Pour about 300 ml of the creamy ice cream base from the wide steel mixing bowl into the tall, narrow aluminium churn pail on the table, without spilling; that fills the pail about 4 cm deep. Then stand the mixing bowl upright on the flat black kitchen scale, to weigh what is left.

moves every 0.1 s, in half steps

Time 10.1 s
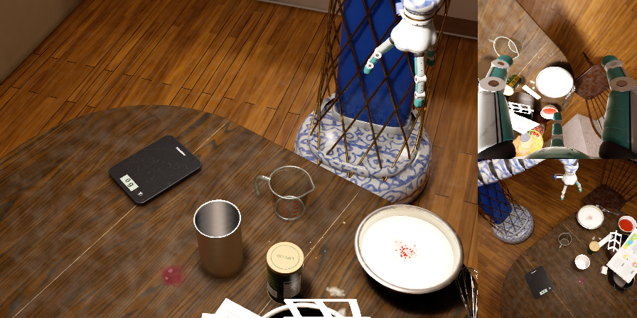C547 R587717506500600500593500464142t500418647i571541647m429541647e573654569

R502498502t500501500i499500500m501500500
R504500503500502500500t500512500i490494500m510494500
R502502498498506500500
R503506495496510499500t500510499i491495499m509495499e514516501
R504510493496516497500t500507499i491495499m509495499
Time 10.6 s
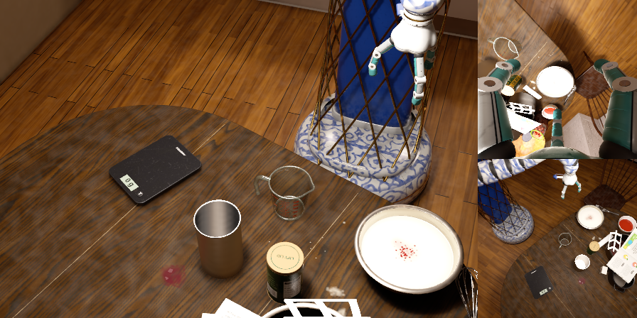C547 R588717505500600499592499461123t500430647i560535647m440535647e573655570

R505514487495524495500t500506500i490495500m510495500e524534501
R504518482491532494500t500505500i490494500m510494500e528540502
R506522481489536496500t500506500i489494500m511494500
R506522479489538496500t500507500i490494500m510494500
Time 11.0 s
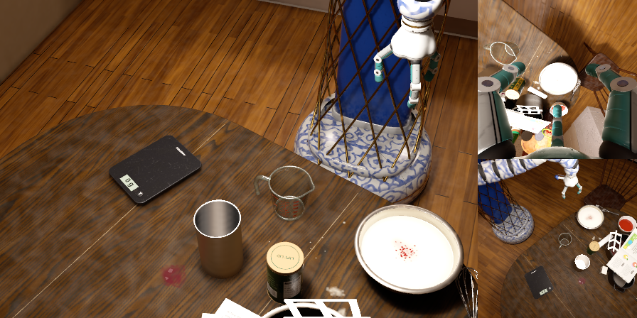C547 R588720502503600494584494446099t500438646i548528647m452528647e578661570

R506524479489540494500t500508500i490494500m510494500
R506526479489542494500t500509500i490494500m510494500
R505526476489542494500t500509500i490494500m510494500
R505522475487542493500t500509500i490494500m510494500
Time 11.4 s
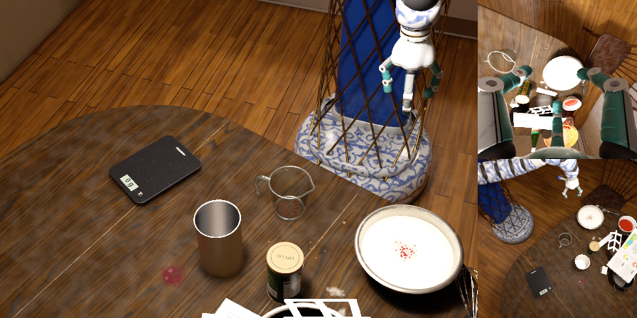C547 R589725498505599488567487427073t500449646i536521647m464521647e581667571

R505522475487542493500t500511500i490494500m510494500e505524507
R506524479489540494500t500512500i496497500m504497500e506524509
R506524479489540494500t500512500i496498500m504498500
R507524477487540493500i499500500m501500500
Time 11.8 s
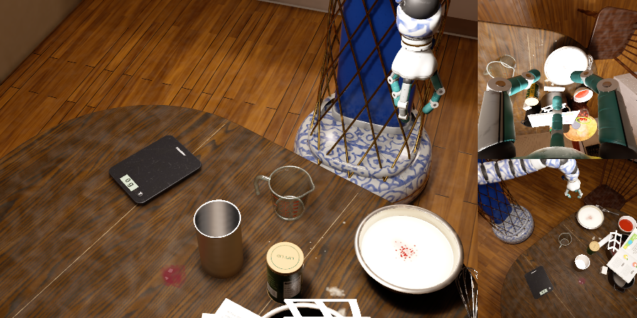C547 R590729494505598481549481415053t500461647i528516647m472516647e582672572

R507524477487540493500t500506499i488494497m511494497
R508524479489540494500t500504500i499499500m501499500
R506522479489540494500t500508498i491494497m510494497
R506522479489540494500t500516495i484490492m517490492
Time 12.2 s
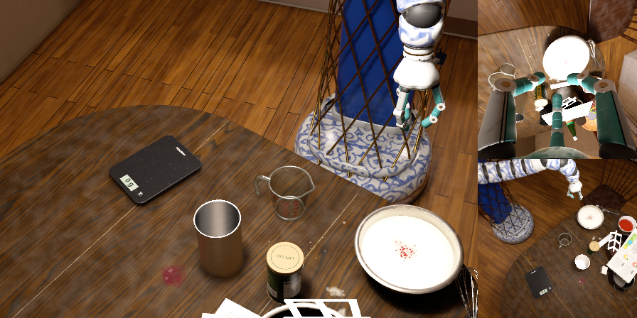C547 R591734488503596473522473406038t500471646i522513645m478513646e584677573

R508520481489536494500t500499501i504502501m496502501
R506518483491530496500
R503512486493522496500t500492503
R502508492494516499500
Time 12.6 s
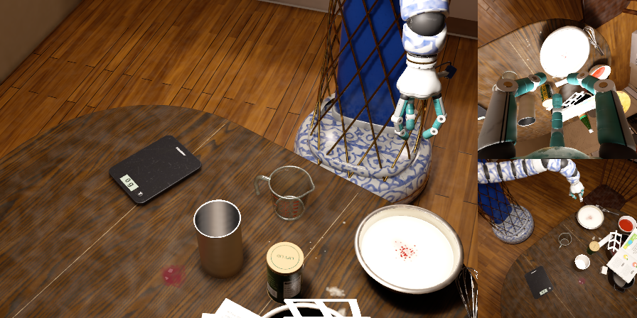C547 R592737485500595468504468405038t500471646i523513646m477513646e586680573

R503502496
R504500501498504500500
hold
hold
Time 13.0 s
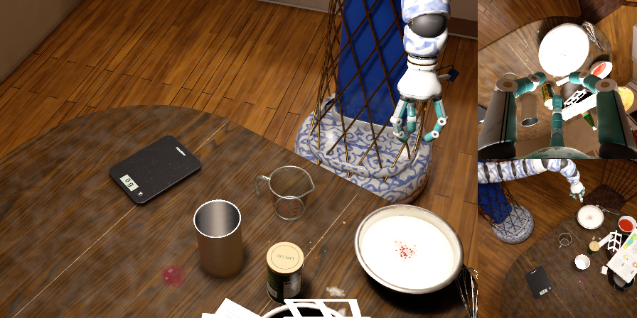C547 R592738484499594466498466406043t500470647i526515646m474515646e587681574

hold
hold
hold
R502496502
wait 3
R502500502
R502506502e498506500
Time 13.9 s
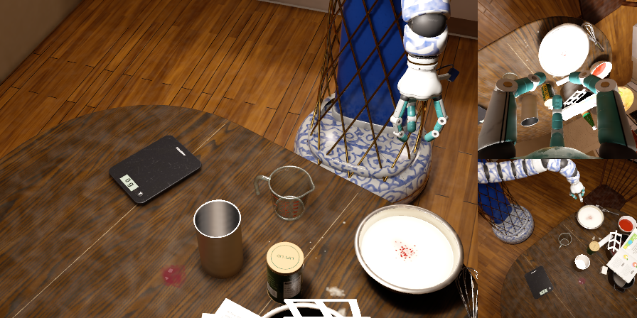C547 R592738484499594466498466406043t500470647i526515646m474515646e587681574

R502518502e498518500
R502530502e498532500
R502544500e498546498
R502554500e498554500
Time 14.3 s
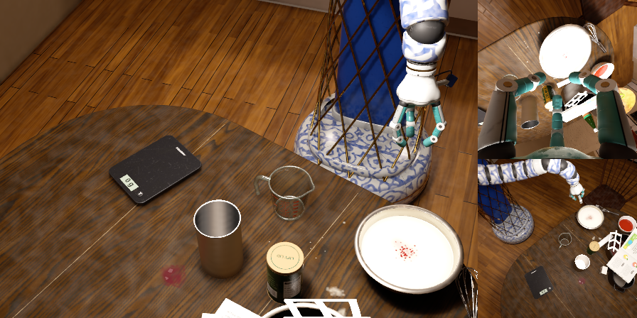C547 R592743484499594466498466406043t500470647i526515646m474515646e587686574

R502560500e498558502
R502558502e498556500
R500550502e498552500
R502546502e498548500
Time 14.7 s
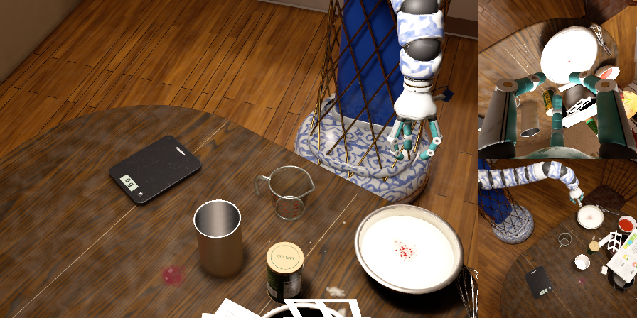C547 R592754484499594466498466406043t500470647i526515646m474515646e587696574

R500548502e496548499
R500550500e496550499
R502548500e498550498
R502546500e500550500
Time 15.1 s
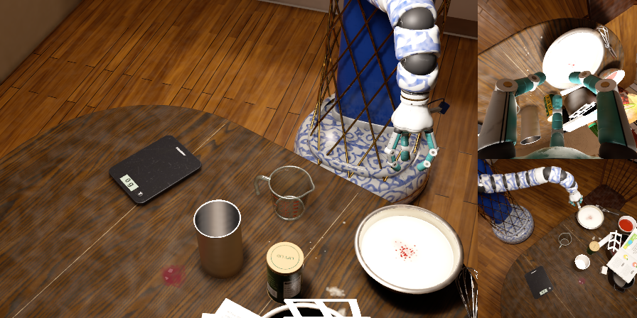C547 R592763484499594466498466406043t500470647i526515646m474515646e587705574

R502540502e500544500
R502540502e498542500
R500542502e498544500
R500544502e498546500
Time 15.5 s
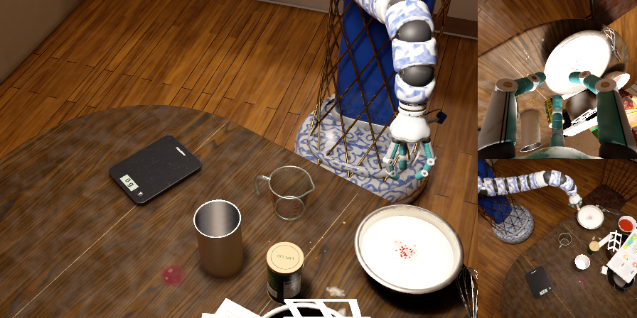C547 R592770484499594466498466406043t500470647i526515646m474515646e587713574

R502542500e498544500
R502542500e498544500
R502538502e500544498
R502526502e500534498
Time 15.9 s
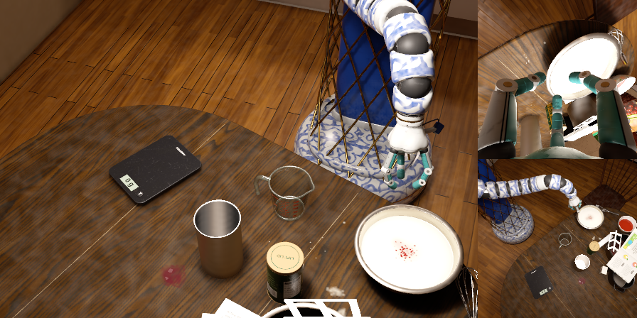C547 R592779484499594466498466406043t500470647i526515646m474515646e587721574

hold
hold
hold
hold
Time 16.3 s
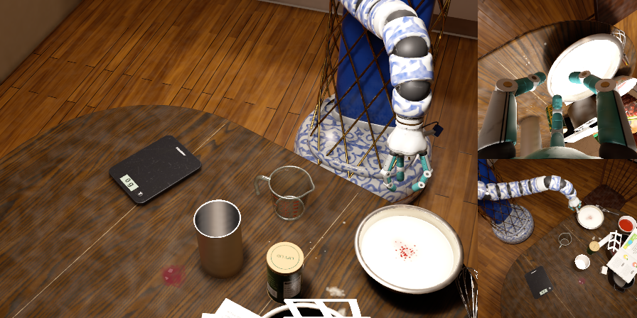C547 R592780484499594466498466406043t500470647i526515646m474515646e587723574

R502502500
R502512498
R501524494
R502540488
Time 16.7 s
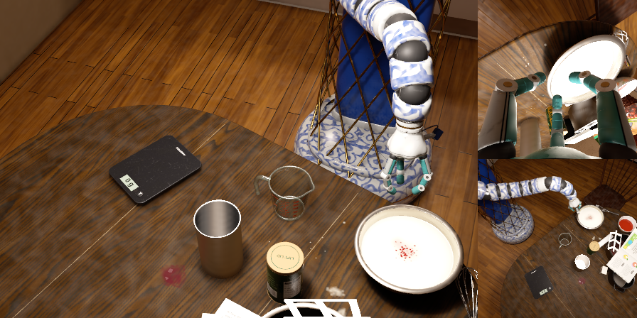C547 R592783483499594466498466406043t500470647i526515646m474515646e586724573

R502552482t500501500i499500500m501500500
R502558480t500505498i495497498m505497498
R502558482t500505500i496498500m504498500
R502552480t500504500
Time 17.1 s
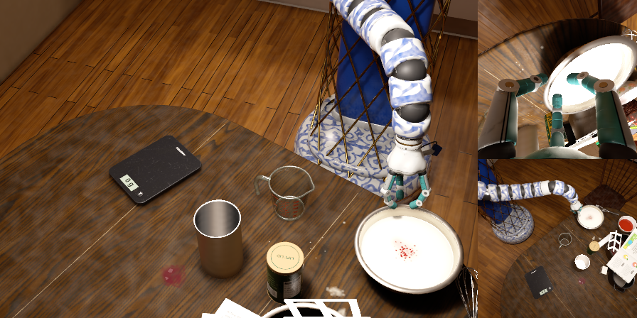C547 R592793479499594466498466406035t500475646i522513646m478513646e582726569

R500548482t500503501i498499501m502499501
R497546483t500503500i497498500m503498500
R501546486t500503499i496498499m504498499
R500546488496500499500t500511496i486492494m514492494
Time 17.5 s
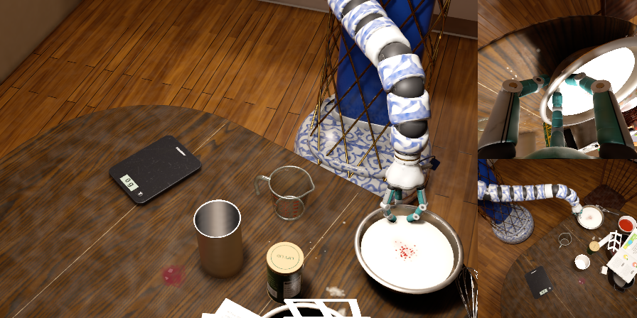C547 R592802476499594466498466406027t500479646i519511646m481511646e578727565

R500542488t500503499i496498499m504498499
R500536488494500499500t500508497i491495496m509494496
R501530486t500495502i506504503m494503503
R499530485496498499500
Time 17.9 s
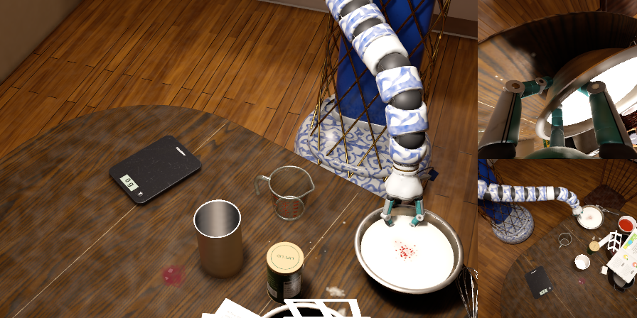C547 R592809473499593464498464407017t500482645i514508644m486508644e577728562

R499526485496498501500t500494503
R503520486t500497501
R502518490498500500500t500499501i501500501
R498510489
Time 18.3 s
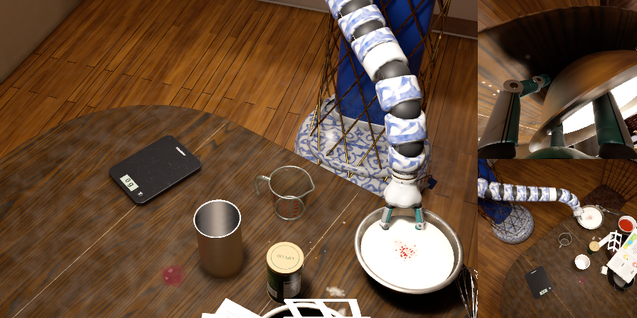C547 R592813470499593462499462407027t500478647i519511647m482510646e576726559

R500506490t500501500
hold
hold
hold
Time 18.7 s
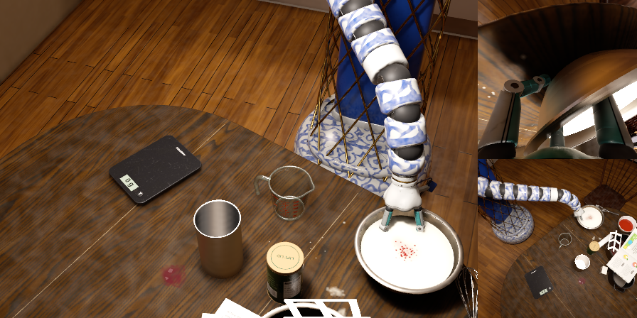C547 R592814470499593462498462407026t500479647i519511647m482510646e575724556

R500498500t500501500i499500500
R500502500498500500500t500505498i493496497m505497498
Rt500505500i496498500m503498501
R502502500t500505500i496498500m503499501
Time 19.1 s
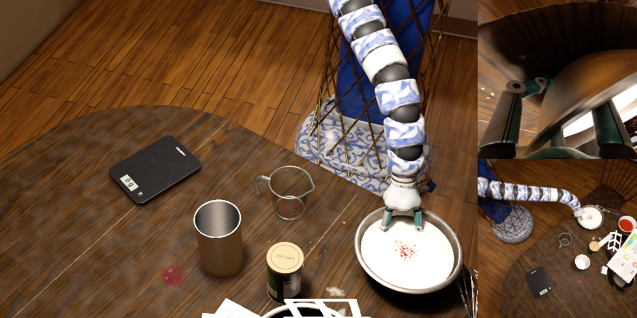C547 R592814469500592462498462408018t500482647i514508646m484509646e575725556

R502502498t500498500i498499501m502499501
Rt500506497i494496497m506496497
R502502498t500514494i485491491m516491491
R502500500t500522488i476486482m525486482
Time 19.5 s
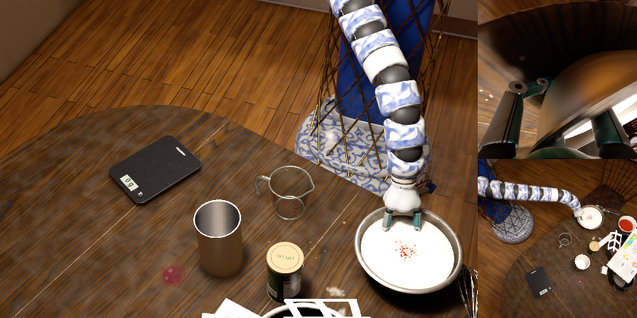C547 R592815469500592462498462408003t500486645i506504642m494504642e575724556

Rt500524486i476486481m524486481
hold
Rt500524486
hold
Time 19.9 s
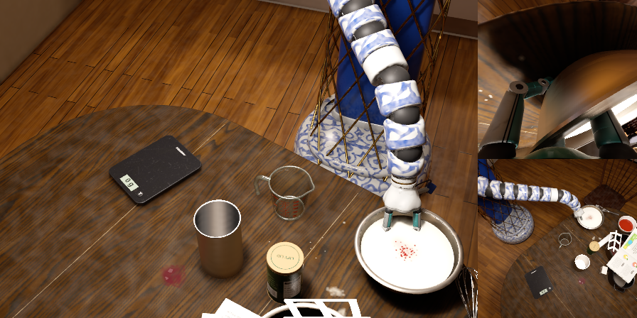C547 R592815469500592461498461408001t500486645i504503641m494503642e575724556

hold
Rt500524485
hold
hold
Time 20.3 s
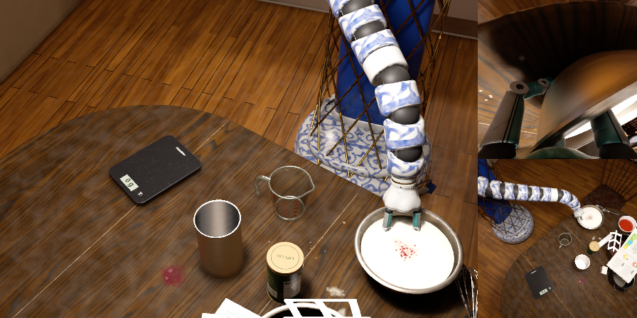C547 R592815469500592461498461408001t500487645i504503641m494503642e575725556

R502498500500500502500
R502496500498500502500
R502496500496500501500
R502496500492500500500e498520518
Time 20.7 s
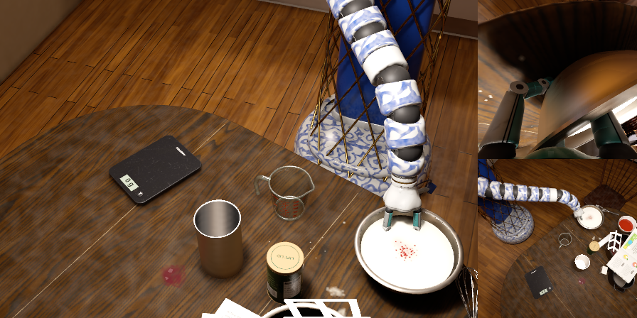C547 R592815469499591460498460409001t500486645i504503641m494503642e576726557

R502496500490500500500e500526522
R500496502490500500500
R500494500490500500500
R500494500490500500500
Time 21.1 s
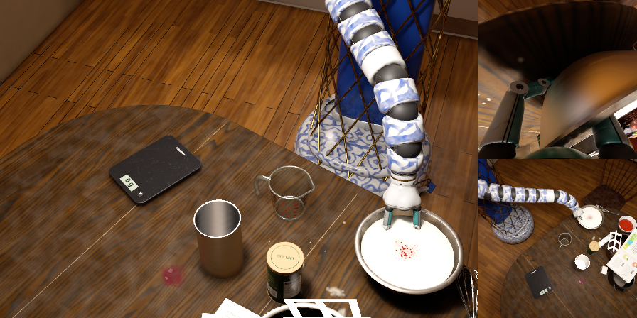C547 R592815469499589454499454411000t500487645i504502641m494503642e576732563

R500494500490500500500m522488483
R498490500489502502500
R500488498489502502500
R502488498490500500500
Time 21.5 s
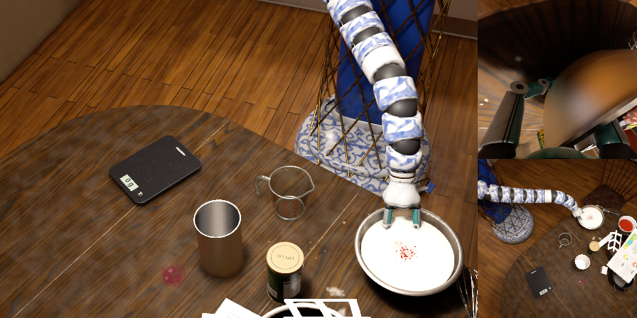C547 R592814469499586449498449414000t500487645i504502641m495502642e578738568

R502488498490500500500t500524485m522488482
R500484498490500500500
R500482498490500500500t500525485
R500480500490500500500t500526484
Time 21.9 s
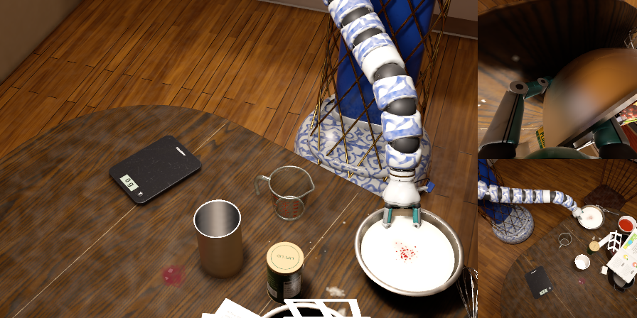C547 R592813468499584446498446416001t500484647i505499641m495499641e579741571

R500478500
R502478502490500500500t500528483i478492484
R502476502t500529482
R504478503487500502500
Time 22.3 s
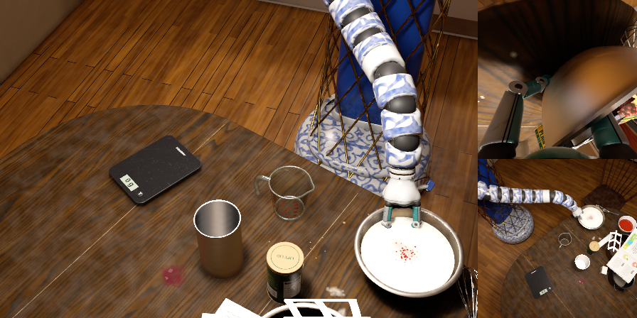C547 R592811468499583445498445417005t500481648i504496640m494496641e580741572

R502478502t500531481
R502482502487500502500
R501474504488500500500
hold
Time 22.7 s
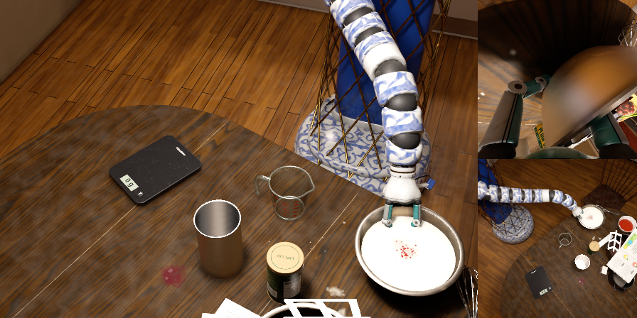C547 R592810468499583444499444417005t500480648i504495640m494496641e580741573

hold
hold
R502488502
hold
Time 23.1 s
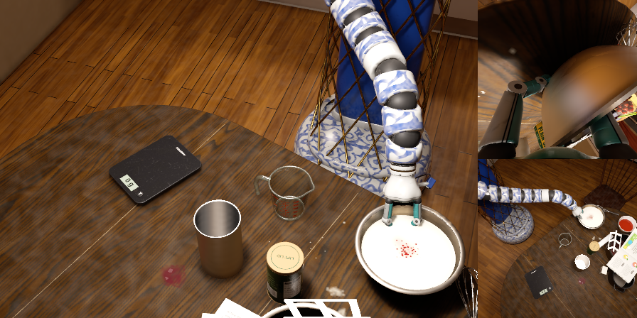C547 R592809468499583444498444417005t500480648i504495640m494496641e581741573

hold
R502484502
R501482504
R499476504
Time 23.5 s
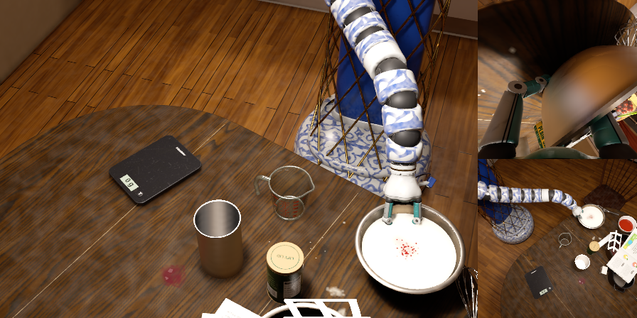C547 R592808468499583444498444417005t500481648i504495640m494496641e581741574

R499472506
R499466504487502502500
R499460506
R498452508486502499500
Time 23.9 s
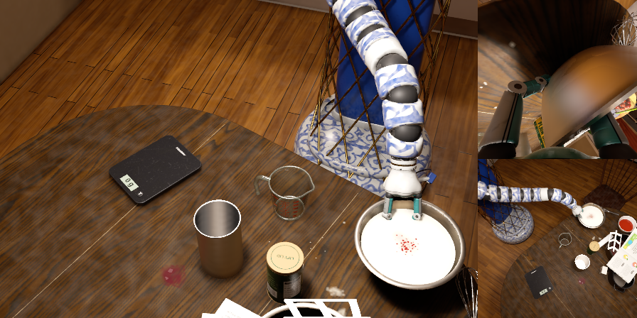C547 R591804469498582443498443418006t500480648i504495640m494496641e582741575

R492444509486504499500
R488438510
R487434514487506502500
R481426514487508502500
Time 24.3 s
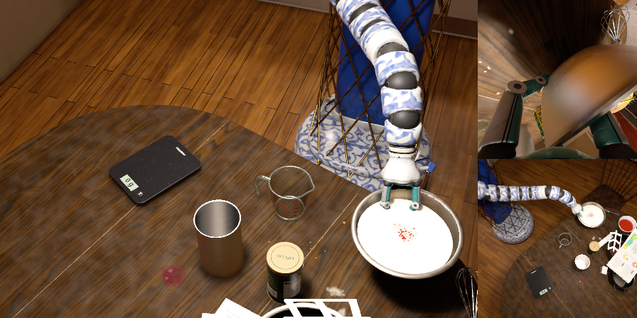C547 R589794470497581442496442419006t500479649i504495640m494496641e585740578

R476420516487510502500
R472420519489510502500
R470422516489512502500
R463428519489514502500
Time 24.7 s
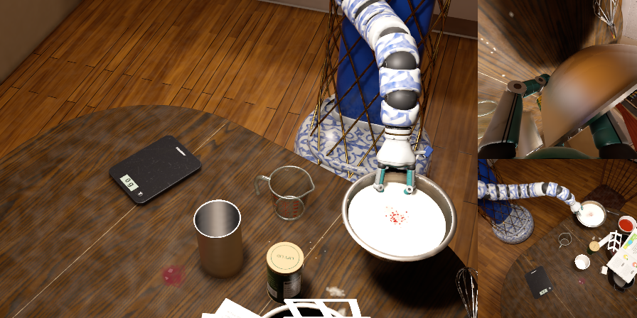C547 R583782473493581441491441420007t500479649i504495640m494496641e588737580

R455432522489516502500
R451436523489516502500
R446442526491518502500
R442446527491520502500
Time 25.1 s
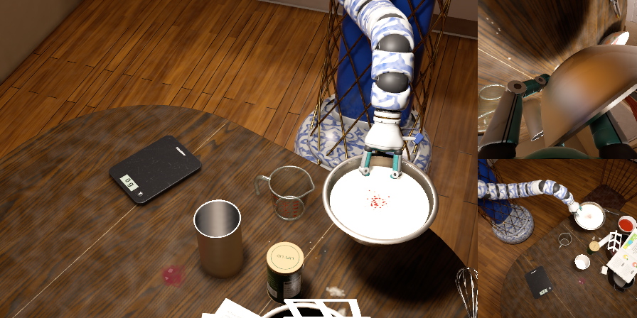C547 R574772476488581442483441421007t500479649i504495640m494496641e588734581

R442452527491522502500
R435458528491522504500
R433464529491524504500
R433472529491524504500
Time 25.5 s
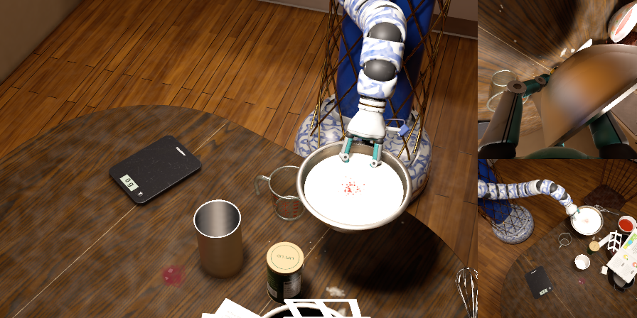C547 R562767481480580444472441424007t500479649i504495640m494496641e587733582

R433476529491524504500
R429478529493524505500
R427480530493524505500
R427482528493524505500e484512509
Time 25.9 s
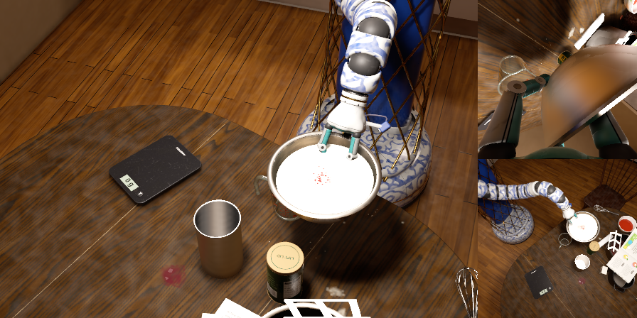C547 R548764485472581448462441429007t500479649i504495640m494496641e584733582

R431484527493524505500e484510509
R434486525493524505500e482510507
R436486526493522505500e478512506
R440488525493520503500e478512506
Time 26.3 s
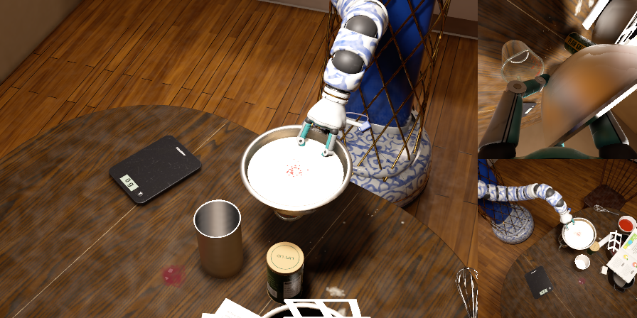C547 R536764489466581453452442434007t500479649i504495640m494496641e579733581

R442490523495520503500e479510504
R447488520495518503500e479508504
R454488517495516505500e482508500
R462488515495512505500e487508502
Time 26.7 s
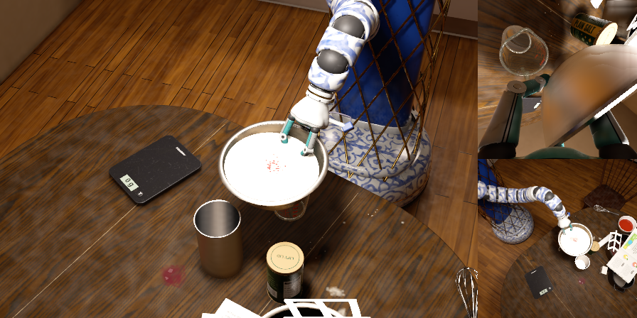C547 R526764493462583458444444439007t500479649i504495640m494496641e574733579

R471488513495510503500e489506502
R479488512497508504500e492504500
R484488511497508504500e496504501
R490488508497506504500e498504502
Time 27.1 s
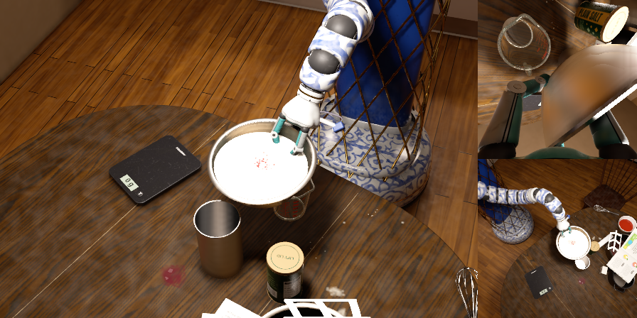C547 R522764494462584462440446440007t500479649i504495640m494496641e570732578

R495486507498504502500e498502502
Re504496501
R499484504495502503500
R501486504495500503500
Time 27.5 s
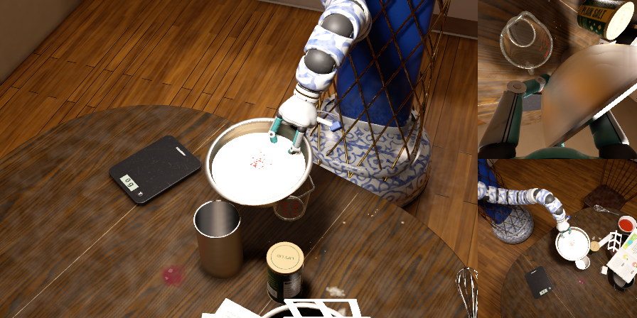C547 R520764495464587465437450440007t500479649i504495640m494496641e568730576

hold
R505486503495500505500
R505486503492500509500
R504486503492500509500
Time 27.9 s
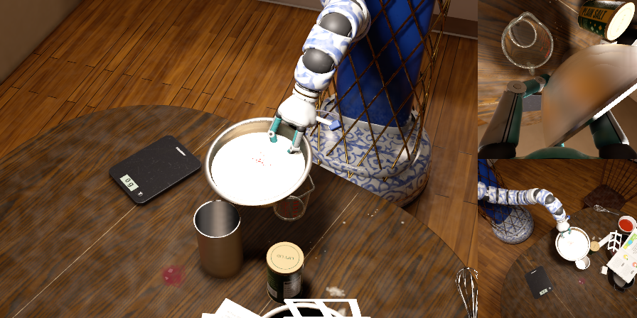C547 R520764495465587466437451440006t500479649i504495640m494496641e568729576

R505488503492500511500
R505488503490500510500
hold
R504486503490500510500
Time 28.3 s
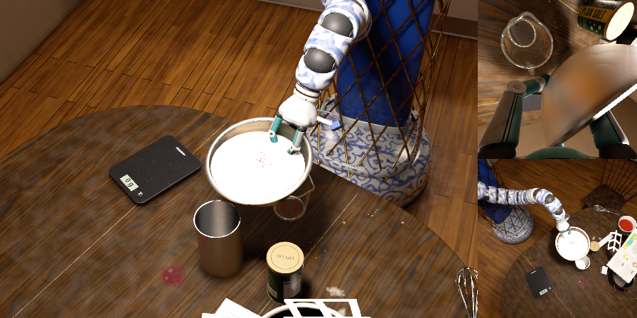C547 R520764495464586465437450440007t500479649i504495640m494496641e568730576

hold
hold
hold
R504488503
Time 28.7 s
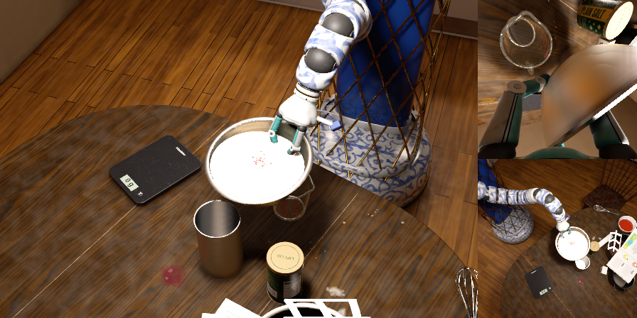C547 R520764495464586465438449440007t500479649i504495640m494496641e569730576

hold
hold
R504488503492500509500
hold
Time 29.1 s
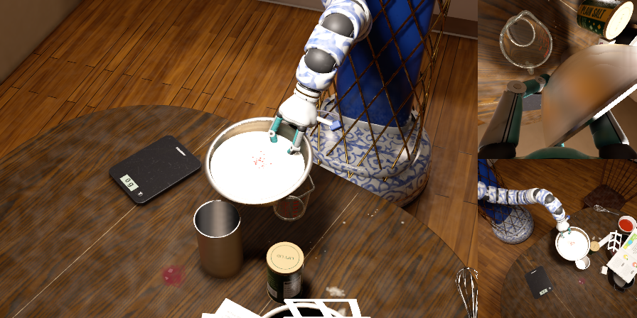C547 R520764495463586464438449440007t500479649i504495640m494496641e569730577

hold
R505486503495500507500
hold
R506486501495500507500
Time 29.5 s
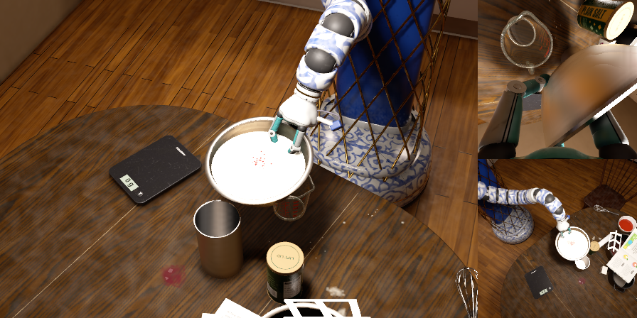C547 R521764495464586465438450440007t500479649i504495640m494496641e569730576

R506486501495500507500
R505486503496500507500
hold
R505488503495500505500
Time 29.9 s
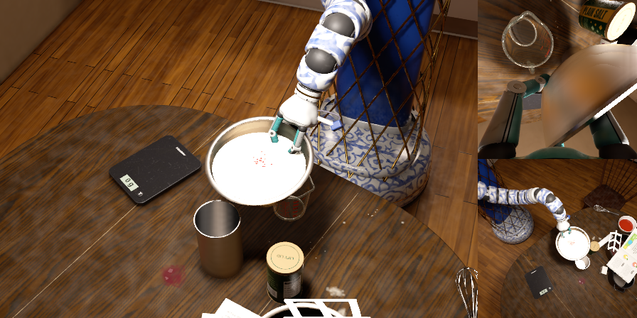C547 R521763495464587467438451439007t500479649i504495640m494496641e568729575

R505488503495500505500
hold
R504486503495500507500
hold
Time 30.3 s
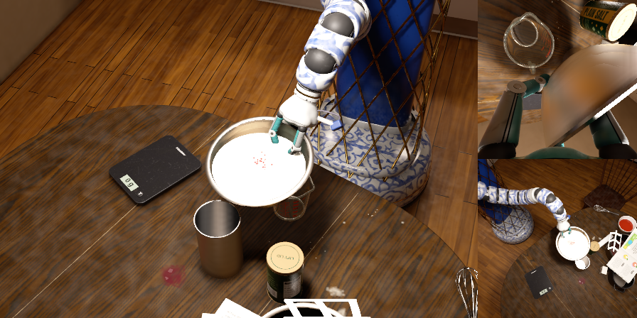C547 R521763495465588468437452438007t500479649i504495640m494496641e568728575

hold
R505488503493500507500
hold
R505486503
R504486503495500507500
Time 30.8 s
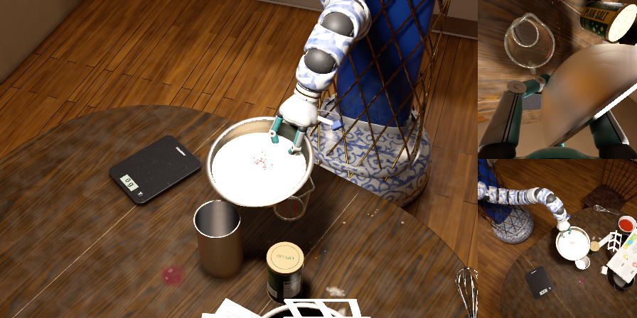C547 R521763495465588468437453438007t500479649i504495640m494496641e568728574

hold
hold
R504486503493500507500
hold
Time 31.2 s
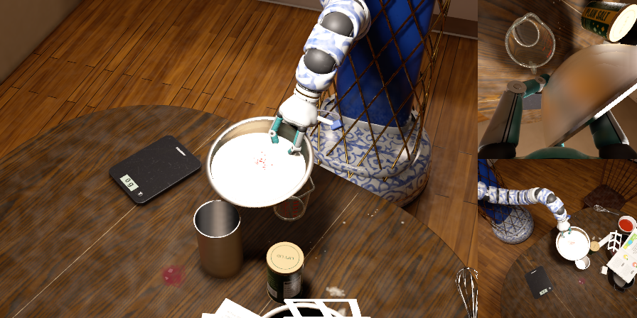C547 R521763495466589469437454437007t500479649i504495640m494496641e567727574

hold
R504486503493500507500
hold
hold
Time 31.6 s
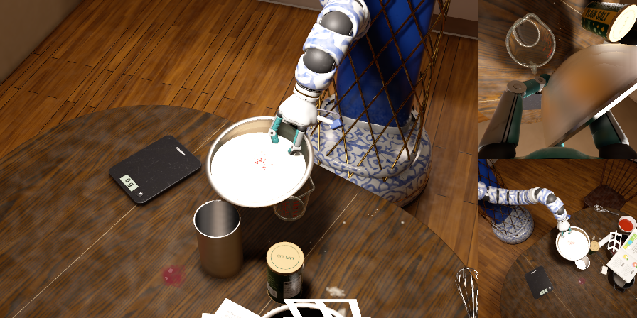C547 R521763495466589470437455437007t500479649i504495640m494496641e567726573

R504486503493500507500
hold
hold
R505488503493500507500
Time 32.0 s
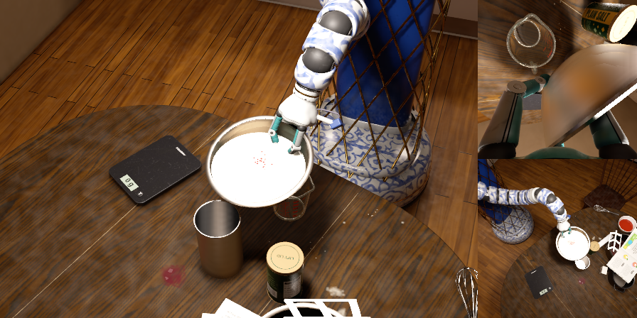C547 R521763495467589470436455437007t500479649i504495640m494496641e567726573

hold
R504486503
hold
R504486501493500507500
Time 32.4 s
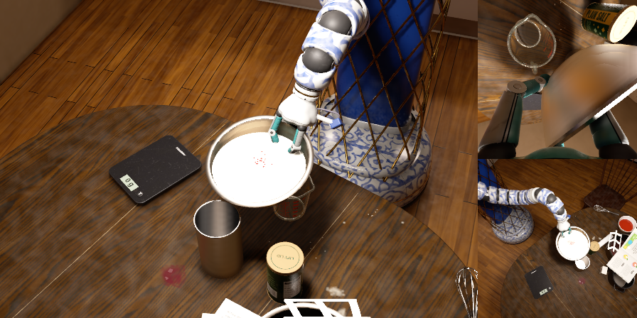C547 R521763495467590470436456437006t500479649i504495640m494496641e566726573

Re501482494
Re503480496
R504486503e505478497
Re506478499
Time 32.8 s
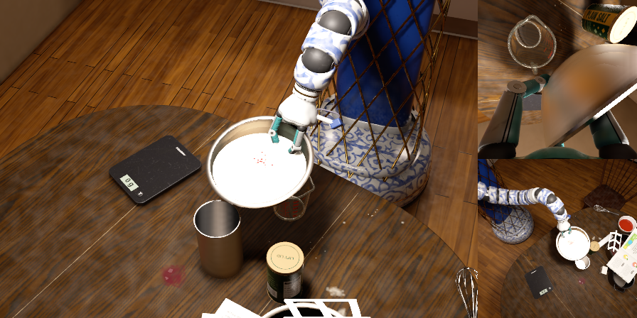C547 R521763495468590470436456437006t500479649i504495640m494496641e566725573

Re506478499
Re506478499
Re506478499
Re506478499
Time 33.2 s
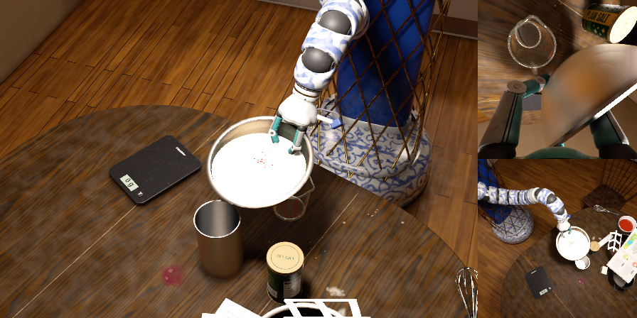C547 R521763495468590470436456437007t500479649i504495640m494496641e566725573

Re506478499
Re506478499
Re506478499
Re506476499
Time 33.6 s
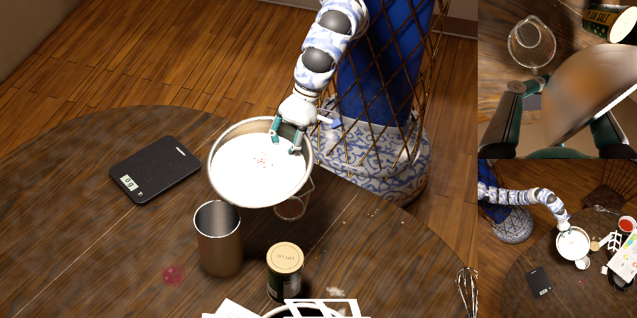C547 R521763495468590470436456437007t500479649i504495640m494496641e566725573

Re506476499
Re507476497
Re507476497
R504486503495502507500
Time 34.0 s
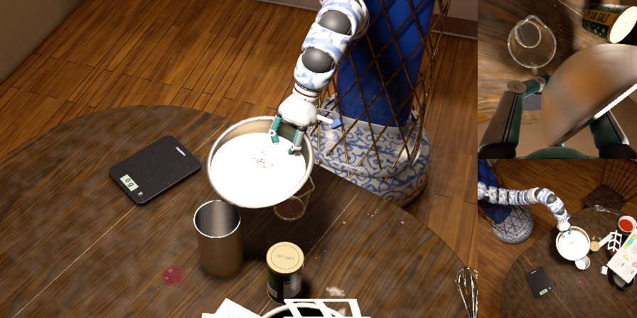C547 R521763495468590471436456437007t500479649i504495640m494496641e566725573

Re505474497
R504484503e505474497
R504484503493500507500e504476499
Re504476501
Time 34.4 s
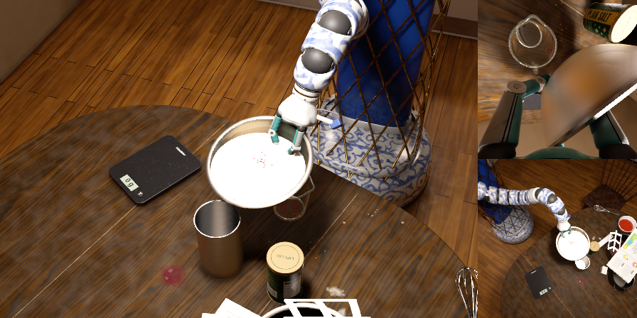C547 R521763495468590472435457437007t500479649i504495640m494496641e566725572

Re504476499
Re502474498
R504484503e502474498
R504482503493500505500
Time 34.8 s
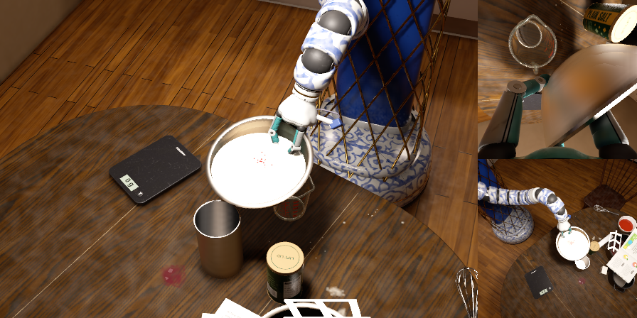C547 R521763495468590472435457437006t500479649i504495640m494496641e566725572

Re500472498
Re500474498
Re504476499
R504486503493500507500e504474499
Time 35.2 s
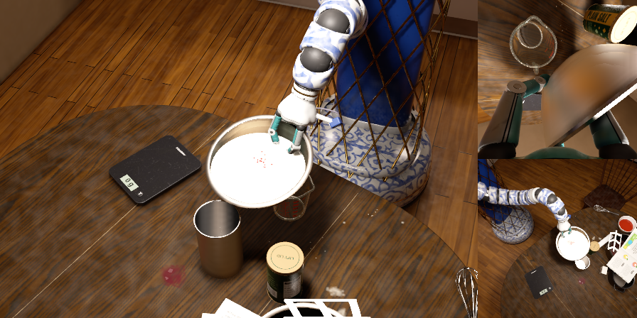C547 R521762495469591472435459437007t500479649i504495640m494496641e565724572

Re504470501
Re506466501
Re506462501
R504484503e504460501
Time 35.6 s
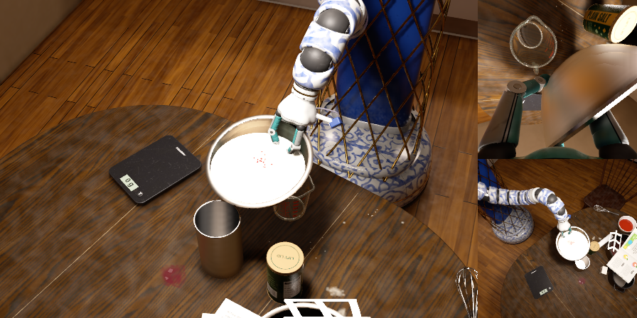C547 R521762495469591472435459437006t500479649i504495640m494496641e565724572

R504484503495500505500
Re502458500
R504484503e504460503
Re507464505
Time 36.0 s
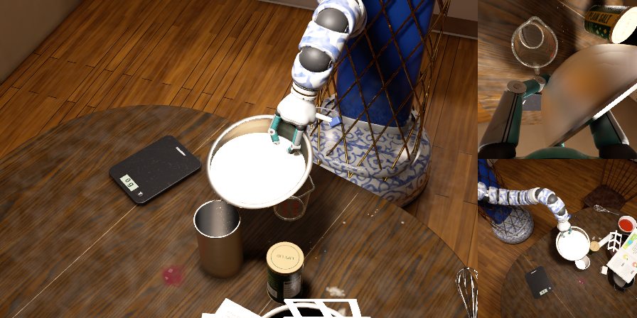C547 R521762495471592473434460436006t500479649i504495640m494496641e564723571

Re507464505
Re507464505
R504484501493500507500
Re507464505
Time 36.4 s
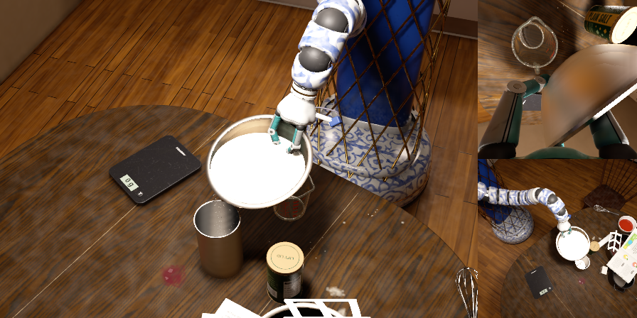C547 R521762495471592474434461436006t500479649i504495640m494496641e564723571

Re507464505
R504488503e509468508
Re511468508
Re511468508
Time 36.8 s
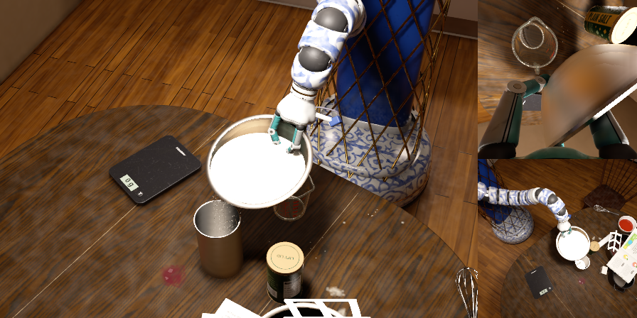C547 R521761495471592474434461436006t500479649i504495640m494496641e563722571

Re511468508
hold
hold
hold
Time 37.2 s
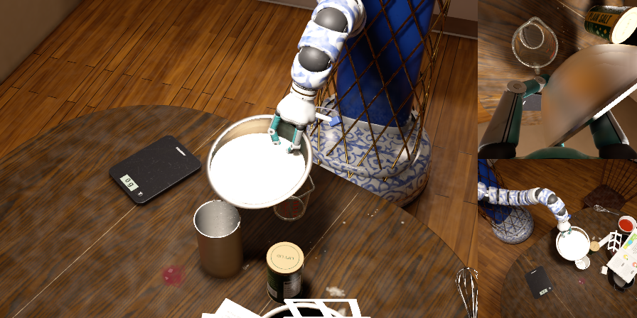C547 R521762495471592474434461436006t500479649i504495640m494496641e563722571

hold
hold
hold
hold
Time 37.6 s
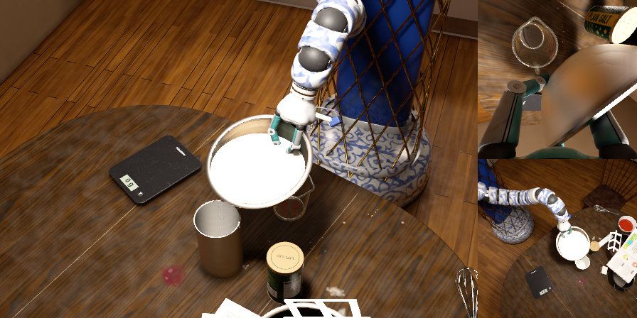C547 R521762496471592474434461436006t500479649i504495640m494496641e563722571

hold
hold
hold
hold
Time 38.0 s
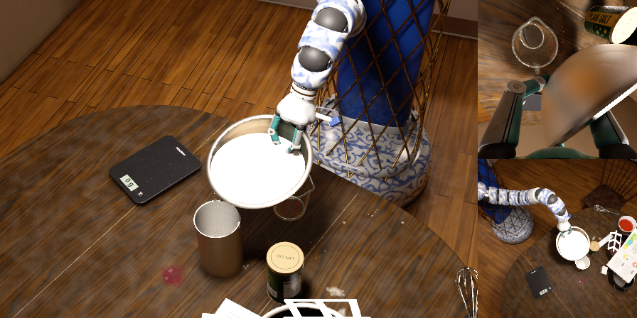C547 R521762496471592474434461436006t500479649i504495640m494496641e563722571

hold
hold
hold
hold
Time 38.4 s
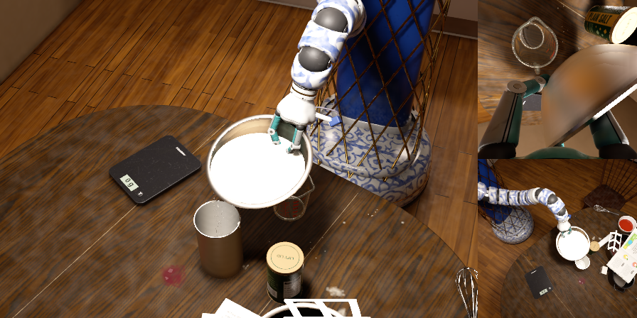C547 R521762496471592474434461436006t500479649i504495640m494496641e563722571

hold
hold
hold
hold
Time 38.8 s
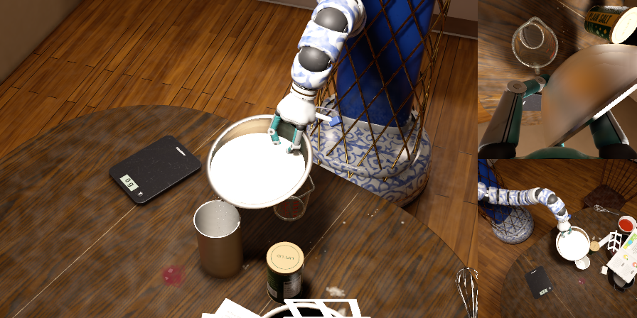C547 R521762495471592474434461436006t500479649i504495640m494496641e563722571

hold
hold
hold
hold
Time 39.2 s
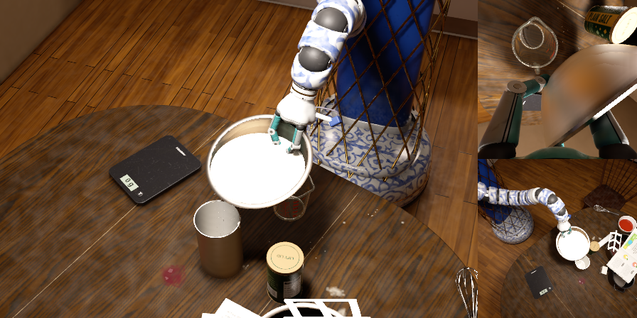C547 R521762495471592474434461436006t500479649i504495640m494496641e564722571

hold
hold
hold
hold
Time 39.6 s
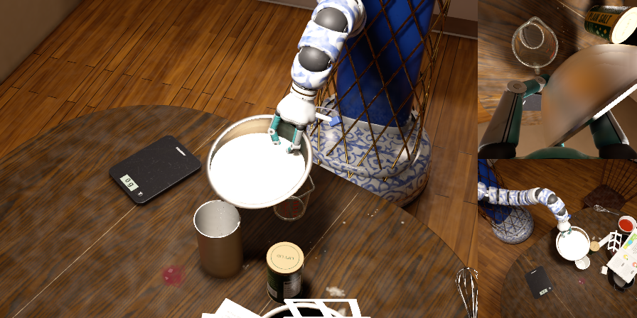C547 R521762495471592474434461436006t500479649i504495640m494496641e563722571

hold
hold
hold
hold
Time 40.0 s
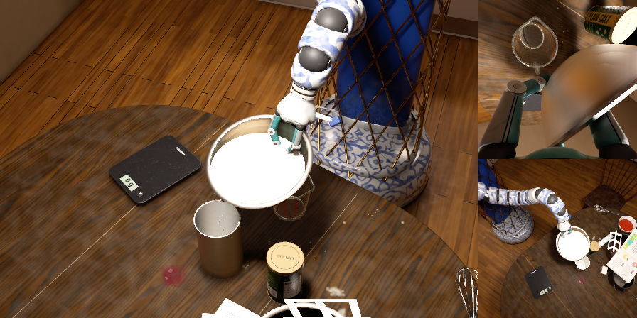C547 R521762496471592474434461436006t500479649i504495640m494496641e564722571

hold
hold
hold
hold
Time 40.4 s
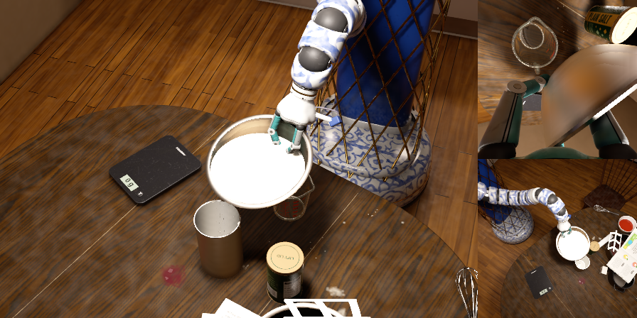C547 R521762496471592474434461436006t500479649i504495640m494496641e564722571

hold
hold
hold
hold
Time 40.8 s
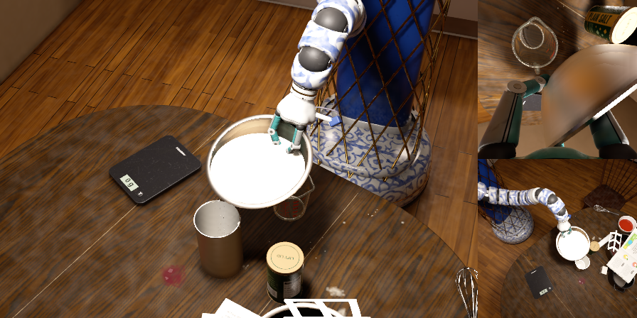C547 R521762495471592474434461436006t500479649i504495640m494496641e564722571

hold
hold
hold
hold
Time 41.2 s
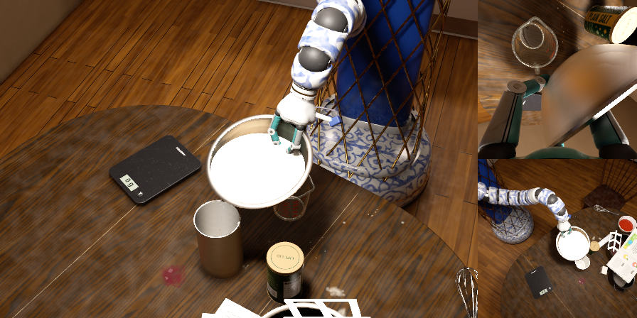C547 R521762495471592474434461436006t500479649i504495640m494496641e564722571

hold
hold
hold
hold
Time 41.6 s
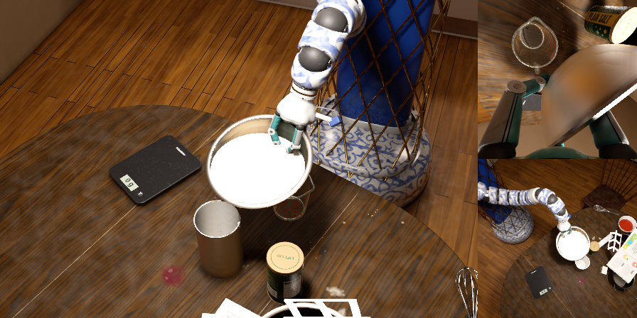C547 R521762496471592474434461436006t500479649i504495640m494496641e564722571

hold
hold
hold
hold
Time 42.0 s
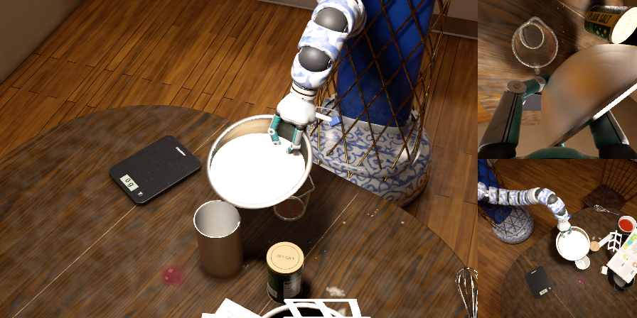C547 R521762495471592474434461436006t500479649i504495640m494496641e564722571

hold
hold
hold
hold
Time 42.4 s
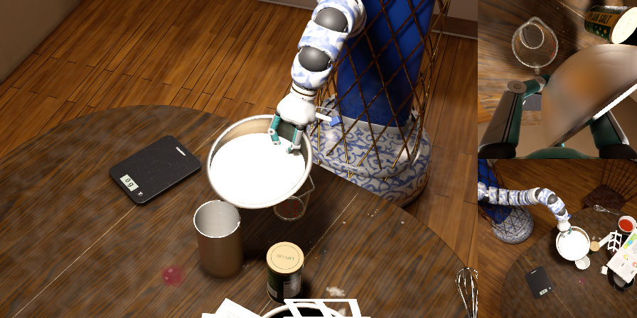C547 R521762495471592474434461436006t500479649i504495640m494496641e564722571

hold
hold
hold
hold
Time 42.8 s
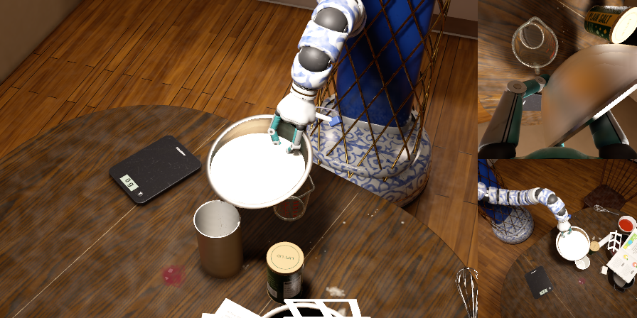C547 R521762495471592474434461436006t500479649i504495640m494496641e564722571

hold
hold
hold
hold
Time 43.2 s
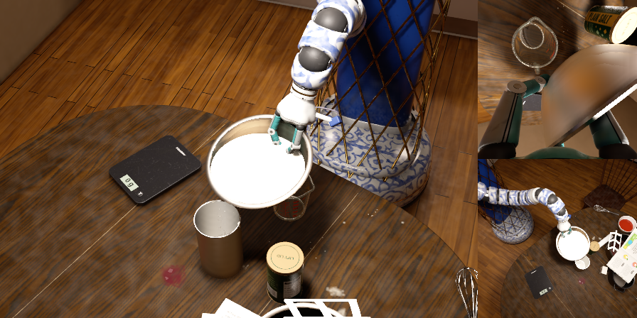C547 R521762496471592474434461436006t500479649i504495640m494496641e564722571

hold
hold
hold
hold
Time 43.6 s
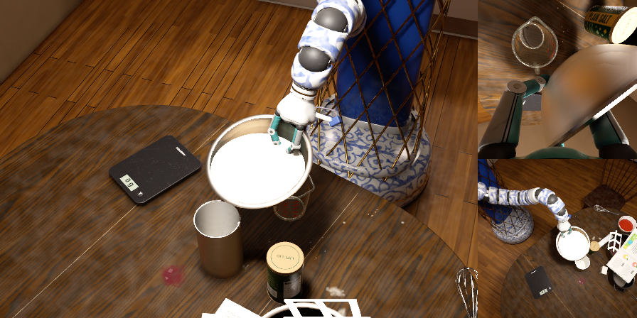C547 R521762495471592474434461436006t500479649i504495640m494496641e564722571

hold
hold
hold
hold
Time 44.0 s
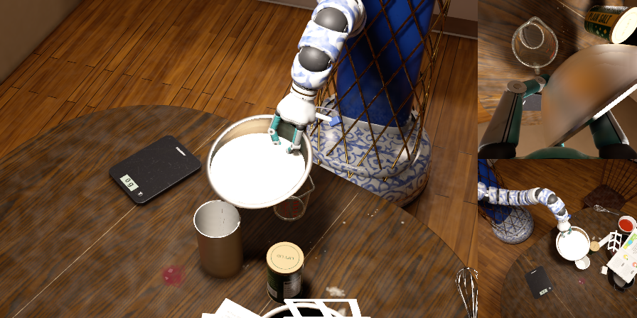C547 R521762495471592474434461436006t500479649i504495640m494496641e564722571

hold
hold
hold
hold
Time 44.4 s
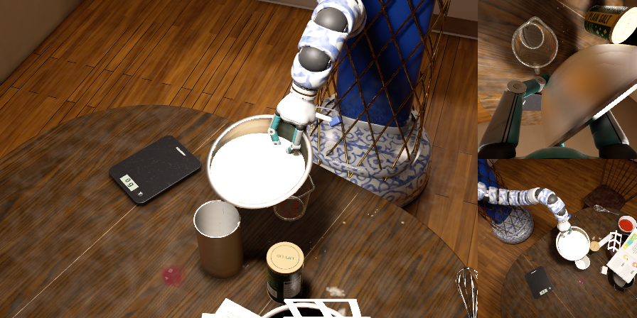C547 R521762495471592474434461436006t500479649i504495640m494496641e564722571

hold
hold
hold
hold
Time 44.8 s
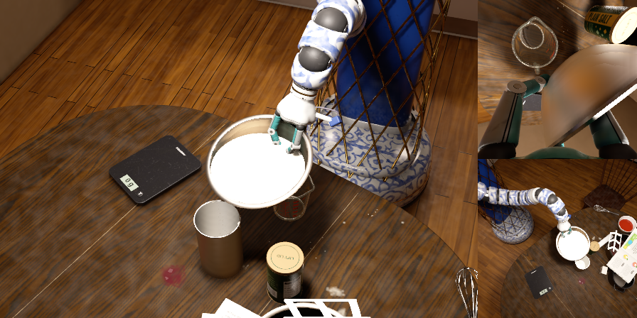C547 R521762495471592474434461436006t500479649i504495640m494496641e564722571

hold
hold
hold
hold
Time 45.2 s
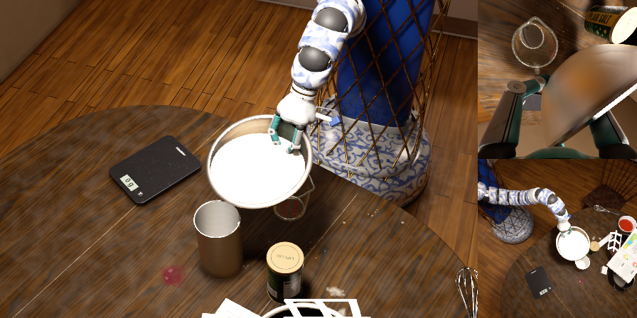C547 R521762496471592474434461436006t500479649i504495640m494496641e564722571

hold
R504486501e502484498
R502486500e502482498
R502484500e502478498
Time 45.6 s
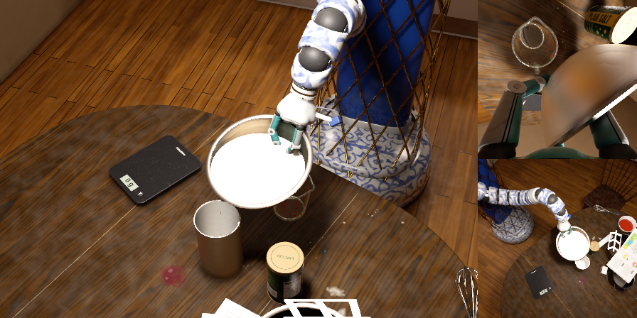C547 R521762495471592474434461436006t500479649i504495640m494496641e564722571

Re502474500
R500482498
R498482498e500464500
R498482498e500464500
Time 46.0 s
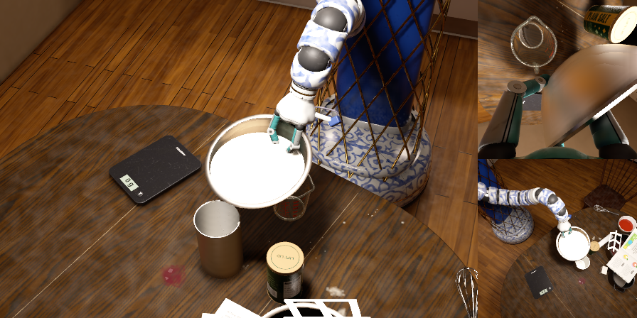C547 R521761495471592474434461436006t500479649i504495640m494496641e563722570

R498484498
R498482498e498464500
R497482495e496462499
R500482498
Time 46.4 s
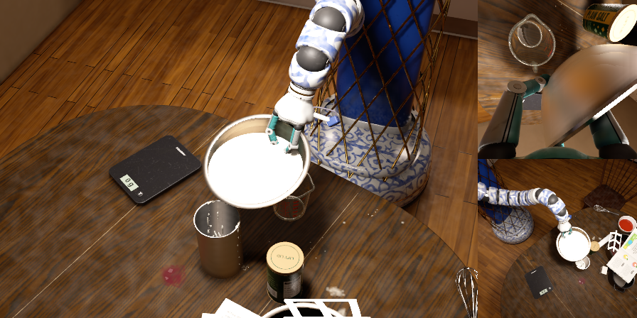C547 R520760494471592474434461436006t500479649i504495640m494496641e562721570

R501482496e498462500
R497480495
R499482496e494470501
R498484498e496464499
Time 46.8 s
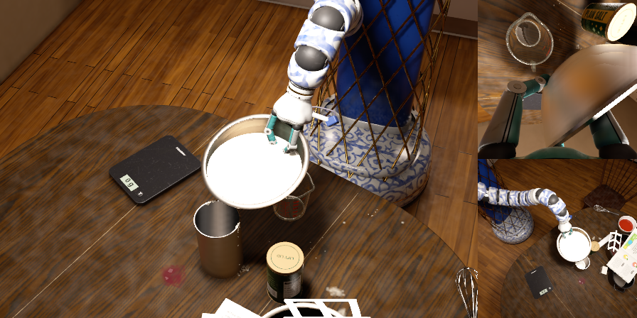C547 R519759494471592474434461436006t500479649i504495640m494496641e561720569

R500484498493500507500
R500484498e496464501
R498482498e496464501
Re500468502
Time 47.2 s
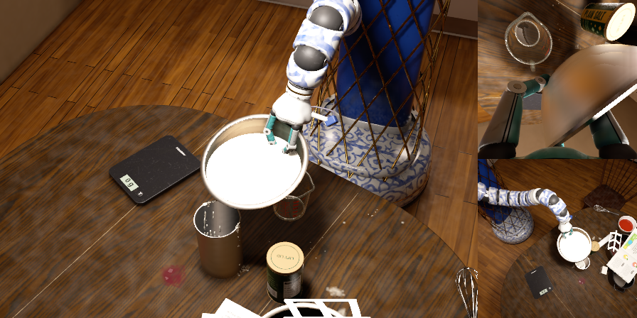C547 R519759493472592474434462436006t500479649i504495640m494496641e560719568

R500486500
Re498466502
R500484500e500466502
Re501468504
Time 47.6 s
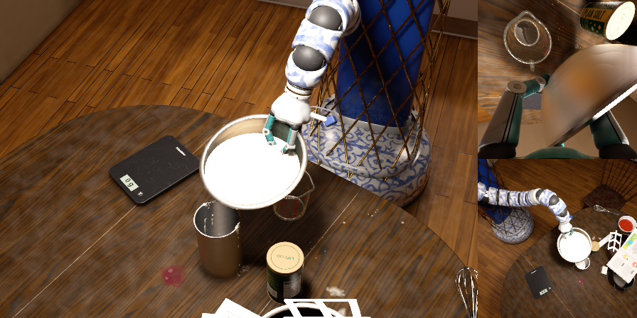C547 R518759493472592474434462436006t500479649i504495640m494496641e560719568

Re503468505
R504486501e501468504
Re501468504
Re501468504
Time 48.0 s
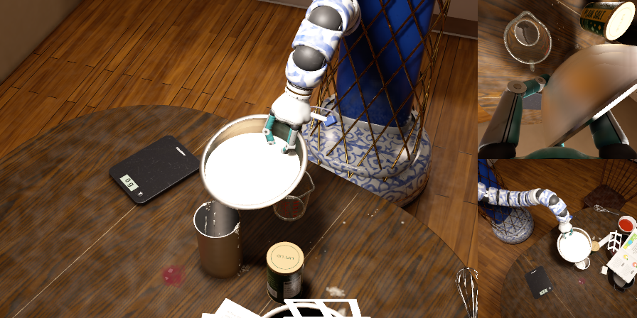C547 R518759493472592474434462436006t500479649i504495640m494496641e560719568

Re501468504
Re502468502
Re502468502
Re501468504
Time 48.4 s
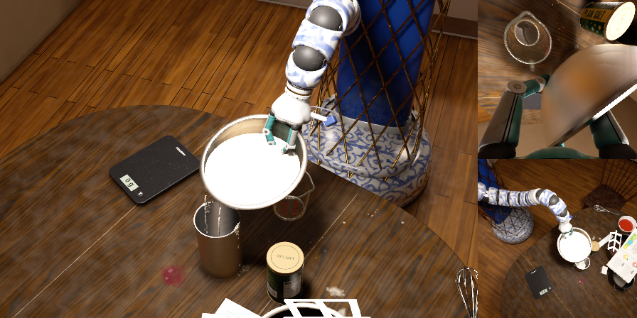C547 R518759493472592474434462436006t500479649i504495640m494496641e560719568

Re502468502
Re502468502
Re502468502
Re502468502
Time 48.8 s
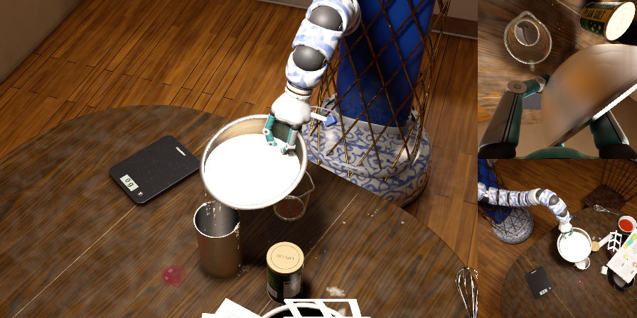C547 R518759493472592474434462436006t500479649i504495640m494496641e560719568

Re500468502
Re500468502
Re500468502
Re500466502
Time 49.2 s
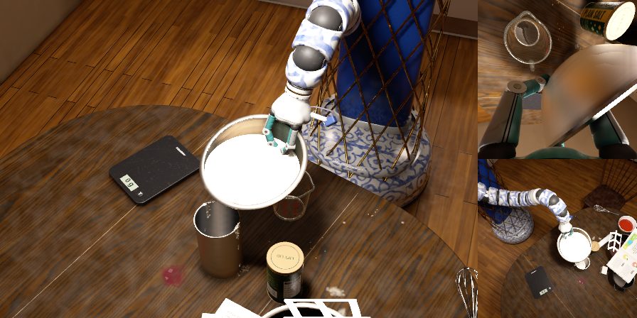C547 R518759493472592474434462436006t500479649i504495640m494496641e560719568

R504486501493500507500e500466502
Re500466502
Re500466502
Re500466502
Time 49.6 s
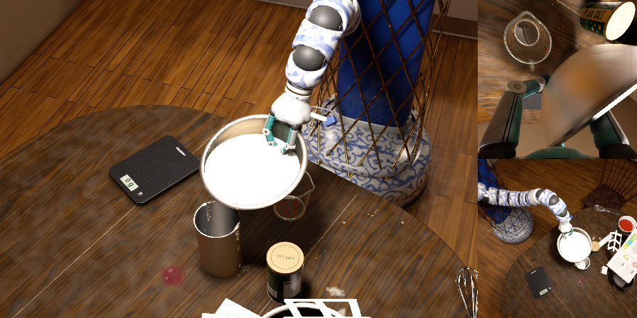C547 R518759493472592474434462436006t500479649i504495640m494496641e560719568

Re500466502
Re500466502
Re500466502
Re500466502
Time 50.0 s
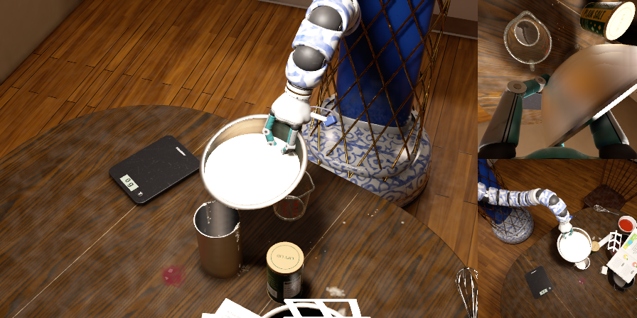C547 R518759493472592474434462436006t500479649i504495640m494496641e560719568

Re500466502
Re500466502
Re500466502
Re500466502
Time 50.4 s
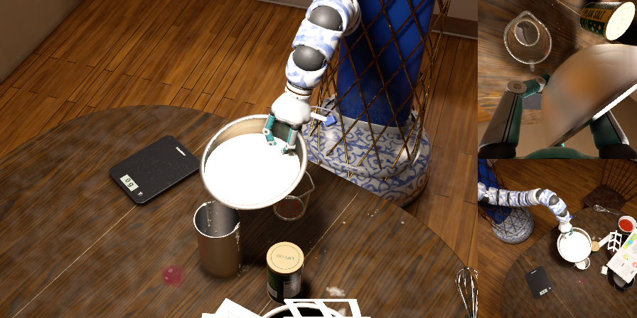C547 R518759493472592474434462436006t500479649i504495640m494496641e560719568

Re500466502
Re500466502
Re500466502
Re498466502
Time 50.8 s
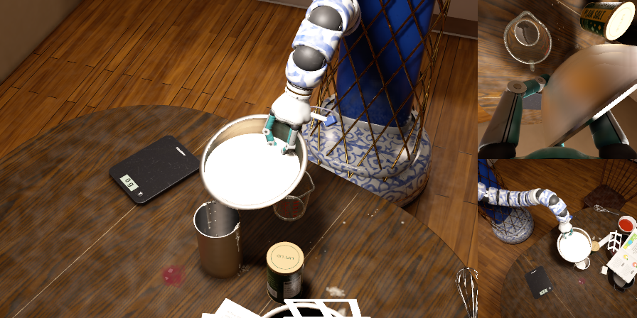C547 R518759493472592474434462436006t500479649i504495640m494496641e560719568

Re500466502
Re500466502
Re500466502
Re500466502
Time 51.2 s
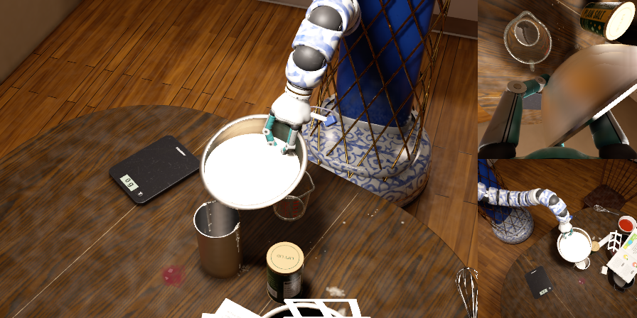C547 R518759493472592474434462436006t500479649i504495640m494496641e560719568

hold
hold
hold
hold
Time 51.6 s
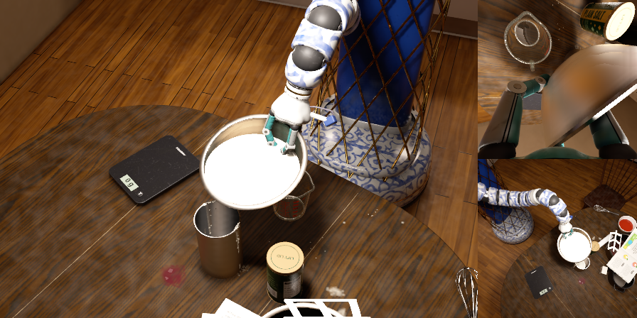C547 R518759493472593474433462436006t500479649i504495640m494496641e559719568

Re498484498
Re500480498
Re500478500
Re502474500
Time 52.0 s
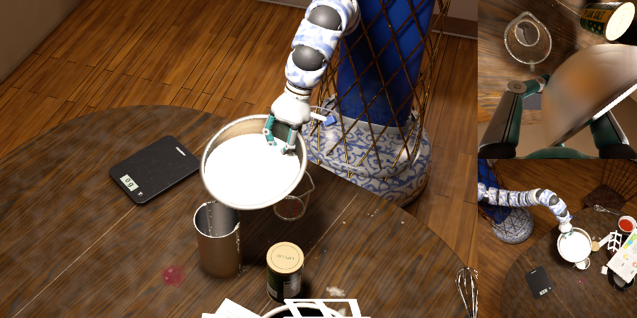C547 R518758493472593474433462436006t500479649i504495640m494496641e559719568

Re502472502
Re501468504
Re501468504
Re501468504
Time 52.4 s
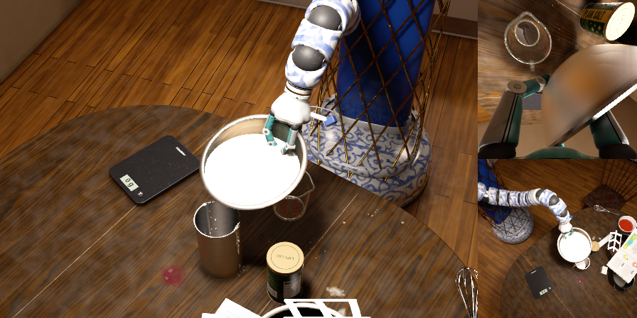C547 R518758493472593474433462436006t500479649i504495640m494496641e559719568

Re501468504
Re501468504
Re501468504
Re501468504
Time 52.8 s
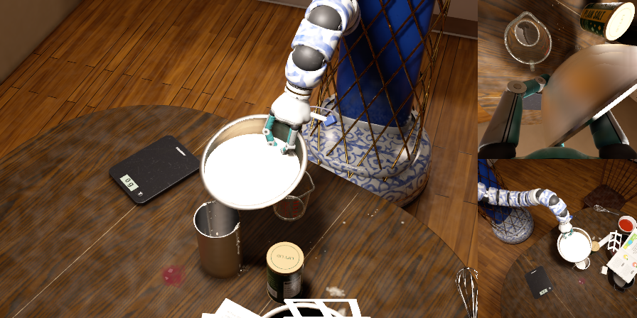C547 R518758493472593474433462436006t500479649i504495640m494496641e559719568

Re501468504
Re501468504
Re499468504
Re499468504
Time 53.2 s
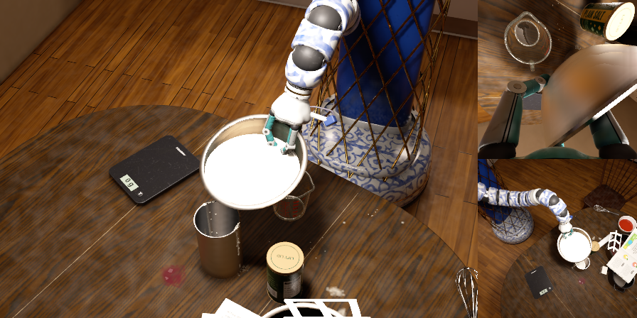C547 R518758493472593474433462436006t500479649i504495640m494496641e559719568

Re499468504
R504488503495500507500e499466504
Re499466504
Re499466504
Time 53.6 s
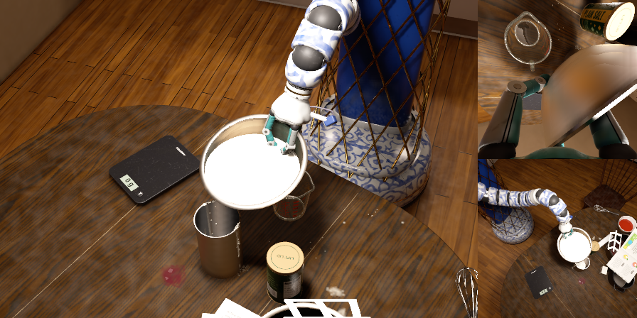C547 R518758493472593474433462436006t500479649i504495640m494496641e559719568

Re499466504
Re499466504
Re499466504
Re499466504
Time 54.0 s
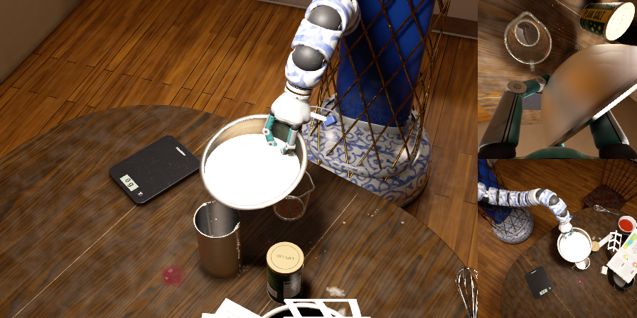C547 R518758493472593474433462436006t500479649i504495640m494496641e559719568

Re499466504
Re499466504
Re499466504
Re499466504
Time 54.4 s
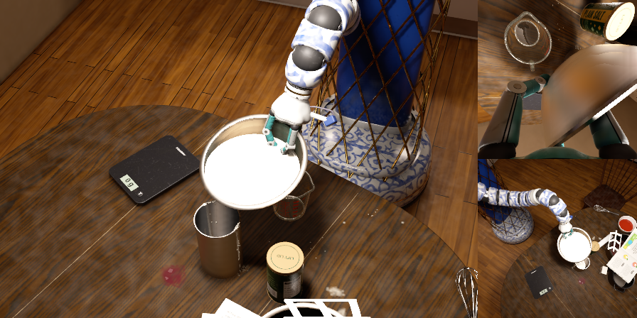C547 R518758493472593474433462436006t500479649i504495640m494496641e559719568

Re499466504
Re499466504
Re499466504
hold
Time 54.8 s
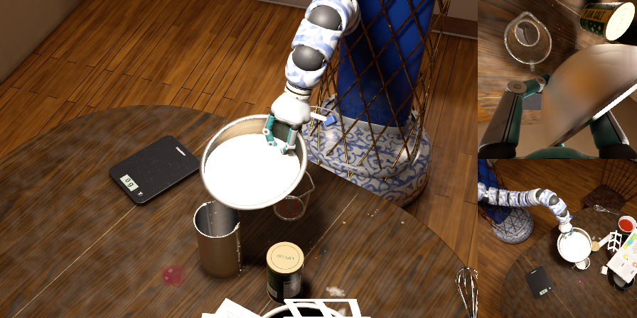C547 R518758493472593474433462436006t500479649i504495640m494496641e559719568

hold
hold
R504486501
Re500486500
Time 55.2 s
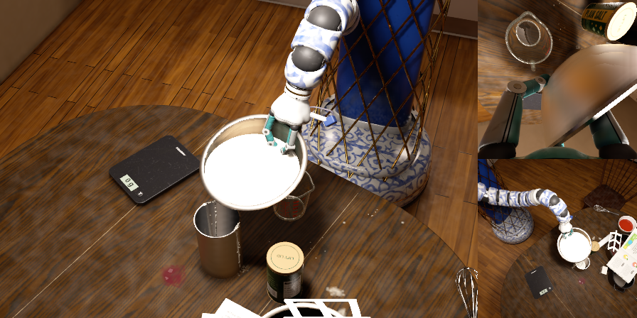C547 R518759493473593475433463435006t500479649i504495640m494496641e559718568

Re500488502
Re502480502
Re504478503
Re503474505
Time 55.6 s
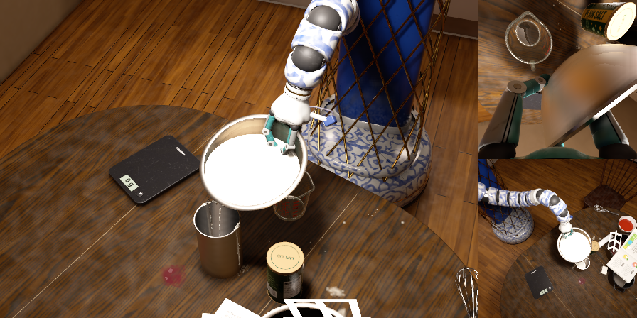C547 R518758493473593475433463435006t500479649i504495640m494496641e559718568

Re503472507
Re500476508
Re503470507
Re503470507
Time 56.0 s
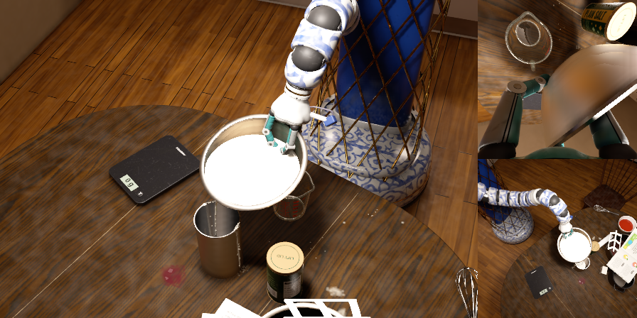C547 R518758493473593475433463435006t500479649i504495640m494496641e559718568

Re503470507
Re503470507
Re500476508
Re498476508
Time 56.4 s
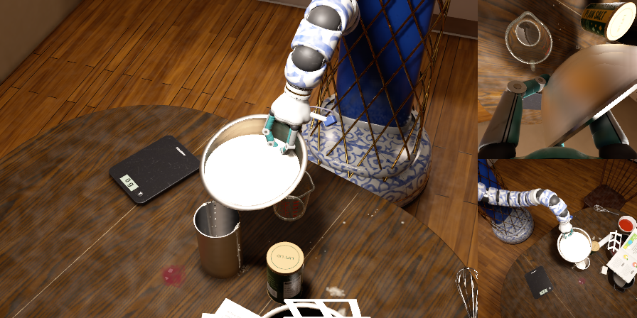C547 R518758493473593475433463435006t500479649i504495640m494496641e559718568

Re501470506
Re501470506
Re501470506
Re501470506
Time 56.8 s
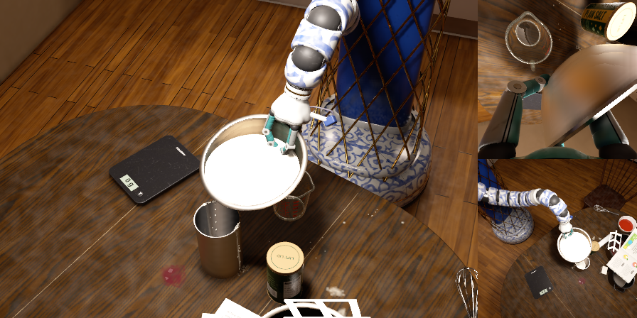C547 R518758493473593475433463435006t500479649i504495640m494496641e559718568

Re501470506
Re501470506
Re501470506
Re501470506
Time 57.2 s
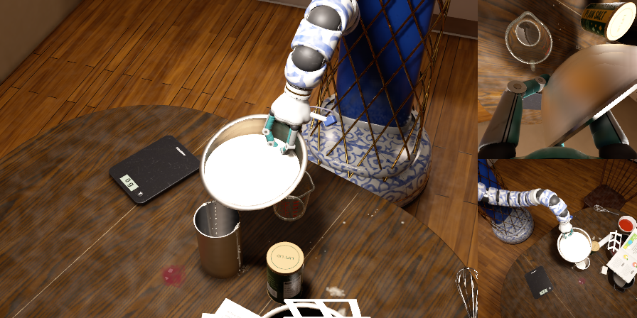C547 R518758493473593475433463435006t500479649i504495640m494496641e559718568

Re501470506
Re501470506
Re501470506
Re501470506
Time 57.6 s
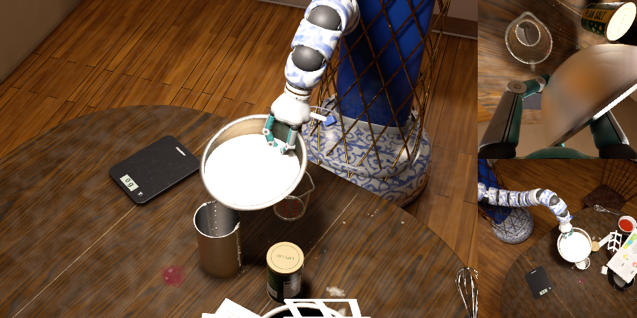C547 R518758493473593475433463435006t500479649i504495640m494496641e559718568

Re501470506
Re501470506
Re501470506
Re501470506
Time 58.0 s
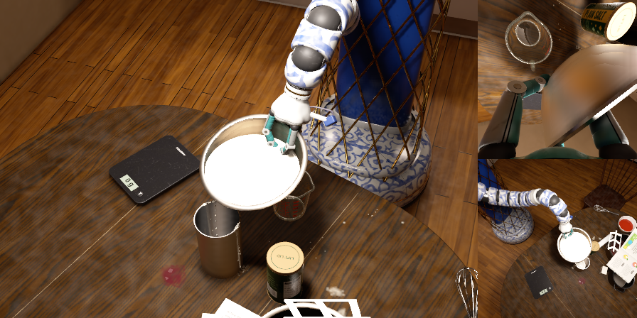C547 R518758493473593475433463435006t500479649i504495640m494496641e559718568

Re501470506
Re501470506
Re501470506
Re501470506
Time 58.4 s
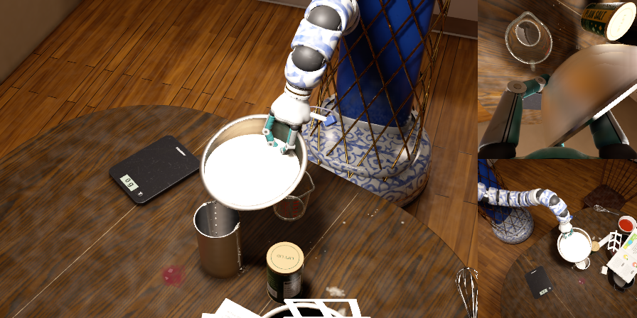C547 R518758493473593475433463435006t500479649i504495640m494496641e559718568

Re501468504
R504488501e501468504
Re501468504
Re501468504
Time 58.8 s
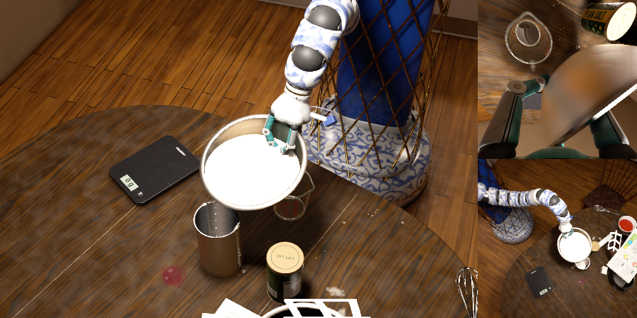C547 R518758493473593475433463435006t500479649i504495640m494496641e559718568

Re501468504
Re501468504
Re501468504
hold
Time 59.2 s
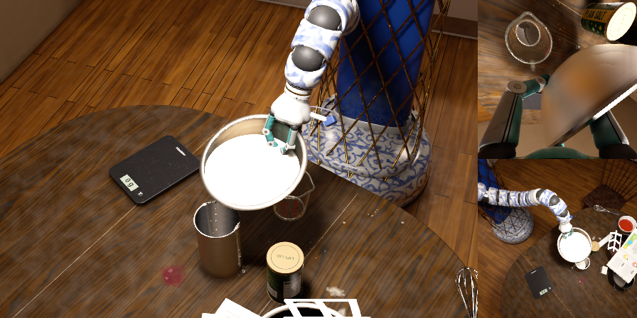C547 R518758493473593475433463435006t500479649i504495640m494496641e559718568

hold
hold
hold
Re498484498
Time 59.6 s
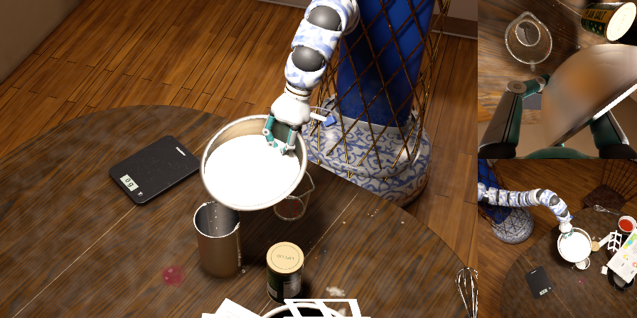C547 R518759493473593475433463435006t500479649i504495640m494496641e559718567

R506486501e500480500
Re500478500
R506486501493500507500e500474502
Re499472504
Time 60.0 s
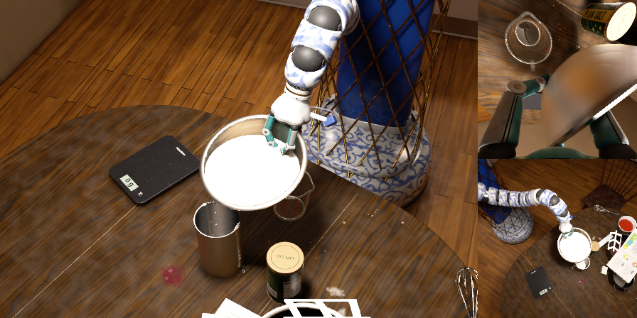C547 R518759493473593475433463435006t500479649i504495640m494496641e559718567

Re499468504
Re499468504
Re499466504
Re499464506
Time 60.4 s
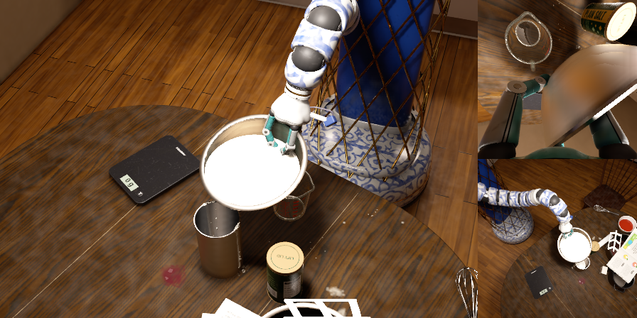C547 R518759493473593475433463435006t500479649i504495640m494496641e559718567

Re498460508
Re498458510
Re496458509
Re496456509
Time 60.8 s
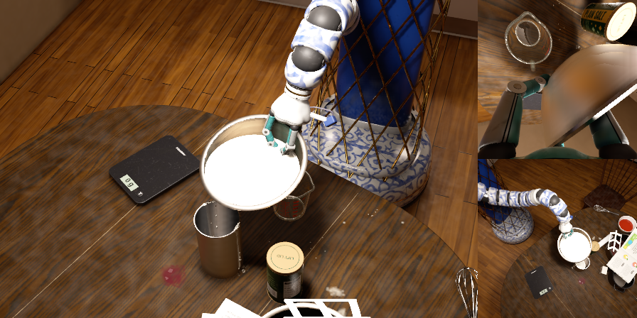C547 R518759492473593475433463435006t500479649i504495640m494496641e559718567

Re496456509
Re496456509
Re496456509
Re496456509
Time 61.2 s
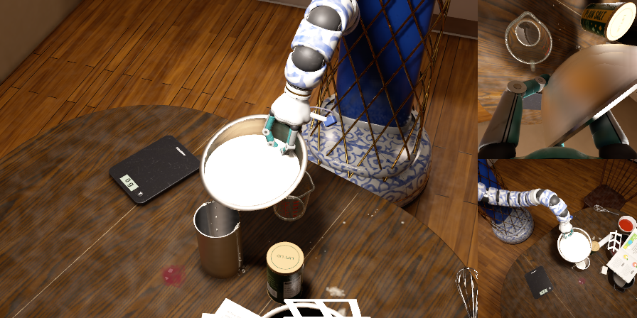C547 R518759493473593475433463435006t500479649i504495640m494496641e559718567

Re496456509
Re496456509
Re496456509
Re496456509
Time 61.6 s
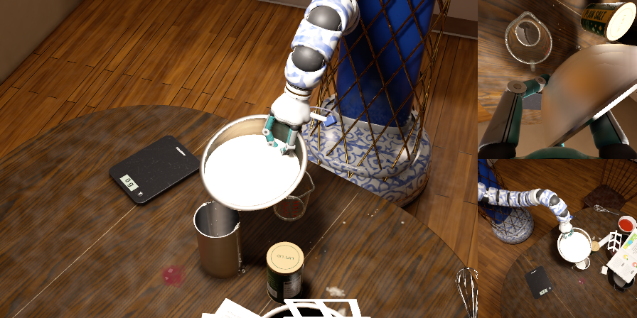C547 R518759493473593475433463435006t500479649i504495640m494496641e559718567

Re496456509
Re496456509
Re494456509
Re494456509
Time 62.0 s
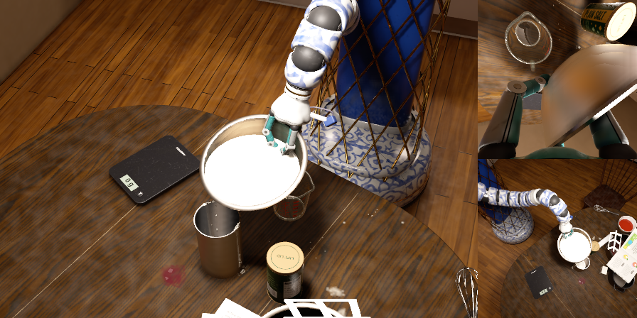C547 R518759492473593475433463435006t500479649i504495640m494496641e559718567

Re494456509
Re494456509
Re494456509
Re494456509
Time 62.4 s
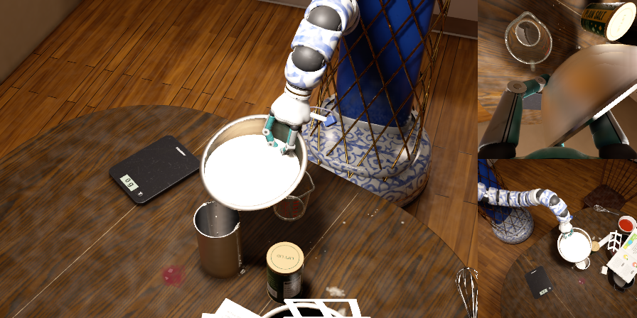C547 R518759493473593475433463435006t500479649i504495640m494496641e559718567

Re495456507
Re495456507
Re495456507
Re495456507
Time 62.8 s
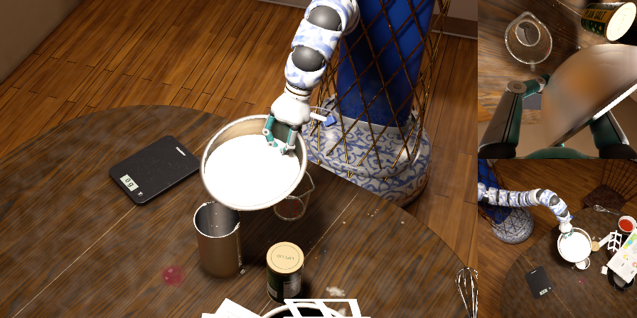C547 R518759493473593475433463435006t500479649i504495640m494496641e559718567

Re495456507
Re495456507
hold
hold
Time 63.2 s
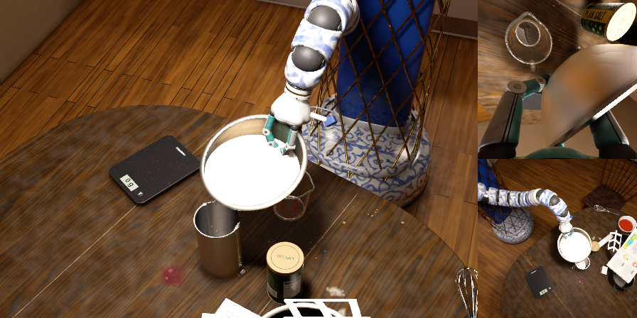C547 R519758492473593475433463435006t500479649i504495640m494496641e559718567

hold
R504488501493500507500
hold
hold
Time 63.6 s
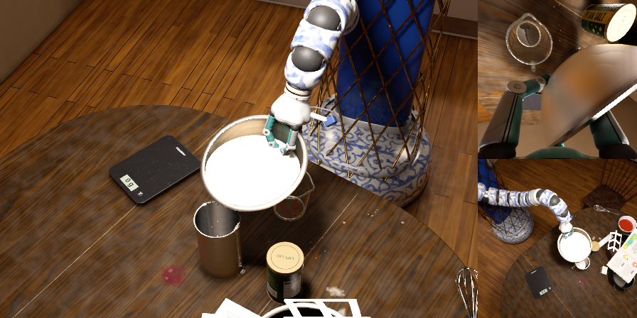C547 R519759492473593476433464435006t500479649i504495640m494496641e558718567

hold
Re498484498
Re500482500
Re500478502
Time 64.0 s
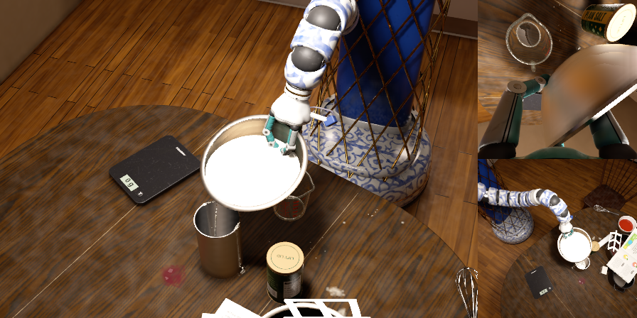C547 R519758492474593476433464435006t500479649i504495640m494496641e558718567

Re500474502
Re499472504
Re499468506
Re499464506
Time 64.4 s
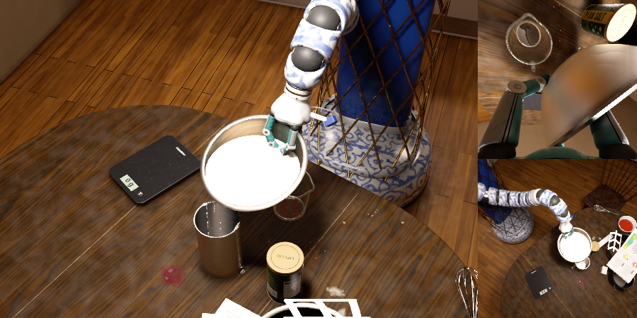C547 R519758492474593476433464435006t500479649i504495640m494496641e558718567

Re498462508
Re496460509
Re496458509
Re496458509
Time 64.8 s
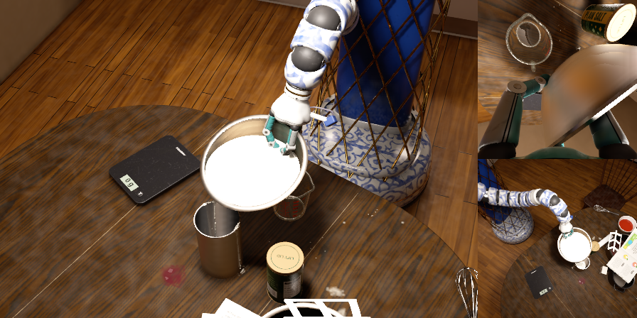C547 R519758492474593476433464435006t500479649i504495640m494496641e558718567

Re496458509
Re496458509
Re496458509
Re496458509
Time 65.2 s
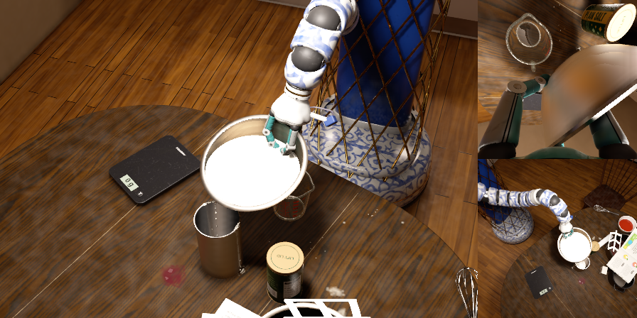C547 R519758492474593476433464435006t500479649i504495640m494496641e558718567

Re496458509
Re496458509
Re496458509
R504486503495500507500
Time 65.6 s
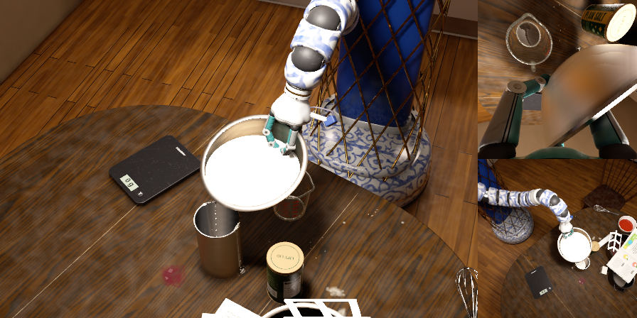C547 R519758492474593476433464435006t500479649i504495640m494496641e558718567

Re494456509
Re496458509
R502488500e498460512
Re498460512
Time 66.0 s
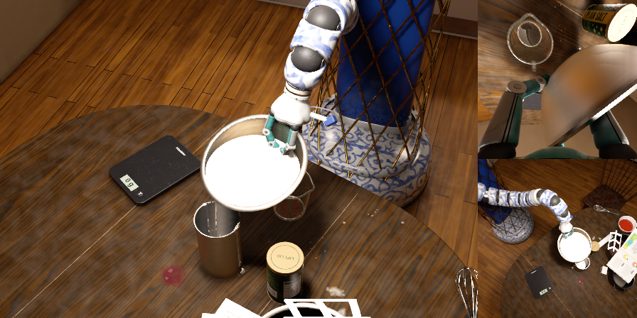C547 R519758493474594477433465435006t500479649i504495640m494496641e558717567

Re498460512
Re498460512
Re498460512
Re498460512
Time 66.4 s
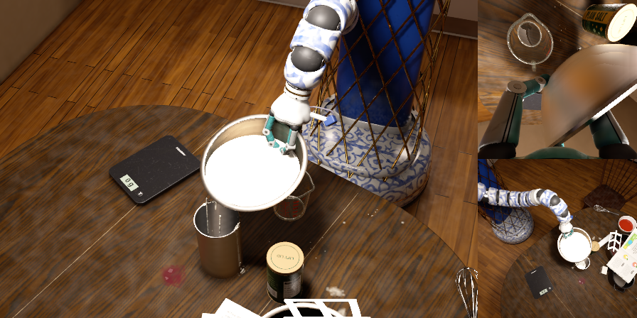C547 R519758493474594477433465435006t500479649i504495640m494496641e558717567

Re498460512
Re498460512
Re496460511
Re496460511
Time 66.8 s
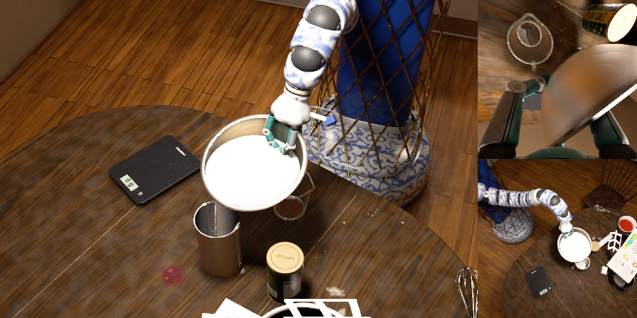C547 R519758493474594476433465435006t500479649i504495640m494496641e558717567

Re496460511
Re496460511
Re496460511
Re496460511
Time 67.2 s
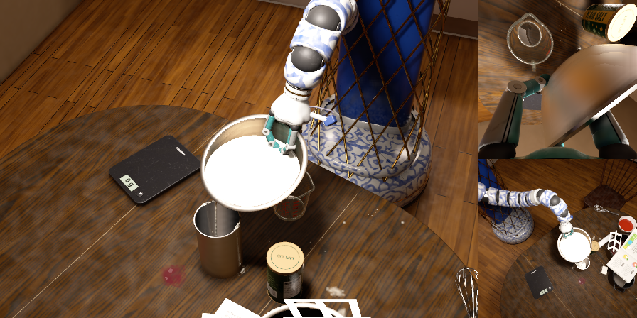C547 R519758493474594476433465435006t500479649i504495640m494496641e558717567

hold
hold
hold
hold
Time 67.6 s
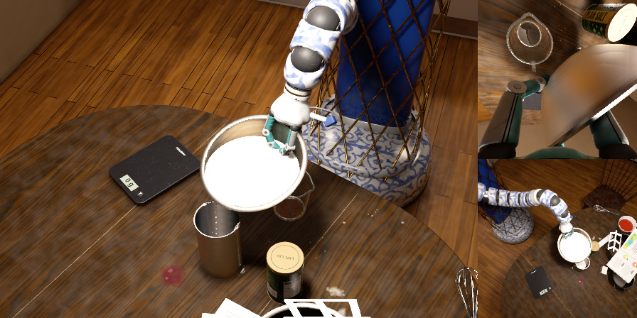C547 R518759492474594477433465435006t500479649i504495640m494496641e557717567

hold
hold
hold
hold
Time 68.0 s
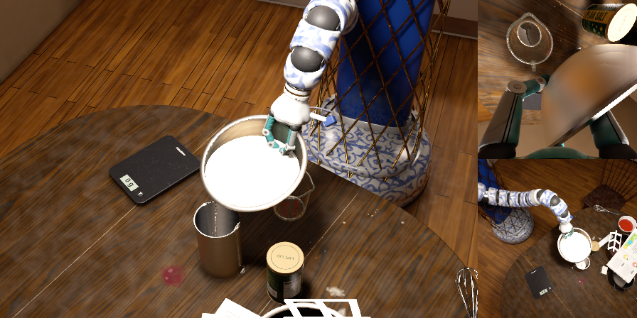C547 R518758492474594476433465435006t500479649i504495640m494496641e557717567

hold
hold
hold
hold
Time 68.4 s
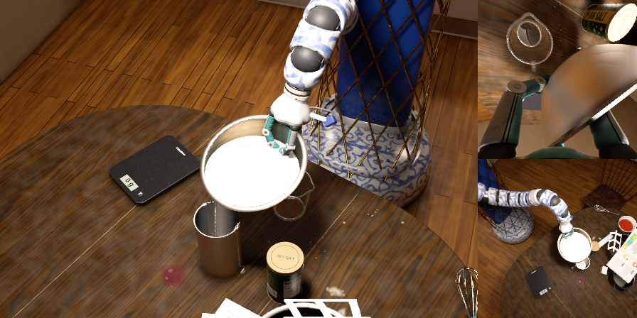C547 R518758492474594476433465435006t500479649i504495640m494496641e558717567

hold
hold
Re498492502
Re500482502
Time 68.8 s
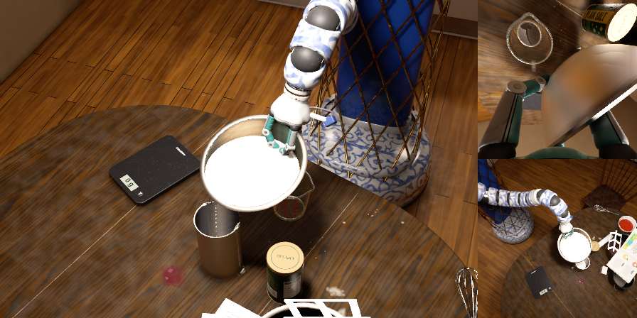C547 R518758492474594476433465435006t500479649i504495640m494496641e558717567

Re500480502
Re497482505
Re499472504
Re499470506
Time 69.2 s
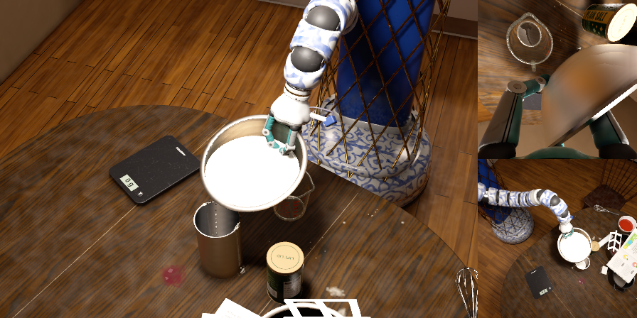C547 R518758492474594476433465435006t500479649i504495640m494496641e558717567

Re498466508
Re498462510
R504488503493500507500e496460511
Re496460511
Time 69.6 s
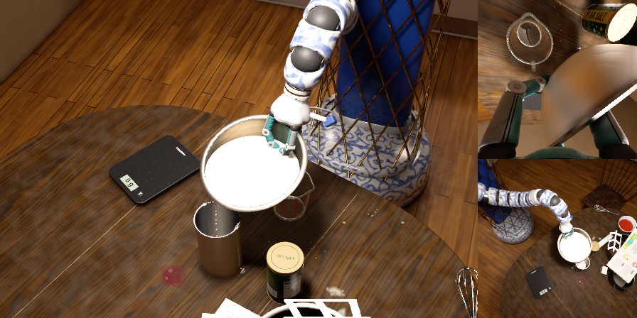C547 R518758492474594476433465435006t500479649i504495640m494496641e558717567

Re496458511
Re493462515
Re493460513
Re496458511
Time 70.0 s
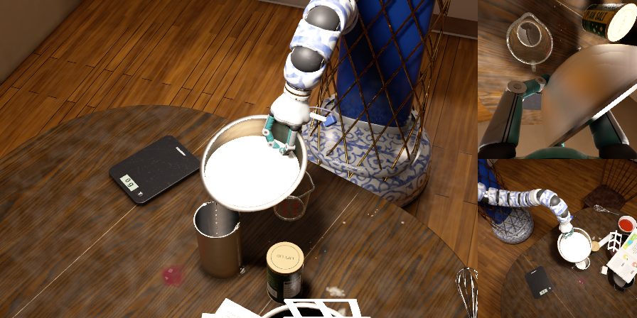C547 R518758492474594476433465435006t500479649i504495640m494496641e558717567

Re496458511
Re496458511
Re496458511
Re494458511
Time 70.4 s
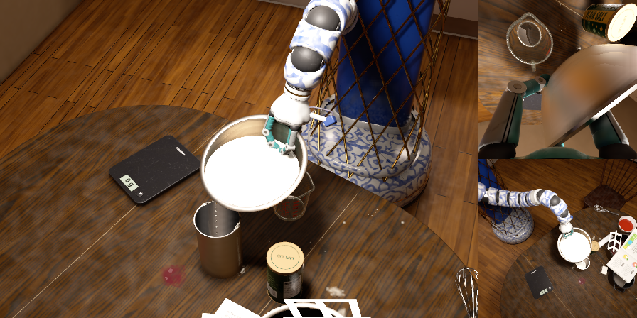C547 R518758492474594476433465435006t500479649i504495640m494496641e558717567

Re494458511
Re494458511
Re494458511
Re494458511
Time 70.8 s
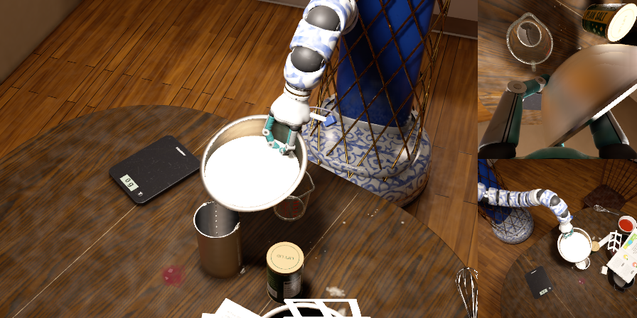C547 R518758492474594476433465435006t500479649i504495640m494496641e558717567

Re494458511
Re494458511
Re494458511
Re494458511
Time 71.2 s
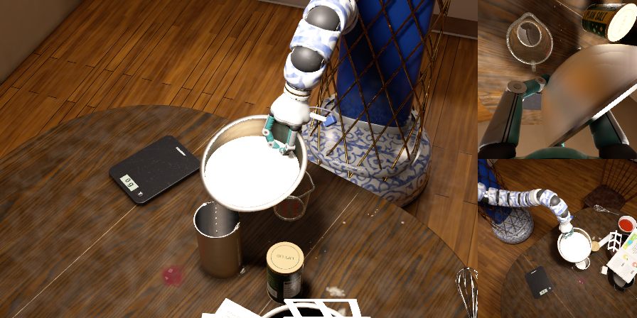C547 R518758492474594476433465435006t500479649i504495640m494496641e558717567

Re494458511
Re494458511
Re494458511
Re494458511
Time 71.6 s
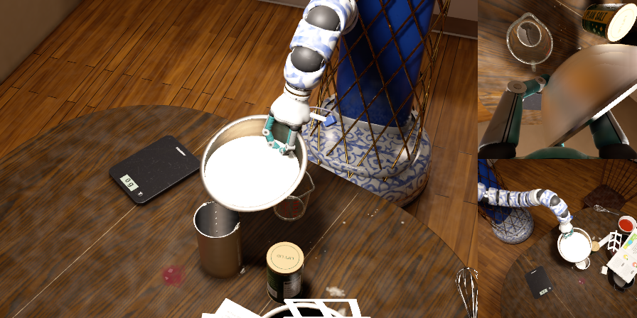C547 R518758492474594476433465435006t500479649i504495640m494496641e558717567

Re494458511
Re494458511
Re494458511
hold
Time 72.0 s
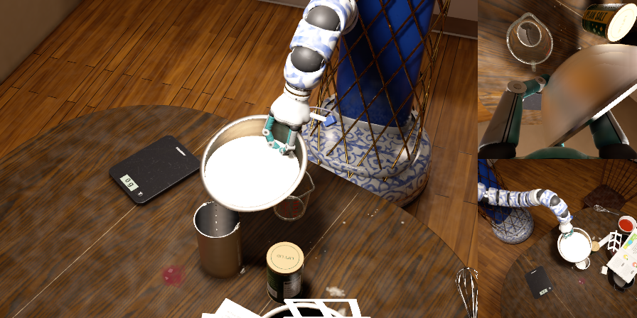C547 R518758492474594476433465435006t500479649i504495640m494496641e558717567

hold
hold
R504486501493500507500
Re496482497
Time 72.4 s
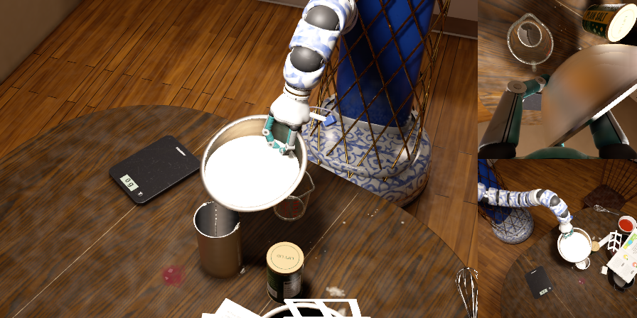C547 R518758493474594477433465435006t500479649i504495640m494496641e557717567

Re498480500
Re498478502
Re497482504
Re497478505
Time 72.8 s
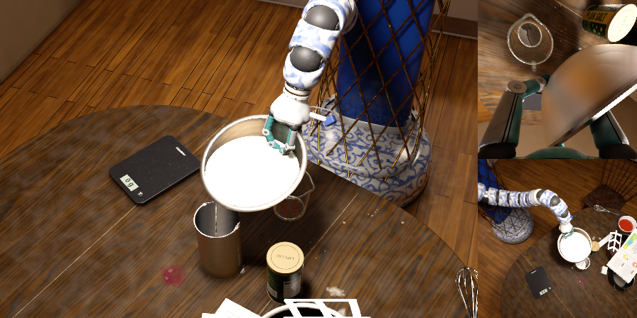C547 R519758492475594477433466435006t500479649i504495640m494496641e557717567

Re499470506
Re496466507
Re496462509
Re494464511
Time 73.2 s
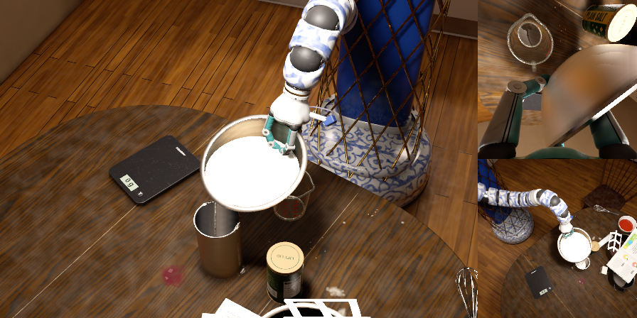C547 R519758492475594477433466435006t500479649i504495640m494496641e557717567

Re496458511
Re496458511
Re494458511
Re494458511
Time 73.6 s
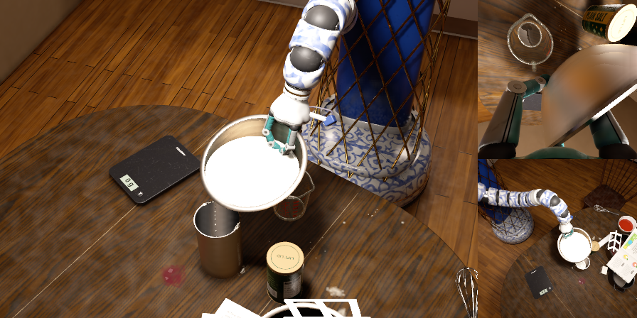C547 R519758492475594477433466435006t500479649i504495640m494496641e557717567

Re494458511
Re494458511
Re494458509
Re494458509
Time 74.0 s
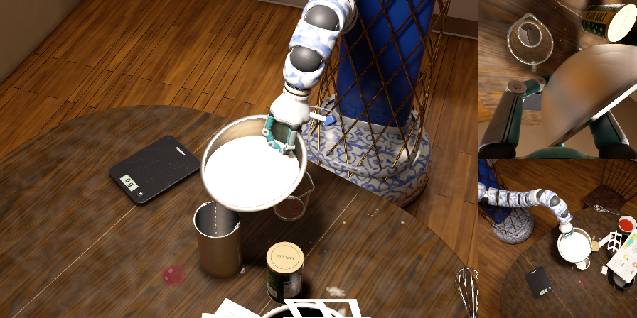C547 R519758492475594477433466435006t500479649i504495640m494496641e557717567

Re494458509
Re494458509
Re494458509
R504488501493500507500e494458509
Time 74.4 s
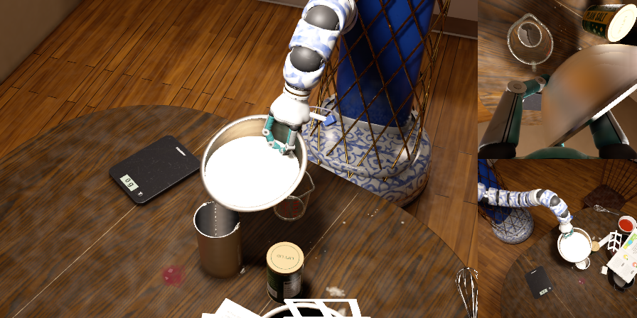C547 R519758492475594477433466435006t500479649i504495640m494496641e557717567

Re494458509
Re492458509
Re492458509
Re492458509
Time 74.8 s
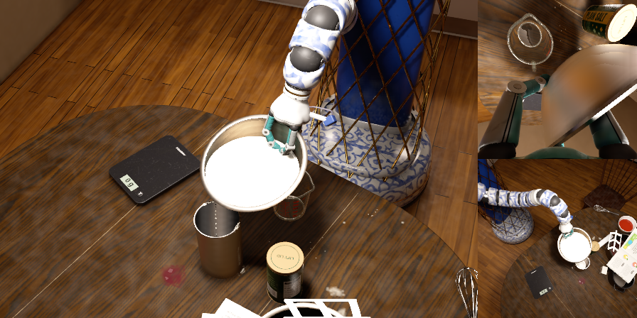C547 R519758492475594477433466435006t500479649i504495640m494496641e557717567

Re492458509
Re492458509
Re492458509
Re492458509
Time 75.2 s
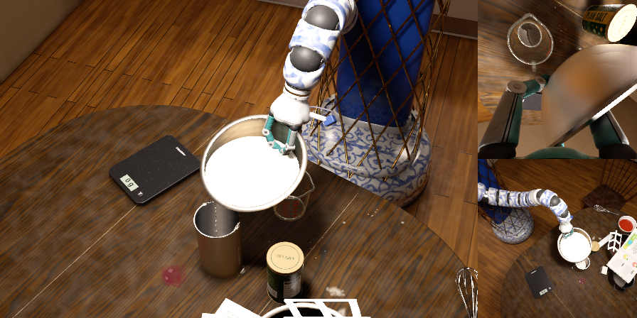C547 R519758492475594477433466435006t500479649i504495640m494496641e557717567

Re492458509
Re492458509
Re492458509
Re492458509
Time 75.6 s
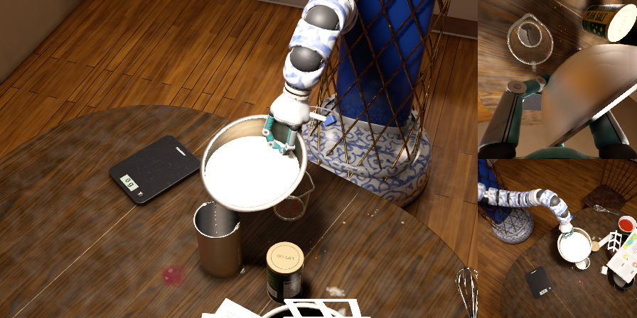C547 R519758492475594477433466435006t500479649i504495640m494496641e557717567

hold
hold
hold
hold
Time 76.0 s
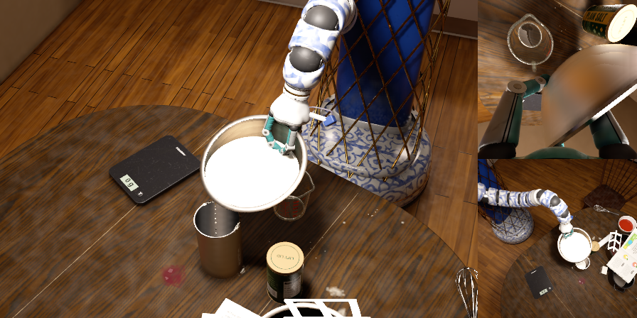C547 R519758492475594477432466435006t500479649i504495640m494496641e557717567

Re496482497
Re496480499
R504488503495500507500e498476500
Re498474502
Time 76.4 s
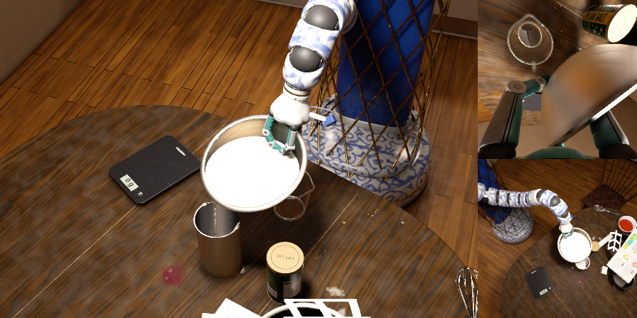C547 R519758492475594477432466435006t500479649i504495640m494496641e557717567

Re495470503
Re495466503
Re495464505
R504486503
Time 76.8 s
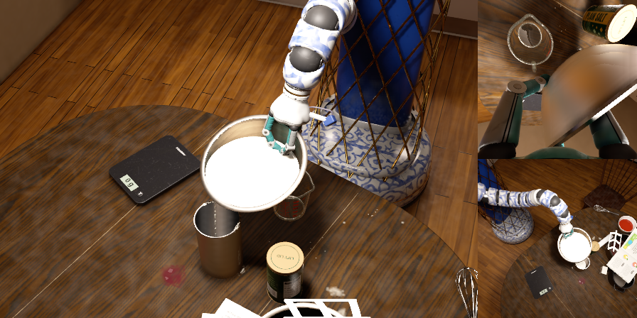C547 R519758492475594477432466435006t500479649i504495640m494496641e557717567

Re492458509
Re492458509
Re494458511
Re494460511
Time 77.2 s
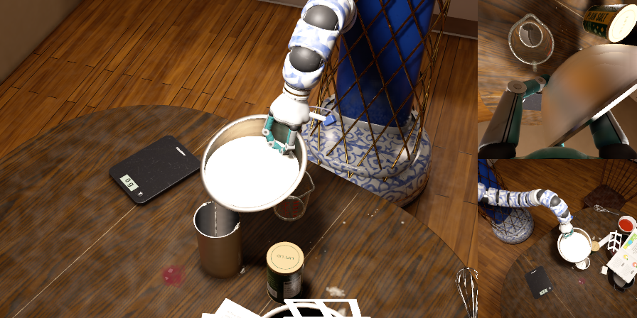C547 R519758493475594478432467434006t500479649i504495640m494496641e556716566

Re494460511
Re494460511
Re494460511
Re494458511
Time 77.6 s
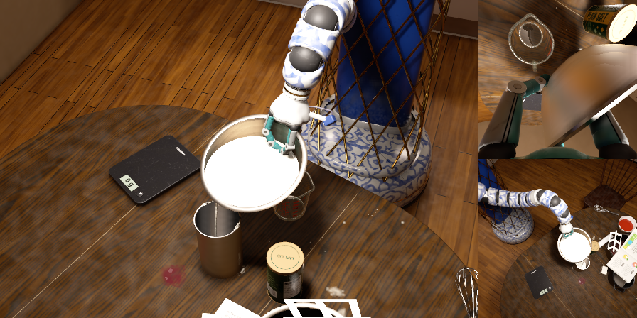C547 R519758493475594478432467434006t500479649i504495640m494496641e556716566

Re494458511
Re494458511
Re494458511
Re494458511
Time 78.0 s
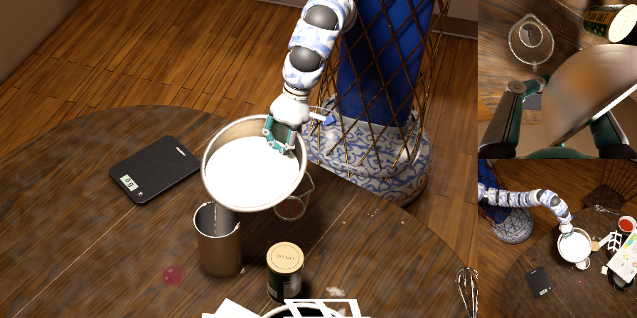C547 R519758493475594478432467434006t500479649i504495640m494496641e556716566

R504486501493500507500e494458511
Re494458511
Re492458511
Re492458511
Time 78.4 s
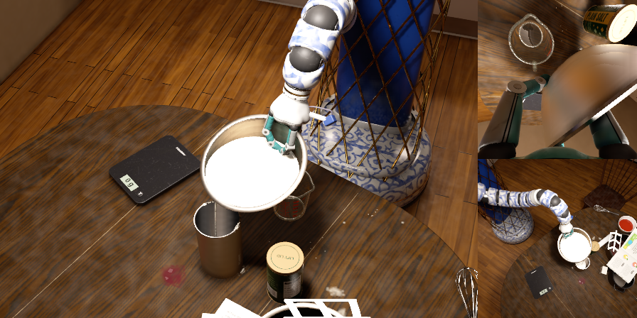C547 R519758493475594478432467434006t500479649i504495640m494496641e556716566

Re492458511
Re492458511
Re492458511
Re492458511
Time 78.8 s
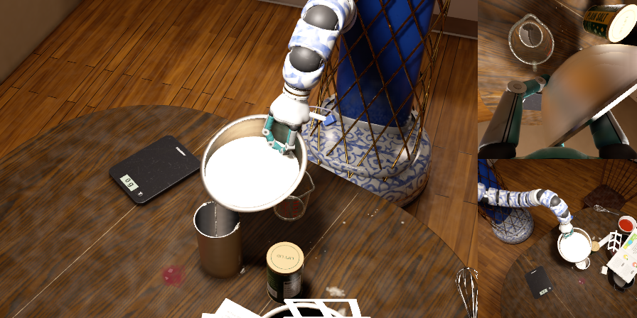C547 R519758493475594478432467434006t500479649i504495640m494496641e556716566

Re492458511
Re492458511
Re492458511
Re492458511
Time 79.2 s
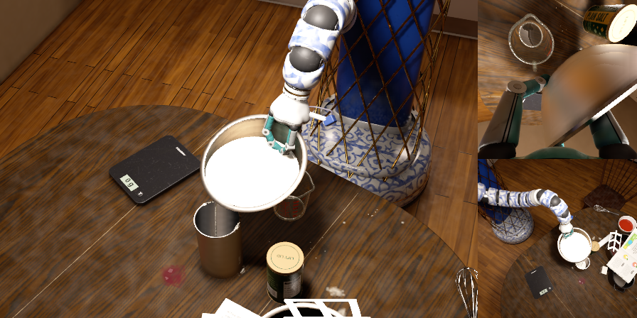C547 R519758493475594478432467434006t500479649i504495640m494496641e556716566

Re492458511
hold
hold
hold
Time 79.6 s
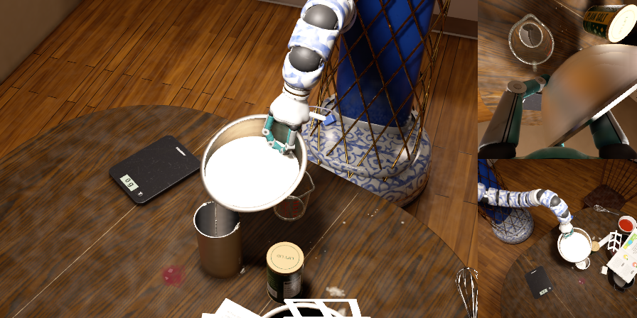C547 R519758492476594478432467434006t500479649i504495640m494496641e556716566

hold
hold
hold
hold
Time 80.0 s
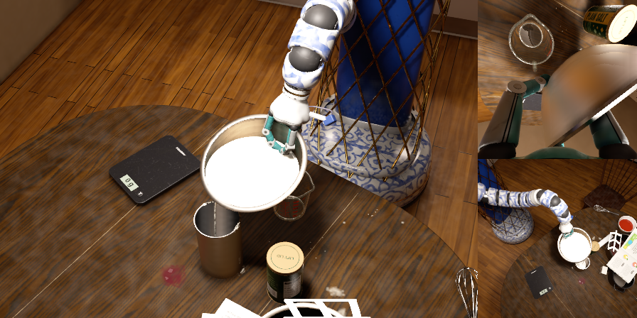C547 R519758493476594478432467434006t500479649i504495640m494496641e556716566

Re496484499
Re498480500
Re498478502
Re497474504
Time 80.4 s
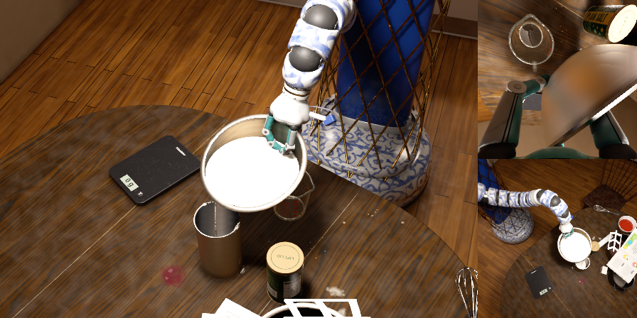C547 R519758493476594478432467434006t500479649i504495640m494496641e556716566

Re495470503
Re493474507
R504488501493500507500e495464507
Re492460509
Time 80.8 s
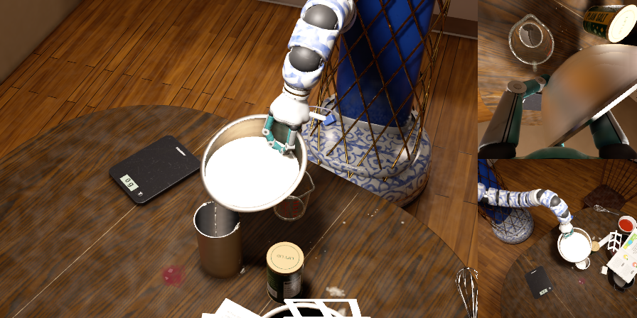C547 R519758493476594478432467434006t500479649i504495640m494496641e556716566

Re492458509
R504486501e492458511
Re492456511
Re489454512
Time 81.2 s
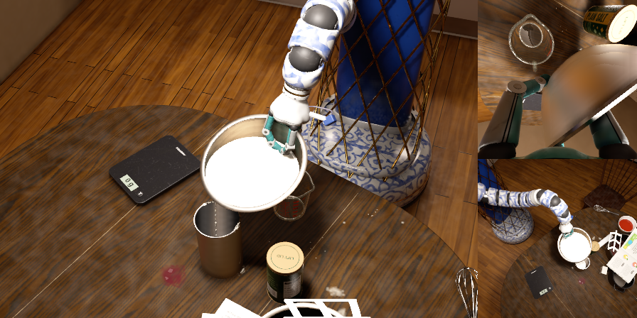C547 R519758493476594478432467434006t500479649i504495640m494496641e556716566

Re489452512
Re489452512
Re489452512
Re487452512
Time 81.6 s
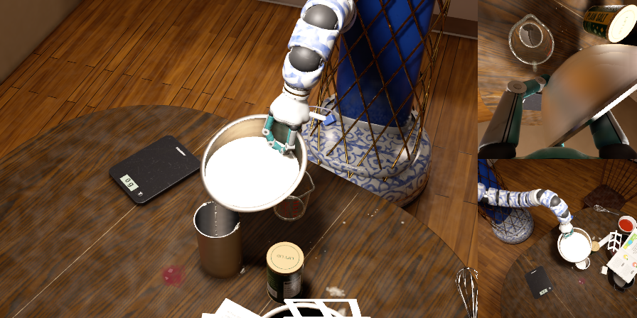C547 R519758493476594478432467434006t500479649i504495640m494496641e556716566

Re487452512
Re487450512
Re487450512
Re487450512
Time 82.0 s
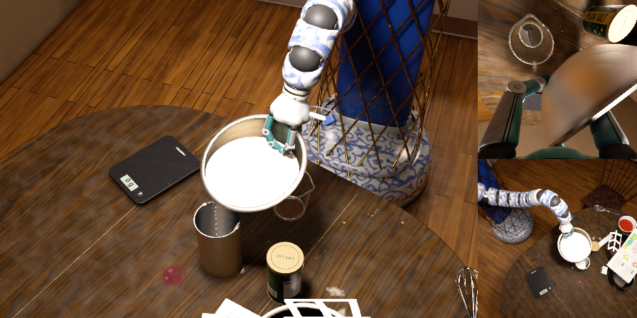C547 R519758492476594478432467434006t500479649i504495640m494496641e556716566

Re487450512
R504486503495500505500
Re487450512
R504486501e487450514
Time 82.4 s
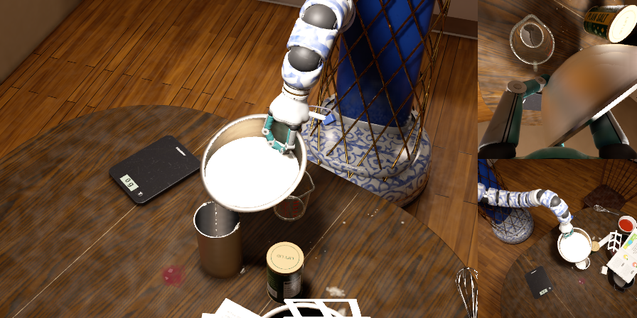C547 R519758493476595479432468434006t500479649i504495640m494496641e555715566

Re491454515
Re493454515
Re493454515
Re493454515
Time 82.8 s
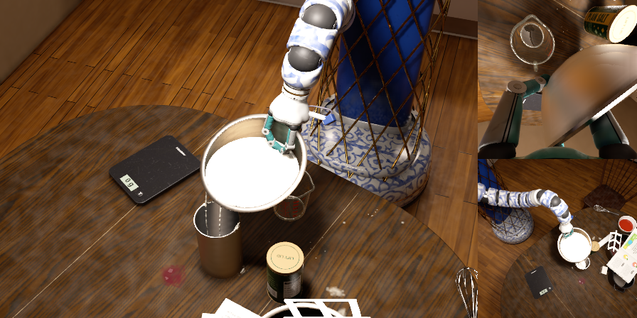C547 R519758493477595479432468434006t500479649i504495640m494496641e555715566

Re493454515
Re493454515
Re493454515
Re493454515
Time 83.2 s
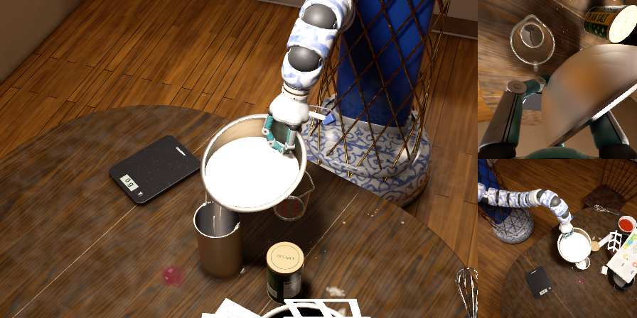C547 R519758493477595479432468434006t500479649i504495640m494496641e555715566

Re493454515
hold
hold
hold
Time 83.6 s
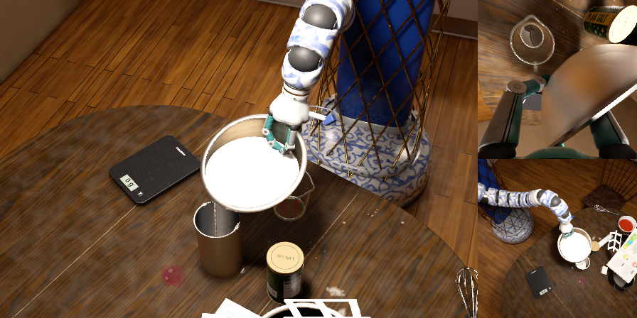C547 R519758493477595479432468434006t500479649i504495640m494496641e555715566

hold
Re498486500
Re500482502
Re500480502
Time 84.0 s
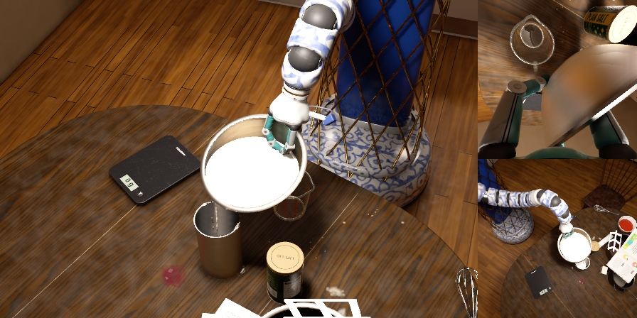C547 R519758493477595479432468434006t500479649i504495640m494496641e555715566

R504486503e497476504
Re497472505
Re496468507
Re496466509
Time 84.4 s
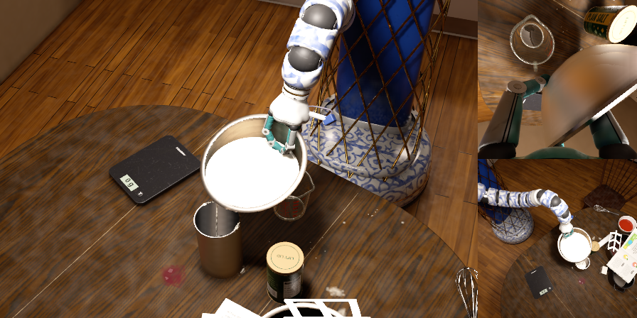C547 R519758493477595479432468434006t500479649i504495640m494496641e555715566

Re494462511
Re494460511
Re491458513
Re491458513
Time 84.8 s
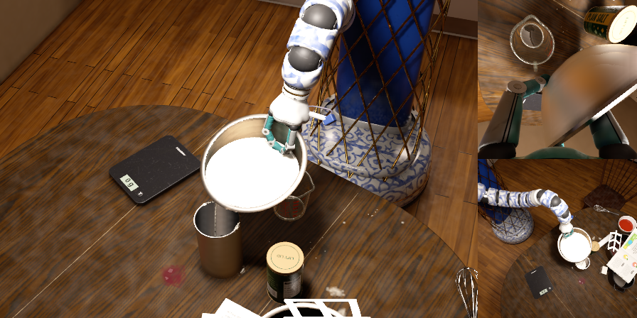C547 R519758493477595479432468434006t500479649i504495640m494496641e555715566

Re491456513
Re489454514
Re489454514
Re489452514
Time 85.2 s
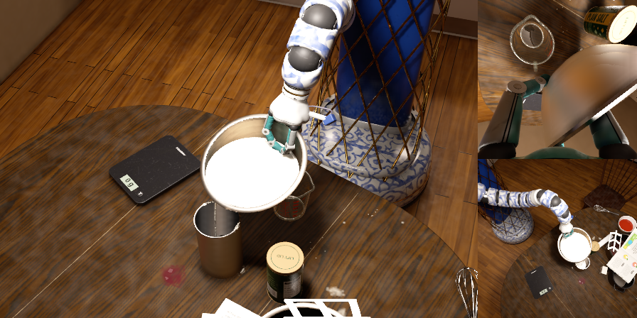C547 R519758493477595479432468434006t500479649i504495640m494496641e555715566

Re489452514
Re489452514
Re489452514
Re489452514
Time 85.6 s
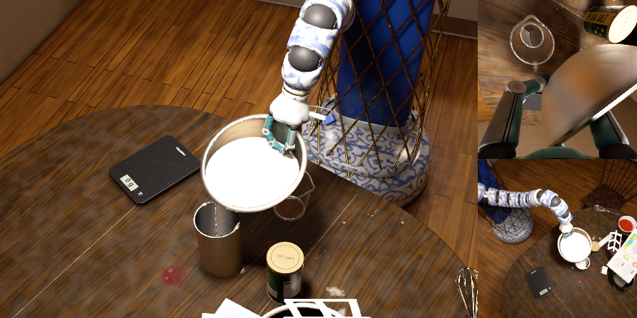C547 R519758493477595479432468434006t500479649i504495640m494496641e555715566

Re487452514
Re487452514
Re487452514
R504484503e487452514
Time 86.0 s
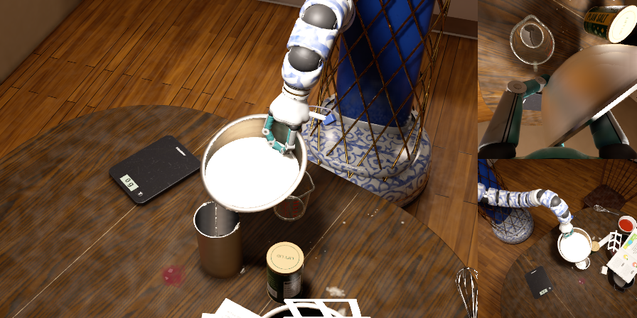C547 R519758493477595479432468434006t500479649i504495640m494496641e555715566

Re487452514
Re487452514
Re487450514
Re487450514
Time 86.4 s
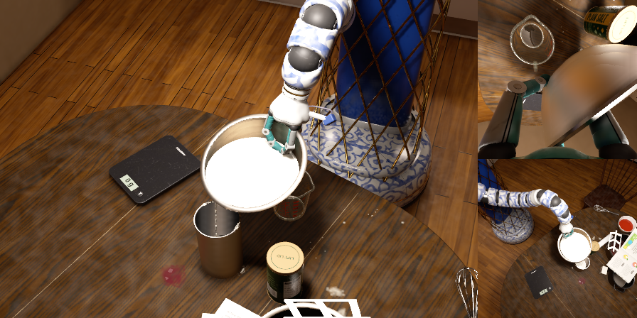C547 R519758493477595479432468434006t500479649i504495640m494496641e555715566

Re487450514
Re487450514
Re487450514
Re487450514
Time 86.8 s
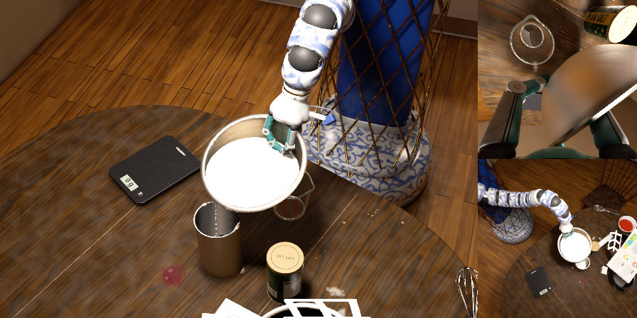C547 R519758493477595479432468434006t500479649i504495640m494496641e555715566

Re487450514
Re487450514
hold
hold
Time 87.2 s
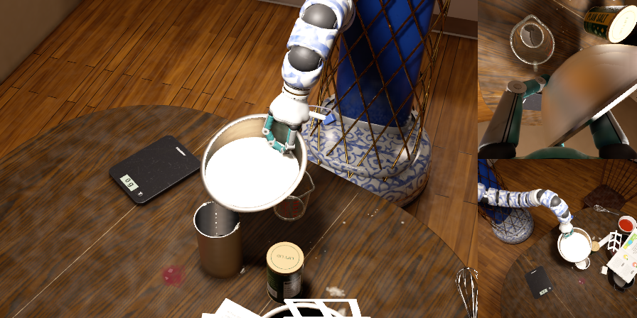C547 R519757493477595479432468434006t500479649i504495640m494496641e555715566

hold
R504488501495500505500
Re493482496
R504488501e494480499
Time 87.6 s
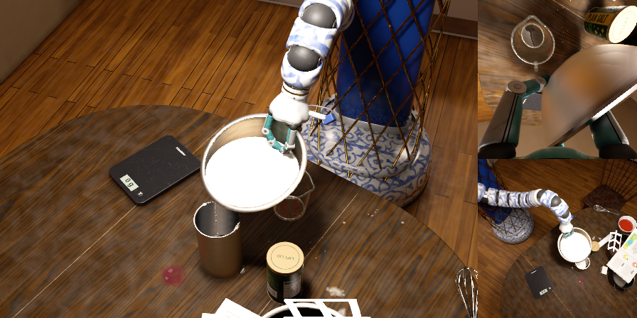C547 R519757493477595479432469434006t500479649i504495640m494496641e555714565

Re499480504
Re499478506
Re498474508
Re498472508
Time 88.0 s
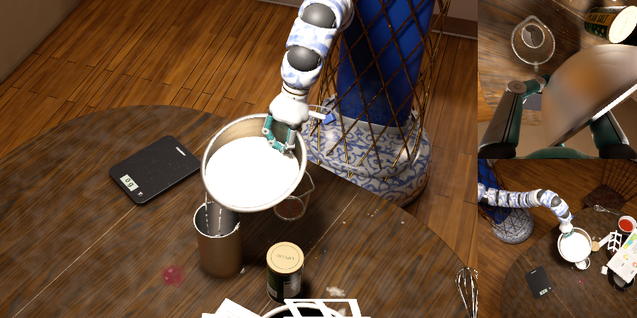C547 R519757493477595480432470434006t500479649i504495640m494496641e555714565

Re496468509
Re496464511
Re493462513
Re493462513
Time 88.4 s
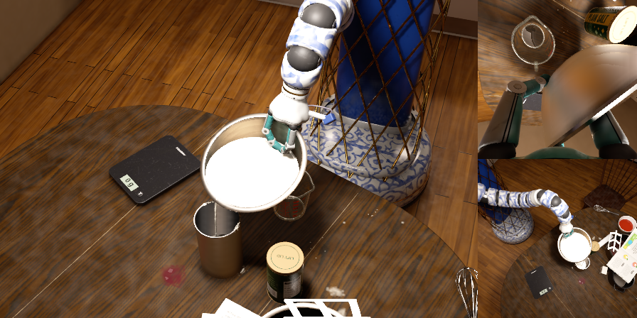C547 R519757493477595480432470434006t500479649i504495640m494496641e555714565

Re493460515
Re493458515
Re491458515
Re491456516
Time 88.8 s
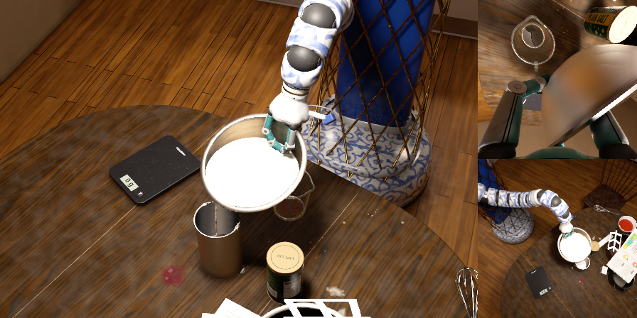C547 R519757493477595480432470434006t500479649i504495640m494496641e555714565

Re491456516
Re491456516
Re491456516
Re491456516
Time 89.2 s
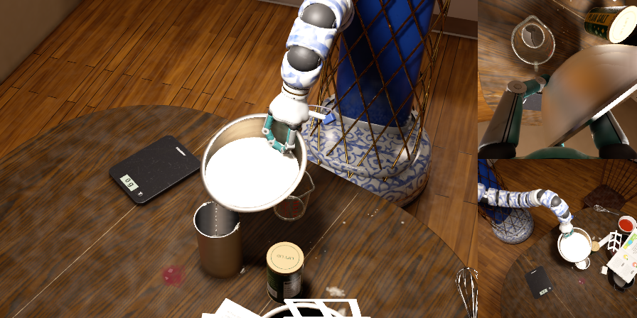C547 R519757493477595480432470434006t500479649i504495640m494496641e555714565

Re491456516
Re491456516
Re489456516
Re489456516
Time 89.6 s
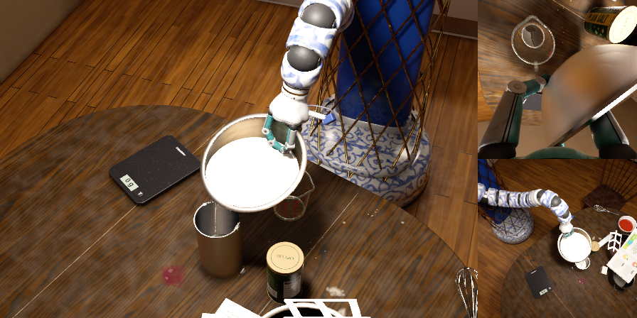C547 R519757493477595480432470434006t500479649i504495640m494496641e555714565

Re489456516
Re489456516
Re489456516
Re489456516
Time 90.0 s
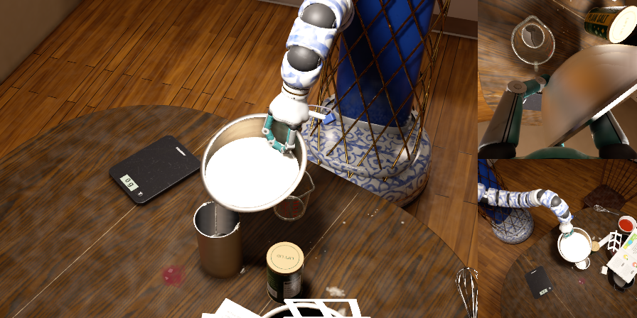C547 R519757493477595480432470434006t500479649i504495640m494496641e555714565

Re489456516
Re489456516
Re489456516
Re489456516
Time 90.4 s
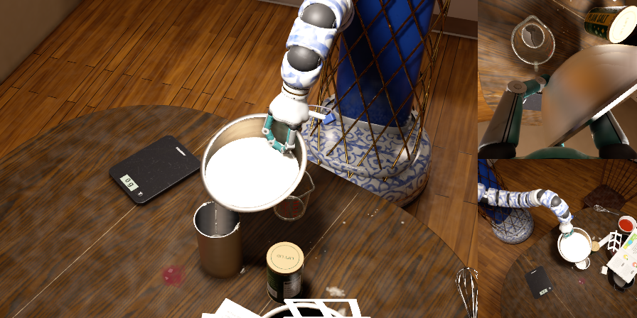C547 R519757493477595480432470434006t500479649i504495640m494496641e555714565

Re489456516
Re489456516
Re489456516
hold
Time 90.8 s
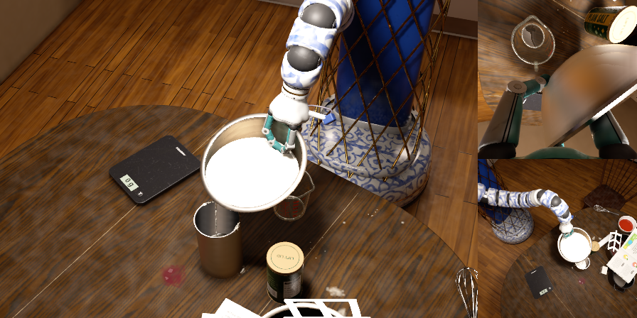C547 R519757493477595480432470434006t500479649i504495640m494496641e555714565

hold
hold
hold
Re498486500
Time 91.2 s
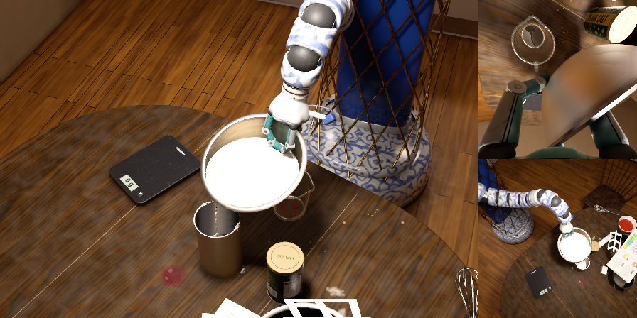C547 R519757493477595480432470434006t500479649i504495640m494496641e555714565

R502488500492500509500e498482502
Re497480504
R500486498490500508500
R498486498490500510500e497474505
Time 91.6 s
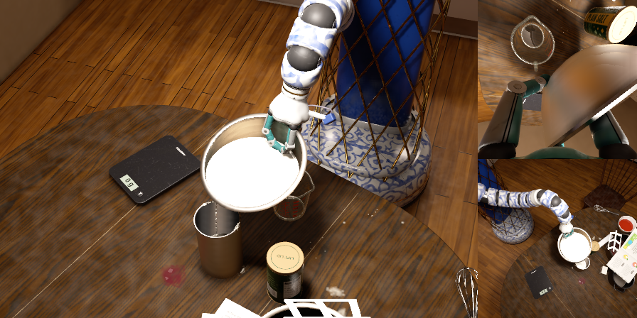C547 R519757492477595479432469434006t500479649i504495640m494496641e555714565

R498486498
R498486498490500510500
R498486498490500510500e498466512
R500488498489500512500
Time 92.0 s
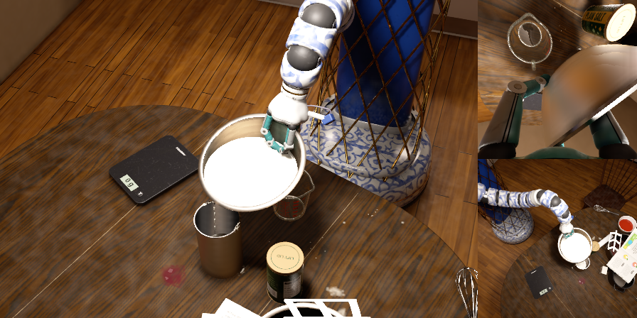C547 R518757492476595478432467434006t500480649i504495640m494496641e555715565

R500488498489500512500e501466515
R502490498489500512500
R502490500487500512500
R504492501487500512500
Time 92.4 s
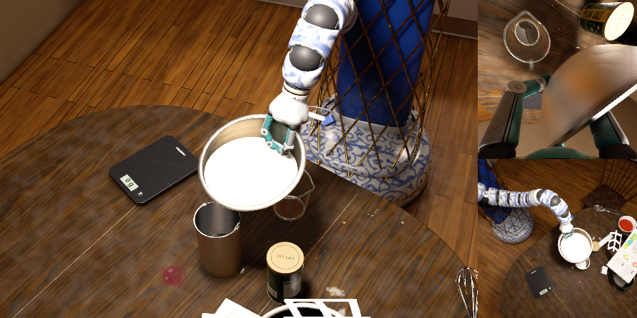C547 R518757491474593476433464435006t500480649i504495640m494496641e557716566

R505492503487500512500
R507494505487500514500e517476526
R509498508487500514500
R511490508487500516500
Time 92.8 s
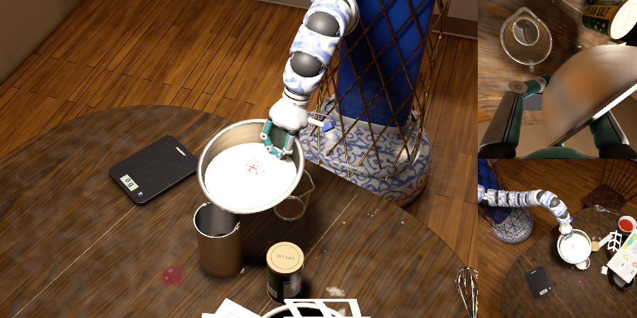C547 R517762492471592475433462436006t500480649i504495640m494496641e559719568

R517468506482498517500
R519468506480498516500
R515484507482498517500
R511500508485500515500
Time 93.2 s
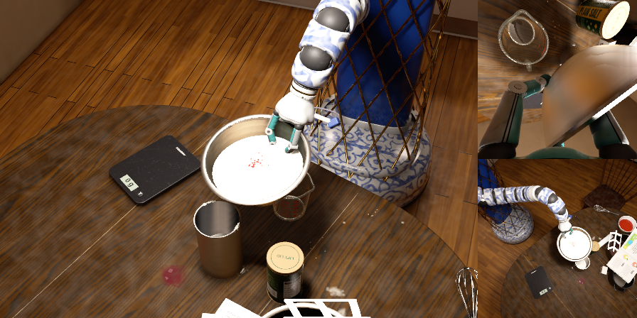C547 R519760493466589469437454438006t500480649i504495640m494496641e565716574

R509504508487500514500
R511502508485500513500
R509500508485500515500
R508500510487500516500
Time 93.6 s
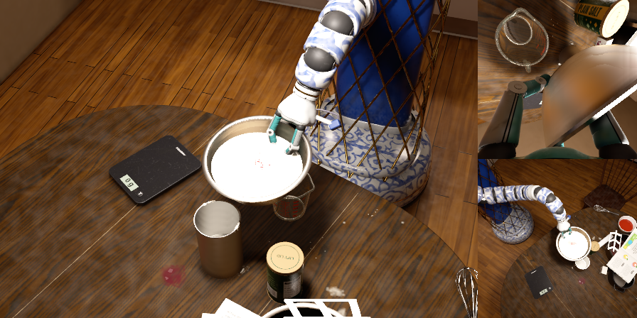C547 R519762494463586465438449441006t500480649i504495640m494496641e571720578

R502500511487500516500
R496500511487500516500
R491500515487500516500
R484500521487500514500
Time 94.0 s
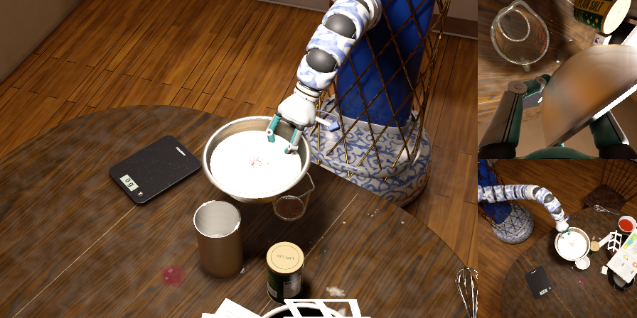C547 R518764496458582461441442443006t500480649i504495640m494496641e575724581

R474496525487502514500
R465494530487500514500
R461496533489500512500
R453496542490500510500
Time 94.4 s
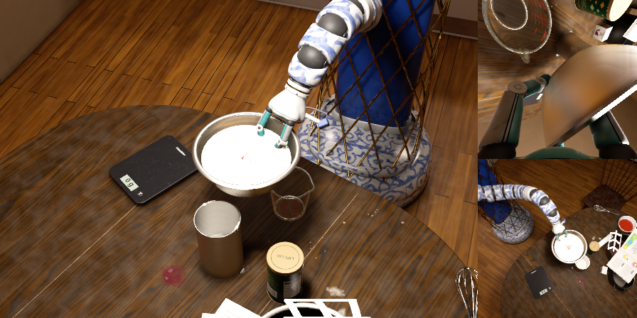C547 R511765500455579457444438445006t500480649i504495640m494496641e576728585

R444494546492502511500
R439494549492502511500
R435496550e449550512
R432498554e442550513
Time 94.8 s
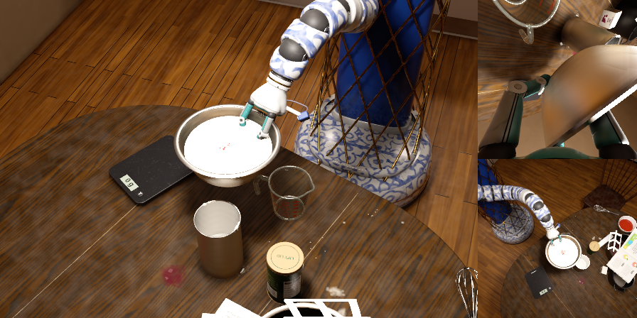C547 R500765508454578457444437446006t500480649i504495640m494496641e573731588

R428502555e442546515
R427510559e447540518
R429514559e454534517
R432514556e456530518
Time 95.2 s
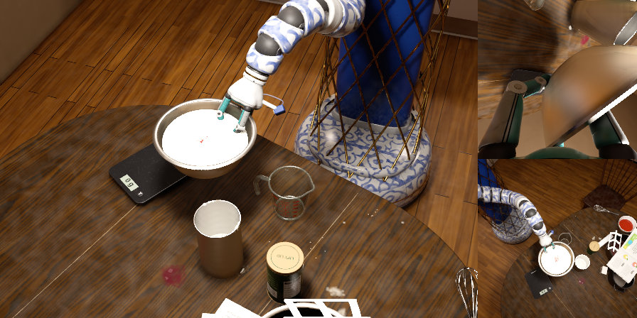C547 R486769518454578457444437446006t500480649i504495640m494496641e563737592

R432516556e454528517
R434520556e453530519
R434526556e453532521
R436532554e453534523
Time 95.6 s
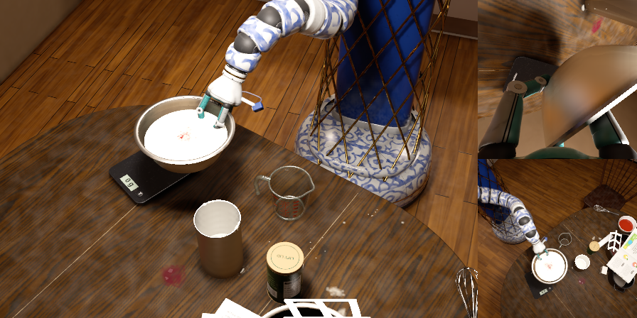C547 R472775527454577457444437446006t500480649i504495640m494496641e555742596

R438534555e453534523
R441534551e454534523
R443534550e454534523
R446534544495500507500e454534523
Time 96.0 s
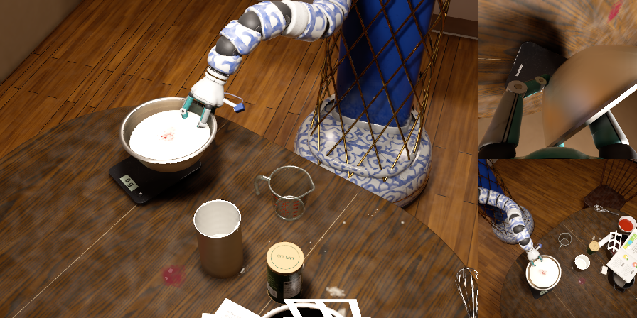C547 R461783536454578457444437446006t500480649i504495640m494496641e548747601

R451536543e456534524
R457536540e461534523
R462538537e465532522
R471538531495500505500e470530518
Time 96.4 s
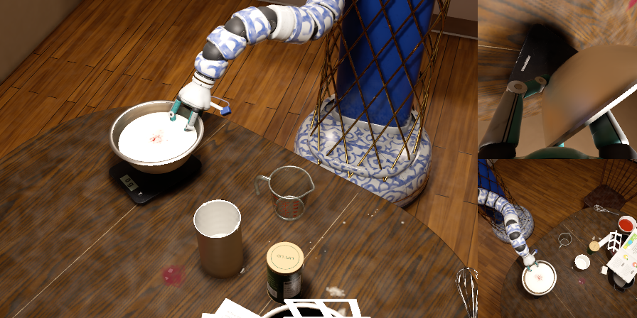C547 R452792542454578457444437446006t500480649i504495640m494496641e541752606

R476536526e472530517
R484534519e477528514
R489532514e483528513
R494526511e485524511
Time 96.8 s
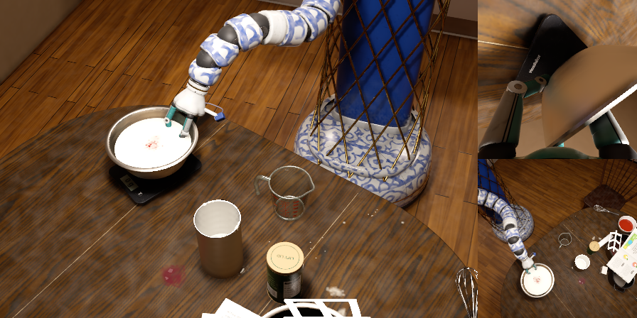C547 R448800545455579458444438445006t500480649i504495640m494496641e537756609

R496520509e488522510
R498514508e491520506
R503510507e493518505
R503506505e493516503
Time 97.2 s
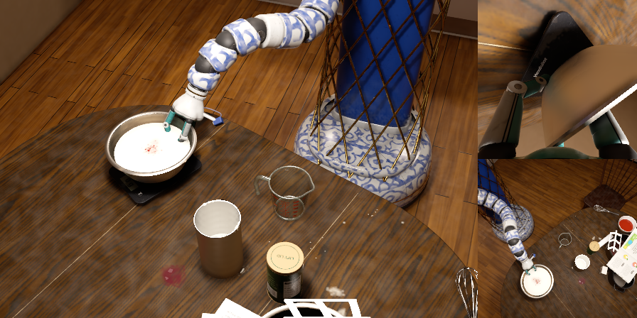C547 R447805546455579458444438445006t500480649i504495640m494496641e535758610

R506502501e496514501
R506498501e495512503
R506496501e496512501
R505492503e496510501
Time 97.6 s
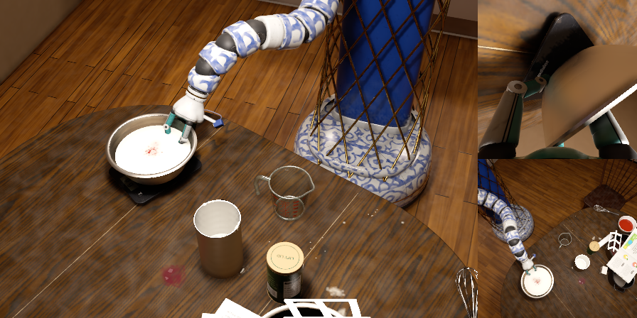C547 R447807546455579458444438445006t500480649i504495640m494496641e535759610

Re496508501
hold
hold
hold
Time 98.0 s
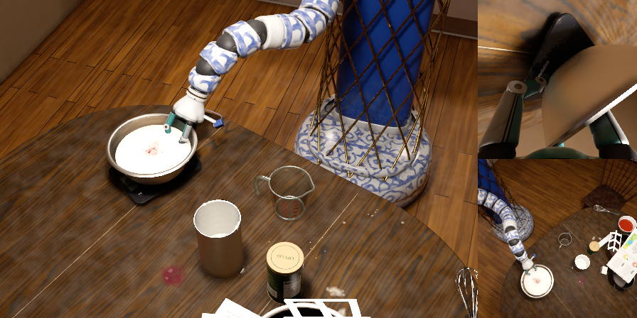C547 R447807546454578458444438445006t500480649i504495640m494496641e536759611

hold
R504490501495500505500
R504492503
R504494503
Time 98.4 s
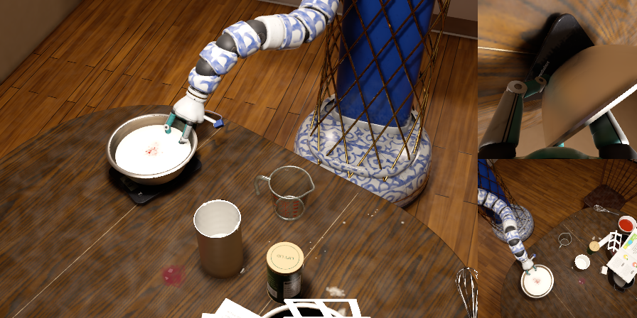C547 R447807546455579458444438445006t500480649i504495640m494496641e536759611

R504496503495500503500
R504496503
R504496503495500503500
R504496503496500501500
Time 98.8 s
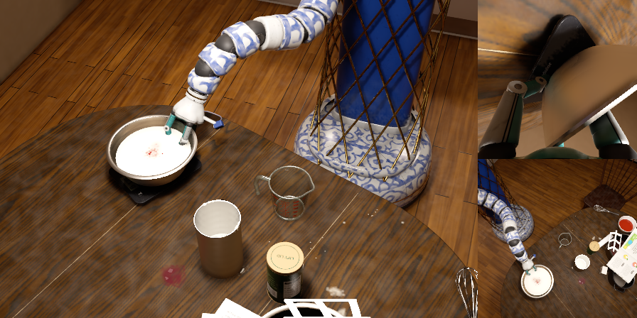C547 R447808546456579458443439445006t500480649i504495640m494496640e535759611

R504496503498500500500
R504498503500500500500
R504498503500500500500
R504500503500500498500
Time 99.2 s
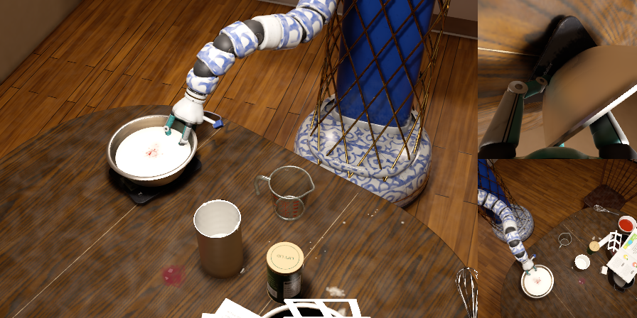C547 R447808546458581460441442443004t500482648i504496640m494497641e533759610

R504500503501500496500
R504500503503500495500
R504500503503500495500i479493484m523492483
R504500503503500495500
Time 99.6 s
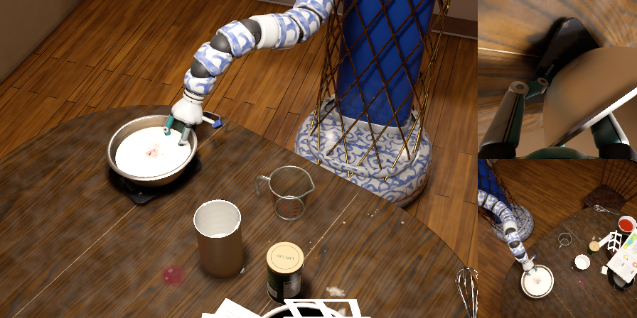C547 R447809546460584463440446442001t500484647i504498641m494499641e531757609

R504498503503500495500t500529482
R504498503505500493500
R504498503505500493500i478490483
R504500503505500493500
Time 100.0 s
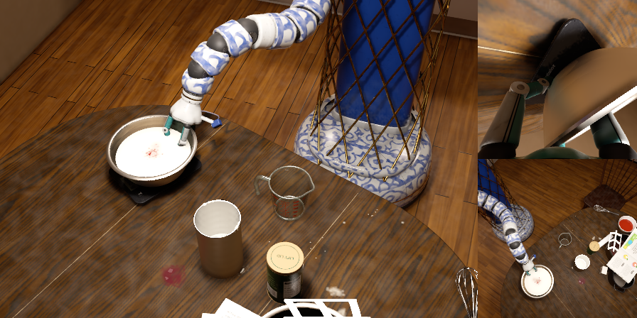C547 R447809547463586465438449440000t500486647i504500641m495501642e529756607

R504500503505500493500
R502500500507500493500i478489482m523488481
R502500500507500493500
R502500500505500495500
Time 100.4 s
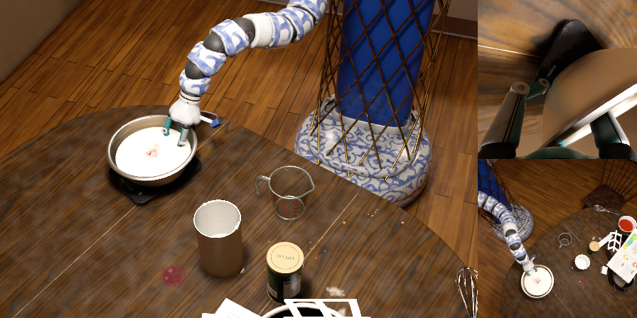C547 R447810547467589469436454438000t500487647i504502642m495503642e526755606

R504500501503500495500
hold
hold
R504508499508500491500t500526483m523487481
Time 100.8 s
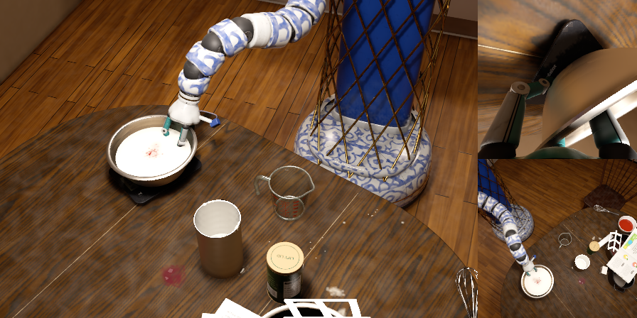C547 R447810547468590469435456438000t500487647i504502642m495503642e525754606

R506506499t500519489i486492490m515492489
R506504501507500493500t500503496i502501500m500500499
R506502501t500492500i514508505m488507504
R506500501503500496500t500490501i515507505m487506504
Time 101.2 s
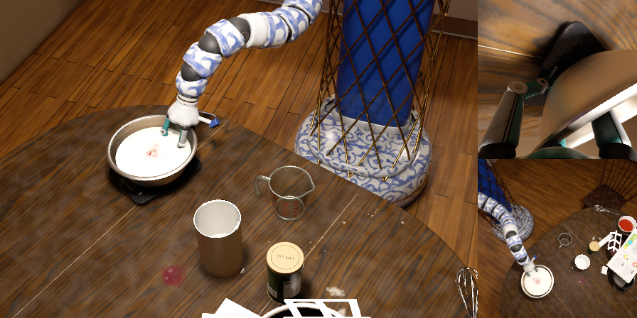C547 R448810547471592473434460437012t500483646i510507644m489508644e522753604

R506496501t500490502i514506504m488505504
Rt500494501m493503502
R504496501t500495501i502501500m498501500
R502496500
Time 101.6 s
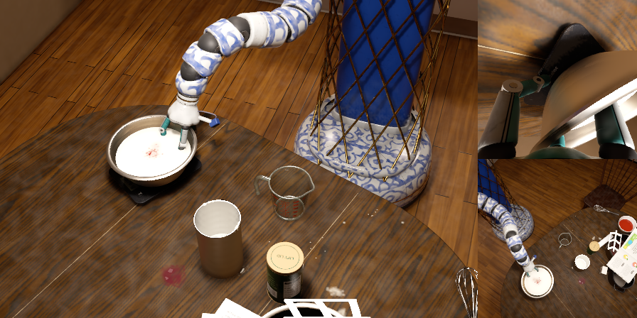C547 R448810547472592473433461437028t500478646i520511647m481511647e522752604

hold
R504494503
R507490507502500498500
R512486511
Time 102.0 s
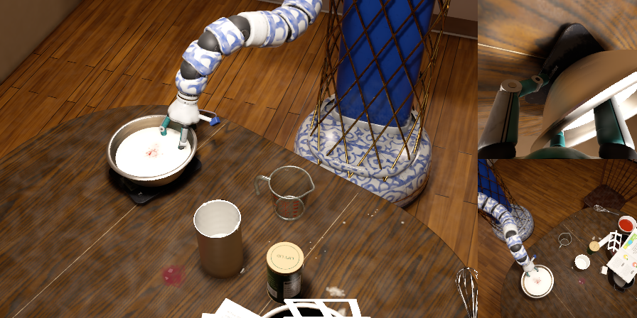C547 R448809547472592474433462436030t500476647i520511647m481511646e522752604

R514480511t500501500
R516476511t500502500
R516468513502500498500
R514460513503500496500
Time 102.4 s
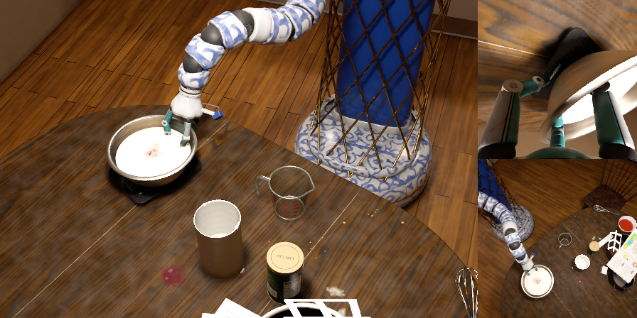C547 R451804550473593474433463436028t500478647i520511647m481511646e525751603

R514454513t500497500i502502500m497502500
R516452513503500496500
R516448513t500495500i505503500m495503500
R518444512502500498500t500496500
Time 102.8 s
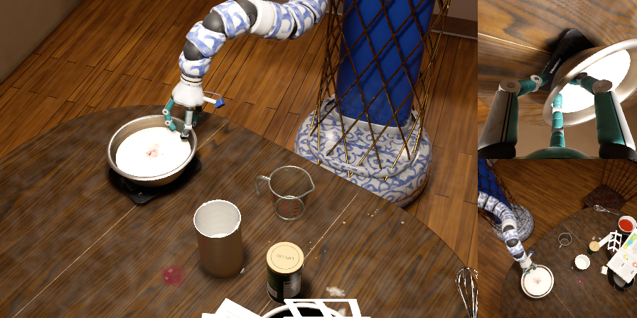C547 R453796552475593475432465436037t500473647i523514646m477513646e526747602

R518444514t500495500i505502500m495502500e518470483
R518442514502500500500t500495500i504502500m496502500e525460478
R516436513500500502500t500495500i505503500m495502500e529450475
R513426509497500505500t500492500i507504500m493504500e536438475
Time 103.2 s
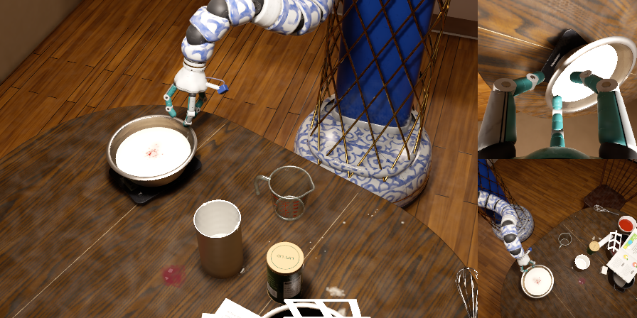C547 R456785554474593475433464436049t500467647i528516647m472516646e530741599

R509418506492500509500t500494500e542430476
R505414503490500510500e545428480
R504416503489500512500e536442485
R502430502492500511500
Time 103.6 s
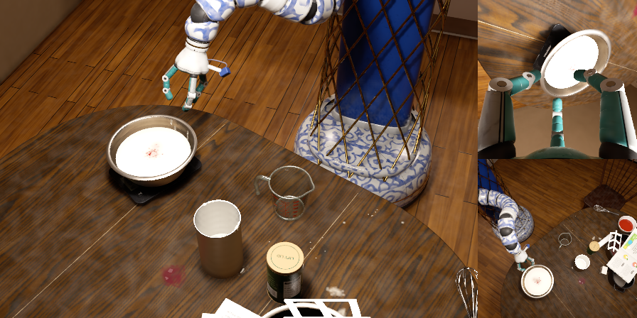C547 R456771555469590469435456438059t500462647i533519647m467519646e538729596

R502448500494502509500
R502470500
hold
hold
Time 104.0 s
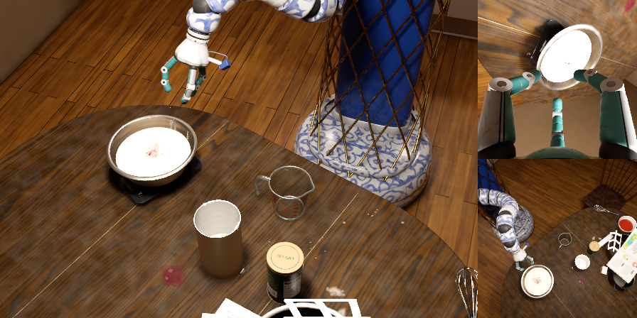C547 R456766555466588468436453439060t500462647i533519647m467519646e540726595

hold
hold
hold
hold
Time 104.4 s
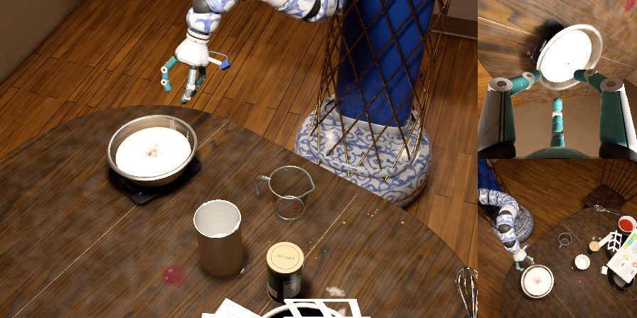C547 R456766555466588468436453439060t500462647i533519647m467519646e540726595

hold
hold
hold
hold
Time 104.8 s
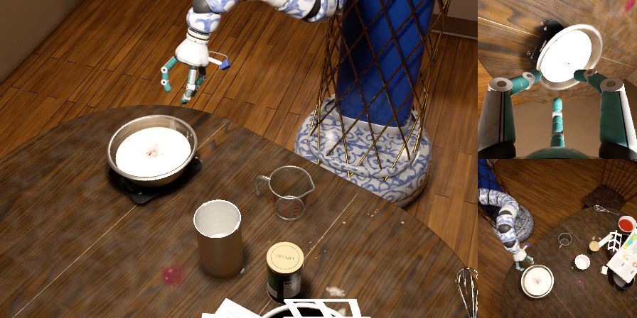C547 R456766555466588468436453439060t500462647i533519647m467519646e540726595

hold
hold
hold
hold
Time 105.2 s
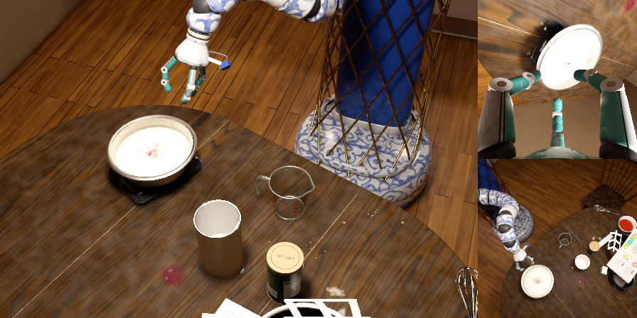C547 R456766555466588468436453439060t500462647i533519647m467519646e540726595

hold
hold
hold
hold
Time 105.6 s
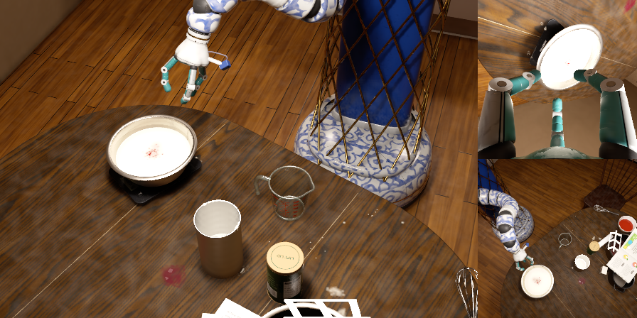C547 R456766555466588468436453439060t500462647i533519647m467519646e540726595

done
